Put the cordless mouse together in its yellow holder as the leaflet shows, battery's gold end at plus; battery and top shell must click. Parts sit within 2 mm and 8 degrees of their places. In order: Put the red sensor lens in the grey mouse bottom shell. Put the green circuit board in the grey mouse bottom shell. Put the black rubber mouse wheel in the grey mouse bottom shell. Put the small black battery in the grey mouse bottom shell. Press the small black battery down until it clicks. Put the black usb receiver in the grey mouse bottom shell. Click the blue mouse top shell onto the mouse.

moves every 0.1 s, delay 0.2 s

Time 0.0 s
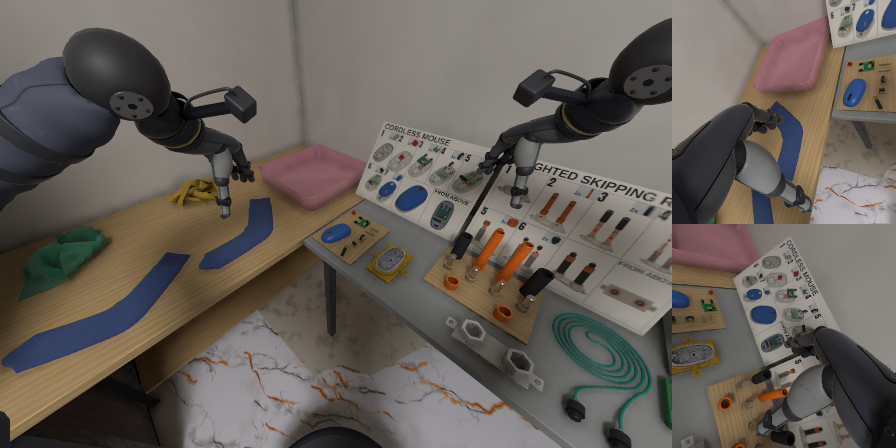C540 R574554344500600500503500600096t515488623i521606624m504606625r487607622l472604602e618504252 L452557341500600500497500400096t515512623i521394624m504394625r487393622l472396602e381541291

hold
Lm500502500
Li498500500m500519499r500511501l500502501
Li496500500m500544485r500542494l502524507
Li495500500m501555462r502564467l506554496
Lm502542456r503551448l507561468
Li498500500m502518468r502524456l504538454
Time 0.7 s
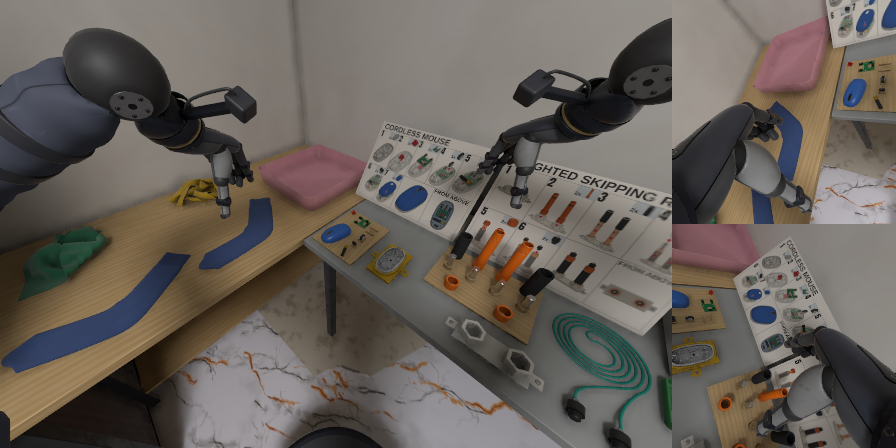C540 R574554344500600500503500600096t515488623i521606624m504606625r487607622l472604602e618504252 L452557341500600500497500400086t515512623i518395624m504427618r487422620l473410608e381541291

Lm501504487r501504479l502512463
Lm501501494l500500483
Lm500500496r500499495l501500494
B500500495
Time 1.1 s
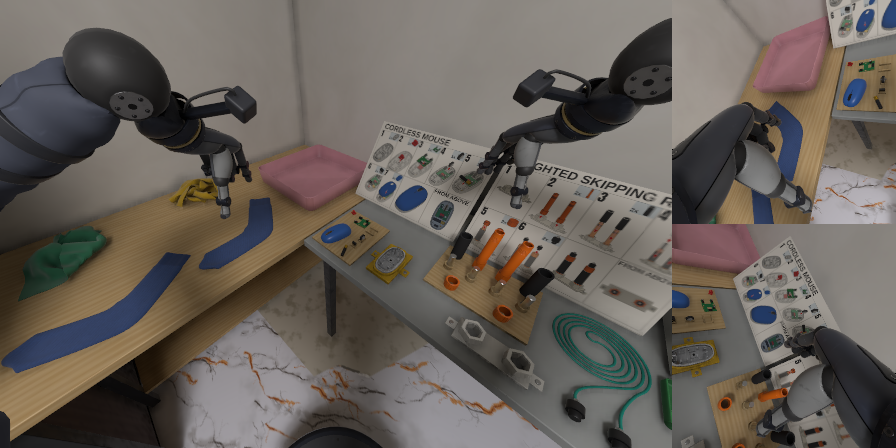C540 R574554344500600500503500600096t515488623i521606624m504606625r487607622l472604602e618504252 L452557341500600500497500400072t515512623i516395624m506456578r490461571l478461563e381541291

Lr500500498 B500500483
Lr500500499 B500500467
R502500499 L502500500 B500500452
R503500499 L503500500 B500500441
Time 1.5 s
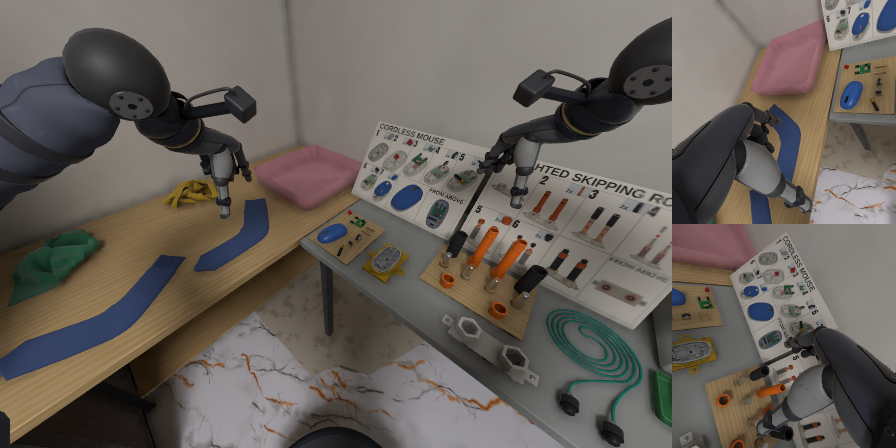C540 R574554344500600500503500600096t515488623i521606624m504606625r487607622l472604602e618504253 L452557341500600500497500400072t515512623i515395624m506456575r490460567l479461559e381541289

B500500433
R501500499 L501499500 B500500431
B500500433
B500500439
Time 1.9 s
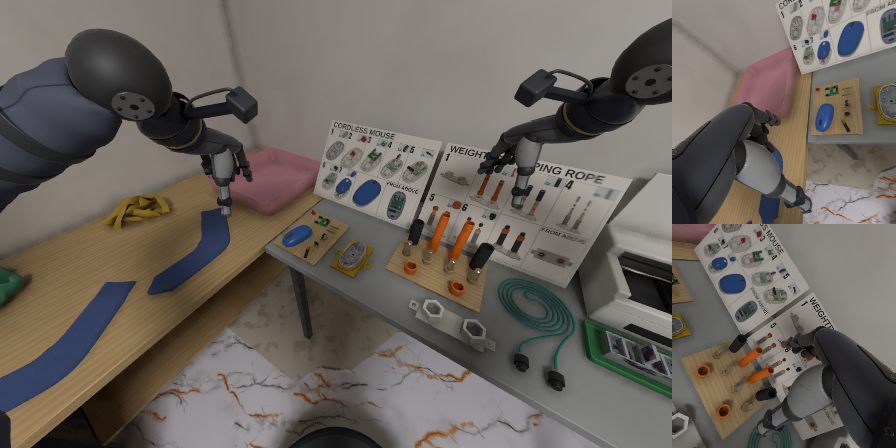C540 R575554344500600500503500600096t515488623i521606624m504606625r487607622l472604602e617504255 L453557341500600500497500400072t515512623i515394624m506456575r490460566l479461559e379541288

B500500448
B500500462
R498500501 L498500499 B500500478
hold
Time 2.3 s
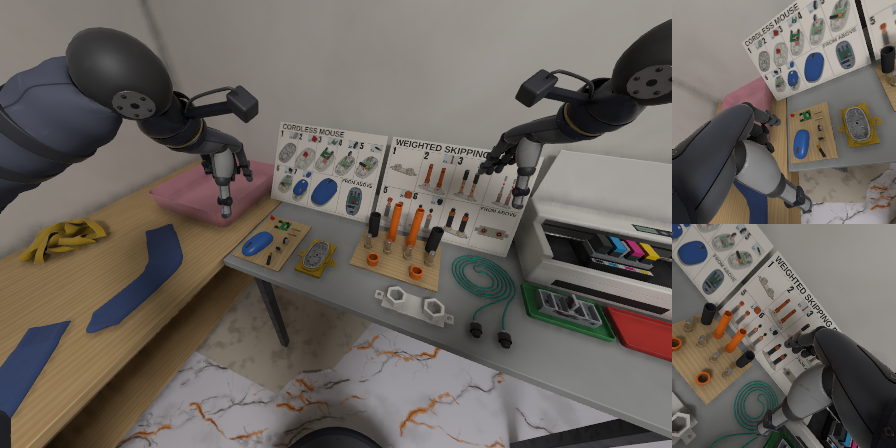C540 R575554344500600500503500600096t515488623i521606624m504606625r487607622l472604602e618504253 L453557341500600500497500400072t515512623i515394624m506456575r490460566l479461559e380540290

R497499501
L498500500
hold
hold
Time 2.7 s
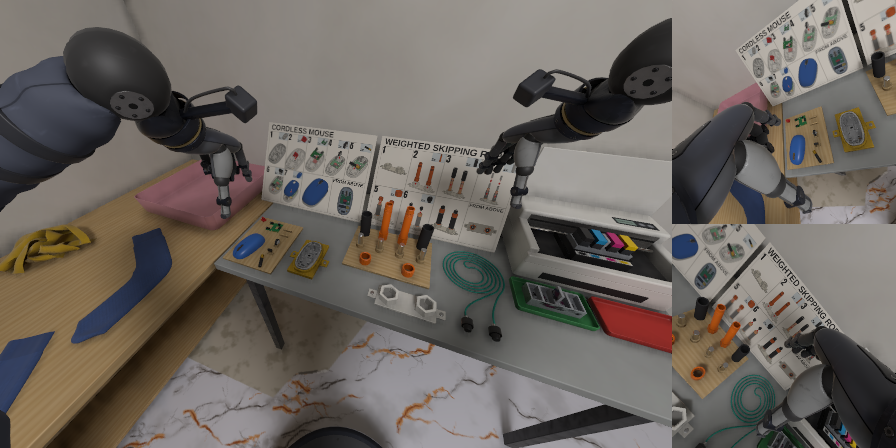C540 R574554344500600500503500600096t515488623i521606624m504606625r487607622l472604602e618504252 L452557341500600500497500400072t515512623i515394624m506456575r490460566l479461559e381541291

L499504505500499500500t500498501i500502501
L496509512500497500500t500490501i500510501
L494515519500494500500t500488501i500512501
L493519525500492500500t500487501i500512501
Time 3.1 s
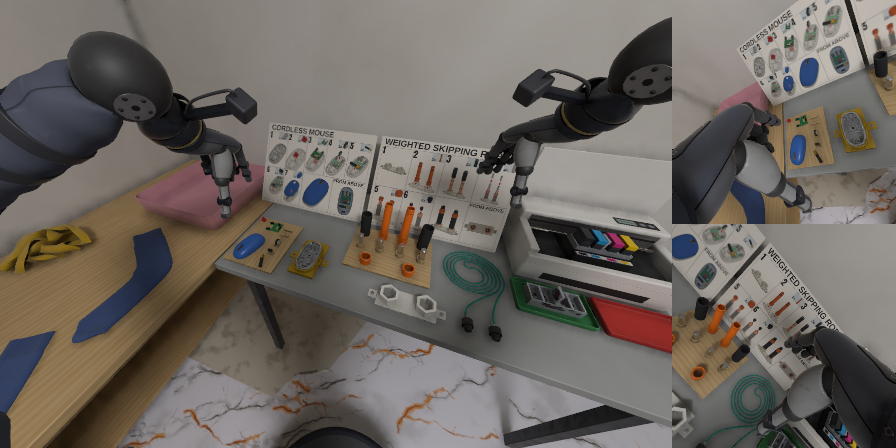C540 R574554344500600500503500600096t515488623i521606624m504606625r487607622l472604602e618504252 L452558343500600500498500400071t515511623i516396624m506456575r490460566l479461559e381541291

L492522529500490500500i500512500
L492523530501488500500t500496499i500513500
L491524531501487500500t500497498i500511500
L491524531500486500500t500492499i500512500
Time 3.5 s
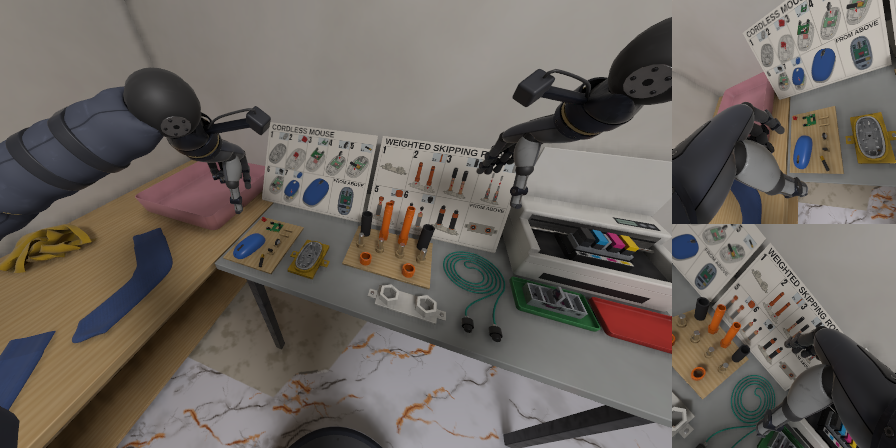C540 R574554344500600500503500600096t515488623i521606624m504606625r487607622l472604602e618504252 L448567354500600499511499401047t515496626i516413626m506456575r490460566l479461559e383544293

L491524531500485500500t500490500i500512500
L491524531501485500500t500489500i500512500e513504512
L492524531501485501500t500489500i500505500
L492523531501485501500t500490500i500505500
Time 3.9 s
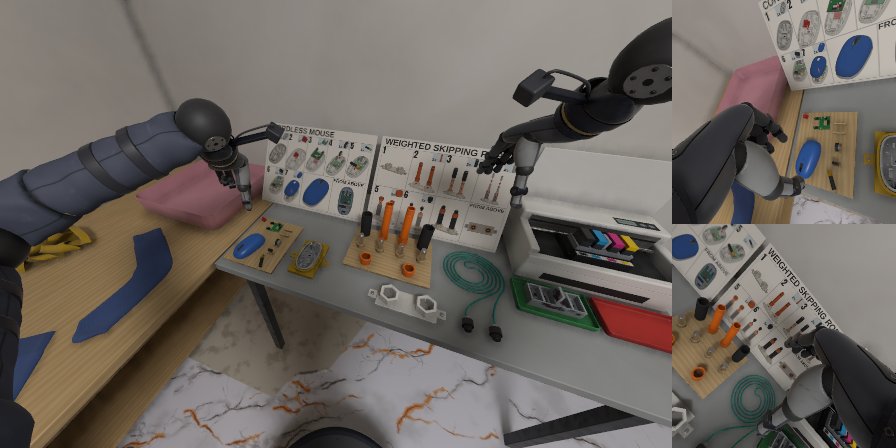C540 R574554344500600500503500600096t515488623i521606624m504606625r487607622l472604602e618504252 L444577367500600499533499405031t515488624i516428626m506456575r490460566l479461559e387549298

L491524531501485500500t500490500
L491524531501485500500t500499500
L491524531500485500500t500490498i501513497m500500498r500500498l500499499
L491523531500485500500t499497500i499501500m500500499r500500499l500499500
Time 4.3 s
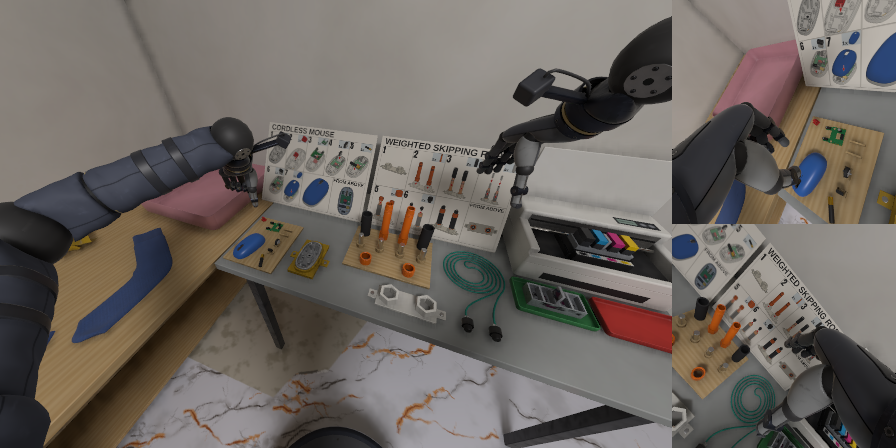C540 R574554344500600500503500600096t515488623i521606624m504606625r487607622l472604602e618503252 L440588381500600500553500415016t515476625i516434626m506456575r490460566l479461559e394551304

L492523531501486500500t500496500l500500501
L492523531501487500500t500494499i500503499l500500501
L492525530501488500500t500499500i500497500m500500501r500500501
L492526529501490501500
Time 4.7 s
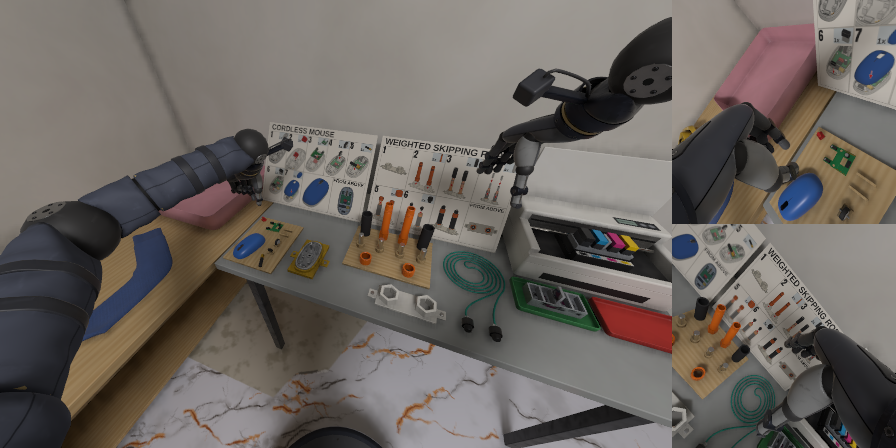C540 R574554344500600500503500600096t515488623i521606624m504606625r487607622l472604602e618503252 L437598395500600499570499429010t515472624i515437625m506456574r490460565l479461559e404556311

L493527526501493501500i499495501
L494527521501495500500
L497523512e518506505
L499518505
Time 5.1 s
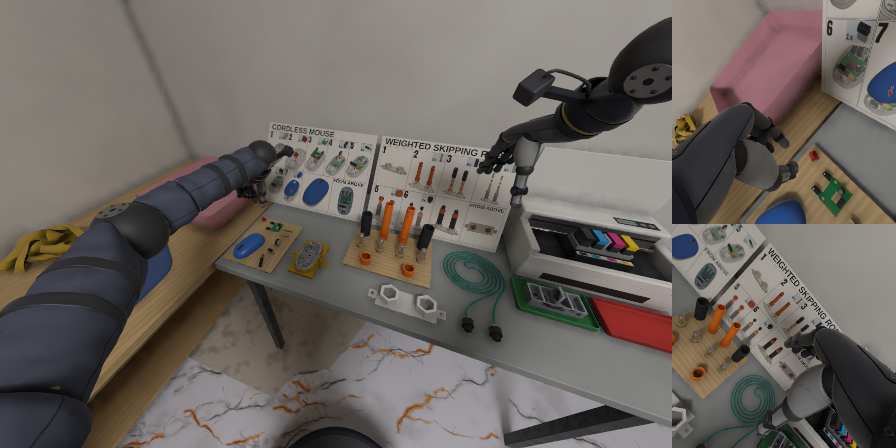C540 R574554344500600500503500600096t515488623i521606624m504606625r487607622l472604602e618503252 L433608405500600499579500438010t515471624i515436625m506456575r490460566l479461560e418560316

L499512501
L500508500
L500504500
hold
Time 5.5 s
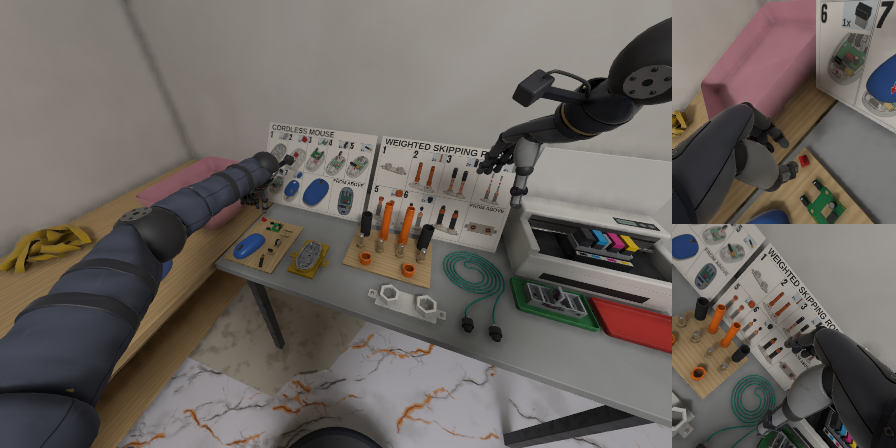C540 R574554344500600500503500600096t515488623i521606624m504606625r487607622l472604602e618504252 L432617409500600500580500440010t515471624i515435625m506456575r490460566l479461560e423563318

hold
hold
L500503500
L500508499500501500500
L500512499499502501500
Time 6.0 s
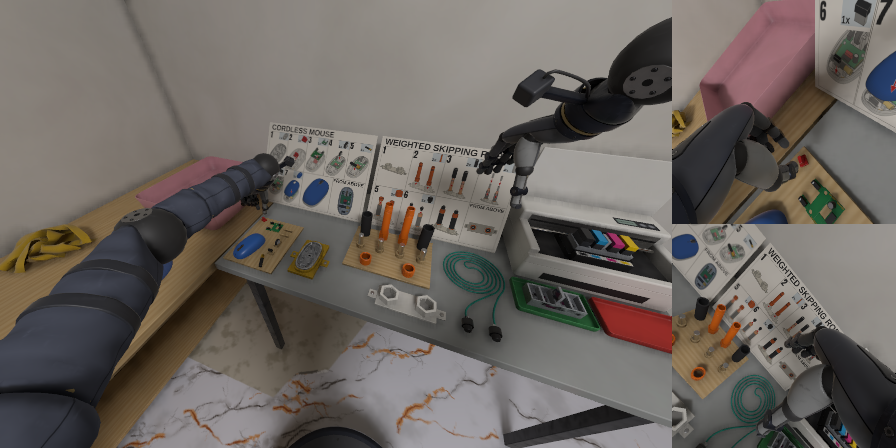C540 R574554344500600500503500600096t515488623i521606624m504606625r487607622l472604602e618504252 L432618409500600500580500440010t515471624i515435625m506456575r490460566l479461560e423564317

L499513499
L500512499
L500511499
L500509500
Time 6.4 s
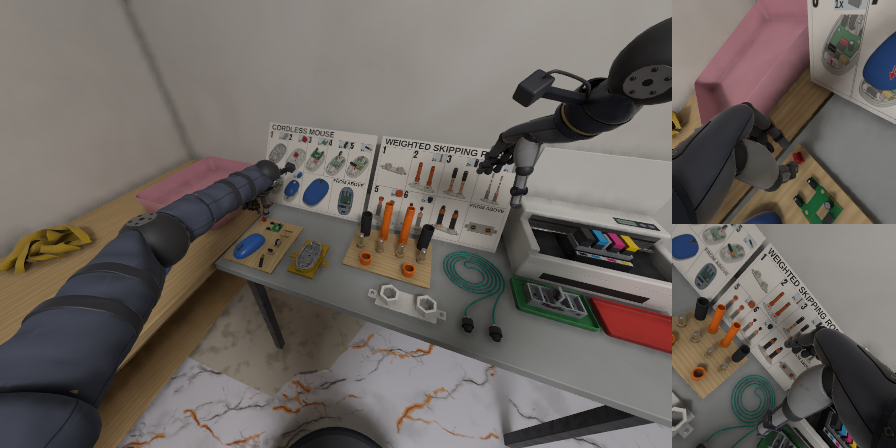C540 R574554344500600500503500600096t515488623i521606624m504606625r487607622l472604602e618504252 L432623408499600499579500438010t515471624i515435625m506456575r490460566l479461560e424566317

L500507500
hold
L500501500
Lt500496500i500504500
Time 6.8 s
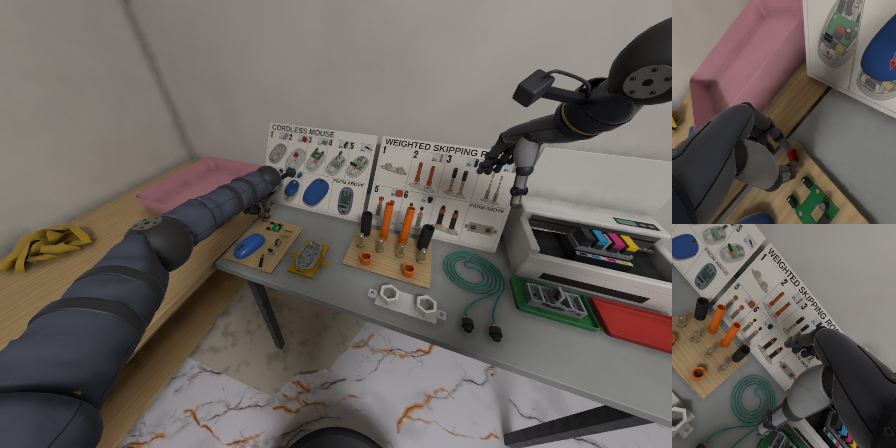C540 R574554344500600500503500600096t515488623i521606624m504606625r487607622l472604602e618504252 L432627408499600499579500438010t515471624i515435625m506456575r490460566l479461560e424568317

Lt500495500i500505500
hold
Lt500496500i501505500
Lt500496500i501505500
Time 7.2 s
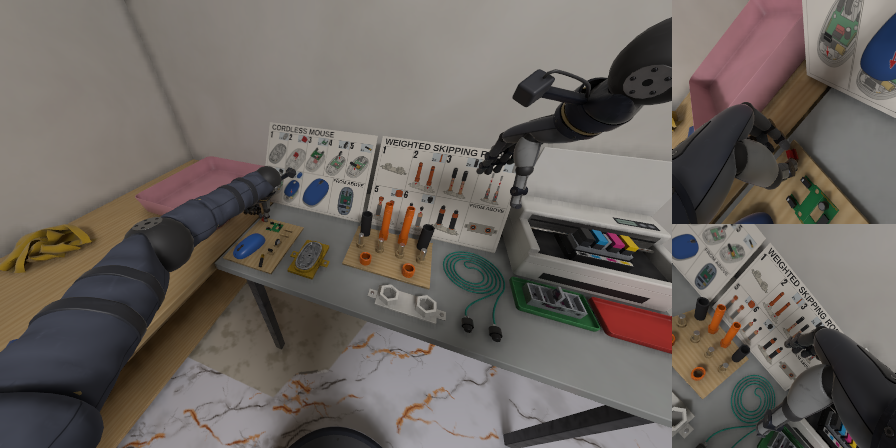C540 R574554344500600500503500600096t515488623i521606624m504606625r487607622l472604602e618504252 L432627408499600499579500438005t515467624i515439625m506456574r490460566l479461560e425568317

Li500503500
Lt500497499i500504499m500500499r500500499
Lt501494498i501507497m500500497r500500497l500500497
Ll501500497
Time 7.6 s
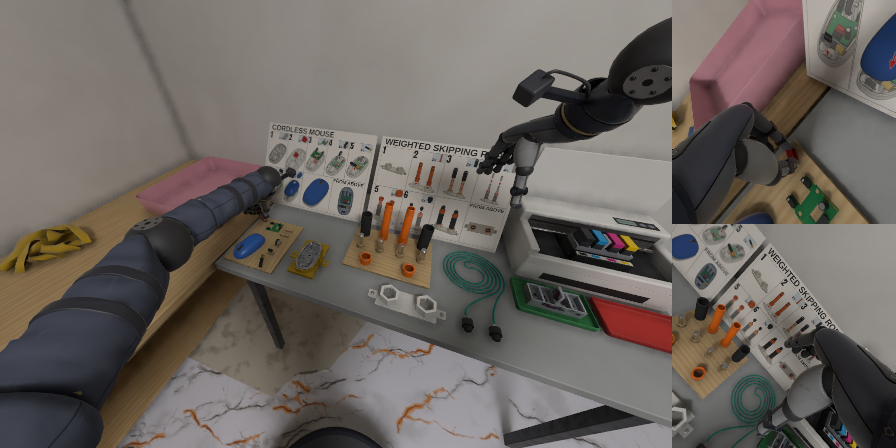C540 R574554344500600500503500600096t515488623i521606624m504606625r487607622l472604602e618504252 L432627408499600499579500438002t515466625i516441626m506456574r490460566l479461560e425568317

Lt501491498i501508498m500500497r500500497
Lm500500497r500500497l501499498
Lm500500497l500500498
Lm500500497r500500497l500500498
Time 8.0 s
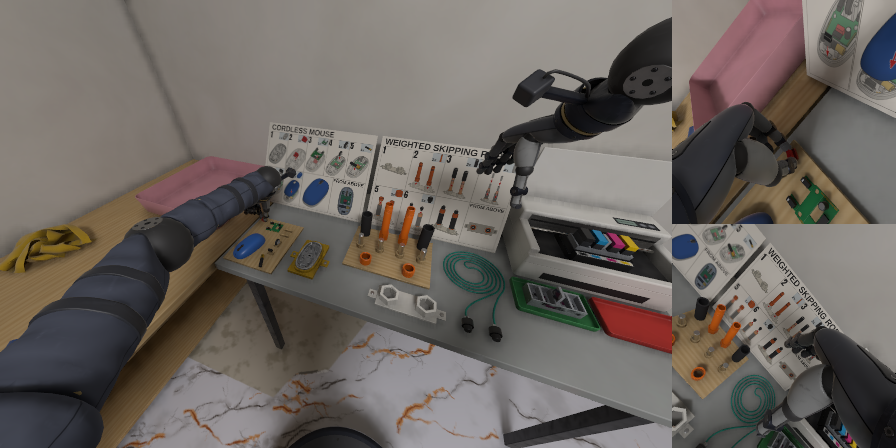C540 R574554344500600500503500600096t515488623i521606624m504606625r487607622l472604602e618504252 L432627408499600499579500438001t515465624i516442626m506456571r490460563l479461557e425568317

L500499500m500500497r500500497l500500498
L500492500
L501484498m500500497r500499498l500499498
L509476491500499500500
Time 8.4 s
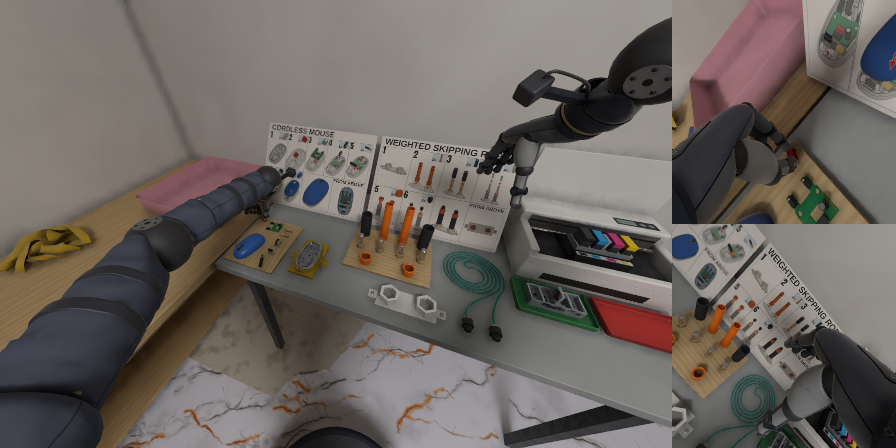C540 R574554344500600500503500600096t515488623i521606624m504606625r487607622l472604602e618504252 L432627408499600499579500438001t515465625i516442626m506456567r490460559l479460554e425568317

L518473483500496500500
L528482474500494500500m500500499r500498499l500499499
L535493467500493500500e495497499
L537500464500491500500e500499500
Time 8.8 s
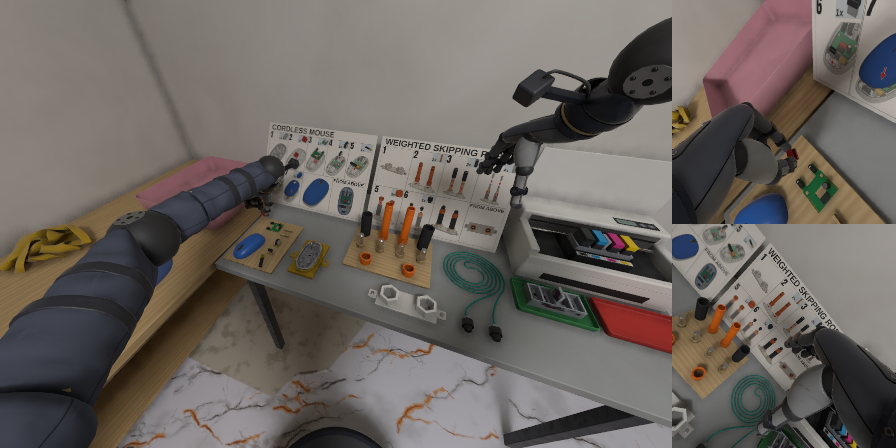C540 R574554344500600500503500600096t515488623i521606624m504606625r487607622l472604602e618504252 L438617403499600500581500441001t515465625i516442626m506456565r490459558l478459553e421565317

L537501464499490500500
L538501464499491500500
L539500464499491500500
L539500463499490499500e517501504
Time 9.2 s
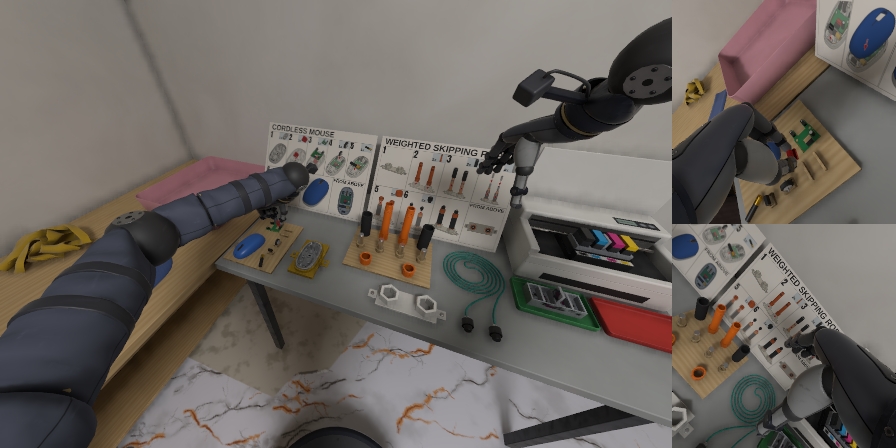C540 R574554344500600500503500600096t515488623i521606624m504606625r487607622l472604602e618504252 L454616388499600500588501452001t515465625i516442626m506456565r490458557l478458552e420564317

L538501463499491499500e519490506
L537502465499492500500e521483506
L534504468499493500500e521482505
L523510478499495500500e516487503
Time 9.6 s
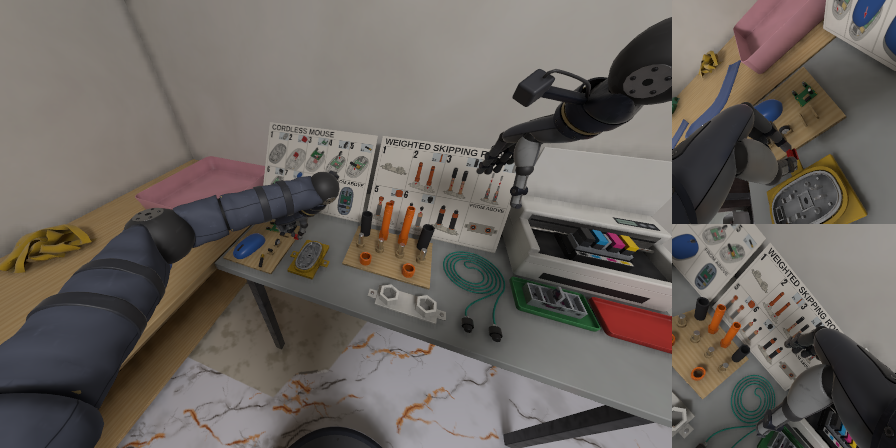C540 R574554344500600500503500600096t515488623i521606624m504606625r487607622l472604602e618503252 L470616373500600501593500464001t515465625i516442626m506456565r490458557l478458552e426564318

L510515489e511494502
L503513496e506497501
L500508499e504497501
L500503500
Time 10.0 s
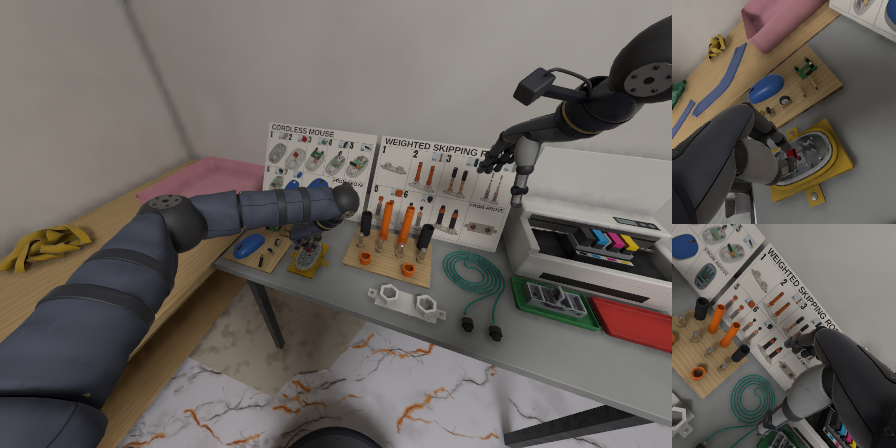C540 R574554344500600500503500600096t515488623i521606624m504606625r487607622l472604602e618504252 L478621365499600500595501470001t515465625i516442626m506456565r490458557l478458552e433559320

hold
L500500500
hold
hold
L499501500500499500500
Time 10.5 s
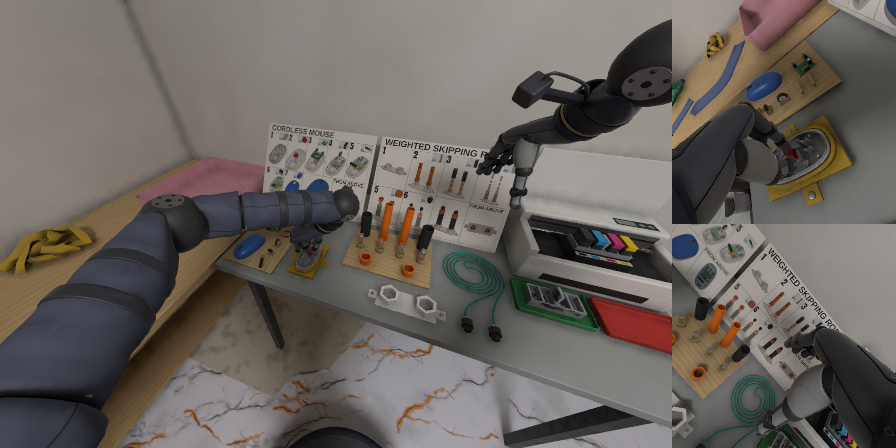C540 R574555344500600500503500600096t515488623i521606624m504606625r487607622l472604602e618504252 L478622365500600500595500470001t515465625i516442626m506456565r490458557l478458552e434559320

L499503500
L499504500500499500500
L499505499
L499506499
L499506500
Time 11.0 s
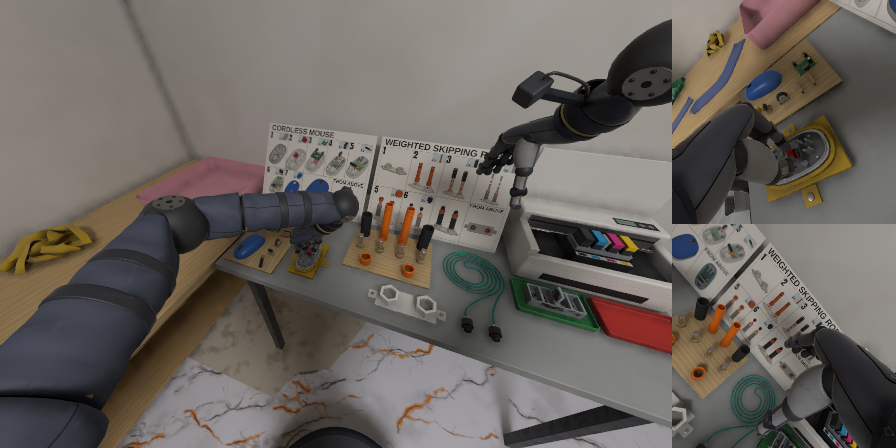C540 R574555344500600500503500600096t515488623i521606624m504606625r487607622l472604602e618504252 L478624365500600500596500471001t515465625i516442626m506456565r490458557l478458552e434559320

L500504500
hold
hold
Lt500494498i501507498
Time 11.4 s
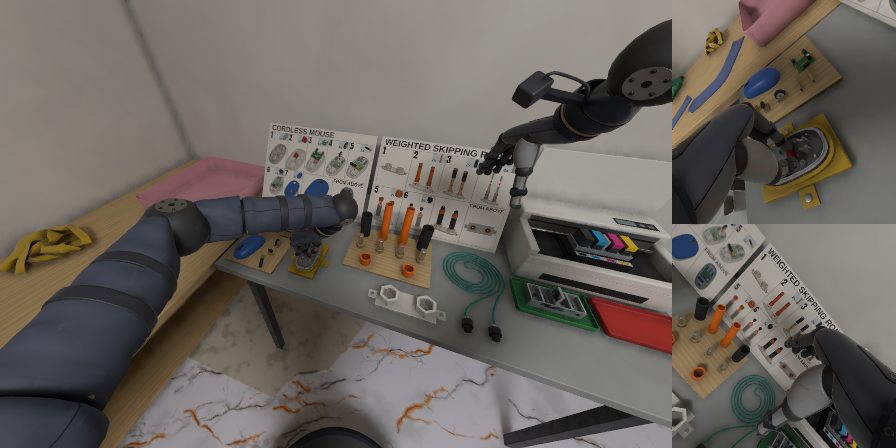C540 R574555344500600500503500600096t515488623i521606624m504606625r487607622l472604602e618504252 L478626365500600500596500471001t515465625i516442626m506456565r490458557l478458552e434561320

Lt500498499i500502499
Lt500501500i500499500
Lt500502500i500498500
Lt500503500i499496500
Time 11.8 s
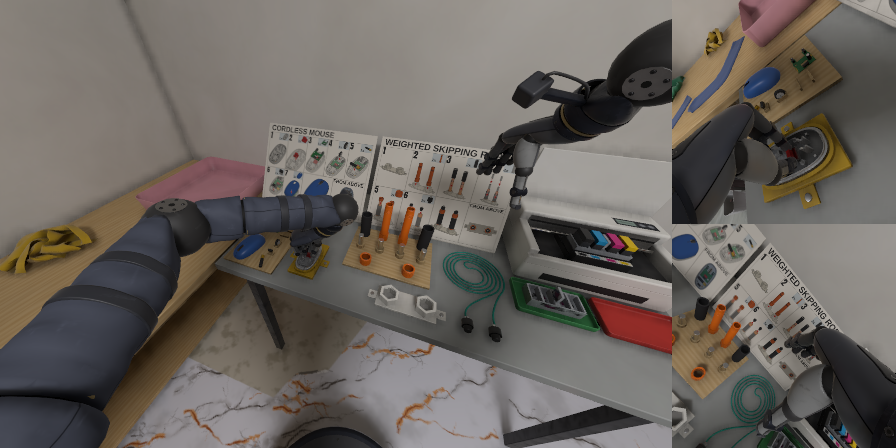C540 R574555344500600500503500600096t515488623i521606624m504606625r487607622l472604602e618504252 L478626365500600500596500471002t515466625i516442626m506456565r490458557l478458552e434561320

Lt500504500i499496500
Lt500502500
Li500497500
Li500498500m500500501
L500499500i500499500
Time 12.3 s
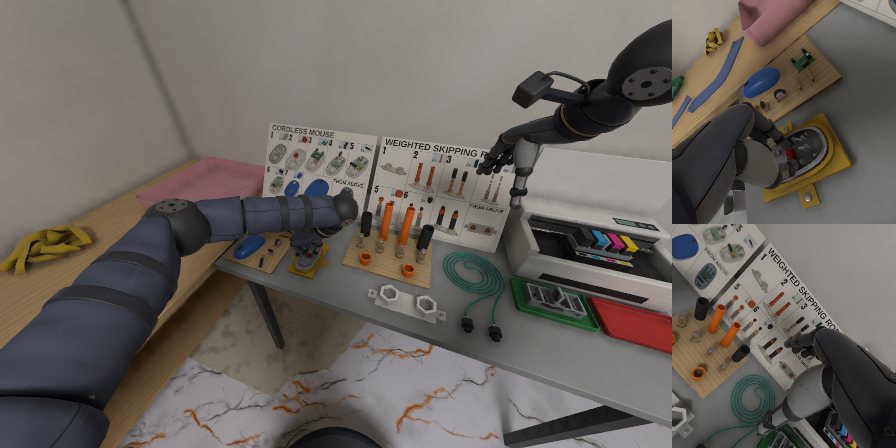C540 R574555344500600500503500600096t515488623i521606624m504606625r487607622l472604602e618504252 L478626365500600500596500471008t515469625i515438626m507456565r490458557l478458552e434561320

L500497500t500499500m500501503r500501504l500500502
L500491500i500501500m500502504l501502505
L497485503m500500503l500501504
L488482514m500500502r500500502
L477483527500499500500m500500502r500500502l500500502
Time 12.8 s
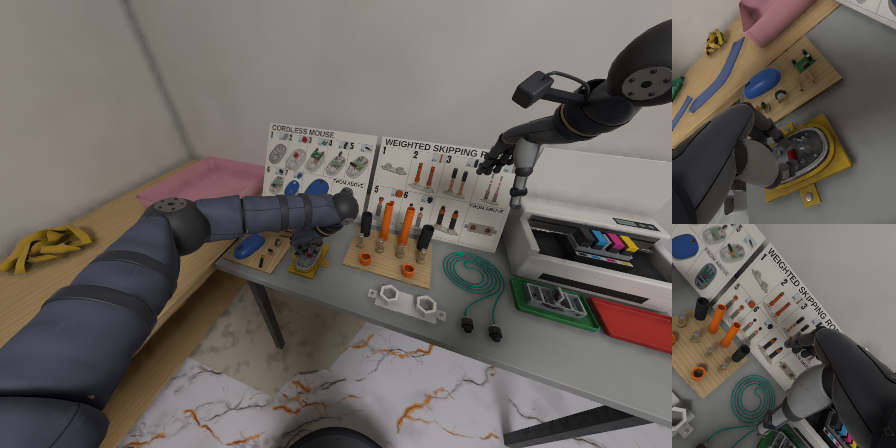C540 R574555344500600500503500600096t515488623i521606624m504606625r487607622l472604602e618504252 L478624365500600500596500471007t515469625i515436626m507457567r490459560l478459554e434560320

L470489537m500500502
L466496542m500500502r499500502e499494501
L465499543500499500500m500500502r499500502l500500501
L465499543m500500502l500500501
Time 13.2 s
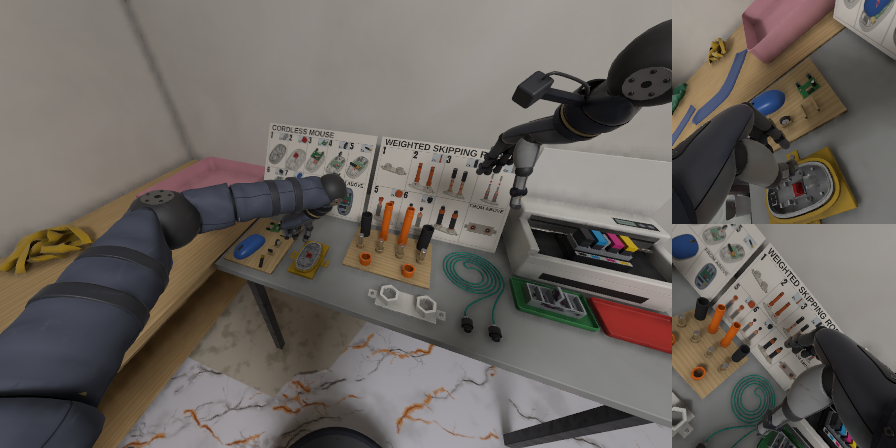C540 R574555344500600500503500600096t515488623i521606624m504606625r487607622l472604602e618504252 L469618375500600499596500472007t515468625i515437626m507457570r490459563l478460557e431556320

L467501541m500500502
L471501537m499500502r500501501
L480502526m499499502l501501501
L488503515
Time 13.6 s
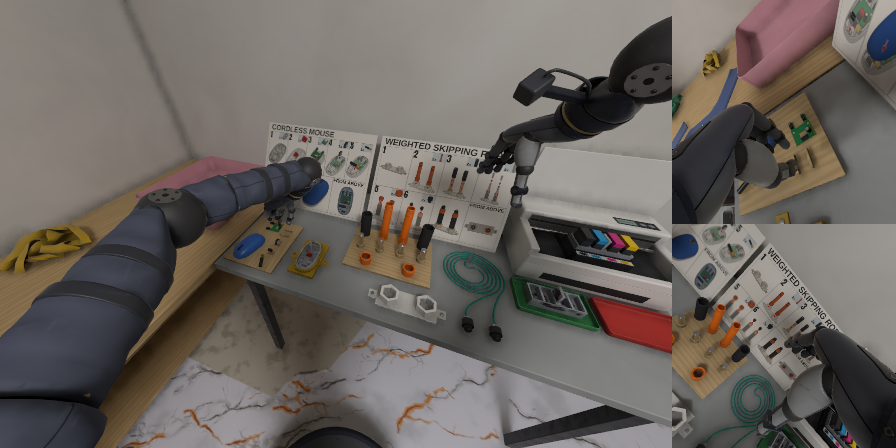C540 R574554344500600500503500600096t515488623i521606624m504606625r487607622l472604602e618503252 L454617393500600499596500473007t515468625i515437626m507457572r490459565l478460559e435556320

L495502506r500500501
hold
L500500500
hold
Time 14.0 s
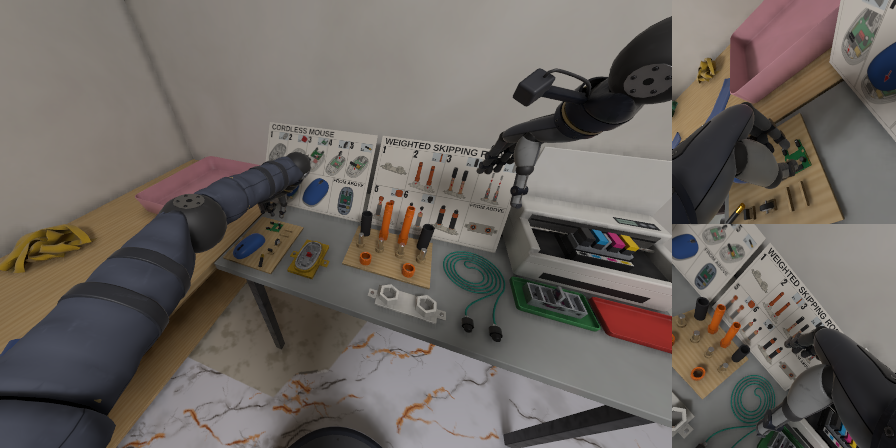C540 R574554344500600500503500600096t515488623i521606624m504606625r487607622l472604602e618503252 L448618401500600499596500473007t515468625i515437626m506456574r490460566l479461559e441559320

hold
L500500500
L500502500
L500506500
L500511500
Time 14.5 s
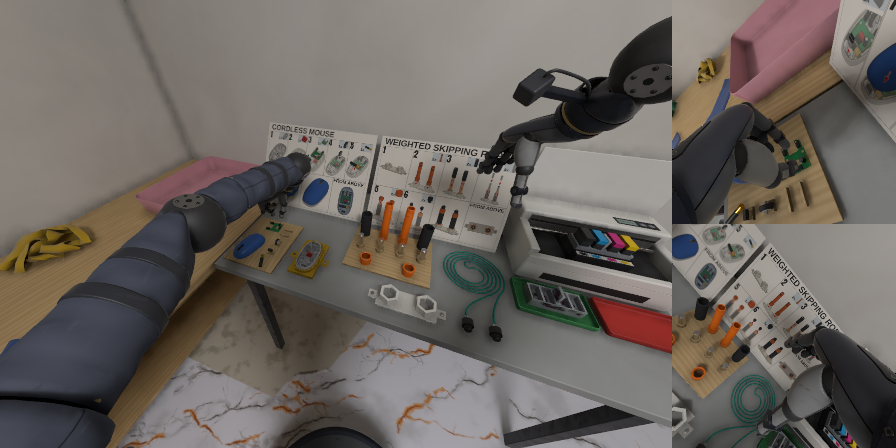C540 R574554344500600500503500600096t515488623i521606624m504606625r487607622l472604602e618503252 L448618401500600499596500473007t515468625i515437626m506456574r490459566l479461560e441559320

L500514500501499500500
L501514500
L501512500
L500510500
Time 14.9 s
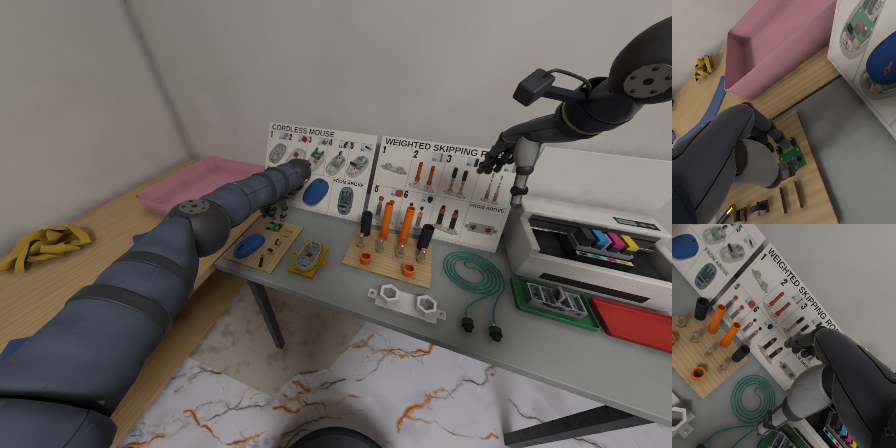C540 R574554344500600500503500600096t515488623i521606624m504606625r487607622l472604602e618503252 L448623401500600500597500474007t515468625i515437626m506456574r490459566l479461560e442561320

L500509500
L500506500
hold
hold
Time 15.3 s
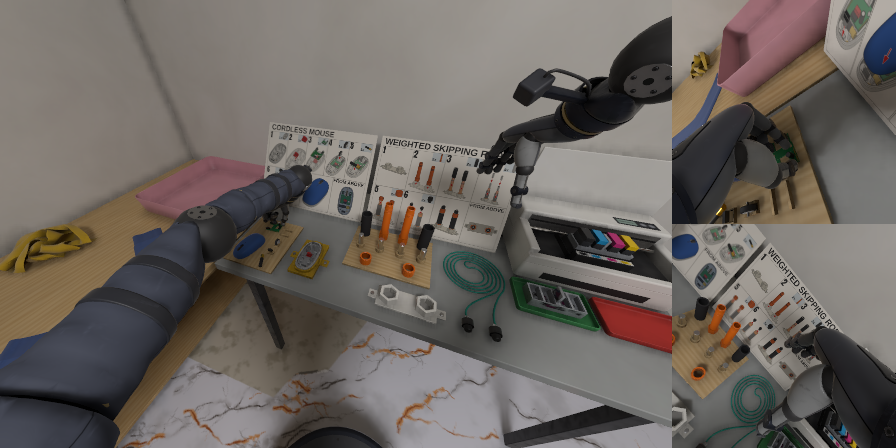C540 R574554344500600500503500600096t515488623i521606624m504606625r487607622l472604602e618503252 L448627401500600500597500474007t515468625i515437626m506456574r490459566l479461560e444564320

Lt500495500i500506500
Lt500494500
Li501508500
Lt500496500i501508499
Lt501497499i501505499
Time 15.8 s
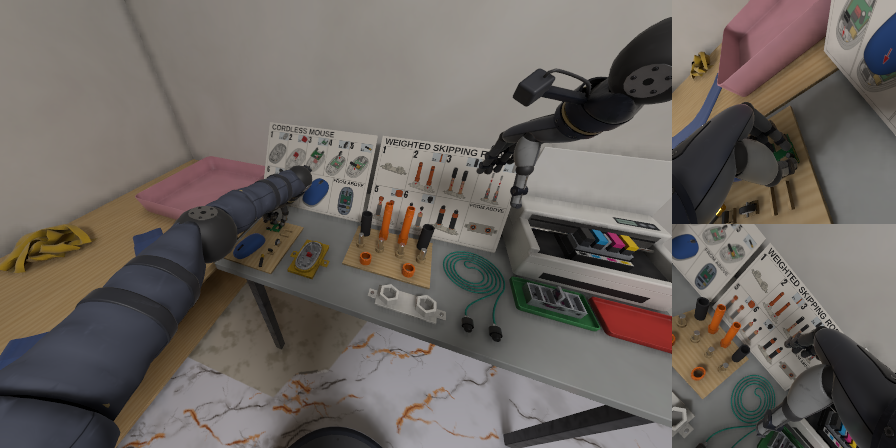C540 R574554344500600500503500600096t515488623i521606624m504606625r487607622l472604602e618503252 L448627401499600500597501474002t515465625i516441626m506456574r490459566l479461560e444564320

Lt501493497i501507497m500500498r500500499l500500499
Lt501488496i502511496m501500497r500500497l500500497
Ll501500497
Lt501489497i502511496m500500497r500500497
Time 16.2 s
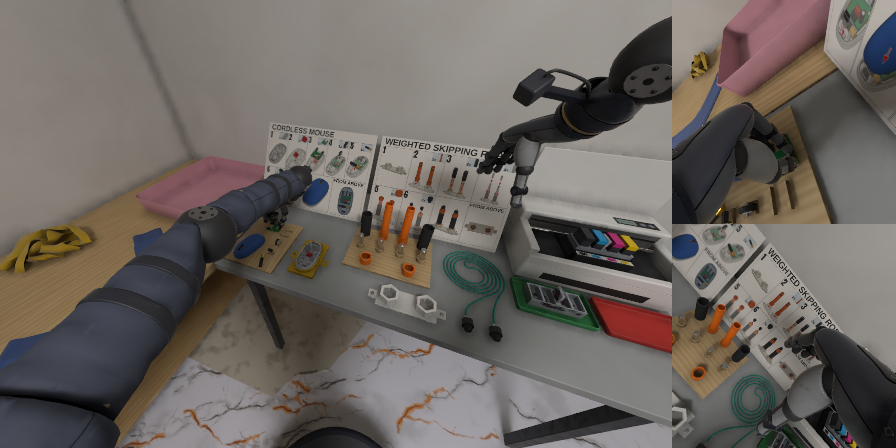C540 R574554344500600500503500600096t515488623i521606624m504606625r487607622l472604602e618503252 L448627401499600500597501474000t515464625i516444626m506456574r490460566l479461559e444564320

Lm500500497r500500497l501499497
Lt501491497i502510496m500500497
Li501508497m500500497r500500497
Lt501490497i501509497m500500497r500499497l500500498
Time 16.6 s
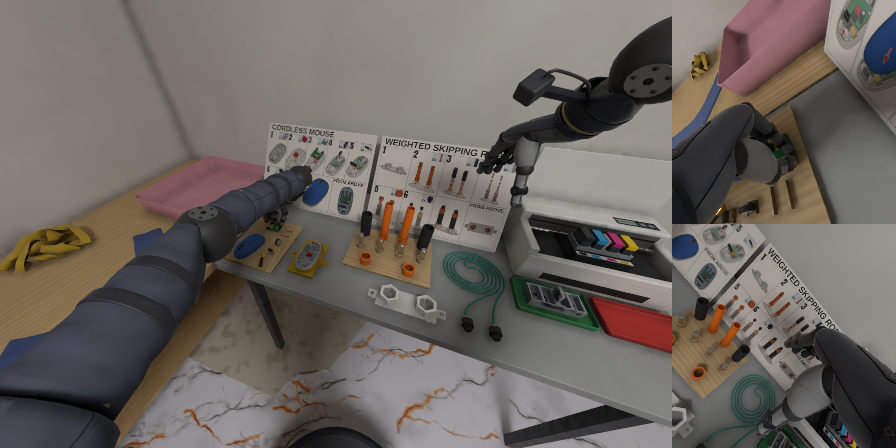C540 R574554344500600500503500600096t515488623i521606624m504606625r487607622l472604602e618503252 L448627401499600500597501474000t515463625i516445626m506456570r490460562l479461556e444564320

L500500500
L500493499m500500497r500499497l500500498
L500483499500501500500
L504472495500507500500e476476502
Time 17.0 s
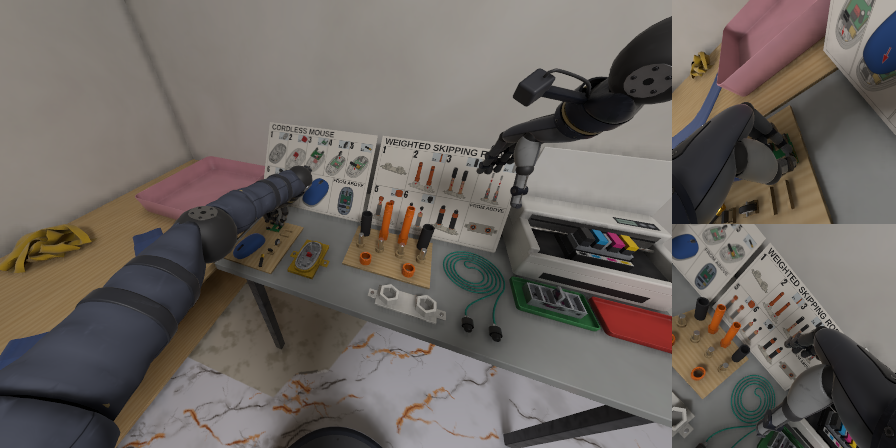C540 R574554344500600500503500600096t515488623i521606624m504606625r487607622l472604602e618503252 L448627401500600500596501474000t515463624i516445626m506456566r490459558l479460553e444564320

L510468489500514500500i502510496m500499498r500499499l500499499e463472500
L514478482499520500500
L518492478499525500500
L519498478500527500500
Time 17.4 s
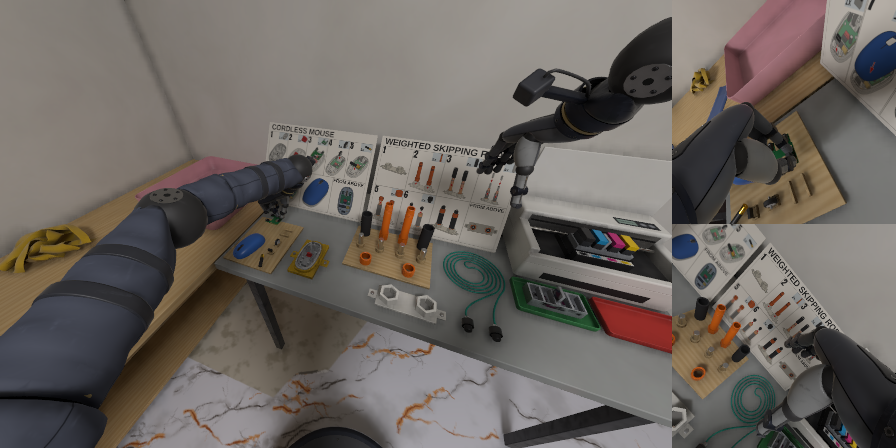C540 R574554344500600500503500600096t515488623i521606624m504606625r487607622l472604602e618503252 L451615398499600501592501460000t515463624i516445626m506455564r490458557l478459552e434555320

L518500478500527500500
L518500480499527499500e474493492
L517500481499527499500e477493492
L516500481500527500500t502489497i501509497r500499499l500499500e479494492
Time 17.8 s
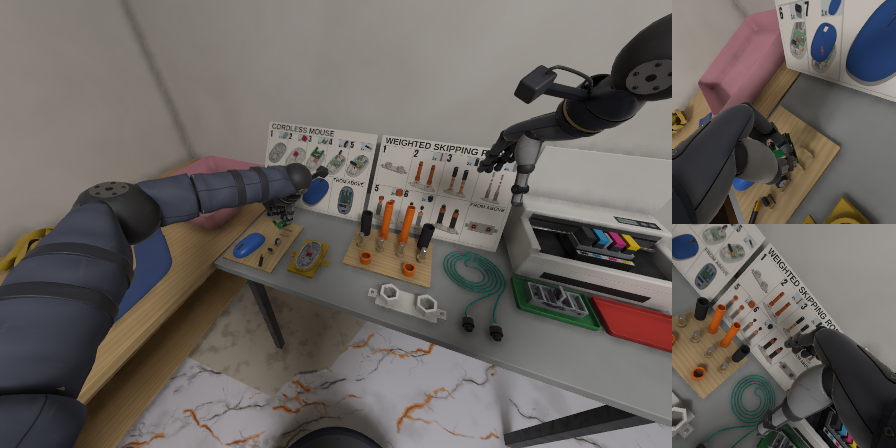C540 R574553344500600500503500600096t515488623i521606624m504606625r487607622l472604602e618503252 L459614388499600501569501427000t515463624i517445625m506455563r490458556l478459551e419551317

L516501481500526500500
L516500481499526500500
L517500481499527500500
L518499480500527499500
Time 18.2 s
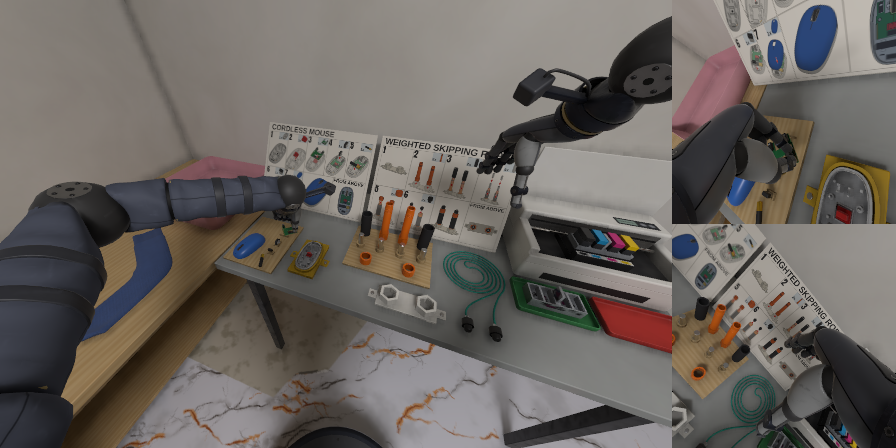C540 R574554344500600500503500600096t515488623i521606624m504606625r487607622l472604602e618503252 L467615380499600501534501406000t515462624i516445626m506455563r490457556l478458551e410549313

L518500479500527499500e487496493
L519500478500527500500e489498494
L520500477500525500500e491500495
L517504480499520499500e495500497
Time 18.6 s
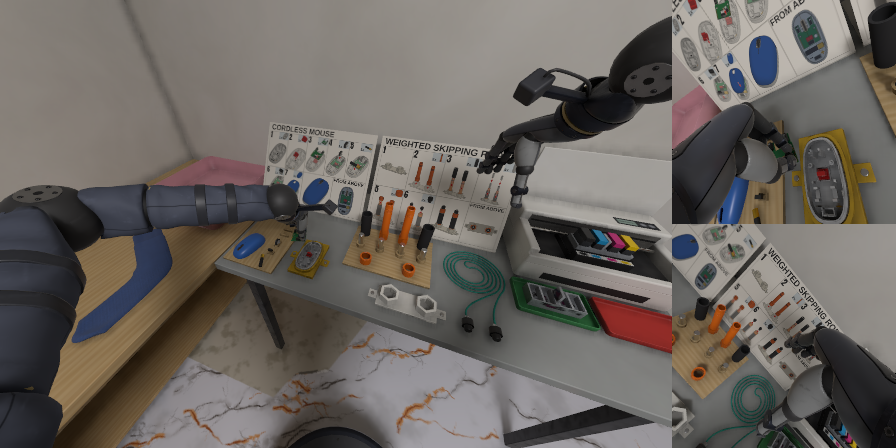C540 R574554344500600500503500600096t515488623i521606624m504606625r487607622l472604602e618504252 L475615371499600501494501400000t515462624i516444626m506455563r490457556l478458551e403549310

L512507486499513499500e496502498
L507507492500507500500
L502506497500502500500
hold
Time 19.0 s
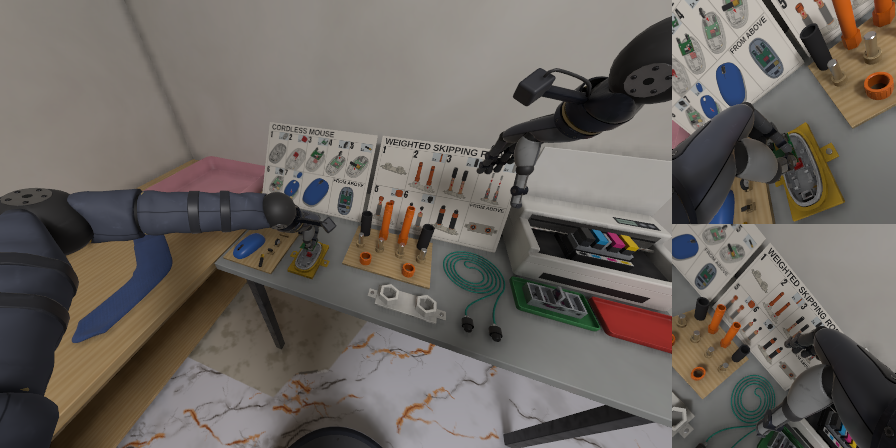C540 R574554344500600500503500600096t515488623i521606624m504606625r487607622l472604602e618504252 L481617364500600501468501405000t515462624i516444626m506455563r490457556l478458551e401549309

hold
L500500500
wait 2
L499502500
L499504500501500499500
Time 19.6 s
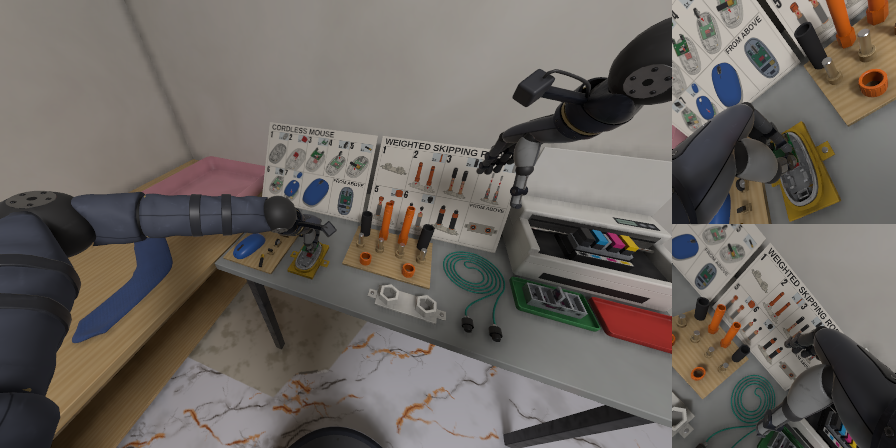C540 R574554344500600500503500600096t515488623i521606624m504606625r487607622l472604602e618503252 L481618364500600501467501405000t515462624i516444626m506455563r490457556l478458551e401550309

L499506499
L499507499501500499500
L500507500501500500500
L500507500
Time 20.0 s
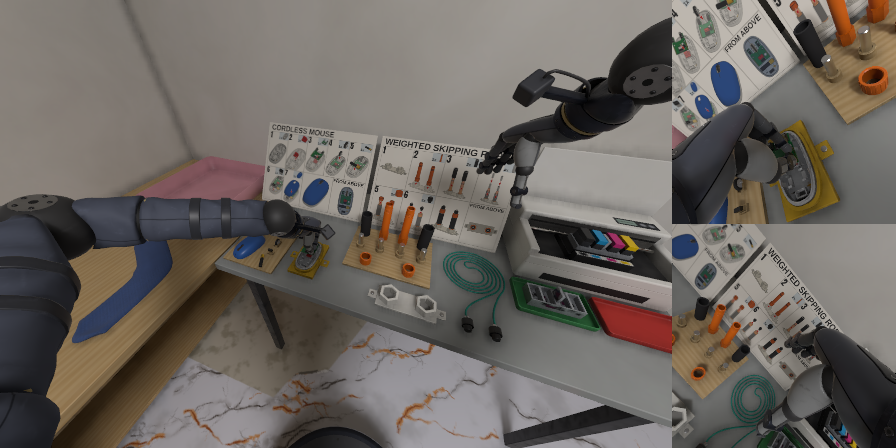C540 R574554344500600500503500600096t515488623i521606624m504606625r487607622l472604602e618504252 L481620363501600502467502405000t515462624i516444626m506455563r490457556l478458551e400551308

L500507500
L500506500
hold
L500501500
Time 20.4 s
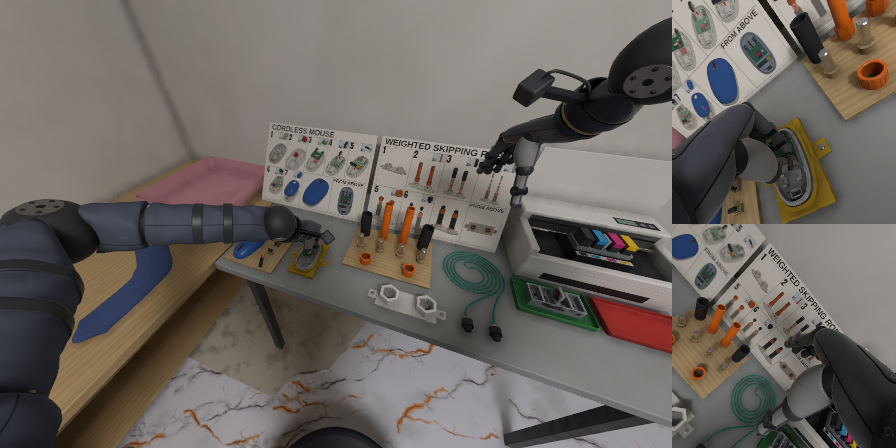C540 R574554344500600500503500600096t515488623i521606624m504606625r487607622l472604602e618504252 L481623364500600502467502405000t515462624i516444626m506455563r490457556l478458551e400553309

hold
hold
Lt501495498i501505498
Lt500499500i500500501
Lt500501500i500498500
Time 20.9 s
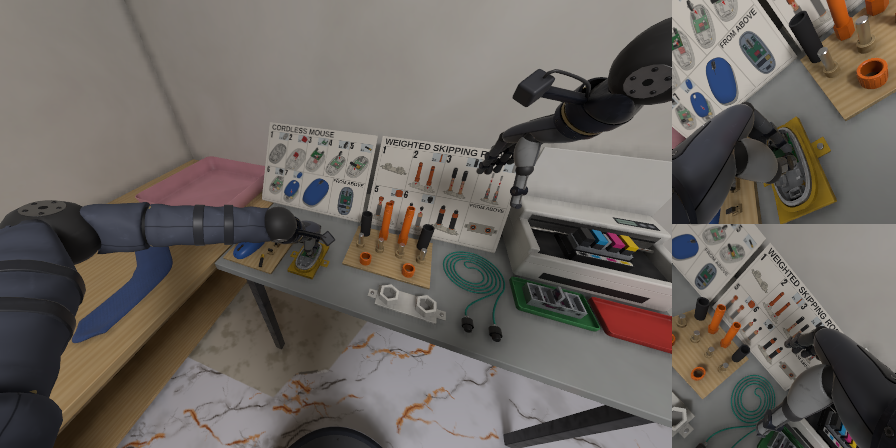C540 R574554344500600500503500600096t515488623i521606624m504606625r487607622l472604602e618504252 L481624364501600503467503405000t515462625i516445626m506455563r490457556l478458551e400554309

Lt500503500i499497500
Lt500504500i499495499
Lt500505500i498489500m500501503r500501502l500501501
Lt500503500i498488499m500501507r500503503l501502505
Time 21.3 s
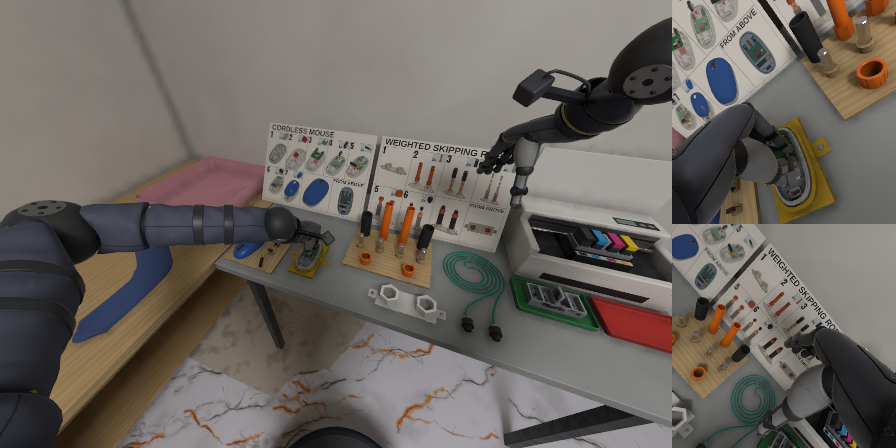C540 R574554344500600500503500600096t515488623i521606624m504606625r487607622l472604602e618504252 L481623364501600503467503405000t515465625i516445626m506455563r490457556l478458551e400554309

Li499490498m500501504r500502506l500501503
Lt500499500i499491499m500502504r500501504l501501505
Lm500501504l501501504
L500500501i499493502m500501504r500500502
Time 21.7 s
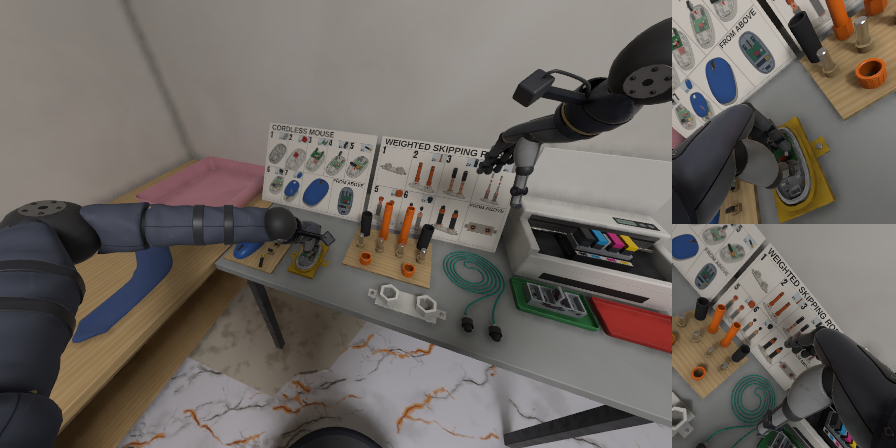C540 R574554344500600500503500600096t515488623i521606624m504606625r487607622l472604602e618504252 L481624363501600502467502406006t515469625i516440624m507456569r490460559l478460555e400554309

L500499501r500500502l500501502
L500495501i498493503m500500502r500500502l500500502
L500490501m500499502r500500502l500500501
L491487506t500507499i499491501r500500502
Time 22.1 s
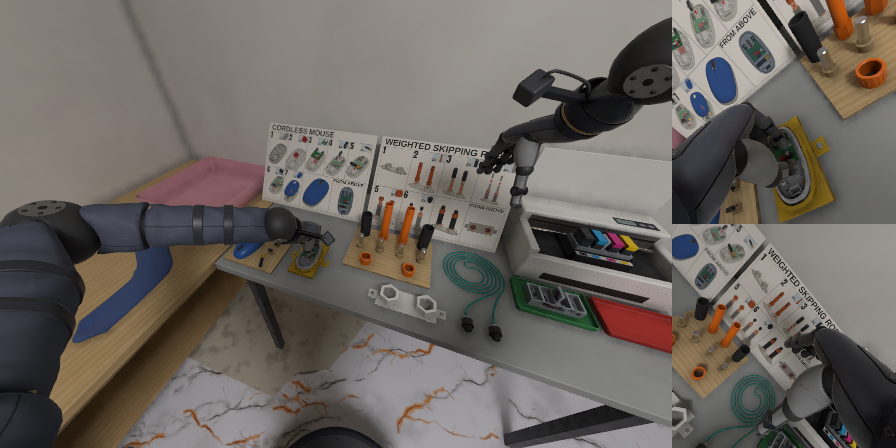C540 R574554344500600500503500600096t515488623i521606624m504606625r487607622l472604602e618504252 L481623363501600502467502405005t515468625i516438623m507457572r490460563l479461558e400554309

L476486513t500507500i500498500r500500502
L462489519499500500500e481491487
L452497523e481492486
L454500524499500500500e483497487
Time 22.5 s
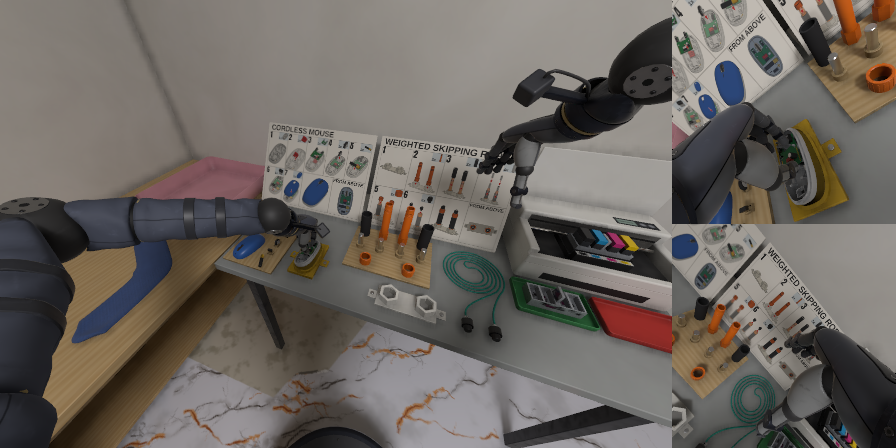C540 R574554344500600500503500600096t515488623i521606624m504606625r487607622l472604602e617504252 L477618366501600503467503406013t515472624i516432625m507457574r490460565l479461559e397551307

L458500522499500501500i500501500
L467499517
L478500511
L488500506
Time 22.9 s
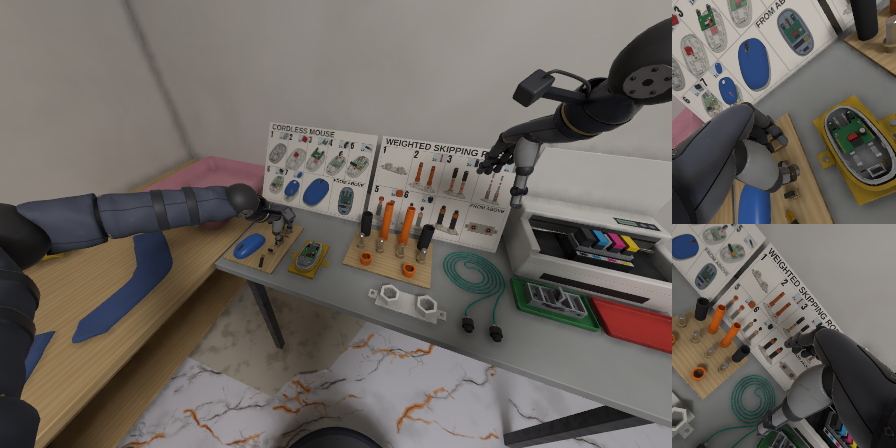C540 R574554344500600500503500600096t515488623i521606624m504606625r487607622l472604602e618504252 L458617375500600501467501406016t515475625i515430625m507456574r490460566l479461559e390550301

hold
hold
hold
hold
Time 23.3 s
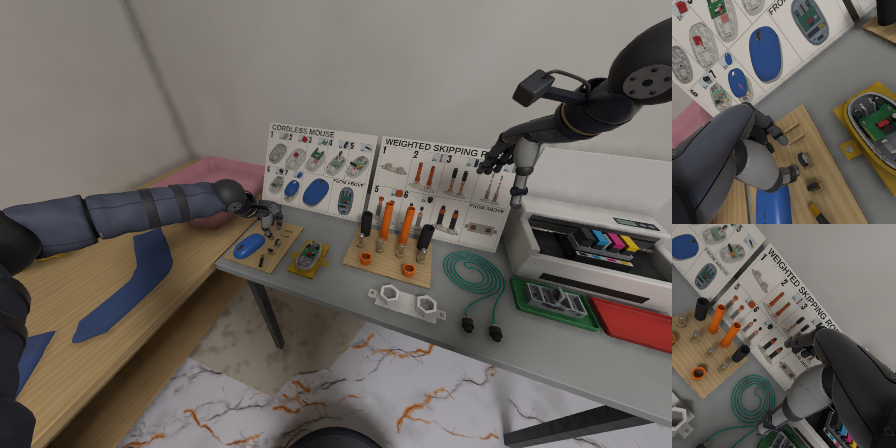C540 R574554344500600500503500600096t515488623i521606624m504606625r487607622l472604602e618503252 L451617379500600500467500406016t514475625i515431625m507456574r490460566l479461559e388550299

hold
hold
L501500500
hold
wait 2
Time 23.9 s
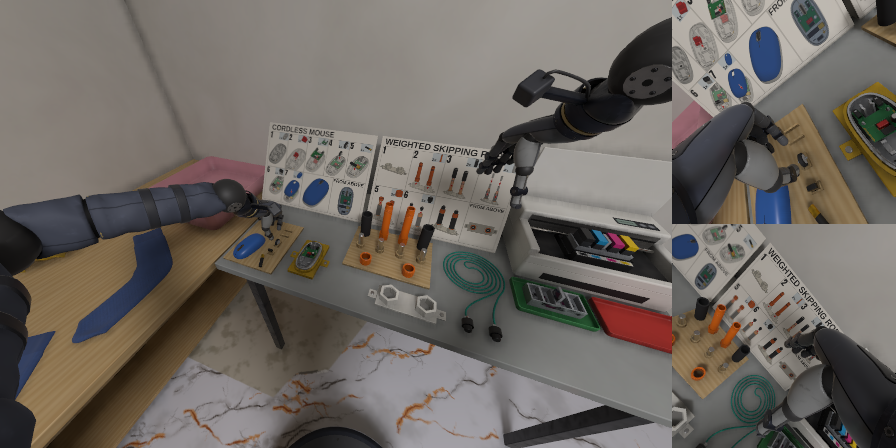C540 R574554344500600500503500600096t515488623i521606624m504606625r487607622l472604602e618504252 L451617379500600501467500406016t514475625i515431625m507456574r490460566l479461559e388550299

L499504499499500500500
L499509499
L500513500
L499514500
L499513499
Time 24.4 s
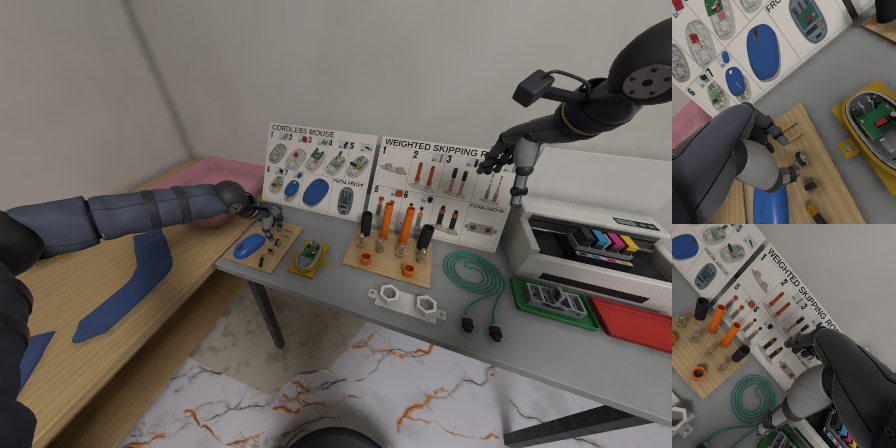C540 R574554344500600500503500600096t515488623i521606624m504606625r487607622l472604602e618504252 L451619378500600500467500406016t514475625i515431625m507456574r490460566l479461559e388551300

L500511499
L500509500
L500507500
L500504500
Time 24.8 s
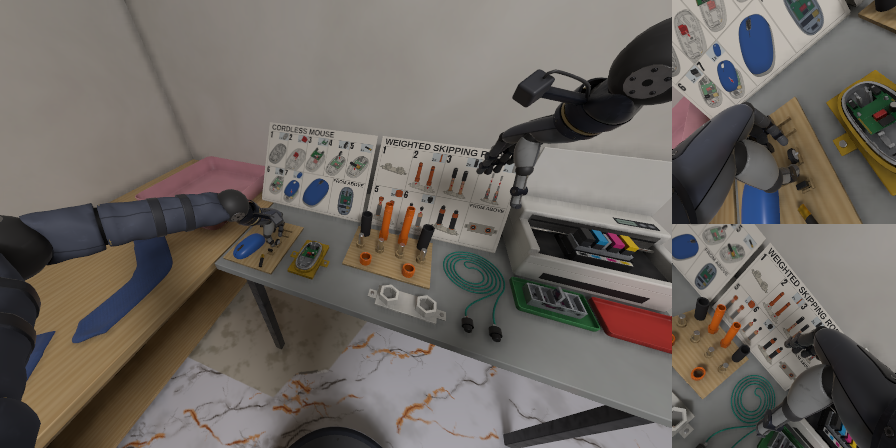C540 R574554344500600500503500600096t515488623i521606624m504606625r487607622l472604602e618504252 L451625378500600500467500406016t514475625i515431625m507456574r490460566l479461559e389554300

hold
hold
Lt500494500i500505500
Li501511500
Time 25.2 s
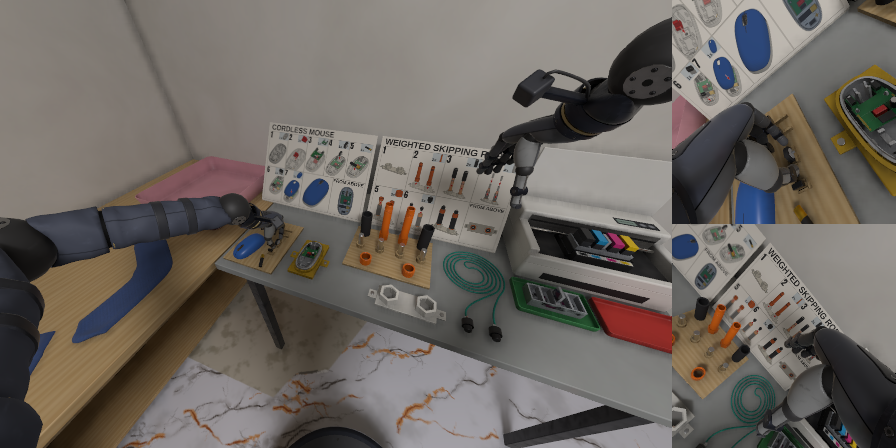C540 R574554344500600500503500600096t515488623i521606624m504606625r487607622l472604602e618504252 L451627378500600500467500406016t514475625i515431625m507456574r490460566l479461559e389555300

Lt500494500i500506500
Li501506500
Lt501494498i501504498
Lt501491497i501508497m500500497r500500497l500500498
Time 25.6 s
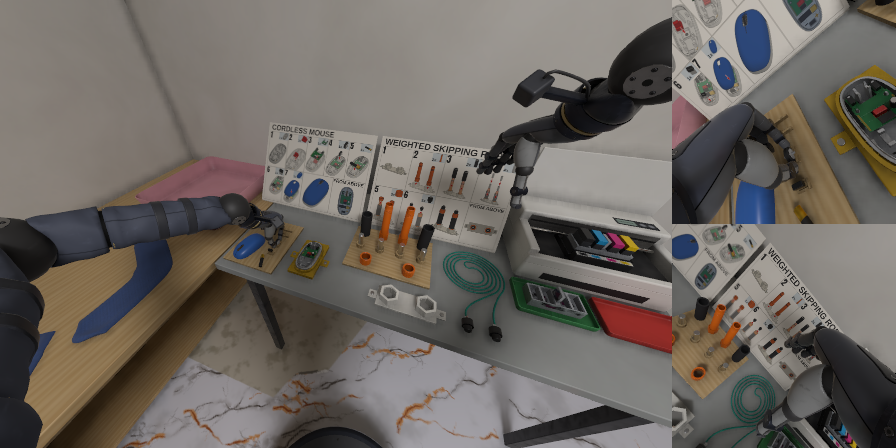C540 R574554344500600500503500600096t515488623i521606624m504606625r487607622l472604602e618504252 L451627378500600500467500406009t514471625i515437626m507456574r490460566l479461559e389555300

Ll501500497
Lt501491498i501508498m500500497
Lm500500497r500500497l501499497
Lm500500497
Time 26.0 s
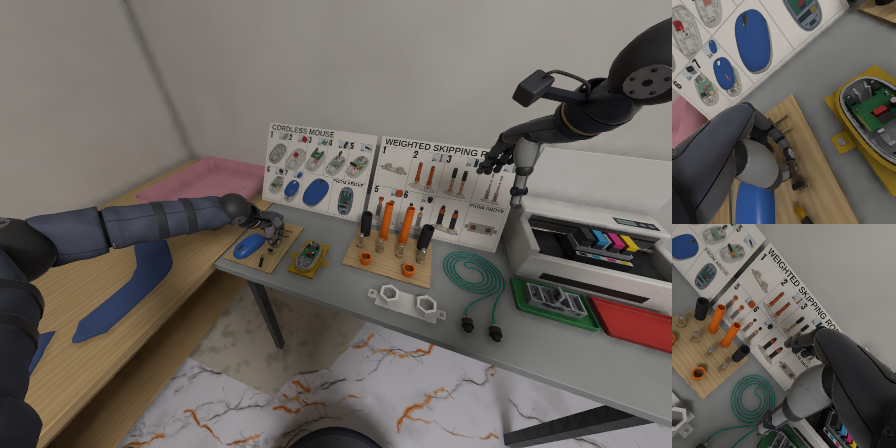C540 R574554344500600500503500600096t515488623i521606624m504606625r487607622l472604602e618503252 L451627378500600500467500406008t515470624i515437625m507456572r490460563l479461557e389555300

hold
L500498500i501509498m500500497r500500497l500500498
L500492500e500493499
L501484500m500500497r499499498l500500498e499490499
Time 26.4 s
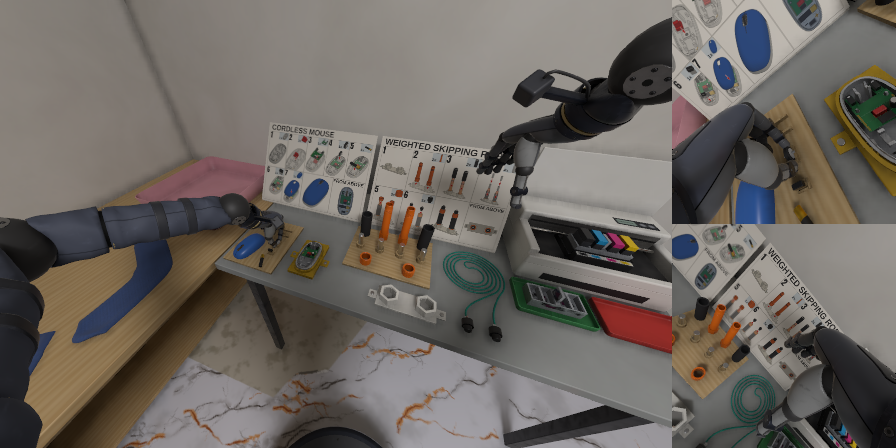C540 R574554344500600500503500600096t515488623i521606624m504606625r487607622l472604602e618504252 L451627378500600500467500406008t515469625i515437626m507456569r491460561l479460555e389555300

L509473498e501486500
L518467495500499500500
L533478491m500499499r500499499l500499499
L545491489500499500500
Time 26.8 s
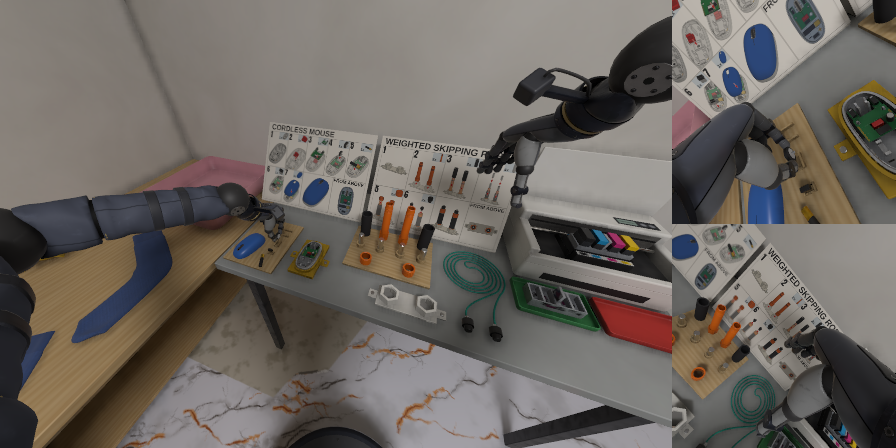C540 R574554344500600500503500600096t515488623i521606624m504606625r487607622l472604602e618503252 L454617378500600500467500405008t515470625i515437626m507456566r490459558l479460553e389550300

L549500488
L546501489500499500500e527498518
L534503492e521498513
L521506494e514500508
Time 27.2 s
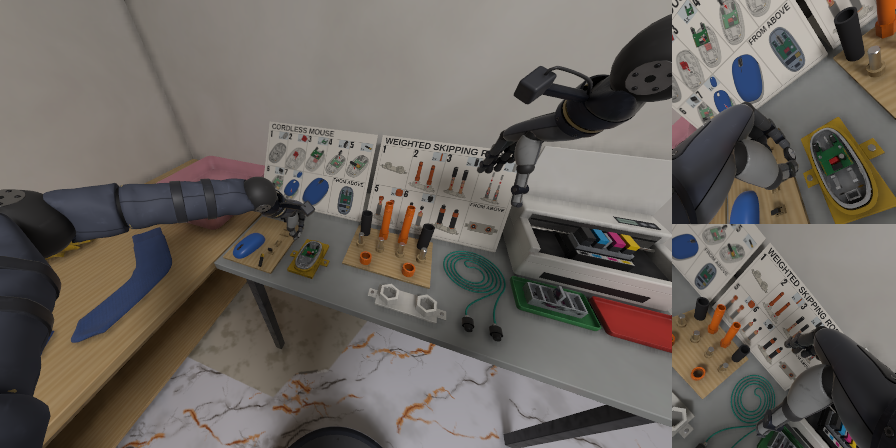C540 R574554344500600500503500600096t515488623i521606624m504606625r487607622l472604602e618503252 L472614373500600500469500405008t515470625i515437626m507455565r490458558l478459552e396548306

L509507497e507503504
L503505500
hold
hold
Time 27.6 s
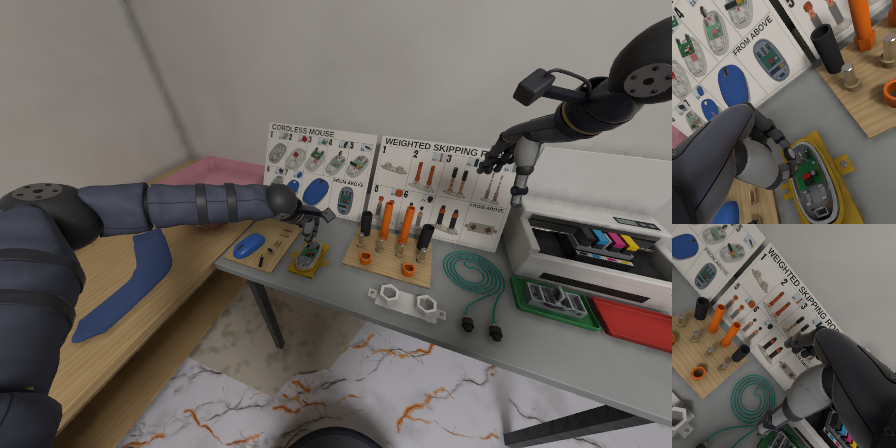C540 R574554344500600500503500600096t515488623i521606624m504606625r487607622l472604602e618503252 L480616371500600500469500405008t515470625i515437626m507455565r490458558l478459552e403548310

hold
L499502499
L499504500
L499506500
L499507500
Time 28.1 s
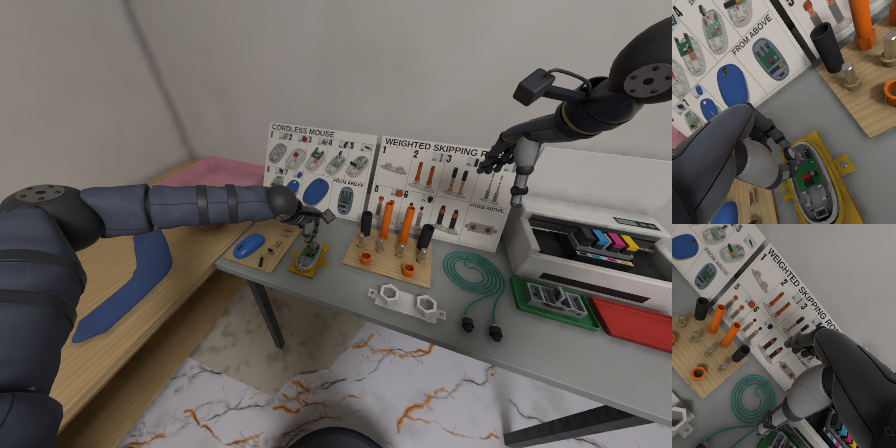C540 R574554344500600500503500600096t515488623i521606624m504606625r487607622l472604602e618503252 L480617371500600500469500405008t515470625i515437626m507455565r490458558l478459552e403549310

L500507500
L500506500
L500506500
L500506500
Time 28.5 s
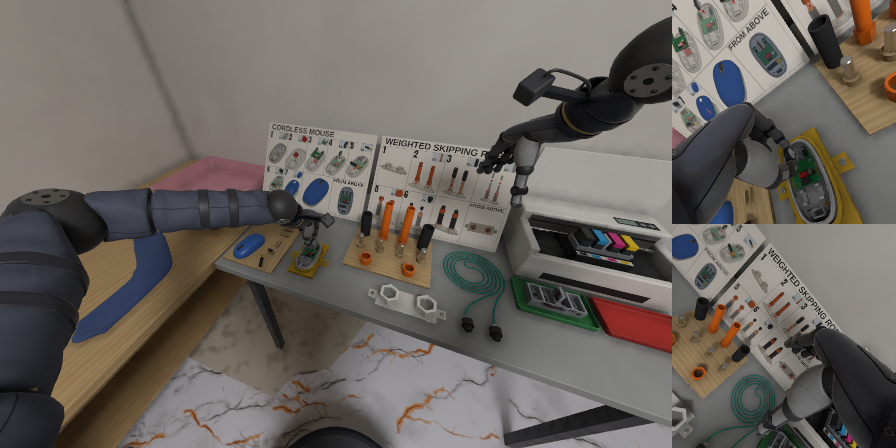C540 R574554344500600500503500600096t515488623i521606624m504606625r487607622l472604602e618503252 L480620371500600500469500405008t515470625i515437626m507455565r490458558l478459552e404550310

L500504499
hold
hold
Lt500494498i501507498
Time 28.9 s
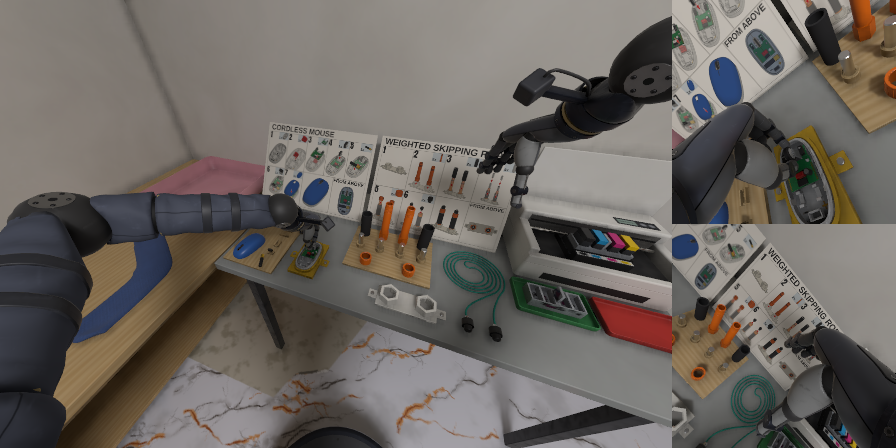C540 R574554344500600500503500600096t515488623i521606624m504606625r487607622l472604602e618503252 L480622371500600500469500405008t515470625i515437626m507455565r490458558l478459552e404552310

Lt500498500i500502500
Lt500501500i500499500
Lt500502500i500498500
Lt500503500i500497500
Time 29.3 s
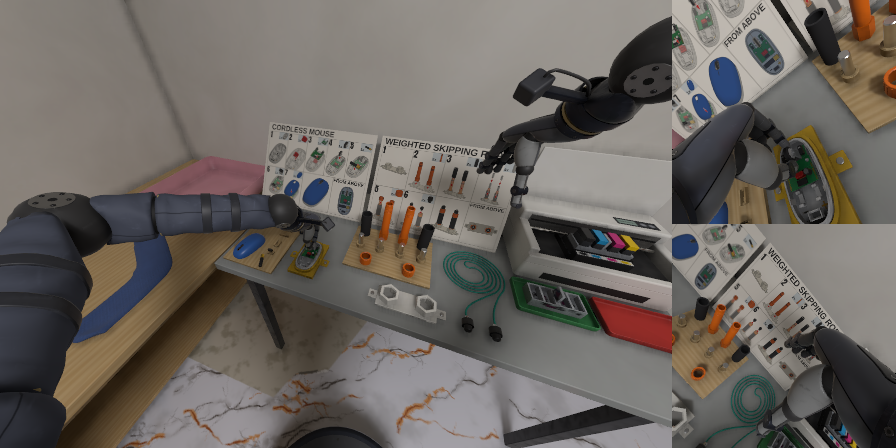C540 R574554344500600500503500600096t515488623i521606624m504606625r487607622l472604602e618503252 L480622371500600500469500405009t514470625i515437626m507455565r490458558l478459552e404552310

Lt501504500i500496500
hold
Lm500502503r500502503l500501502
Lt500500499m500501504r500503504l501503503
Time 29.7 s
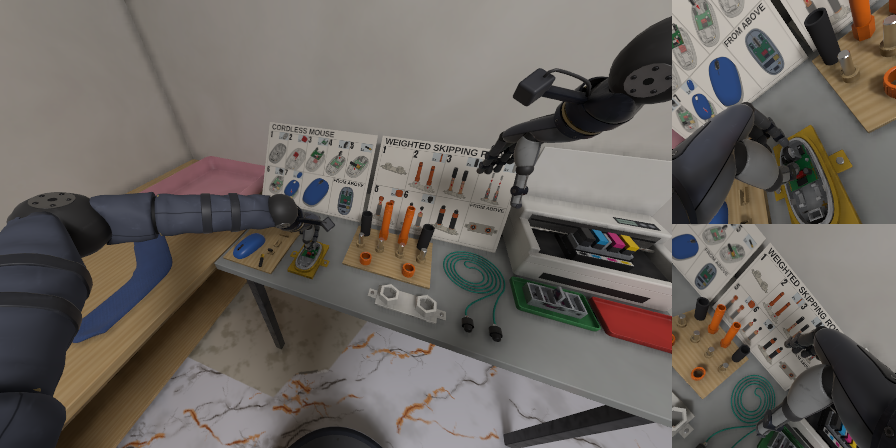C540 R574554344500600500503500600096t515488623i521606624m504606625r487607622l472604602e618503252 L480622371500600500469500405014t515473625i515434626m507455565r490458558l478459552e404552310

Li500501499r500501506l500502505
Lt500499500m499500502
L500499500m499500502r500499503l500500503
L500497500r500500502
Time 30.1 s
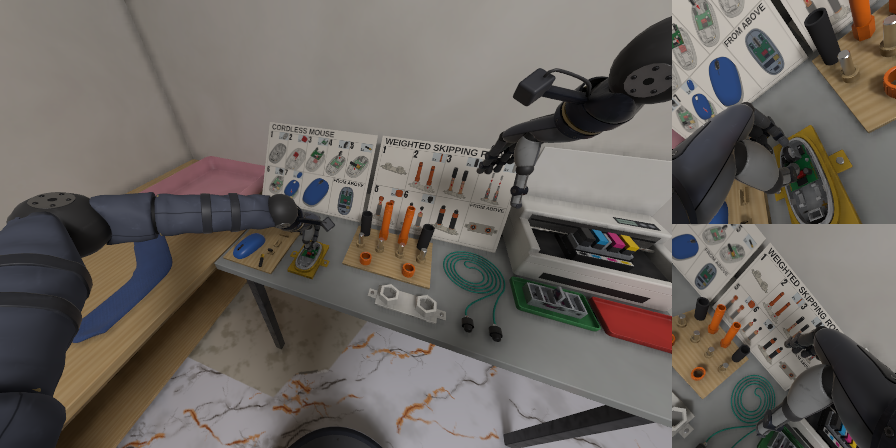C540 R574554344500600500503500600096t515488623i521606624m504606625r487607622l472604602e618503252 L480622371500600500469500405015t515474624i515432626m507456568r490461562l479461555e404552310

L500492500m500500502r500500502l501500502
L499488500500499500500t500496500i500503500m500500505
L492485498500491500500t500496499m500500504
L486486496500481500500t500493498i500507498m500500499r500499498l500499498
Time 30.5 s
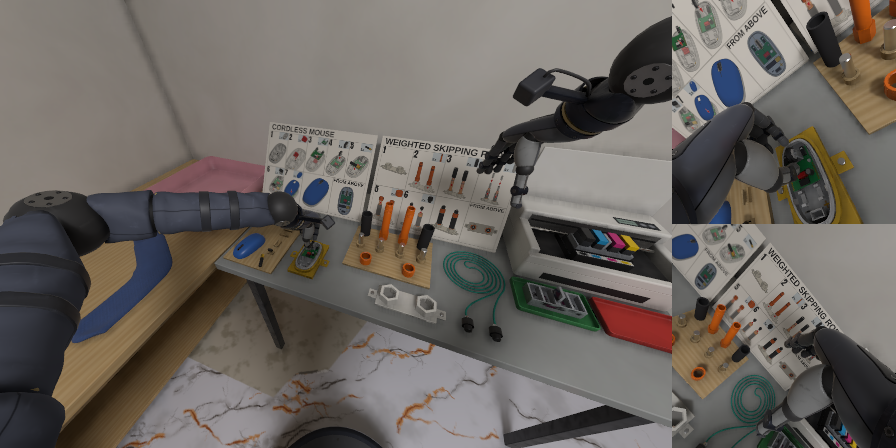C540 R574554344500600500503500600096t515488623i521606624m504606625r487607622l472604602e618503252 L480620371500600500469500405014t515474625i515432625m506457571r490460565l479461559e404551310

L483491495500476500500t500499500i500501500m500500501r500500501l500500501e497493498
L482496494500475500500t500497499i500503499m500499500r500500499l500500499e501494500
L482499494500474500500t500496499i500503499m500500498r500500497l500500498e502498501
L483500495500474500500t500501500i500499500m500500501r500500501l500500501e504499502
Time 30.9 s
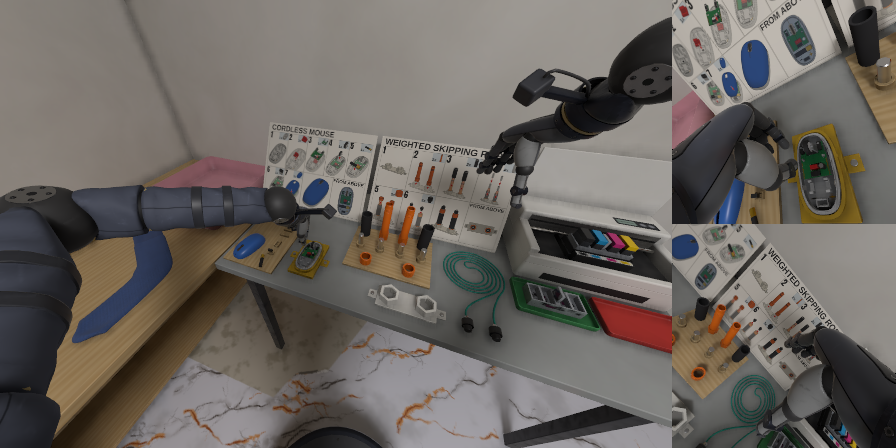C540 R574554344500600500503500600096t515488623i521606624m504606625r487607622l472604602e618504252 L474615370500600500497500400007t515469624i515437625m506457573r490460565l479461559e402549309

L484501496500474500500t500499500i500502500m500501500r499500500l501500500
L485501496499474501500t500498500i500502500m500500498r500499498l500499498
L486500496499474501500m500500497r500500497l501500497
L485500495500474501500t500502501i500497501m500499502r500500502l500500502
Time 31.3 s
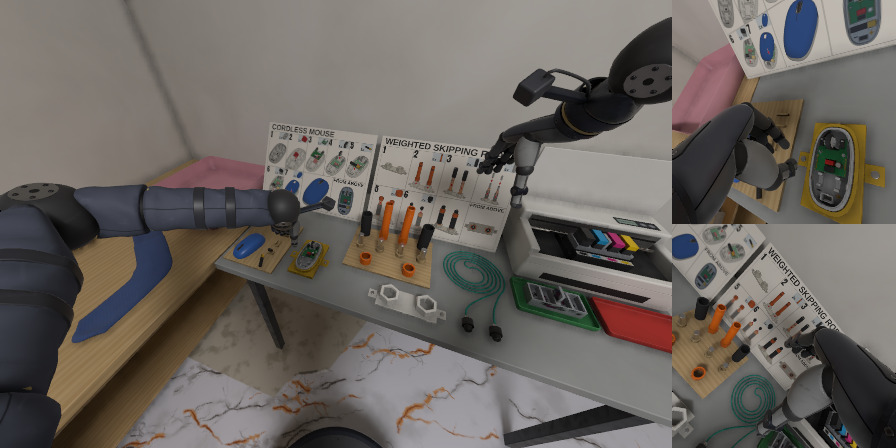C540 R574554344500600500503500600096t515488623i521606624m504606625r487607622l472604602e618503252 L466615367501600500536500407005t515467623i516438624m506457573r490460565l479461559e403548310

L485500495500475500500t499505501m500500502r500501503l500501503e508500504
L485500496500475500500m500500502r500500502l500500502
L485500496499474500500t500502501m500500502r500500501l500500501
L486500495499474500500
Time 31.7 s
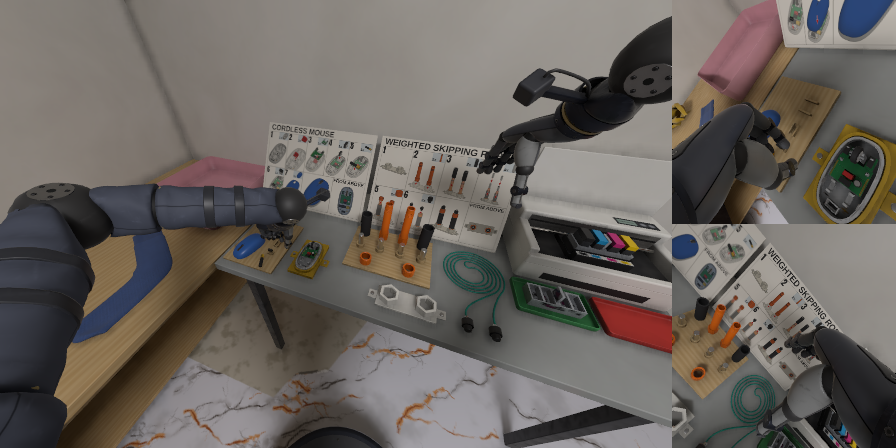C540 R574554344500600500503500600096t515488623i521606624m504606625r487607622l472604602e618504252 L460615365501600501569500427007t515468624i516437625m506457573r490460565l479461559e406549311

L485500496500475501500
L484500495500475501500e505500502
L483500495500474500500e505494502
L483499495500474500500e506488502
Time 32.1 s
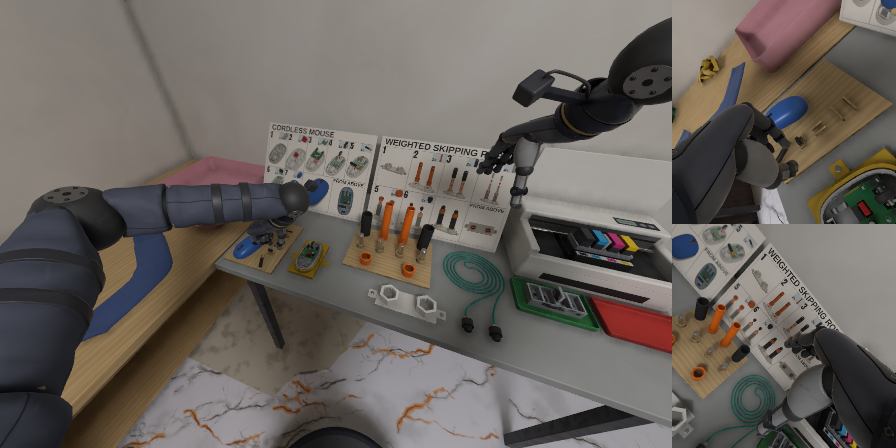C540 R574554344500600500503500600096t515488623i521606624m504606625r487607622l472604602e618503252 L453615363500600500591500459008t515469625i516436625m507457574r490460566l478461560e408551313

L481501495499474500500e505485501
L480503494499476500500e503487500
L485506496500483500500e501495500
L492509498500490500500e501504501
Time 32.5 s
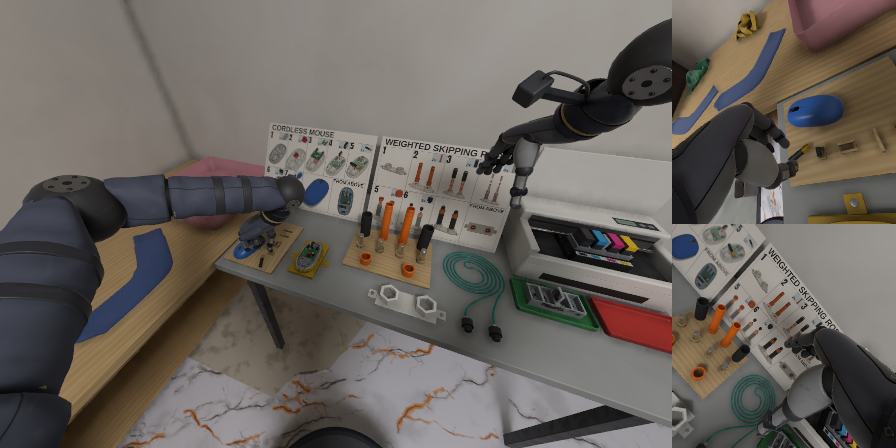C540 R574554344500600500503500600096t515488623i521606624m504606625r487607622l472604602e618504252 L445616361500600500600500497008t515469625i516436625m507457574r490460566l478461560e410547313

L497506499e501504501
L499502499500499500500
hold
hold
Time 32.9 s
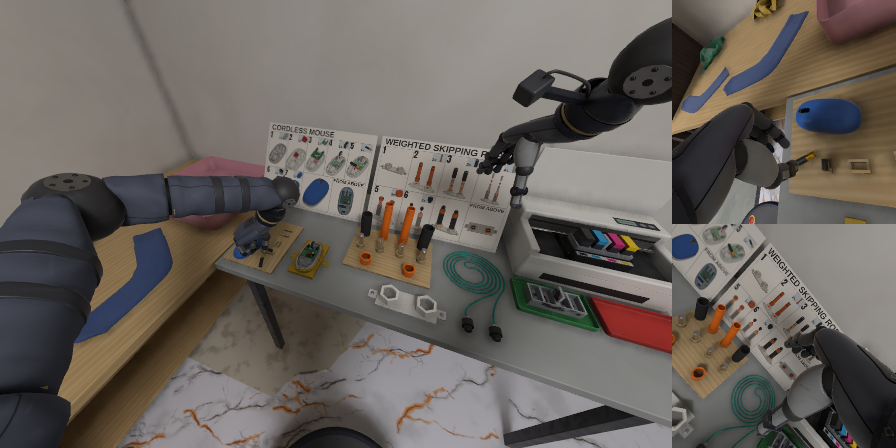C540 R574554344500600500503500600096t515488623i521606624m504606625r487607622l472604602e618503252 L442618360500600500599500511008t515469625i516436625m507457574r490460566l478461560e410546313

L501504500
L501508501
L501512501499501501500
L500514501
L500513500
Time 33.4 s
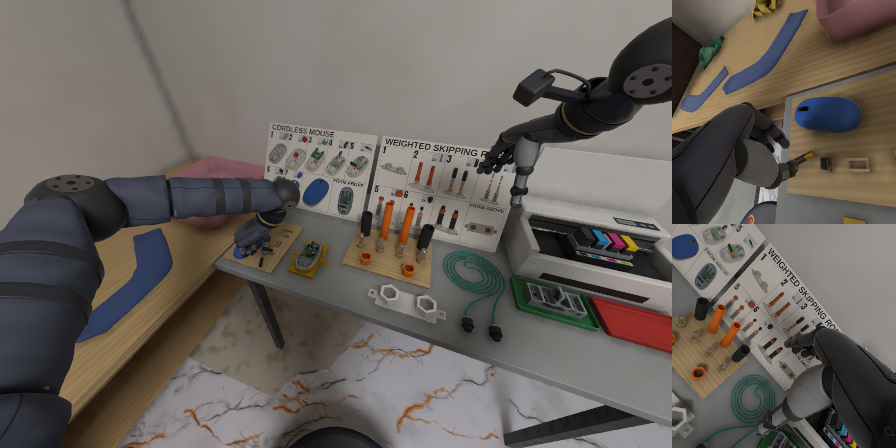C540 R574554344500600500503500600096t515488623i521606624m504606625r487607622l472604602e618503252 L442620360500600500599500511008t515469625i516436625m507457574r490460566l478461560e411547313

L500511499
L500509500
L500507500
hold
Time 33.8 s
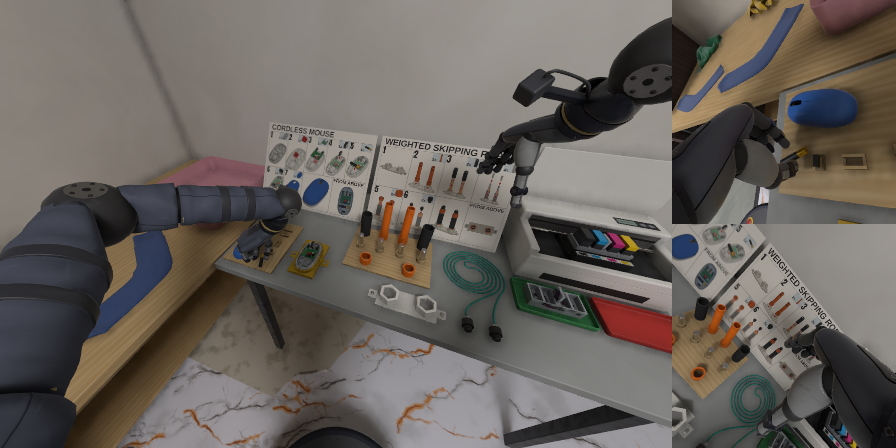C540 R574554344500600500503500600096t515488623i521606624m504606625r487607622l472604602e618503252 L442626360499600499599501510008t515469625i516436625m507457574r490460566l478461560e412550314

L500501500
Lt500495500i500503500
Lt500494500i500504500
Lt500494499i500504500
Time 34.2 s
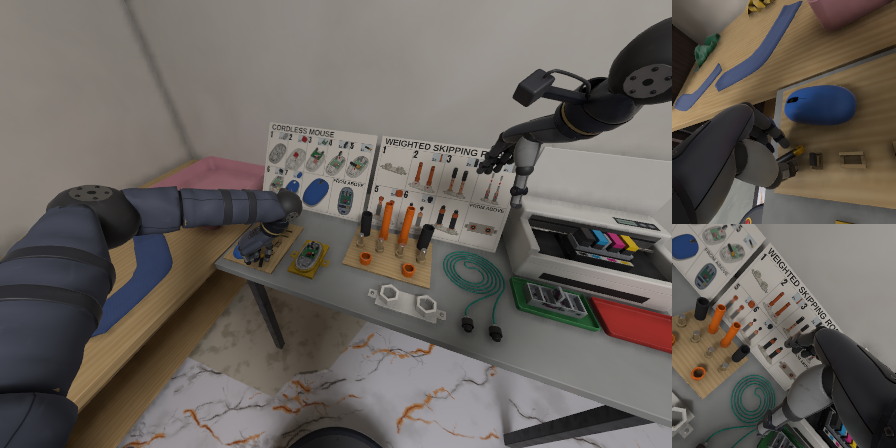C540 R574554344500600500503500600096t515488623i521606624m504606625r487607622l472604602e618503252 L442627360499600499599501510008t515469625i516436625m507457574r490460566l478461560e412551314

Lt500494499i500504500
Lt500495500i500504500
Li500505500
Lt500498499i500503499m500500499
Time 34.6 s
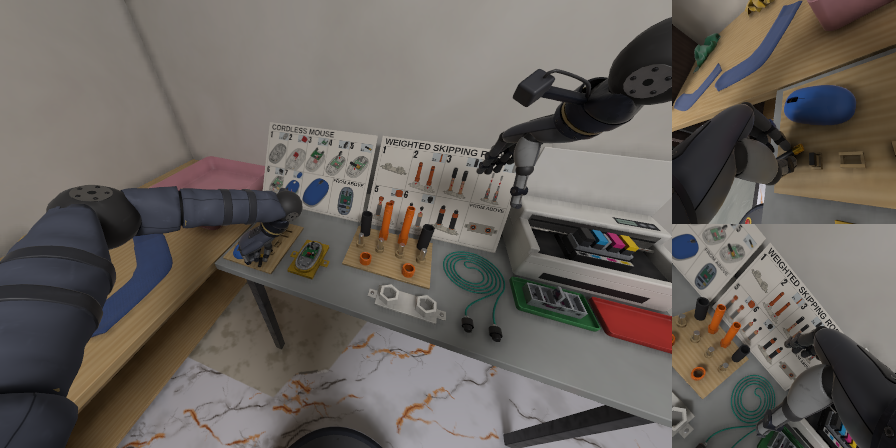C540 R574554344500600500503500600096t515488623i521606624m504606625r487607622l472604602e618503252 L442627360499600499599501510000t515463624i516440625m507457575r490460566l478461560e412551314

Lt501495497i501507497m500500497r500500497l501499498
Li501506497
Lt501491498i501508498m500500497r500500497l501500497
Lm500500497r500500497l500500498
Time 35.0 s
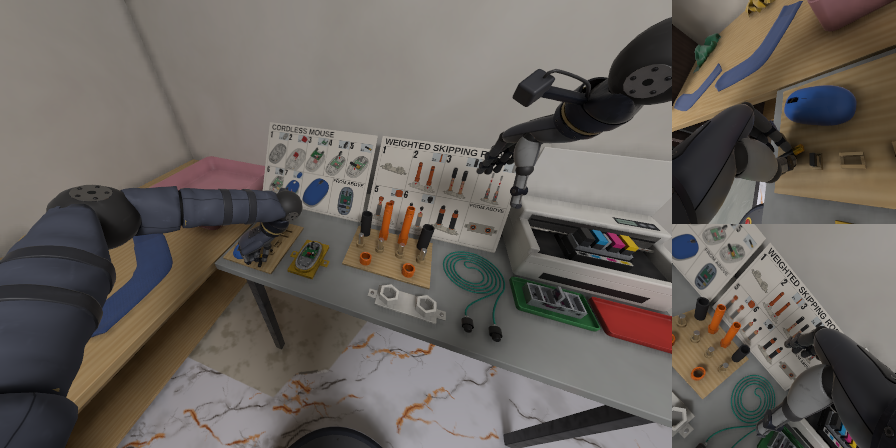C540 R574554344500600500503500600096t515488623i521606624m504606625r487607622l472604602e618503252 L442627360499600499599501510000t515462624i516442625m507457573r490460565l479461559e412551314

Lm500500497r500500497l500500498
Lm500500497r500500497l500500498
L500499500
L500493500m500500497r500499498l500499498
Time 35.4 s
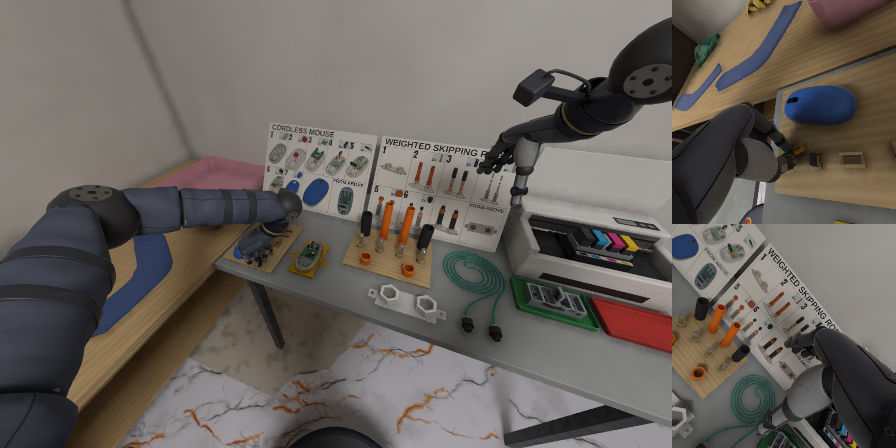C540 R574554344500600500503500600096t515488623i521606624m504606625r487607622l472604602e618503252 L442627360499600499599501510000t515462625i516442626m507456570r490460561l479460556e412551314

L500485500500501500500
L503476500500506500500e498483498
L506472499500513501500
L511478499500519503500
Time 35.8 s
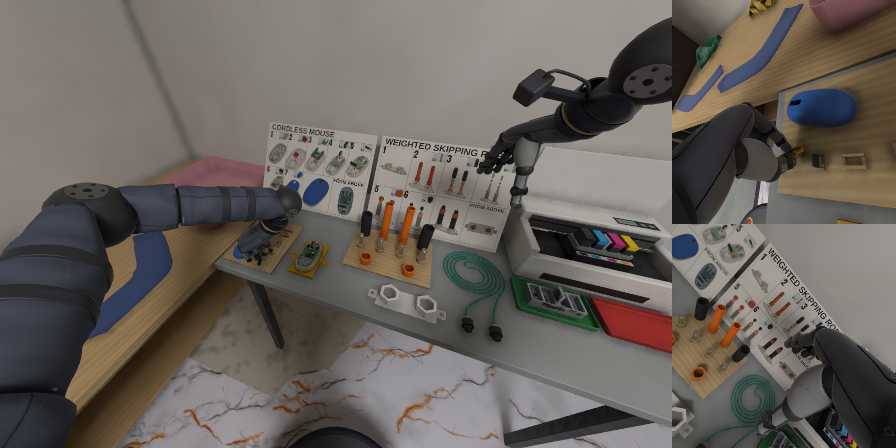C540 R574554344500600500503500600096t515488623i521606624m504606625r487607622l472604602e618503252 L442624360499600499600501510000t515461625i516442626m507456566r490459559l478460554e412550314

L515488499500523503500
L516496499500525503500
L516498499501526502500
L516499499501526502500e499491498
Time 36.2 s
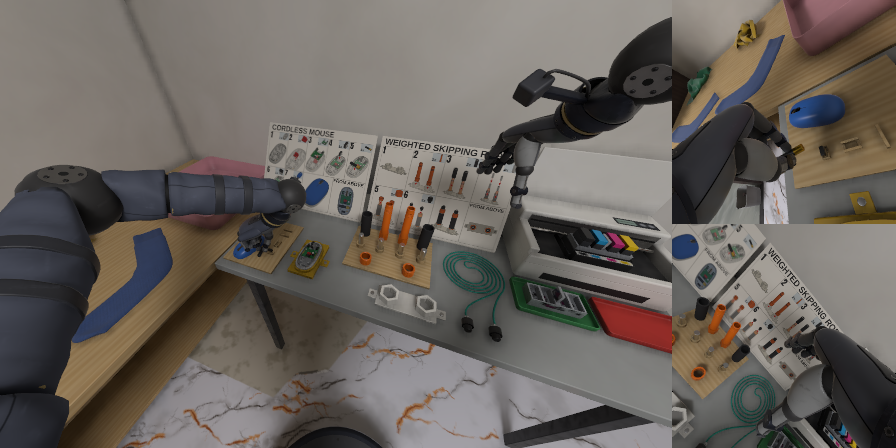C540 R574554344500600500503500600096t515488623i521606624m504606625r487607622l472604602e618503252 L447615360496600500599504483000t515461625i516442626m507456566r490459559l478459553e411543313

L515500498501525502500e499492498
L514500498502525502500e496493497
L513500499502526502500
L513500499502526502500
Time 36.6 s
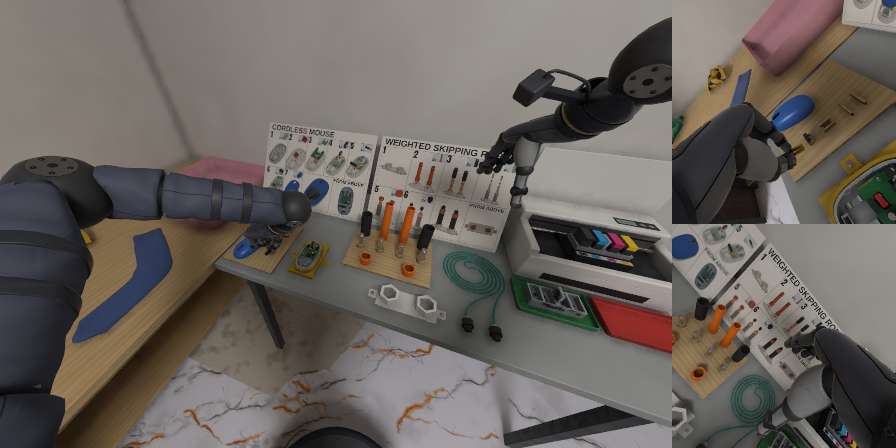C540 R574554344500600500503500600096t515488623i521606624m504606625r487607622l472604602e618503252 L454615360493600503585507447000t515461625i516442626m507456566r490459559l478459553e411539312

L513500498502525502500
L513500498503525501500e490495494
L513500498503525501500e488494493
L513500498503525500500e488497493
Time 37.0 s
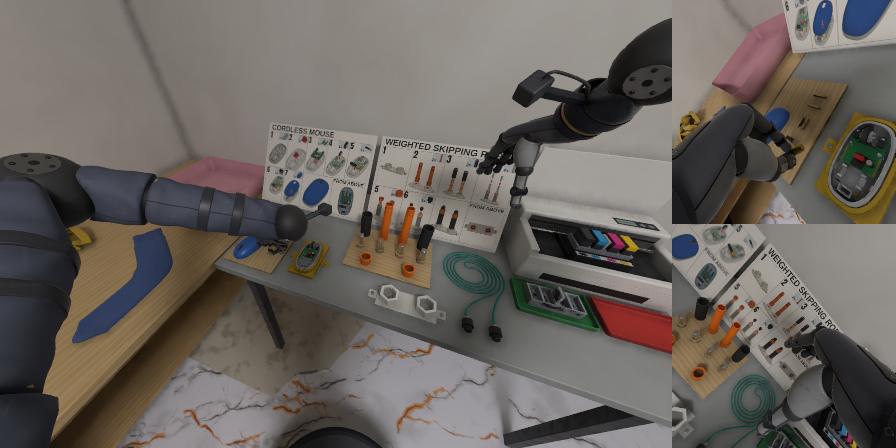C540 R574554344500600500503500600096t515488623i521606624m504606625r487607622l472604602e618504252 L460615359492599509558512419000t515461625i516442626m507456566r490459559l478459553e408538311

L514500498502526500500
L514500499502526500500
L514500499503525500500
L515501499503525499500e487500492
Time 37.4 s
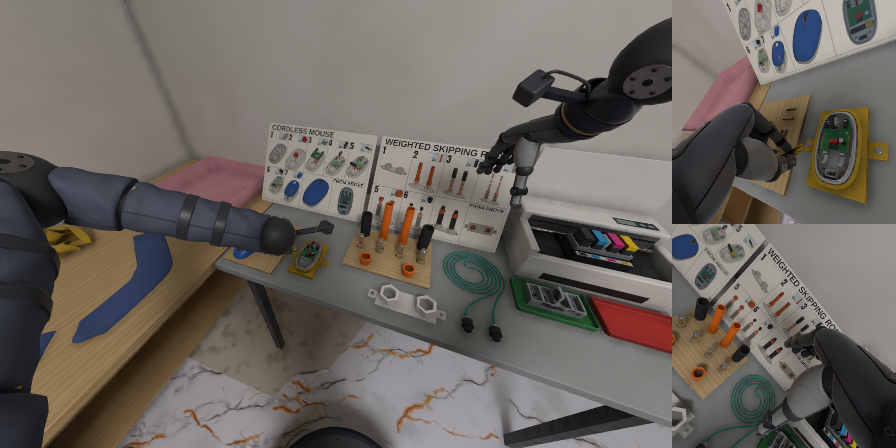C540 R574554344500600500503500600096t515488623i521606624m504606625r487607622l472604602e618504252 L466615359496599515523516404000t515461625i516442626m507456566r490459559l478459553e403536308

L516502498503525499500e489500493
L514505498503521499500e493504496
L511508499502515499500
L506509500501508499500
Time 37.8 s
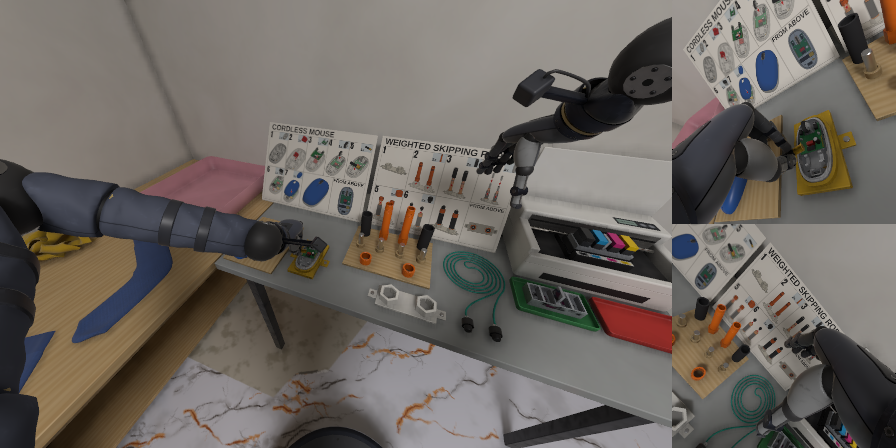C540 R574554344500600500503500600096t515488623i521606624m504606625r487607622l472604602e618503252 L473615359502598520485520403000t515461625i516442626m507456566r490459559l478459553e398537305

L502507500
hold
hold
hold
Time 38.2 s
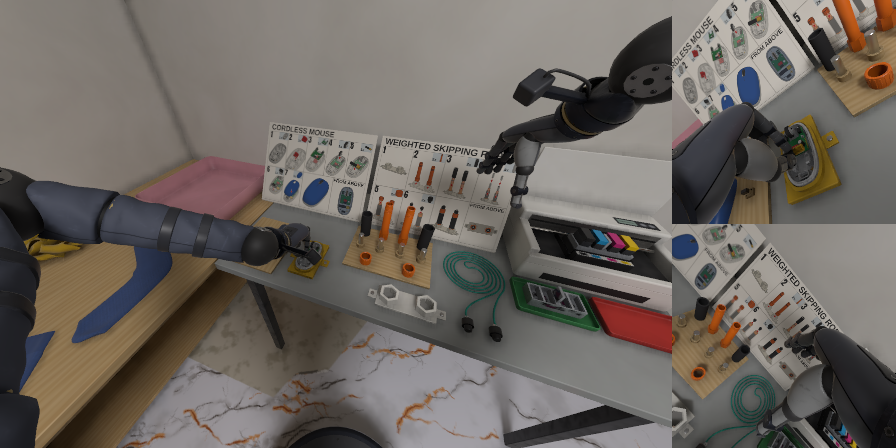C540 R574554344500600500503500600096t515488623i521606624m504606625r487607622l472604602e618503252 L476618358506598521471522407000t515461625i516442626m507456566r490459559l478459553e397539305

hold
L499502500
L499503500500501500500
L499504501
L499505501500501500500
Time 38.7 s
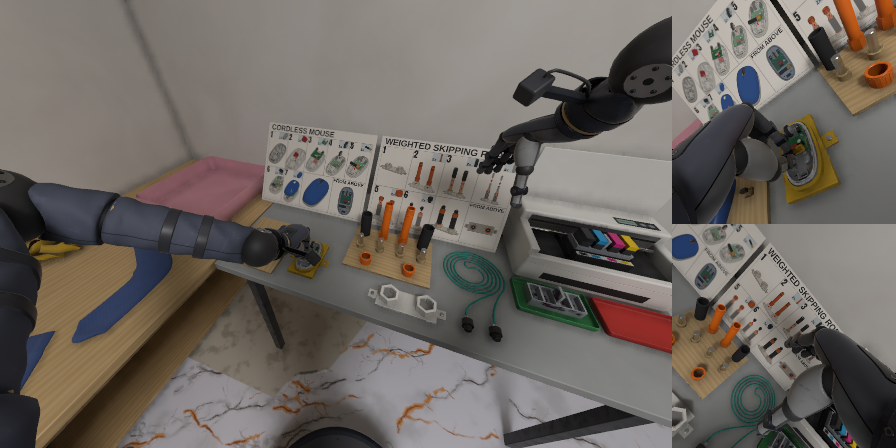C540 R574554344500600500503500600096t515488623i521606624m504606625r487607622l472604602e618503252 L476619358506598521472522407000t515461625i516442626m507456566r490459559l478459553e397540305

L499506500
L499506500
L500506500
L500505500
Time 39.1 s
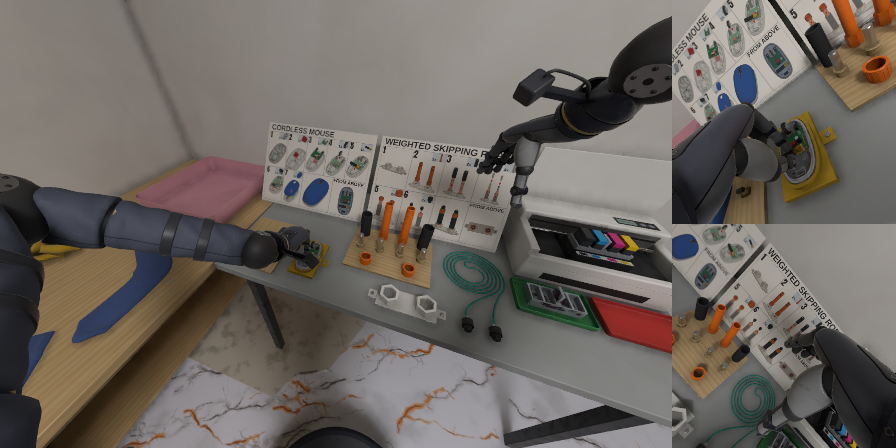C540 R574554344500600500503500600096t515488623i521606624m504606625r487607622l472604602e618503252 L475622359507598521470522407000t515461625i516442626m507456566r490459559l478459553e396541305

hold
L500501500
hold
hold
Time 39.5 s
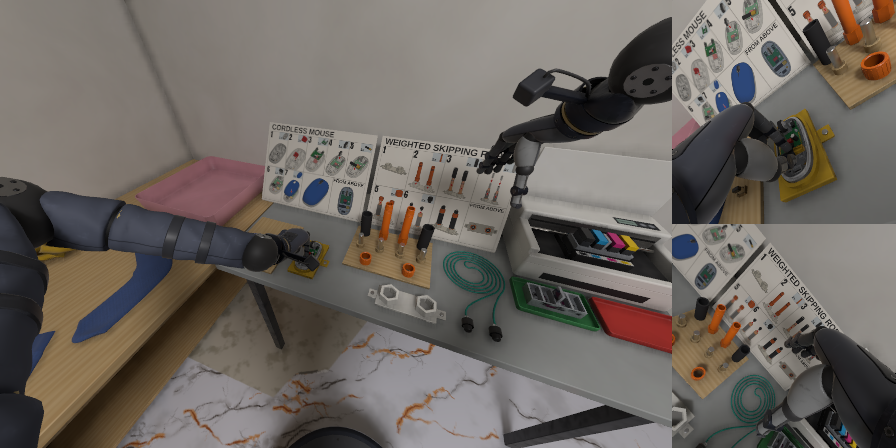C540 R574554344500600500503500600096t515488623i521606624m504606625r487607622l472604602e618503252 L475623359507598521470522407000t516461625i516442626m507456566r490459559l478459553e396543305

Lt500494498i501506498r500499500
Lt500498499i500502499
Lt500501500i500499500r500501500e497504499
Lt500502500i500498500r500501500
Lt500503500i500497500
Lt500504500i499496500
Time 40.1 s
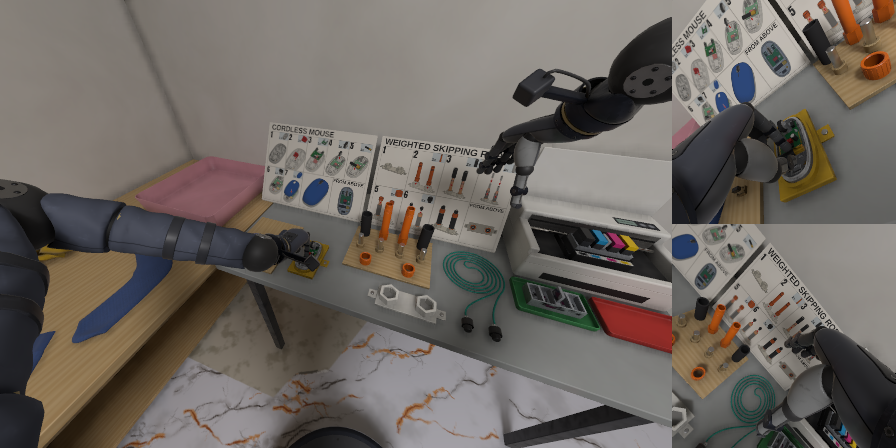C540 R574554344500600500503500600096t515488623i521606624m504606625r487607622l472604602e618504252 L475624359507598521470522407000t515463625i516441626m507456566r490459559l478459553e396544305

hold
hold
Lt500502500i500501500
Lt500502500i500501500
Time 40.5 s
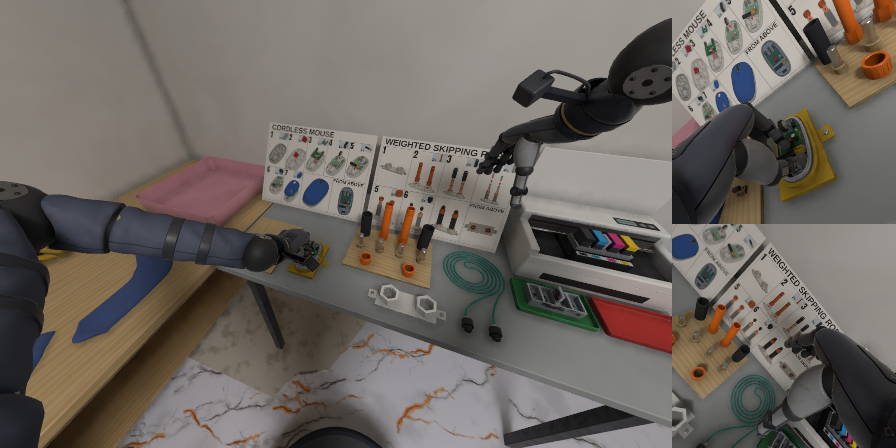C540 R574554344500600500503500600096t515488623i521606624m504606625r487607622l472604602e618504252 L475624359507598521470522407004t515466625i515437626m507456566r490459559l478459553e396544305

L500499499e498505499
L500497499e496504498
L500496500t500497500i501506500m499500508r500500507l500502506
L501494502496501502500t500495500i501507500
L501494503492502503500i501507500
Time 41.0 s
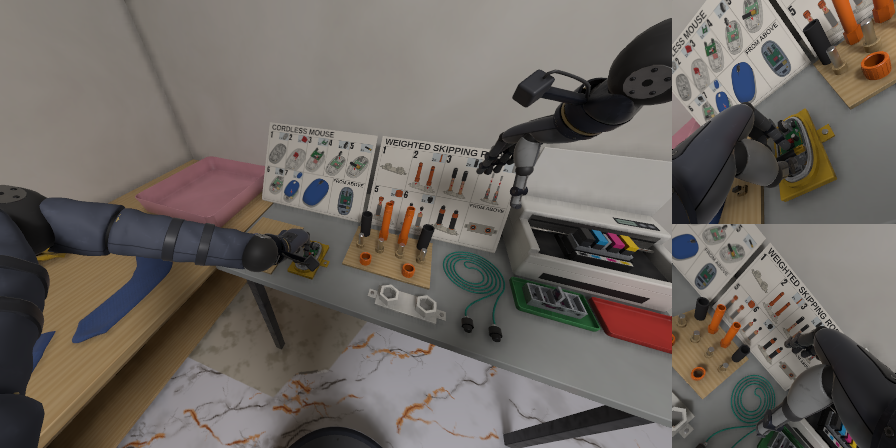C540 R574554344500600500503500600096t515488623i521606624m504606625r487607622l472604602e618504252 L475623358507598521470522407005t515467624i515438626m507456566r490459559l478459553e395545305

L501496504490503503500t500495500i501507499
L501498504491502503500t500496500e509488503
L501498502495501502500t499496500e504498502
L500499501t500498499i500503499
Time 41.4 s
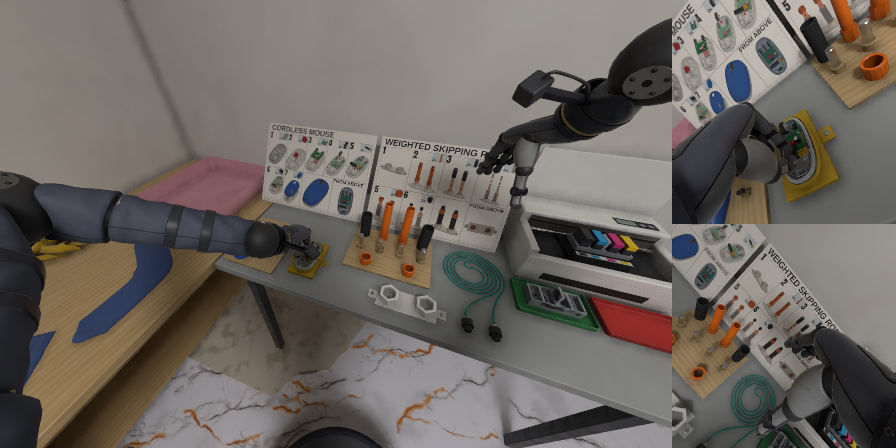C540 R574554344500600500503500600096t515488623i521606624m504606625r487607622l472604602e618504252 L475622359504599511467512406000t515462624i516446626m506457574r490459566l478461559e398540305

L499501500t500493498i501508498m500500499r500500499l501499499
L500503499t500494498i501507498m501500497r500500497l501499497
L500504500t500496499i501505499
L500505500t501495498i501505498m500500497r500500497
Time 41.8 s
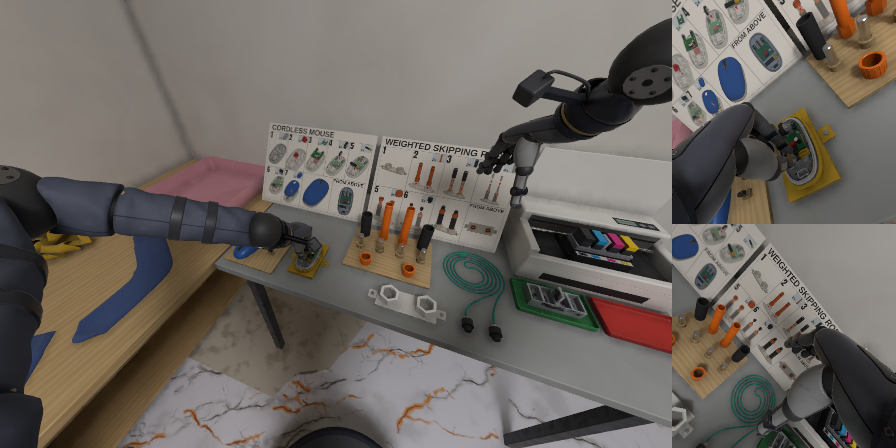C540 R574554344500600500503500600096t515488623i521606624m504606625r487607622l472604602e618504252 L476621360502600507466507406000t515460624i517448626m506456574r490459566l478461559e399539306

L500505500m500500497r499499498l500499498
L500506500t501492498i501507498
L500508500499500500500t500493499i500503499m500500501l500501500
L500509499t501492498r500500501l500501501
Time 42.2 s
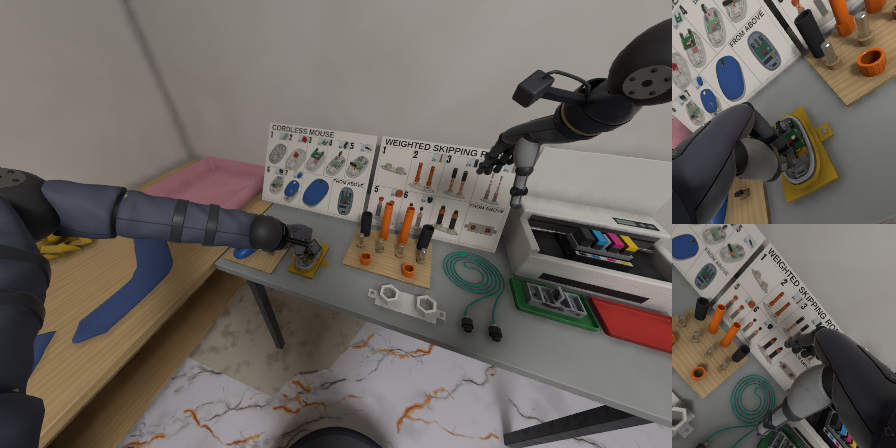C540 R574554344500600500503500600096t515488623i521606624m504606625r487607622l472604602e618504252 L476623360502600507466507406000t515461625i517451625m506456570r490459562l479460556e399541306

Lt502486496i502511496m500499500r501500500
L499507500t501490497i501508497m500500498r500500499l500499499
Lr500500498
Lm500500498
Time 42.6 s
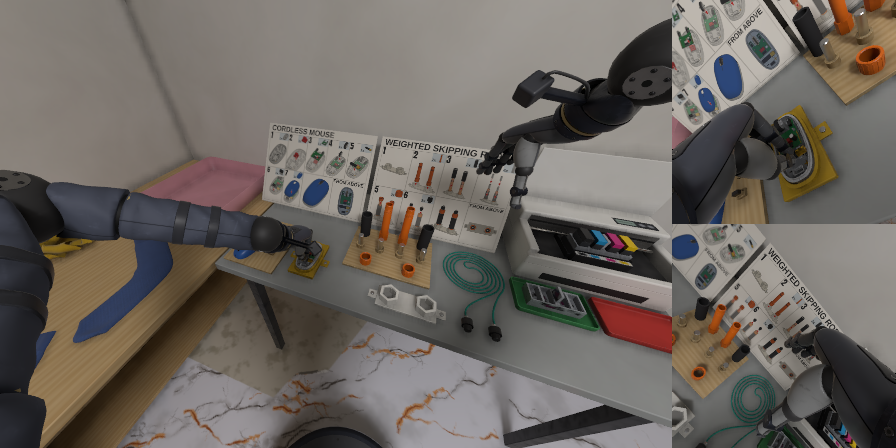C540 R574554344500600500503500600096t515488623i521606624m504606625r487607622l472604602e618504252 L476624360502600507466507406000t514460625i517450625m506456570r490459562l478461556e399541307

L499505500l501500499
L499502500
L499497500
L499492500t502488497i502508497
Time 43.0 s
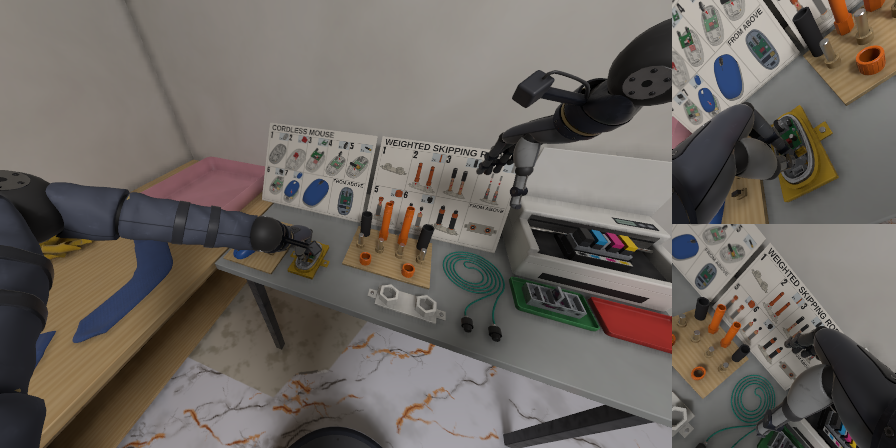C540 R574554344500600500503500600096t515488623i521606624m504606625r487607622l472604602e618504252 L476624360502600507466507406000t514461625i517451625m506456567r490459560l479460555e399541307

L498487501t502489497i501508497
L487482504500499500500t502493498i500503499m500500502r500500501l500500501
L474481508500497500500t502501499i499493501m500501505r500500502l500501503
L462487512501496500500t501506499i498487501m500500506l500501504
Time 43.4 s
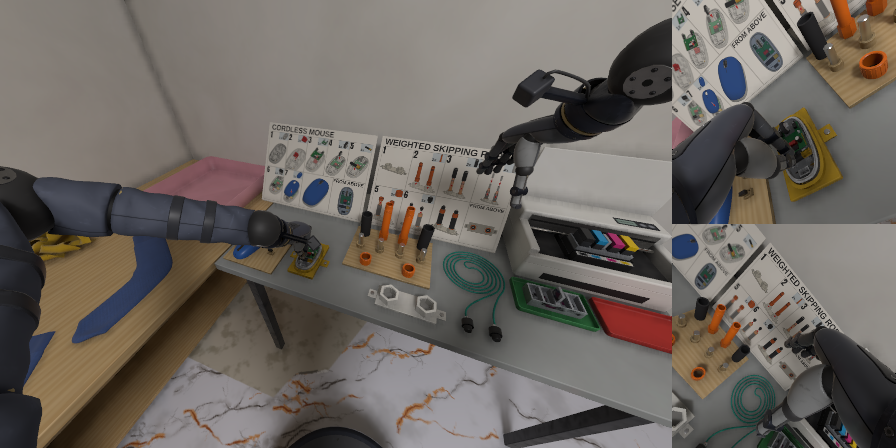C540 R574554344500600500503500600096t515488623i521606624m504606625r487607622l472604602e618504252 L475620360502600506466506406000t513461625i517452624m506456567r490459560l479460554e398539305

L455496515501495500500t501507499i498487501m500500505r500500502l500501504e473508480
L456500514500495500500r500500502l500500502e477511482
L462501512500496500500r500500502l500500502e482506484
L474501509r500500502
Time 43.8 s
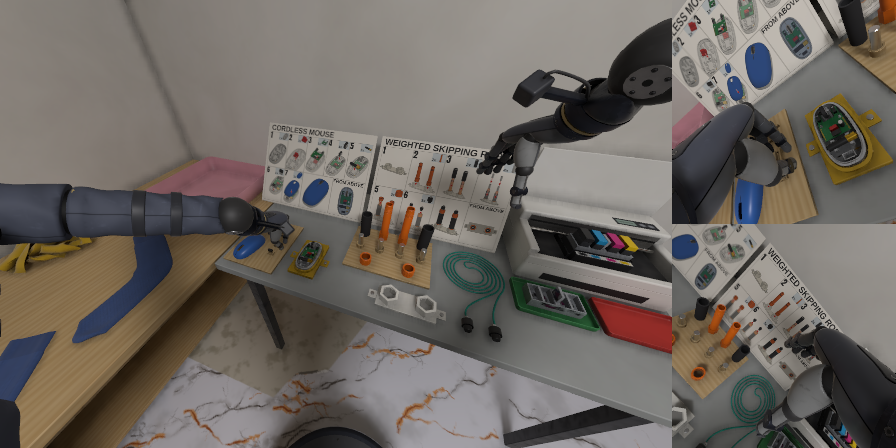C540 R574554344500600500503500600096t515488623i521606624m504606625r487607622l472604602e618504252 L458615365502600507473507404003t514467624i516441626m506456574r490459563l478461559e389538298

L485503505500499500500r500500502
L493503502500499500500l501500500
Lr500501501
hold
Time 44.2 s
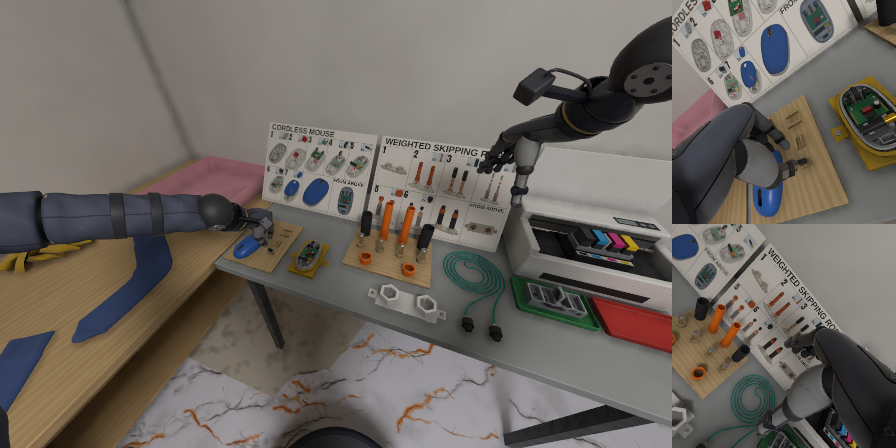C540 R574554344500600500503500600096t515488623i521606624m504606625r487607622l472604602e618503252 L448616369502600507476507403006t515469624i515438626m506456574r490459565l478461560e383540293

hold
L501504500
L501508500
L500512500
L500514500501501500500
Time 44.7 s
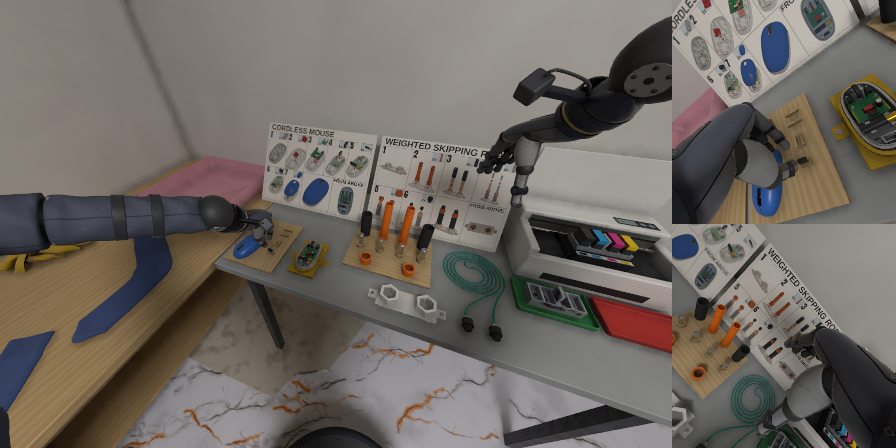C540 R574554344500600500503500600096t515488623i521606624m504606625r487607622l472604602e618503252 L448617369502600507476507403006t515469624i515438626m506456574r490460566l479461560e383541293

L501513500
L501511499
L500509500
L500507500
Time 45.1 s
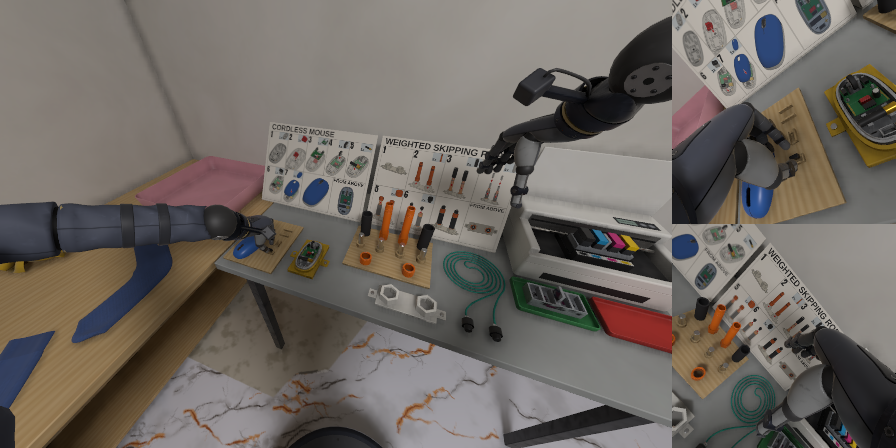C540 R574554344500600500503500600096t515488623i521606624m504606625r487607622l472604602e618503252 L448623369502600508475508403006t515469624i515438626m506456574r490460566l479461560e383544294

L500504500
hold
hold
Lt500496500i501506500
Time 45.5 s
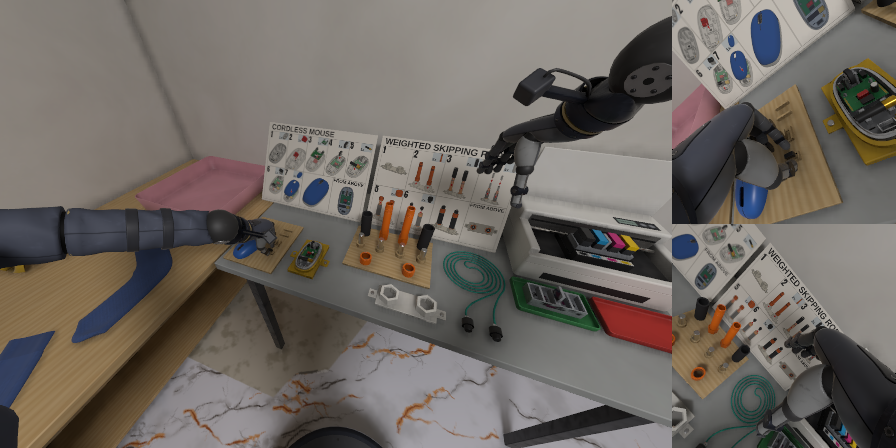C540 R574554344500600500503500600096t515488623i521606624m504606625r487607622l472604602e618503252 L448625369502600508475508404006t515469624i515438626m506456574r490460566l479461560e384546295

Lt500495500i501507500
Li501507499
Lt500496500i501507499
Lt500496500
Lt501497499i501504499
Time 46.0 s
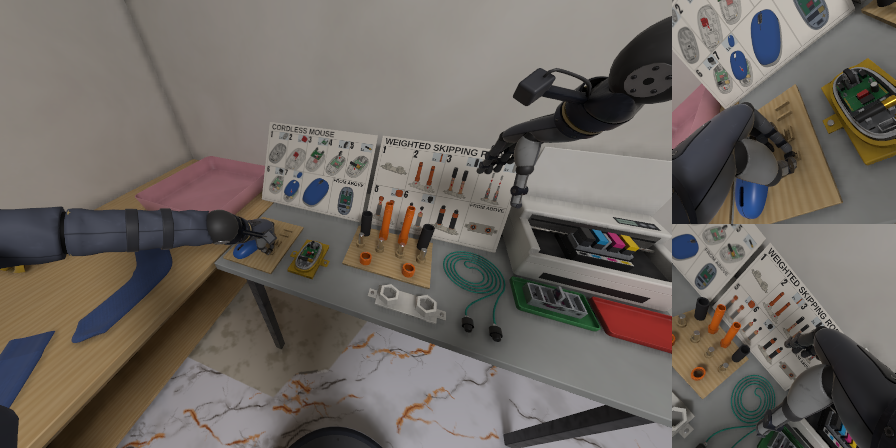C540 R574554344500600500503500600096t515488623i521606624m504606625r487607622l472604602e618503252 L448625369502600508475508403000t515465624i516444626m506456574r490460566l479461560e383546295

Lt501492497i501508497m500500497r500500498l500500498
Lt501490496i501510496r500500497
Lm500500497l501500497
Lt501489497i502510497m500500497r500500497
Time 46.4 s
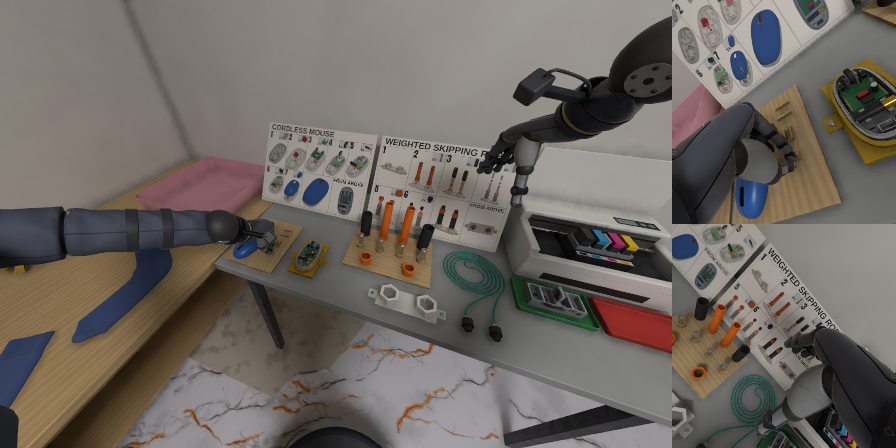C540 R574554344500600500503500600096t515488623i521606624m504606625r487607622l472604602e618503252 L448625369502600508475508403000t515464624i517446626m506456574r490460565l479461559e383546295

Lm500500497r500500497l501499497
Lt501490497i502510496m500500497
Li501511496m500500497r500500497l500500498
L500498500m500500497l500500498
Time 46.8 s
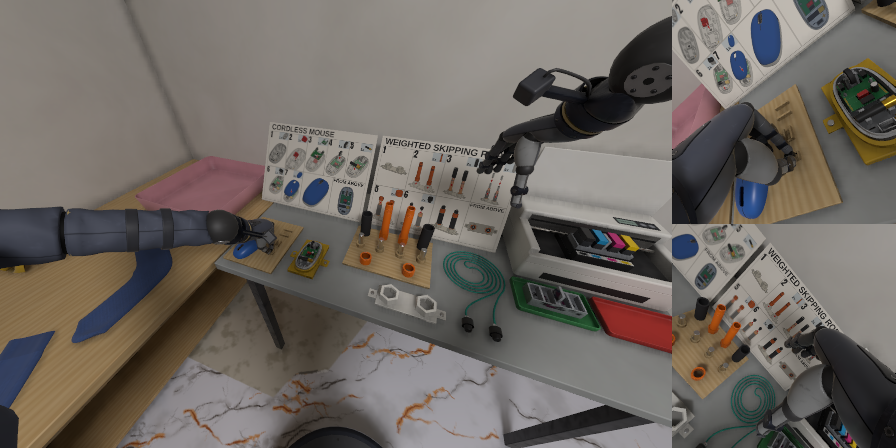C540 R574554344500600500503500600096t515488623i521606624m504606625r487607622l472604602e618503252 L448625369502600508475508403000t515463624i517446626m506456569r490460562l479461556e383546295

L500491500m500500497r500499497l500500498
L502483499e500487498
L510473494m500500497l500499498
L521469488500499500500
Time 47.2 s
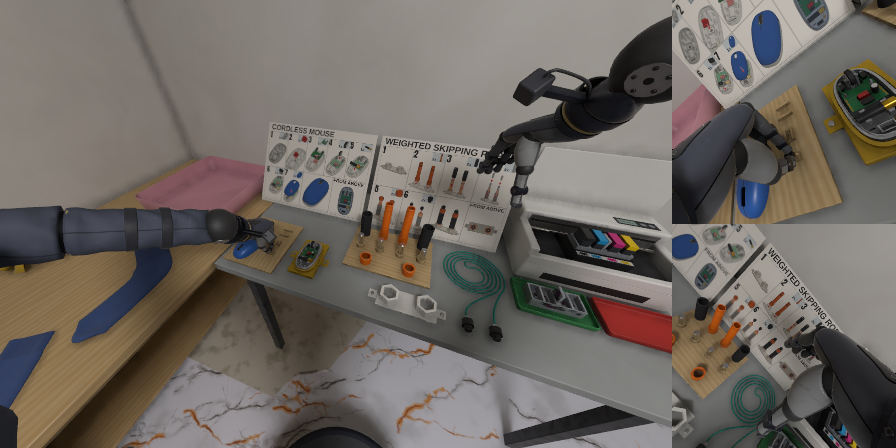C540 R574554344500600500503500600096t515488623i521606624m504606625r487607622l472604602e618503252 L448624369502600508475508403000t515463624i516446626m506456566r491460559l479460553e383545294

L534480482500498500500t502490497m500499498r499499499
L544494478499497501500e520494518
L547502476499497501500r499499499l500499499e527497523
L543506478500498500500e527501522
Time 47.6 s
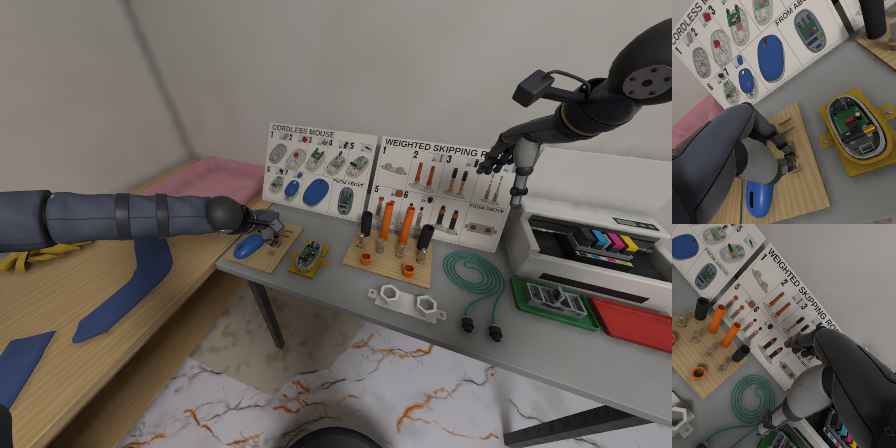C540 R574554344500600500503500600096t515488623i521606624m504606625r487607622l472604602e618504252 L454614365502600509476509403000t515463624i516447626m506456563r491459557l479459552e385540295

L528512485
L512517493500499500500
L502515498
L499509500
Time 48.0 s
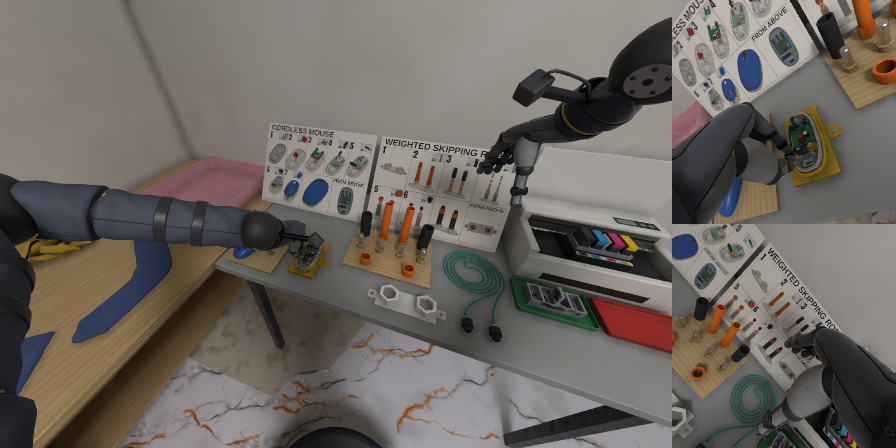C540 R574554344500600500503500600096t515488623i521606624m504606625r487607622l472604602e617503252 L473616355501600508480508402000t515463624i516447626m506455563r490458556l478458551e395540304

hold
hold
hold
L500500500
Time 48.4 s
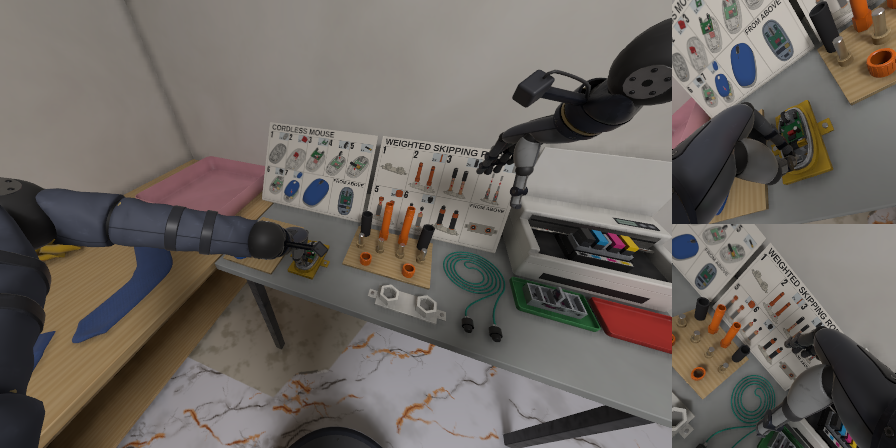C540 R574554344500600500503500600096t515488623i521606624m504606625r487607622l472604602e618504252 L474621355501600508480508402000t515463624i516447626m506455563r490458556l478458551e397543305

hold
L500501501500501500500
L500502501500502500500
L499504501500502499500
L499505501
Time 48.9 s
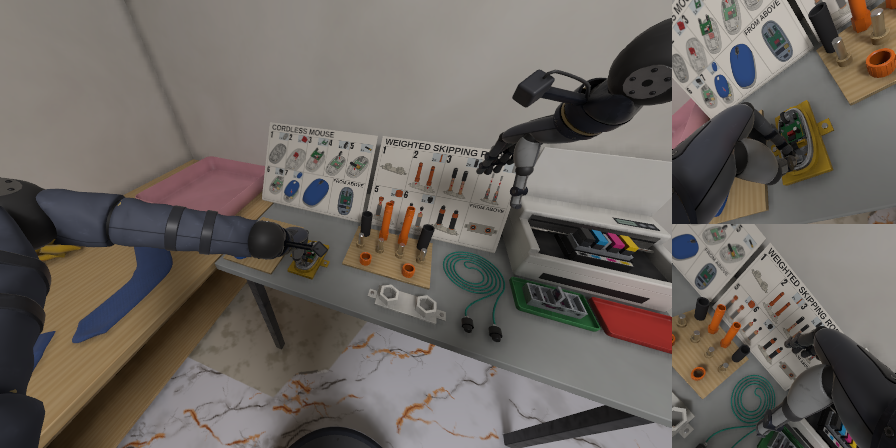C540 R574554344500600500503500600096t515488623i521606624m504606625r487607622l472604602e618504252 L474621355501600508479508402000t515463624i516447626m506455563r490458556l478458551e397543305

L499506500500501500500
L500506500
hold
hold
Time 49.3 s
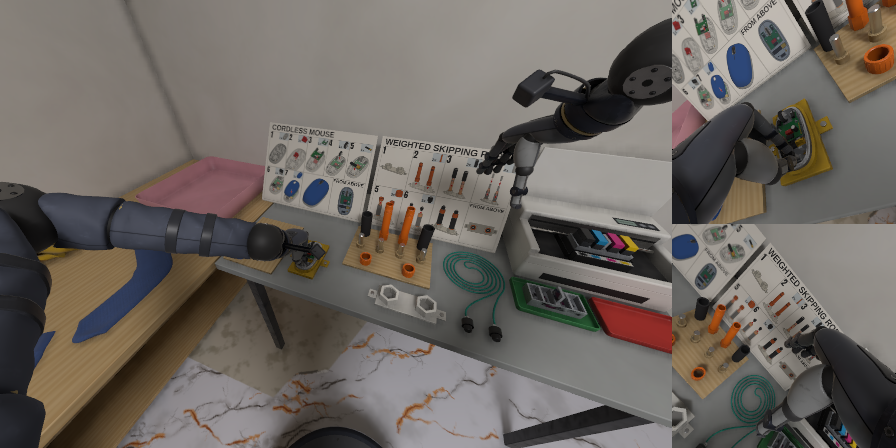C540 R574554344500600500503500600096t515488623i521606624m504606625r487607622l472604602e618504252 L474623356502600508477508403000t515463624i516447626m506455563r490458556l478458551e396545305

hold
L500501500
L500498500
L500496500
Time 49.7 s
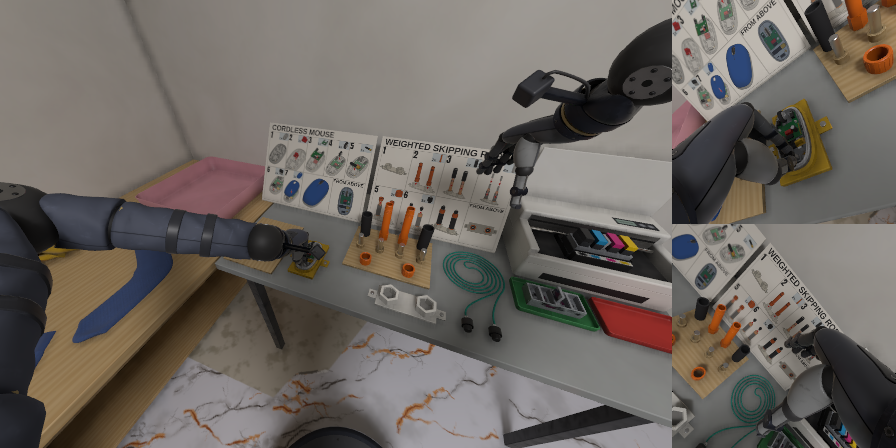C540 R574554344500600500503500600096t515488623i521606624m504606625r487607622l472604602e618504252 L474623356502600508477508403000t515463624i516447626m506455563r490458556l478458551e396545305

L500493500
L500493500
L500496499e502494500
hold
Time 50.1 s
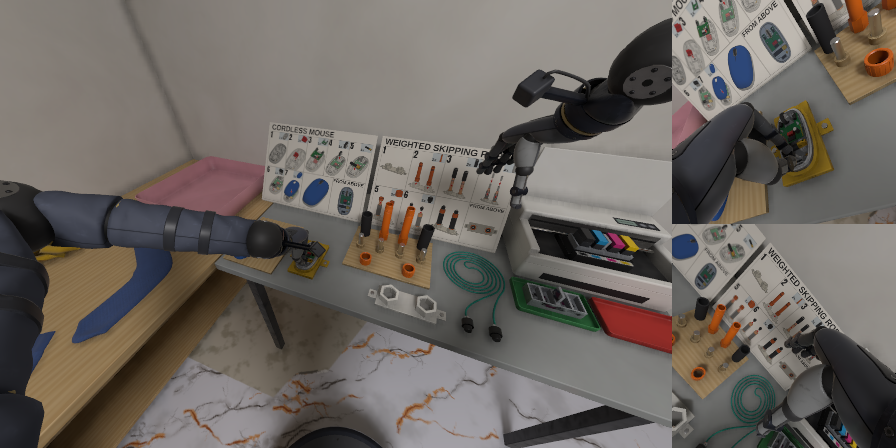C540 R574554344500600500503500600096t515488623i521606624m504606625r487607622l472604602e618504252 L474621356502600508477508403000t515463624i516447626m506455563r490458556l478458551e396544305

L500501500
L500502500
hold
hold
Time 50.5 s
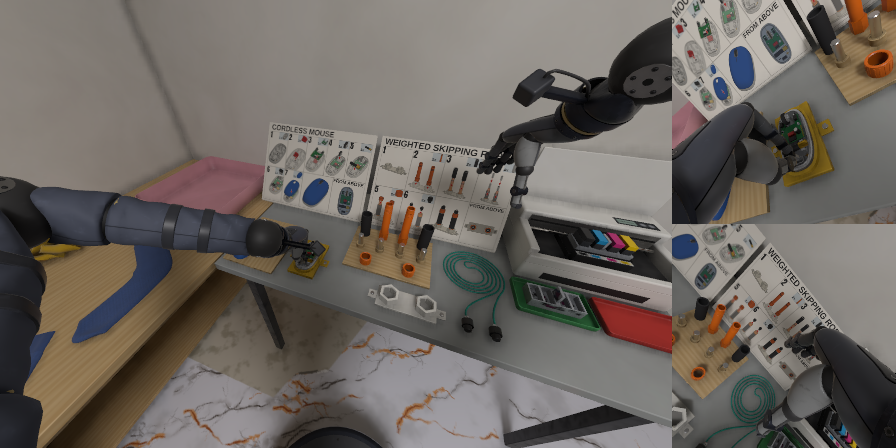C540 R574554344500600500503500600096t515488623i521606624m504606625r487607622l472604602e618503252 L474620355502600508477508403000t515463624i516447626m506455563r490458556l478458551e396542305

hold
L500501500500501500500
L499502500500502500500
L499504500500503500500
L500505500
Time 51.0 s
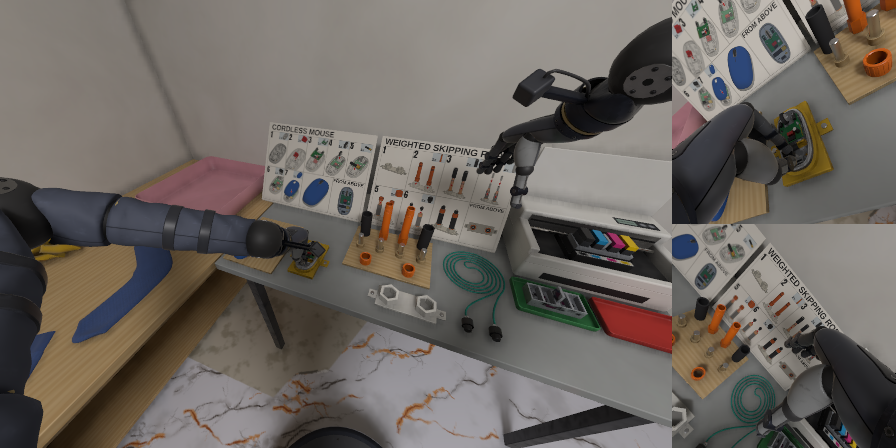C540 R574554344500600500503500600096t515488623i521606624m504606625r487607622l472604602e618503252 L474621355502600508476508403000t515463624i516447626m506455563r490458556l478458551e396543305

L500505500500501500500
L500505500
L500504499
hold
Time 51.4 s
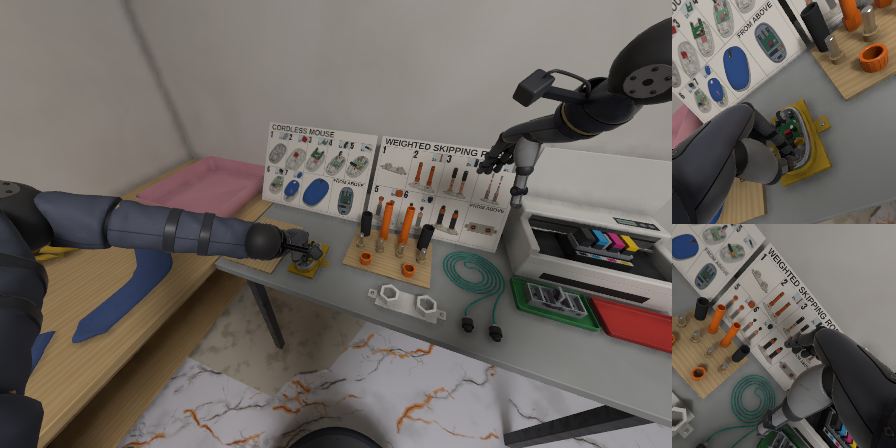C540 R574554344500600500503500600096t515488623i521606624m504606625r487607622l472604602e618503252 L474623355502600508474508404000t515463624i516447626m506455563r490458556l478458551e396544305

L500500500
hold
hold
hold
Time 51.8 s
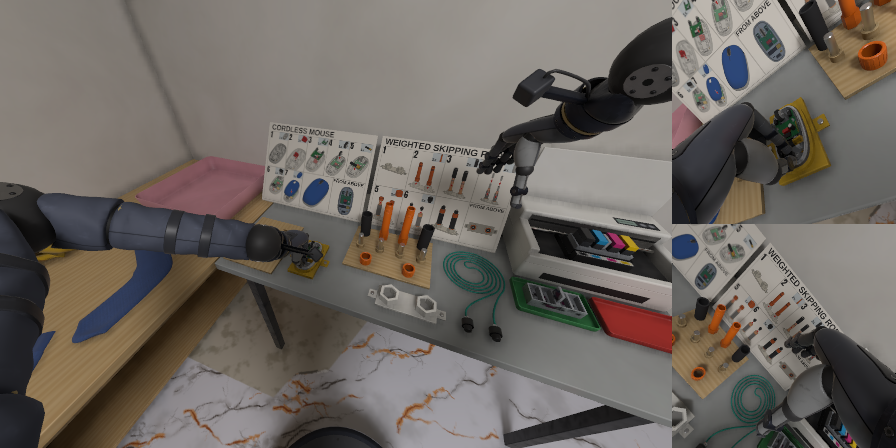C540 R574554344500600500503500600096t515488623i521606624m504606625r487607622l472604602e618503252 L474624355502600508474508404000t515463624i516447626m506455563r490458556l478458551e396545305

L500501500
L500502500t501493498i502508497r500499500
Lt500498499i500503499
Lt500501500i500499500r500501500
Lt500502500i499498500r500501500
Lt500504500i499497500
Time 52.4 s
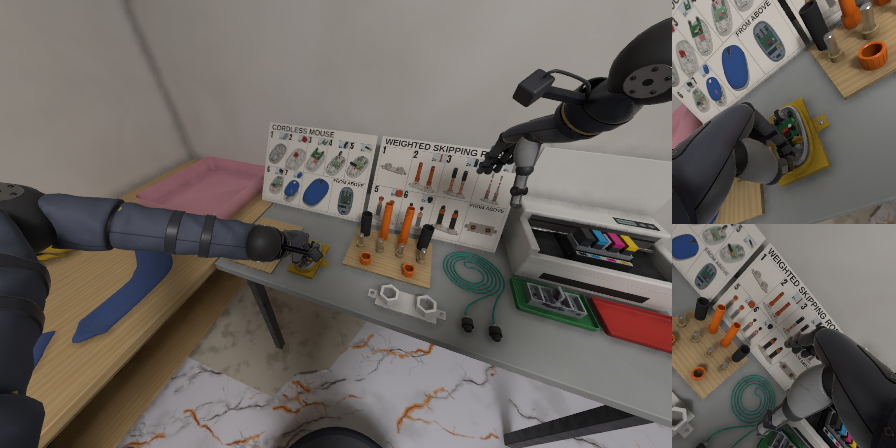C540 R574554344500600500503500600096t515488623i521606624m504606625r487607622l472604602e618503252 L474624355502600508474508404000t515463624i517446626m506455563r490457556l478458551e396545305

Lt500505500i499496500
Lt500506500i499492499m500501505r500500503l500501504
Lt501505500i499492499m500501504r500501503l500501503
Lt501502500i499491500m500501508r500501507l501502506
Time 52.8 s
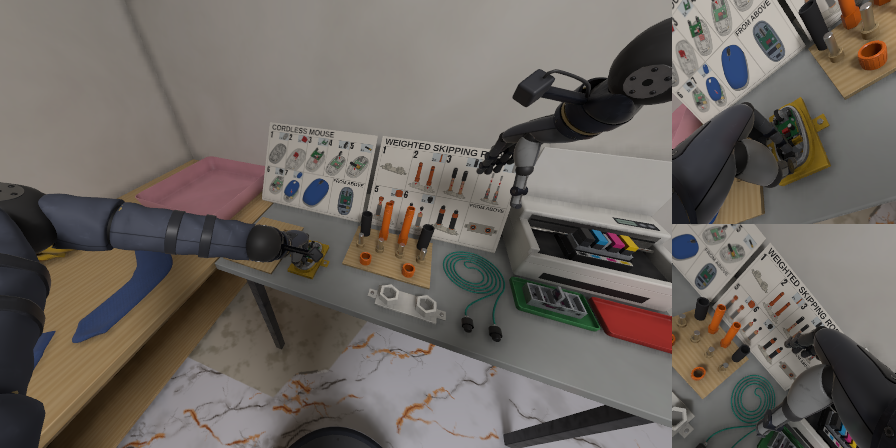C540 R574554344500600500503500600096t515488623i521606624m504606625r487607622l472604602e618503252 L474624355502600508474508404002t515466624i516445626m506455563r490458556l478458551e396545305

Lt500498500i499491501m500500504l500500503
Li499492502m500499504l500500503
Li499492502m500500502r500500502l500500502
Li498492503m500500502r500500502
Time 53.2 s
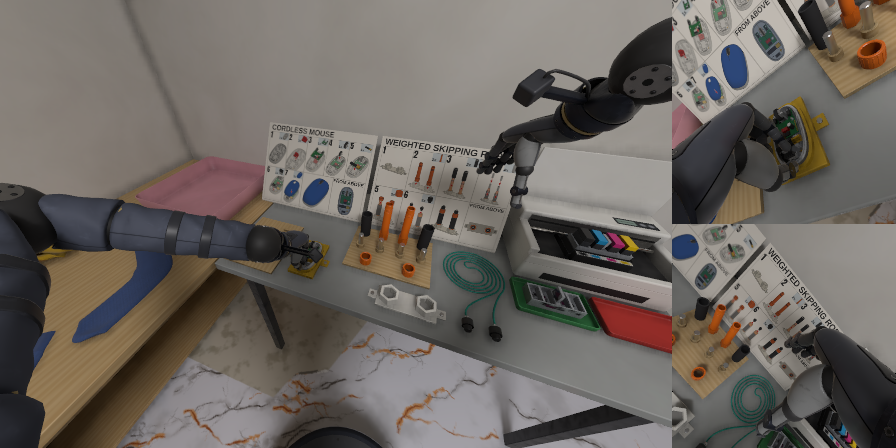C540 R574554344500600500503500600096t515488623i521606624m504606625r487607622l472604602e618503252 L474624355502600508474508404006t515470624i516441623m507456570r490460563l478460556e396545305

Lm500500502r500500502
Li498492503l501500501
Lm500500502
Li498491502
L500500501i498490502l500501501
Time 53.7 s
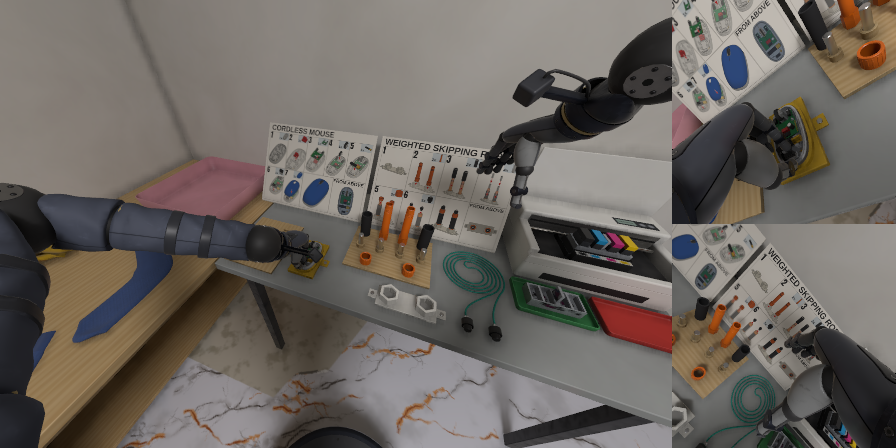C540 R574554344500600500503500600096t515488623i521606624m504606625r487607622l472604602e618504252 L474624355502600508474508404005t515468624i516441625m507456573r490460566l479460559e396545305

L499499501
L499493501i498490502
L498486502500499500500t500504500i498485501
L488481507499491500500t500513500i499480499
L475479512499481500500t500521500i500484498e496486494
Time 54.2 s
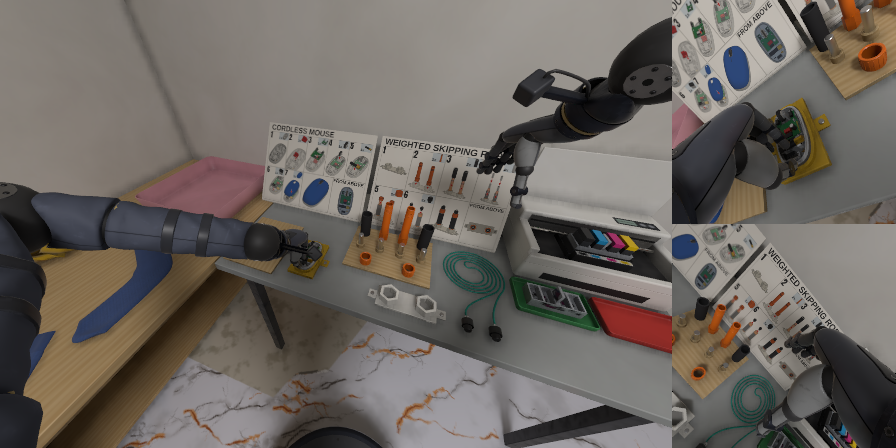C540 R574554344500600500503500600096t515488623i521606624m504606625r487607622l472604602e618503252 L474622355502600508474508404009t515468624i514433627m507456574r490460566l478461560e395544304

L468486514499476500500t500523500i501486499
L466495515498473500500
L468500516498472500500t500508500
L469501515498472501500
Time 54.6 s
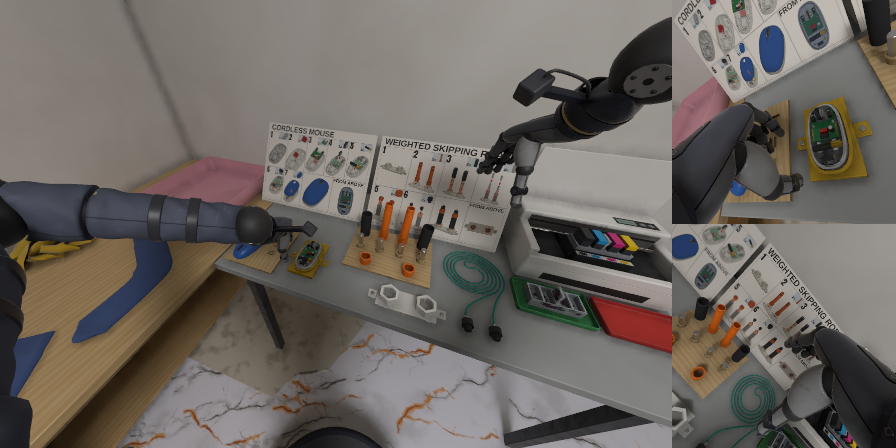C540 R574554344500600500503500600096t515488623i521606624m504606625r487607622l472604602e618503252 L463615360500600506502506400040t515490624i514414625m507456574r490460566l478461560e393540302

L470500514498473500500e506499504
L470499514498473500500e506498504
L469499515499472500500e507499505
L467500515499472499500
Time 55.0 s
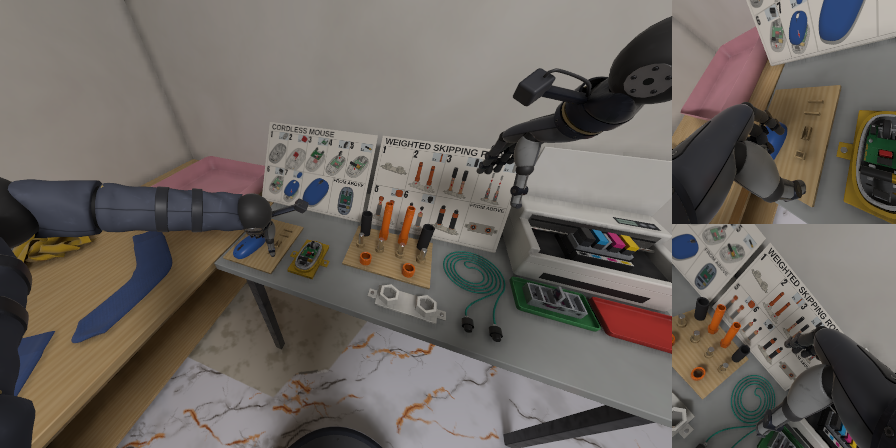C540 R574554344500600500503500600096t515488623i521606624m504606625r487607622l472604602e618503252 L449615366499600503543503410046t515495624i515412625m507456574r490460566l478461560e394540303

L466501516499474499500
L466501516499477499500
L475504511499484500500
L486506506500491501500
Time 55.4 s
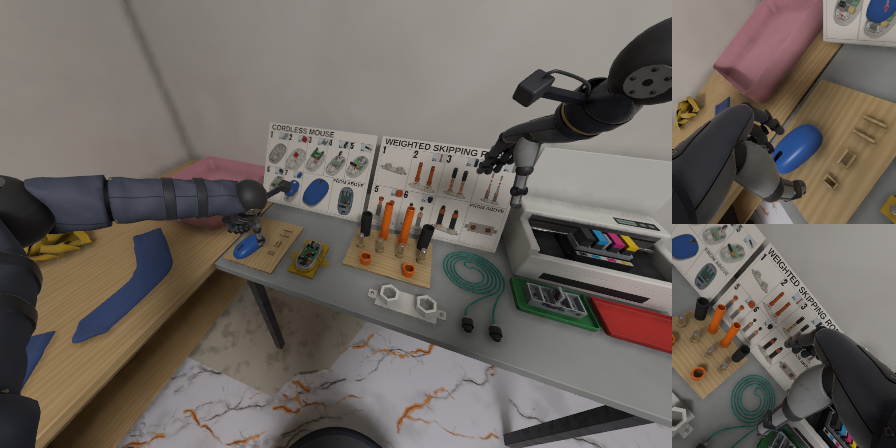C540 R574554344500600500503500600096t515488623i521606624m504606625r487607622l472604602e618503252 L434615373500600501575501434046t515495624i515412625m507456574r490460566l478461560e396541304

L495504503
L498502501500499500500
hold
hold
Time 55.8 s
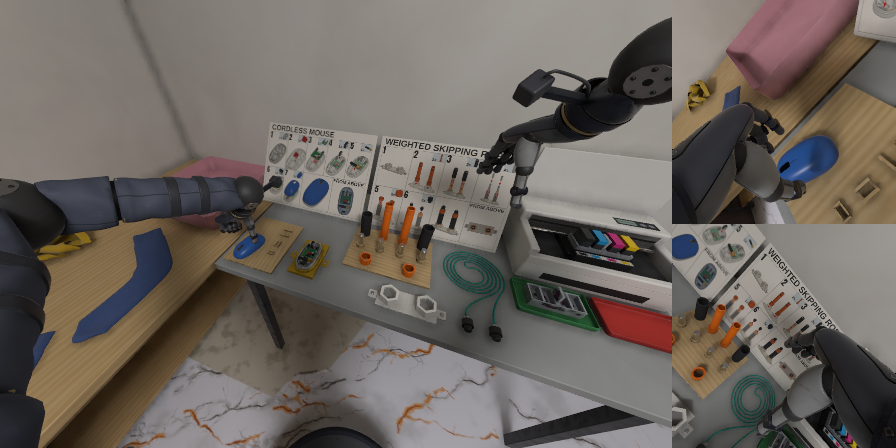C540 R574554344500600500503500600096t515488623i521606624m504606625r487607622l472604602e618503252 L429617375500600500583501444046t515495624i515412625m507456574r490460566l478461560e397543305

L501504500
L501508499
L501512499500501500500
L501514500
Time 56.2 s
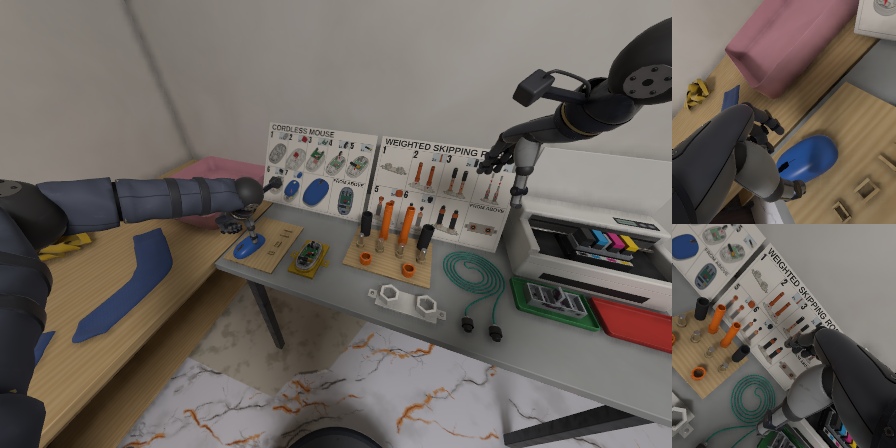C540 R574554344500600500503500600096t515488623i521606624m504606625r487607622l472604602e618503252 L429618375500600500583500444046t515495624i515412625m507456574r490460566l478461560e397544305

L500513500e504502503
L500511500e504502503
L501508500
L500508499
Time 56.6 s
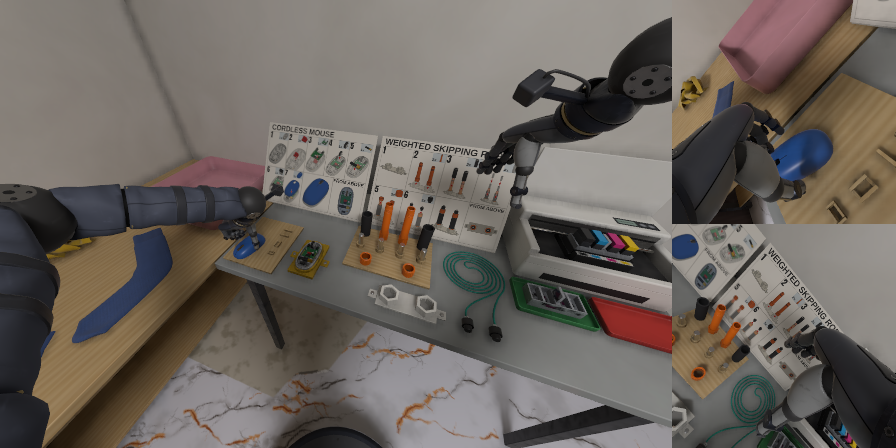C540 R574554344500600500503500600096t515488623i521606624m504606625r487607622l472604602e618503252 L429624375500600500582500443046t515495624i515412625m507456574r490460566l478461560e398546306

L500504500
hold
hold
Lt500495500i500504500
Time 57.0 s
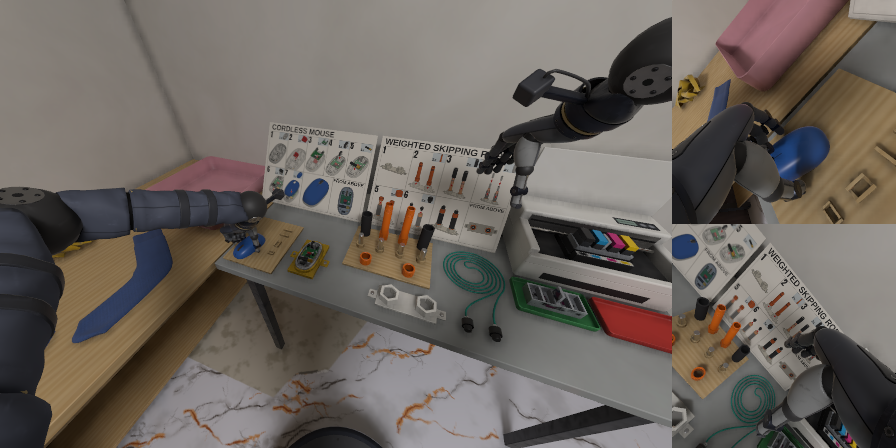C540 R574554344500600500503500600096t515488623i521606624m504606625r487607622l472604602e618503252 L429626375500600500582500443046t515495624i515412625m507456574r490460566l478461560e398547307

Lt500487500i500512500
Lt500487500i500512500
Lt500489500i500512500
Lt501497500i501505500
Lt501486498i502515498m500500497r500500498l501499498
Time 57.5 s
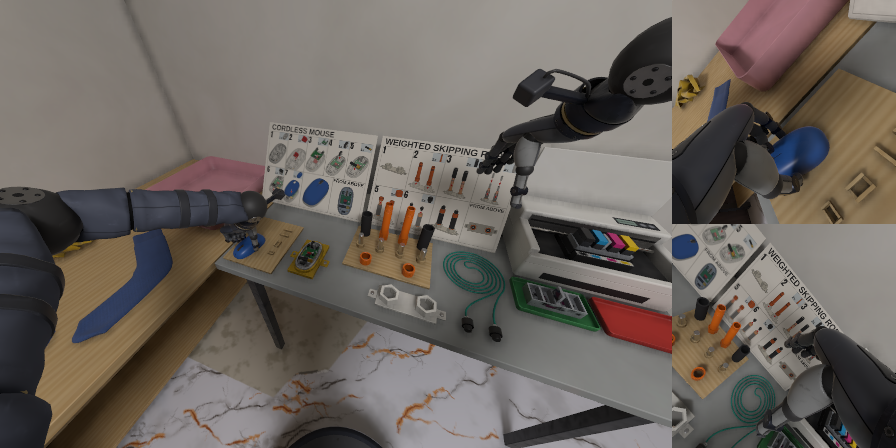C540 R574554344500600500503500600096t515488623i521606624m504606625r487607622l472604602e618503252 L429626375500600500582500443032t515486625i515421626m507456574r490460566l478461560e398547307

Lt502475495i503525494r500500497
Lt502473494i503527493m500500497l501500497
Lt502470492i503530492m500500497r500500497l501500497
Lm500500497r500500497
Lm500500497l500500498
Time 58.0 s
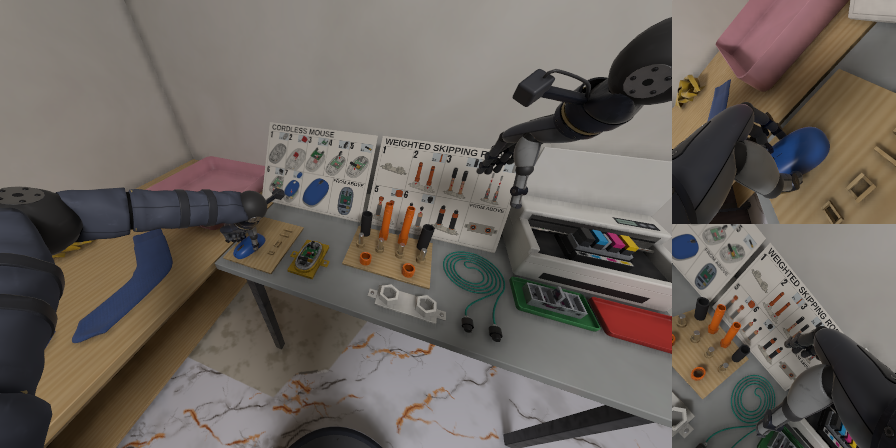C540 R574554344500600500503500600096t515488623i521606624m504606625r487607622l472604602e618503252 L429626375500600500582500443029t515484624i515423625m507456571r490460563l479461557e398547307

Lt502471493m500500497r500500497l500500498
hold
L500499500m500500497r500499497l500499498
L500492500
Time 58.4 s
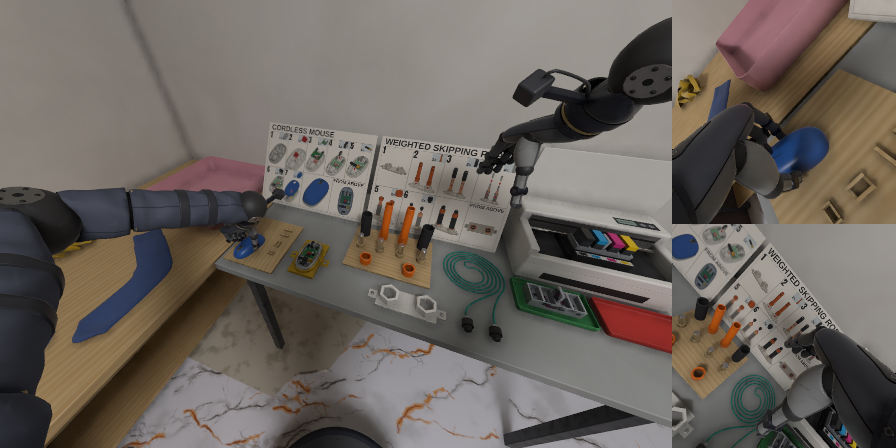C540 R574554344500600500503500600096t515488623i521606624m504606625r487607622l472604602e618503252 L429626375500600500582500443029t515483624i514423625m507456567r490460560l479460554e398547307

L500483500500501500500m500500497r500499498l500499498
L503473499500506500500
L507468498500512500500
L511475497500519500500m500499499r500499499l500499499e490484490
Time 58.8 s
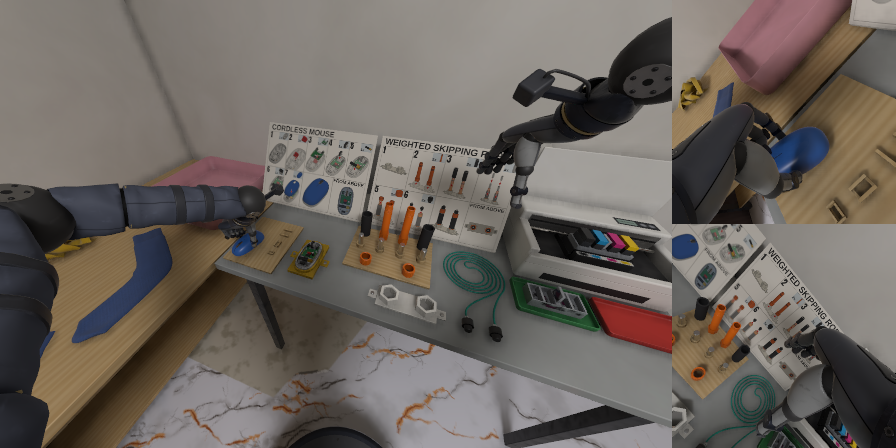C540 R574554344500600500503500600096t515488623i521606624m504606625r487607622l472604602e618503252 L429622375500600500581500442029t515483624i514423625m507456564r490459557l478459552e397546306

L515487496500525500500
L517496496500527500500
L518499497500527500500t501471493r499499499
L516500497500527500500
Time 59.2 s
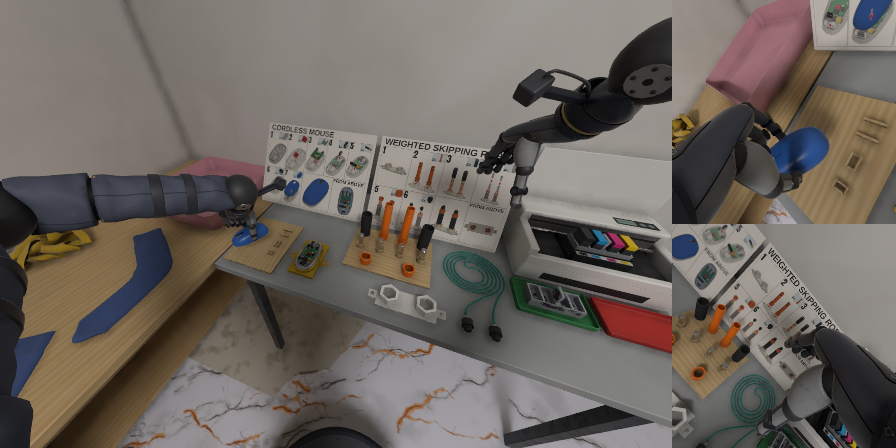C540 R574554344500600500503500600096t515488623i521606624m504606625r487607622l472604602e618503252 L435613374500600500560500420029t515483624i514423625m507455563r490458556l478458551e393540302

L515500496500527500500
L515500496500527500500e491499492
L515500496500527499500e493498493
L514500497500527499500
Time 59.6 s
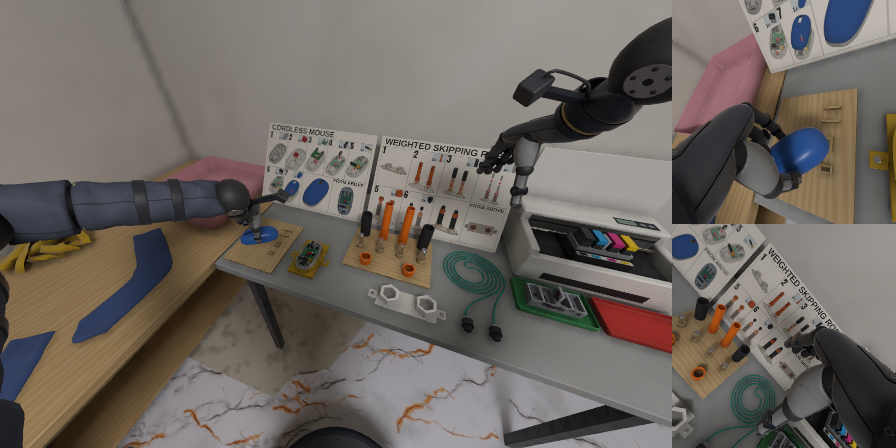C540 R574554344500600500503500600096t515488623i521606624m504606625r487607622l472604602e618503252 L442613373499600500522500403029t514483624i514423625m507455563r490457556l478458551e389541299

L514500497500527500500
L513499497500527500500
L513499497500527499500
L513500497500527499500
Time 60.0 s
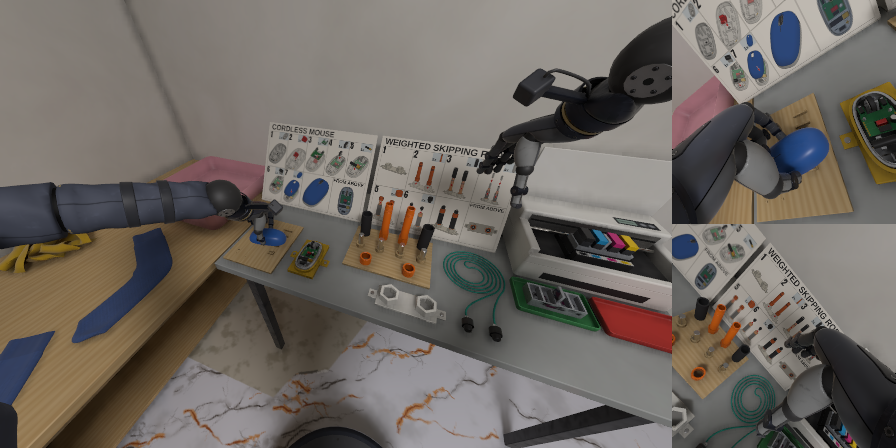C540 R574554344500600500503500600096t515488623i521606624m504606625r487607622l472604602e618503252 L448613371499600500481500402029t514483624i514423625m507455563r490457556l478458551e386541296

L513500497500527500500e502500502
L514500497500527500500
L514500497500527500500
L513501496500528500500
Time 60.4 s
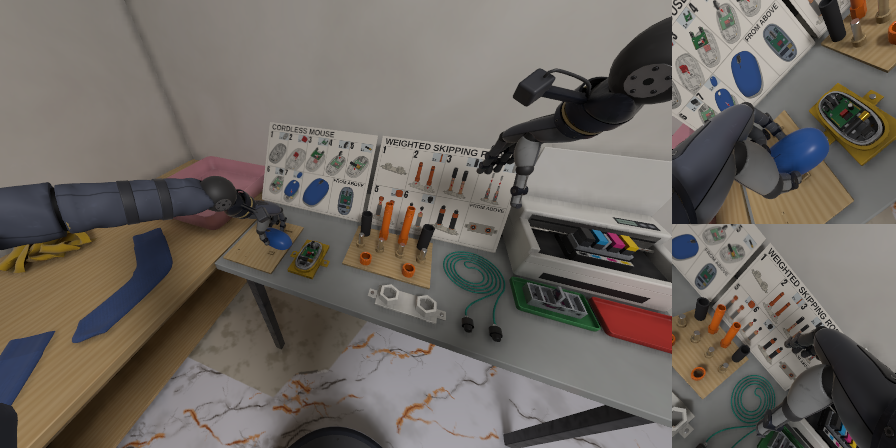C540 R574554344500600500503500600096t515488623i521606624m504606625r487607622l472604602e618503252 L454613370499600500444500417029t514483624i514423625m507455563r490457556l478458551e386542296

L513500496500528500500
L514500497500528500500
L515500497500527500500
L515500496500527500500e515511513
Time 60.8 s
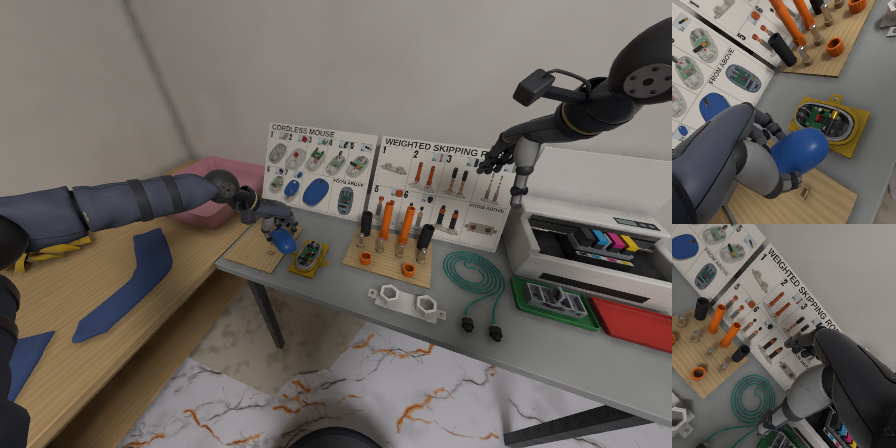C540 R574554344500600500503500600096t515488623i521606624m504606625r487607622l472604602e618503252 L460613368500600500416500447029t514483624i514423625m507455563r490457556l478458551e387547299

L515500496500528500500e518508514
L516500496500528500500
L517500496500527500500
L518501496499527500500
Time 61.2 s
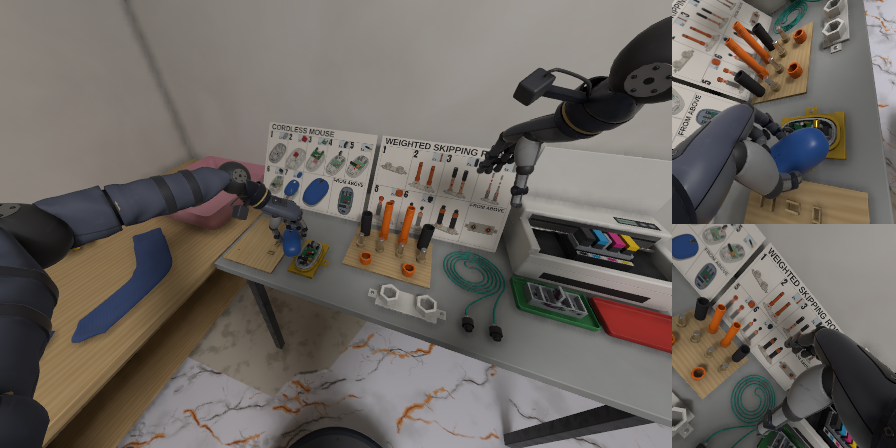C540 R574554344500600500503500600096t515488623i521606624m504606625r487607622l472604602e618503252 L467612367500600500401500485029t514483624i514423625m507455563r490457556l478458551e394552304

L519501496500526500500
L518504496500523500500
L514506497500518500500e524503511
L508507498500510500500
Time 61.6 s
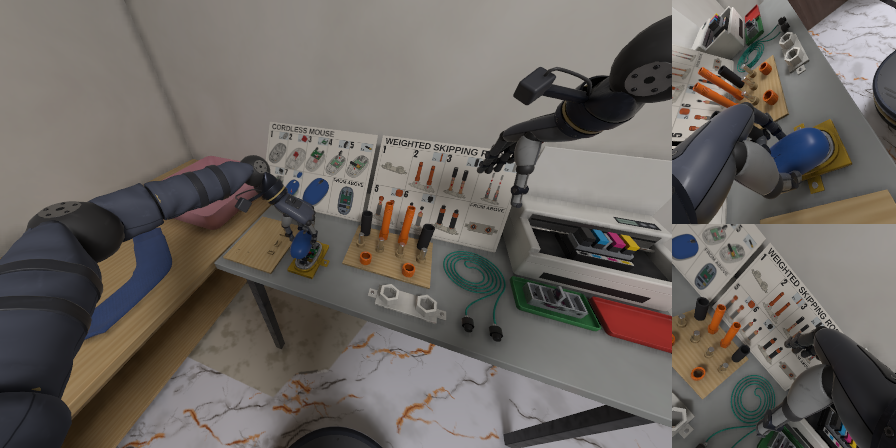C540 R574554344500600500503500600096t515488623i521606624m504606625r487607622l472604602e618503252 L475613365500600500403500525029t514483624i514423625m507455563r490457556l478458551e405556311

L502505499
L499503500
L500501500500500501500
hold
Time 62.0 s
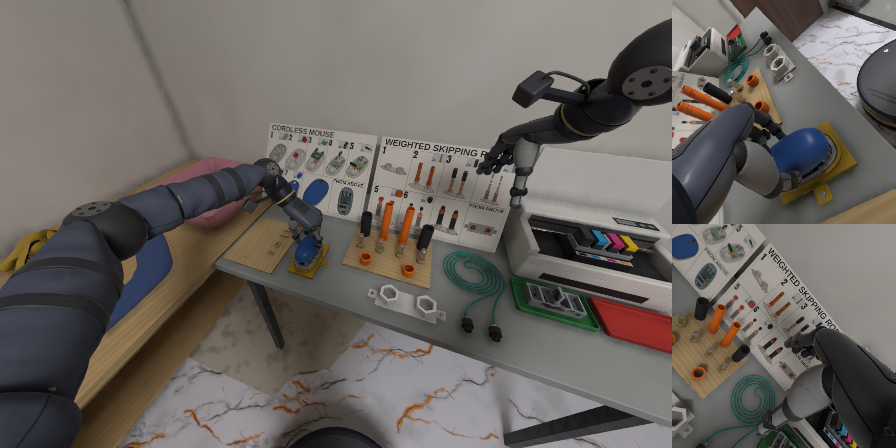C540 R574554344500600500503500600096t515488623i521606624m504606625r487607622l472604602e618504252 L478616364500600500407500537029t514483624i514423625m507455563r490457556l478458551e411558314

hold
L500501500500499500500
L500503500500498499500
L500505500500498499500
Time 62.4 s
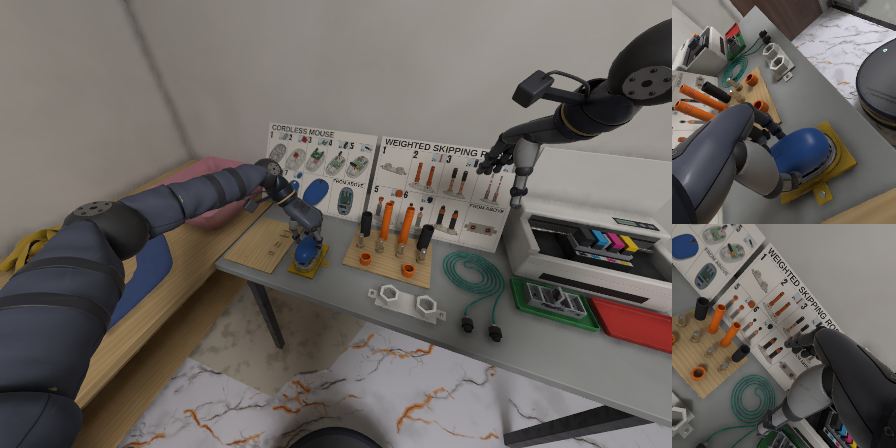C540 R574554344500600500503500600096t515488623i521606624m504606625r487607622l472604602e618504252 L478616365499600500407499537030t514484624i514423625m507455563r490457556l478458551e412558314

L500507500501497499500
L500508500
L499507499
L500506500t503470492
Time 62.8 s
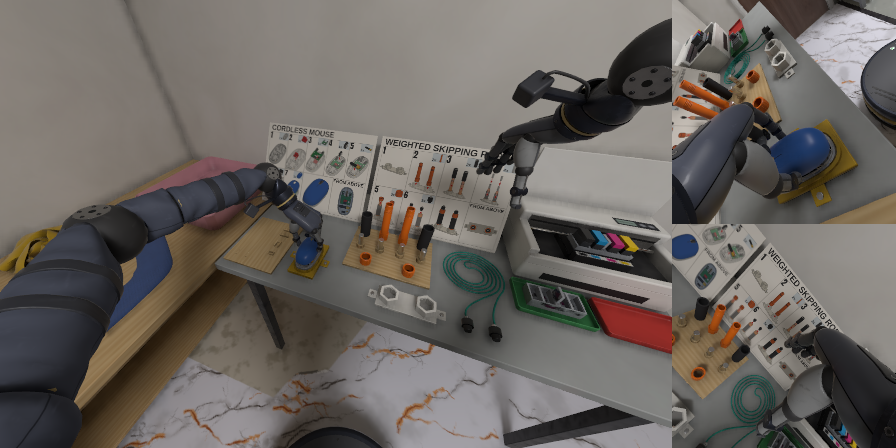C540 R574554344500600500503500600096t515488623i521606624m504606625r487607622l472604602e618504252 L478619365500600500406500534030t514484624i514423625m507455563r490457556l478458551e411559314

L500506500
L500506500
L500505500
L500503500
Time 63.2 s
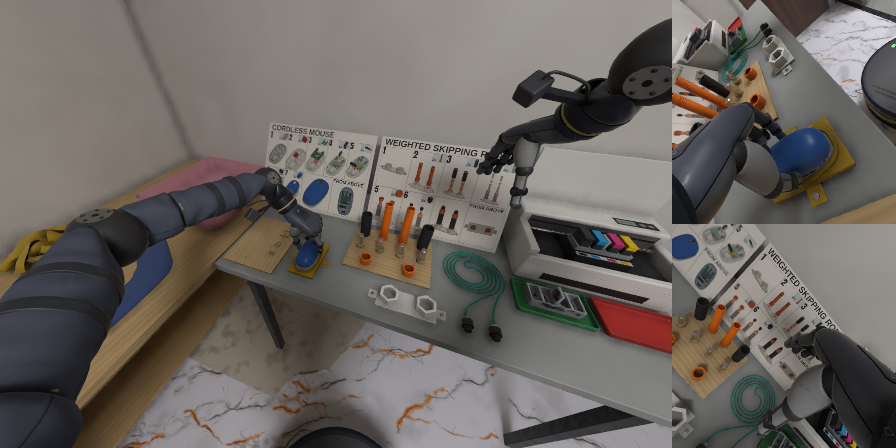C540 R574554344500600500503500600096t515488623i521606624m504606625r487607622l472604602e618504252 L478622365501600500406500533031t514484624i514423625m507455563r490457556l478458551e411561313

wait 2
L500502500
L500503500
L500505500
L500507500
L499510500
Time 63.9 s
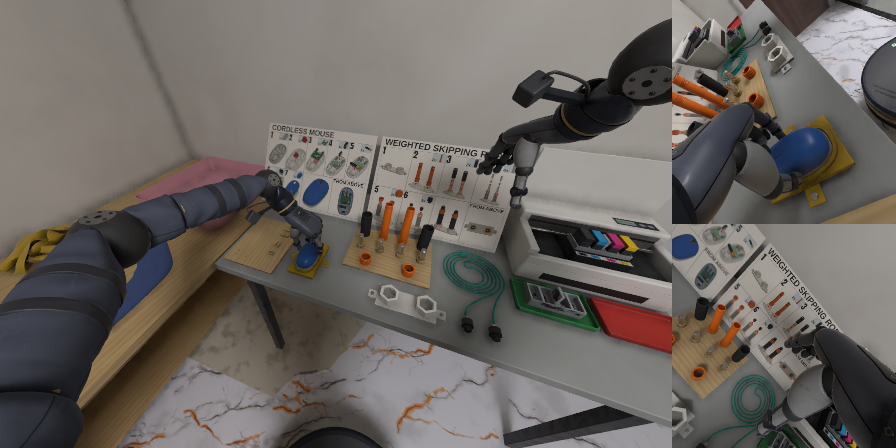C540 R574554344500600500503500600096t515488623i521606624m504606625r487607622l472604602e618504252 L478623365501600501406500533031t514485624i514423625m507455563r490457556l478458551e411562314

L499512500
hold
hold
hold
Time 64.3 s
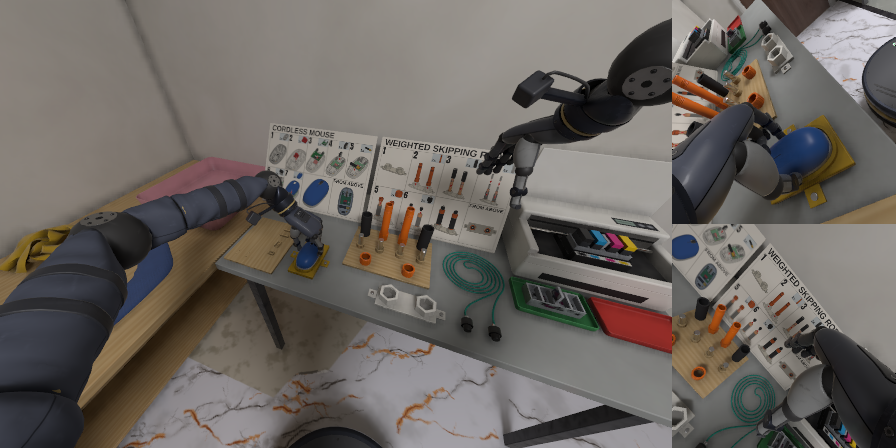C540 R574554344500600500503500600096t515488623i521606624m504606625r487607622l472604602e618504253 L478623365501600501406501533031t514485624i514423625m507455563r490457556l478458551e411563314

L499512500
hold
L499513500
L499514500
L499514500
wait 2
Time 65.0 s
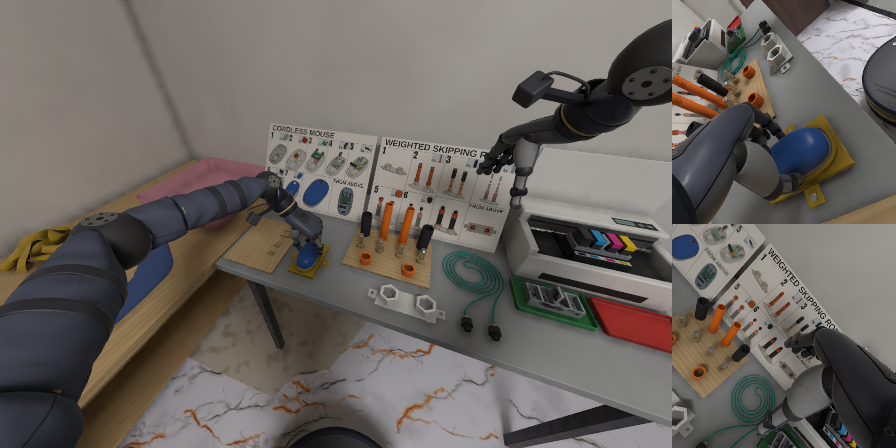C540 R574554344500600500503500600096t515488623i521606624m504606625r487607622l472604602e618504253 L478624365501600501406501533032t514486624i514423625m507455563r490457556l478458551e411563314

L499507500
L499502500t502476496i503522496
L499501501t501492499i501508499e500496500
L499501500t500501500i500499500
L500500500t500503500i500498500
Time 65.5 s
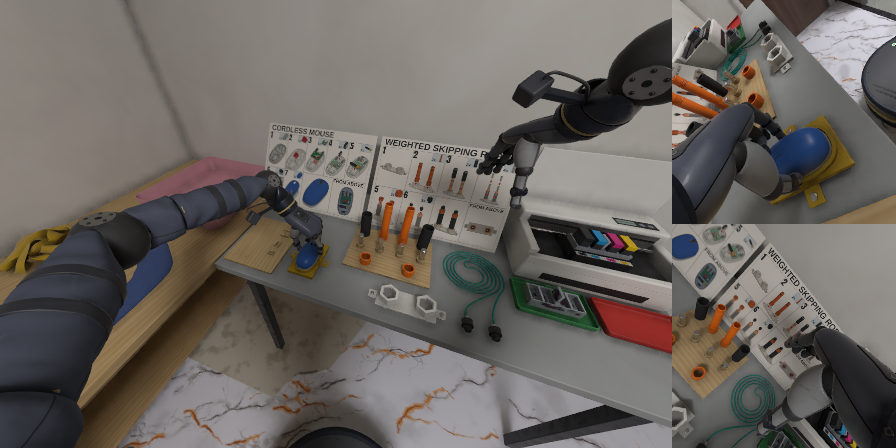C540 R574554344500600500503500600096t515488623i521606624m504606625r487607622l472604602e618504252 L478623365501600501406500533031t514485624i515423625m507455563r490457556l478458551e411563313

Lt500504500i500497500
Lt500504500i500497500
Lt500509500i500489500m500501505r500500503l500502504
L500499500i500491500m500502507r500501503l500501503
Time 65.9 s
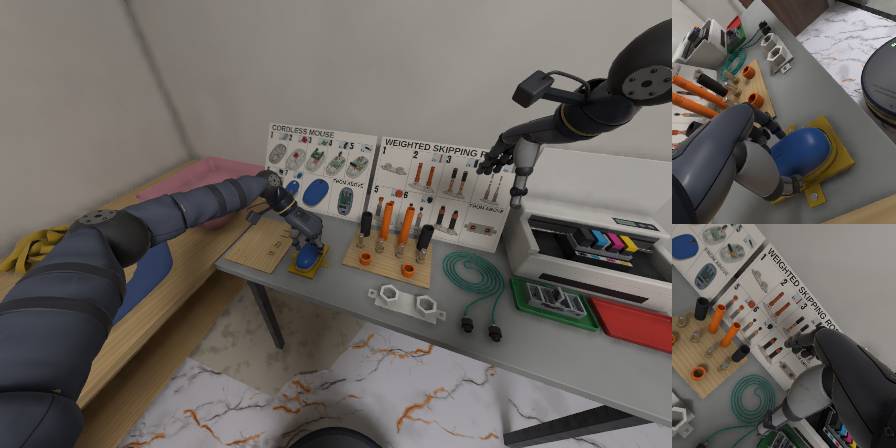C540 R574554344500600500503500600096t515488623i521606624m504606625r487607622l472604602e618504252 L478623365501600500406500533037t514489624i514420625m507455563r490457556l478458551e411562314

L500498500t501505500m500501508r500502507l501502506
L500493500t501501500i501499500m500500506r500501503l501500503
L499486499m499500504l500500503
L498471498500497500500m499500503r500500502l500500502
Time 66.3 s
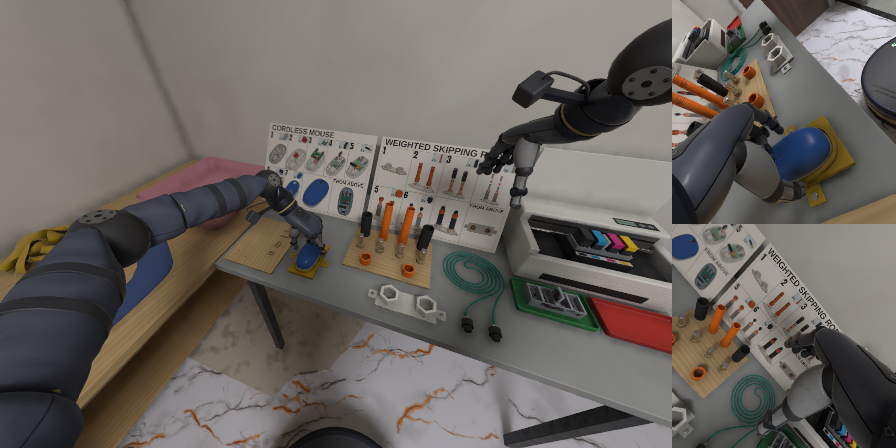C540 R574554344500600500503500600096t515488623i521606624m504606625r487607622l472604602e618504252 L478623365501600500406500533048t515497624i514410625m507457570r490459561l478460556e411562314

L496458496500493500500r500499503
L490458491500484500500m500500501r500500502e473475487
L484467485499476500500r500500502l501500501e461474477
L480476481499472500500
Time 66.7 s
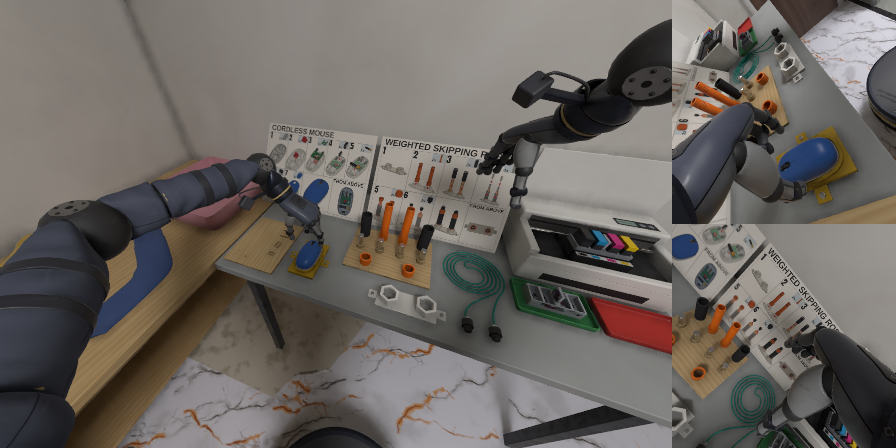C540 R574555344500600500503500600096t515488623i521606624m504606625r487607622l472604602e618504252 L477609363500600501403500526048t515496624i515410625m506456574r490459564l478460558e407556312

L478481480500472500500
L477483479500472500500r500501501l500501501
L477484478499474499500
L480486481499479499500
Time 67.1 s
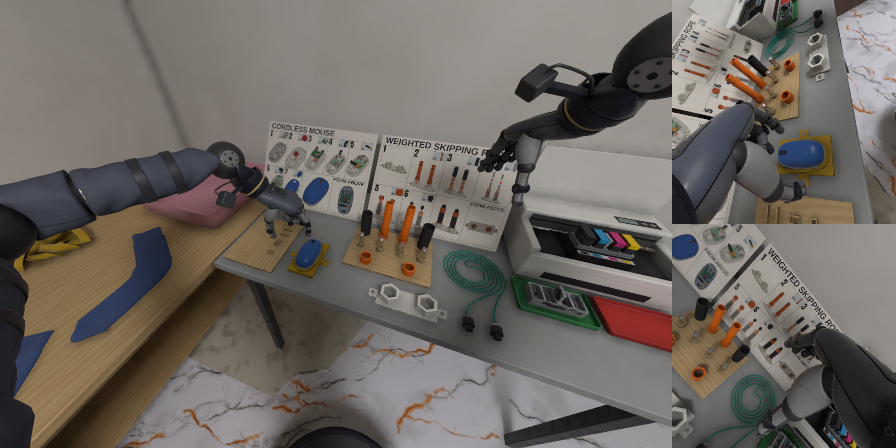C540 R574553344500600500503500600096t515488623i521606624m504606625r487607622l472604602e618503252 L468597355500600501401500485048t515496624i515410625m506457574r490459565l479460559e390545301

L485489485500485500500e483489478
L492494492500492500500
hold
L500501500
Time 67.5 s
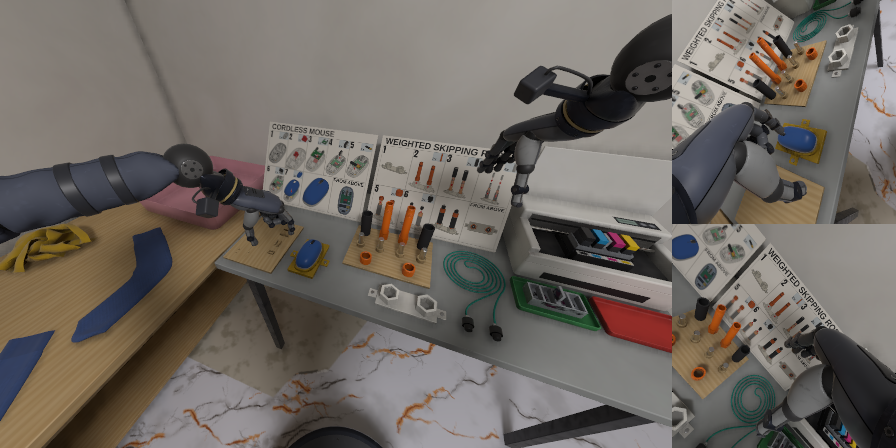C540 R574554344500600500503500600096t515488623i521606624m504606625r487607622l472604602e618504252 L460592348500600501409501458048t515496624i515410625m506457574r490460566l478461560e379541288

hold
hold
hold
L499500500
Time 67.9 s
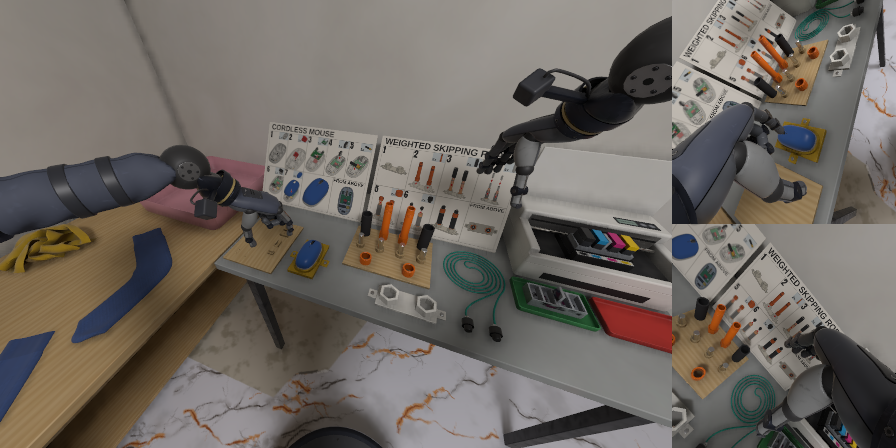C540 R574554344500600500503500600096t515488623i521606624m504606625r487607622l472604602e618503252 L460593347501600500410501457048t515496624i515410625m506457574r490460566l478461560e378540286

hold
hold
hold
hold
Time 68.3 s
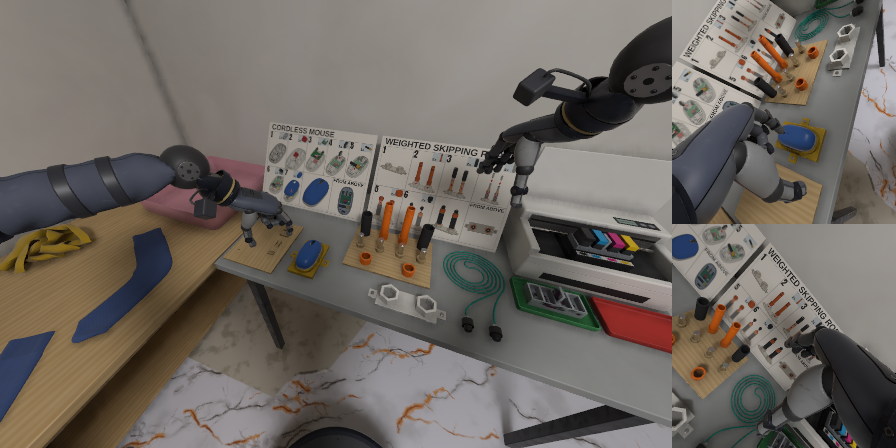C540 R574554344500600500503500600096t515488623i521606624m504606625r487607622l472604602e618503252 L460593348501600500410501457048t515496624i515410625m506457574r490460566l478461560e378541287

hold
hold
hold
hold
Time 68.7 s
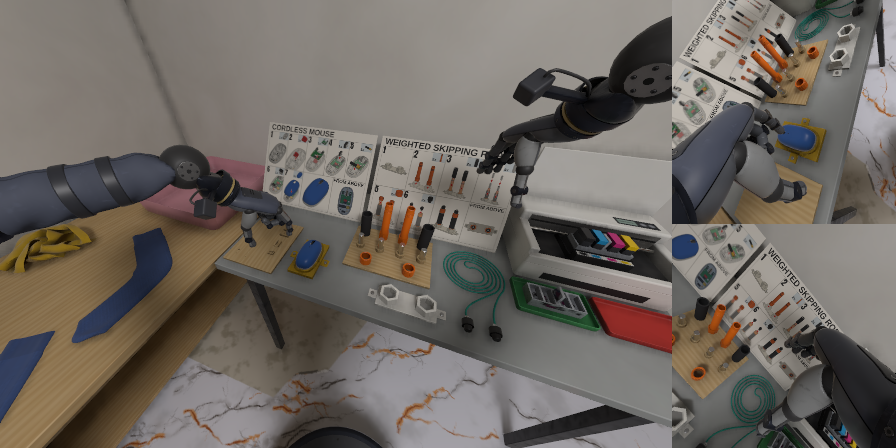C540 R574554344500600500503500600096t515488623i521606624m504606625r487607622l472604602e618503252 L460593348501600500410501457048t515496624i515410625m506457574r490460566l478461560e378541287

hold
hold
hold
hold
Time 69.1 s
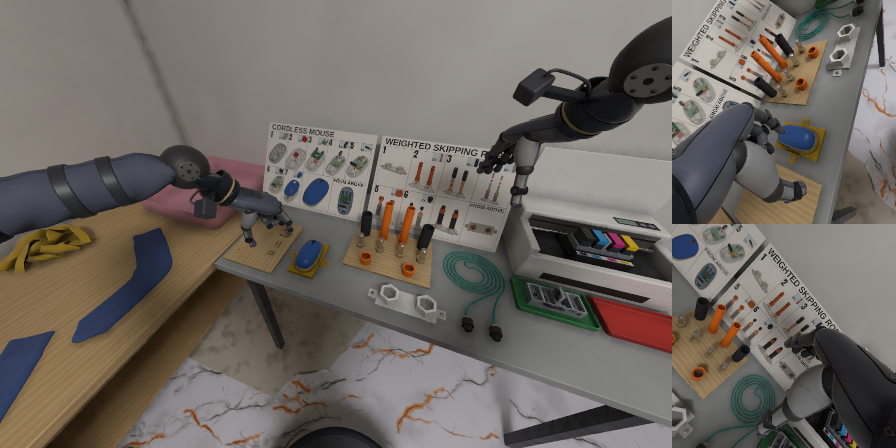C540 R574554344500600500503500600096t515488623i521606624m504606625r487607622l472604602e618503252 L460593348501600500410501457048t515496624i515410625m506457574r490460566l478461560e378541287

done
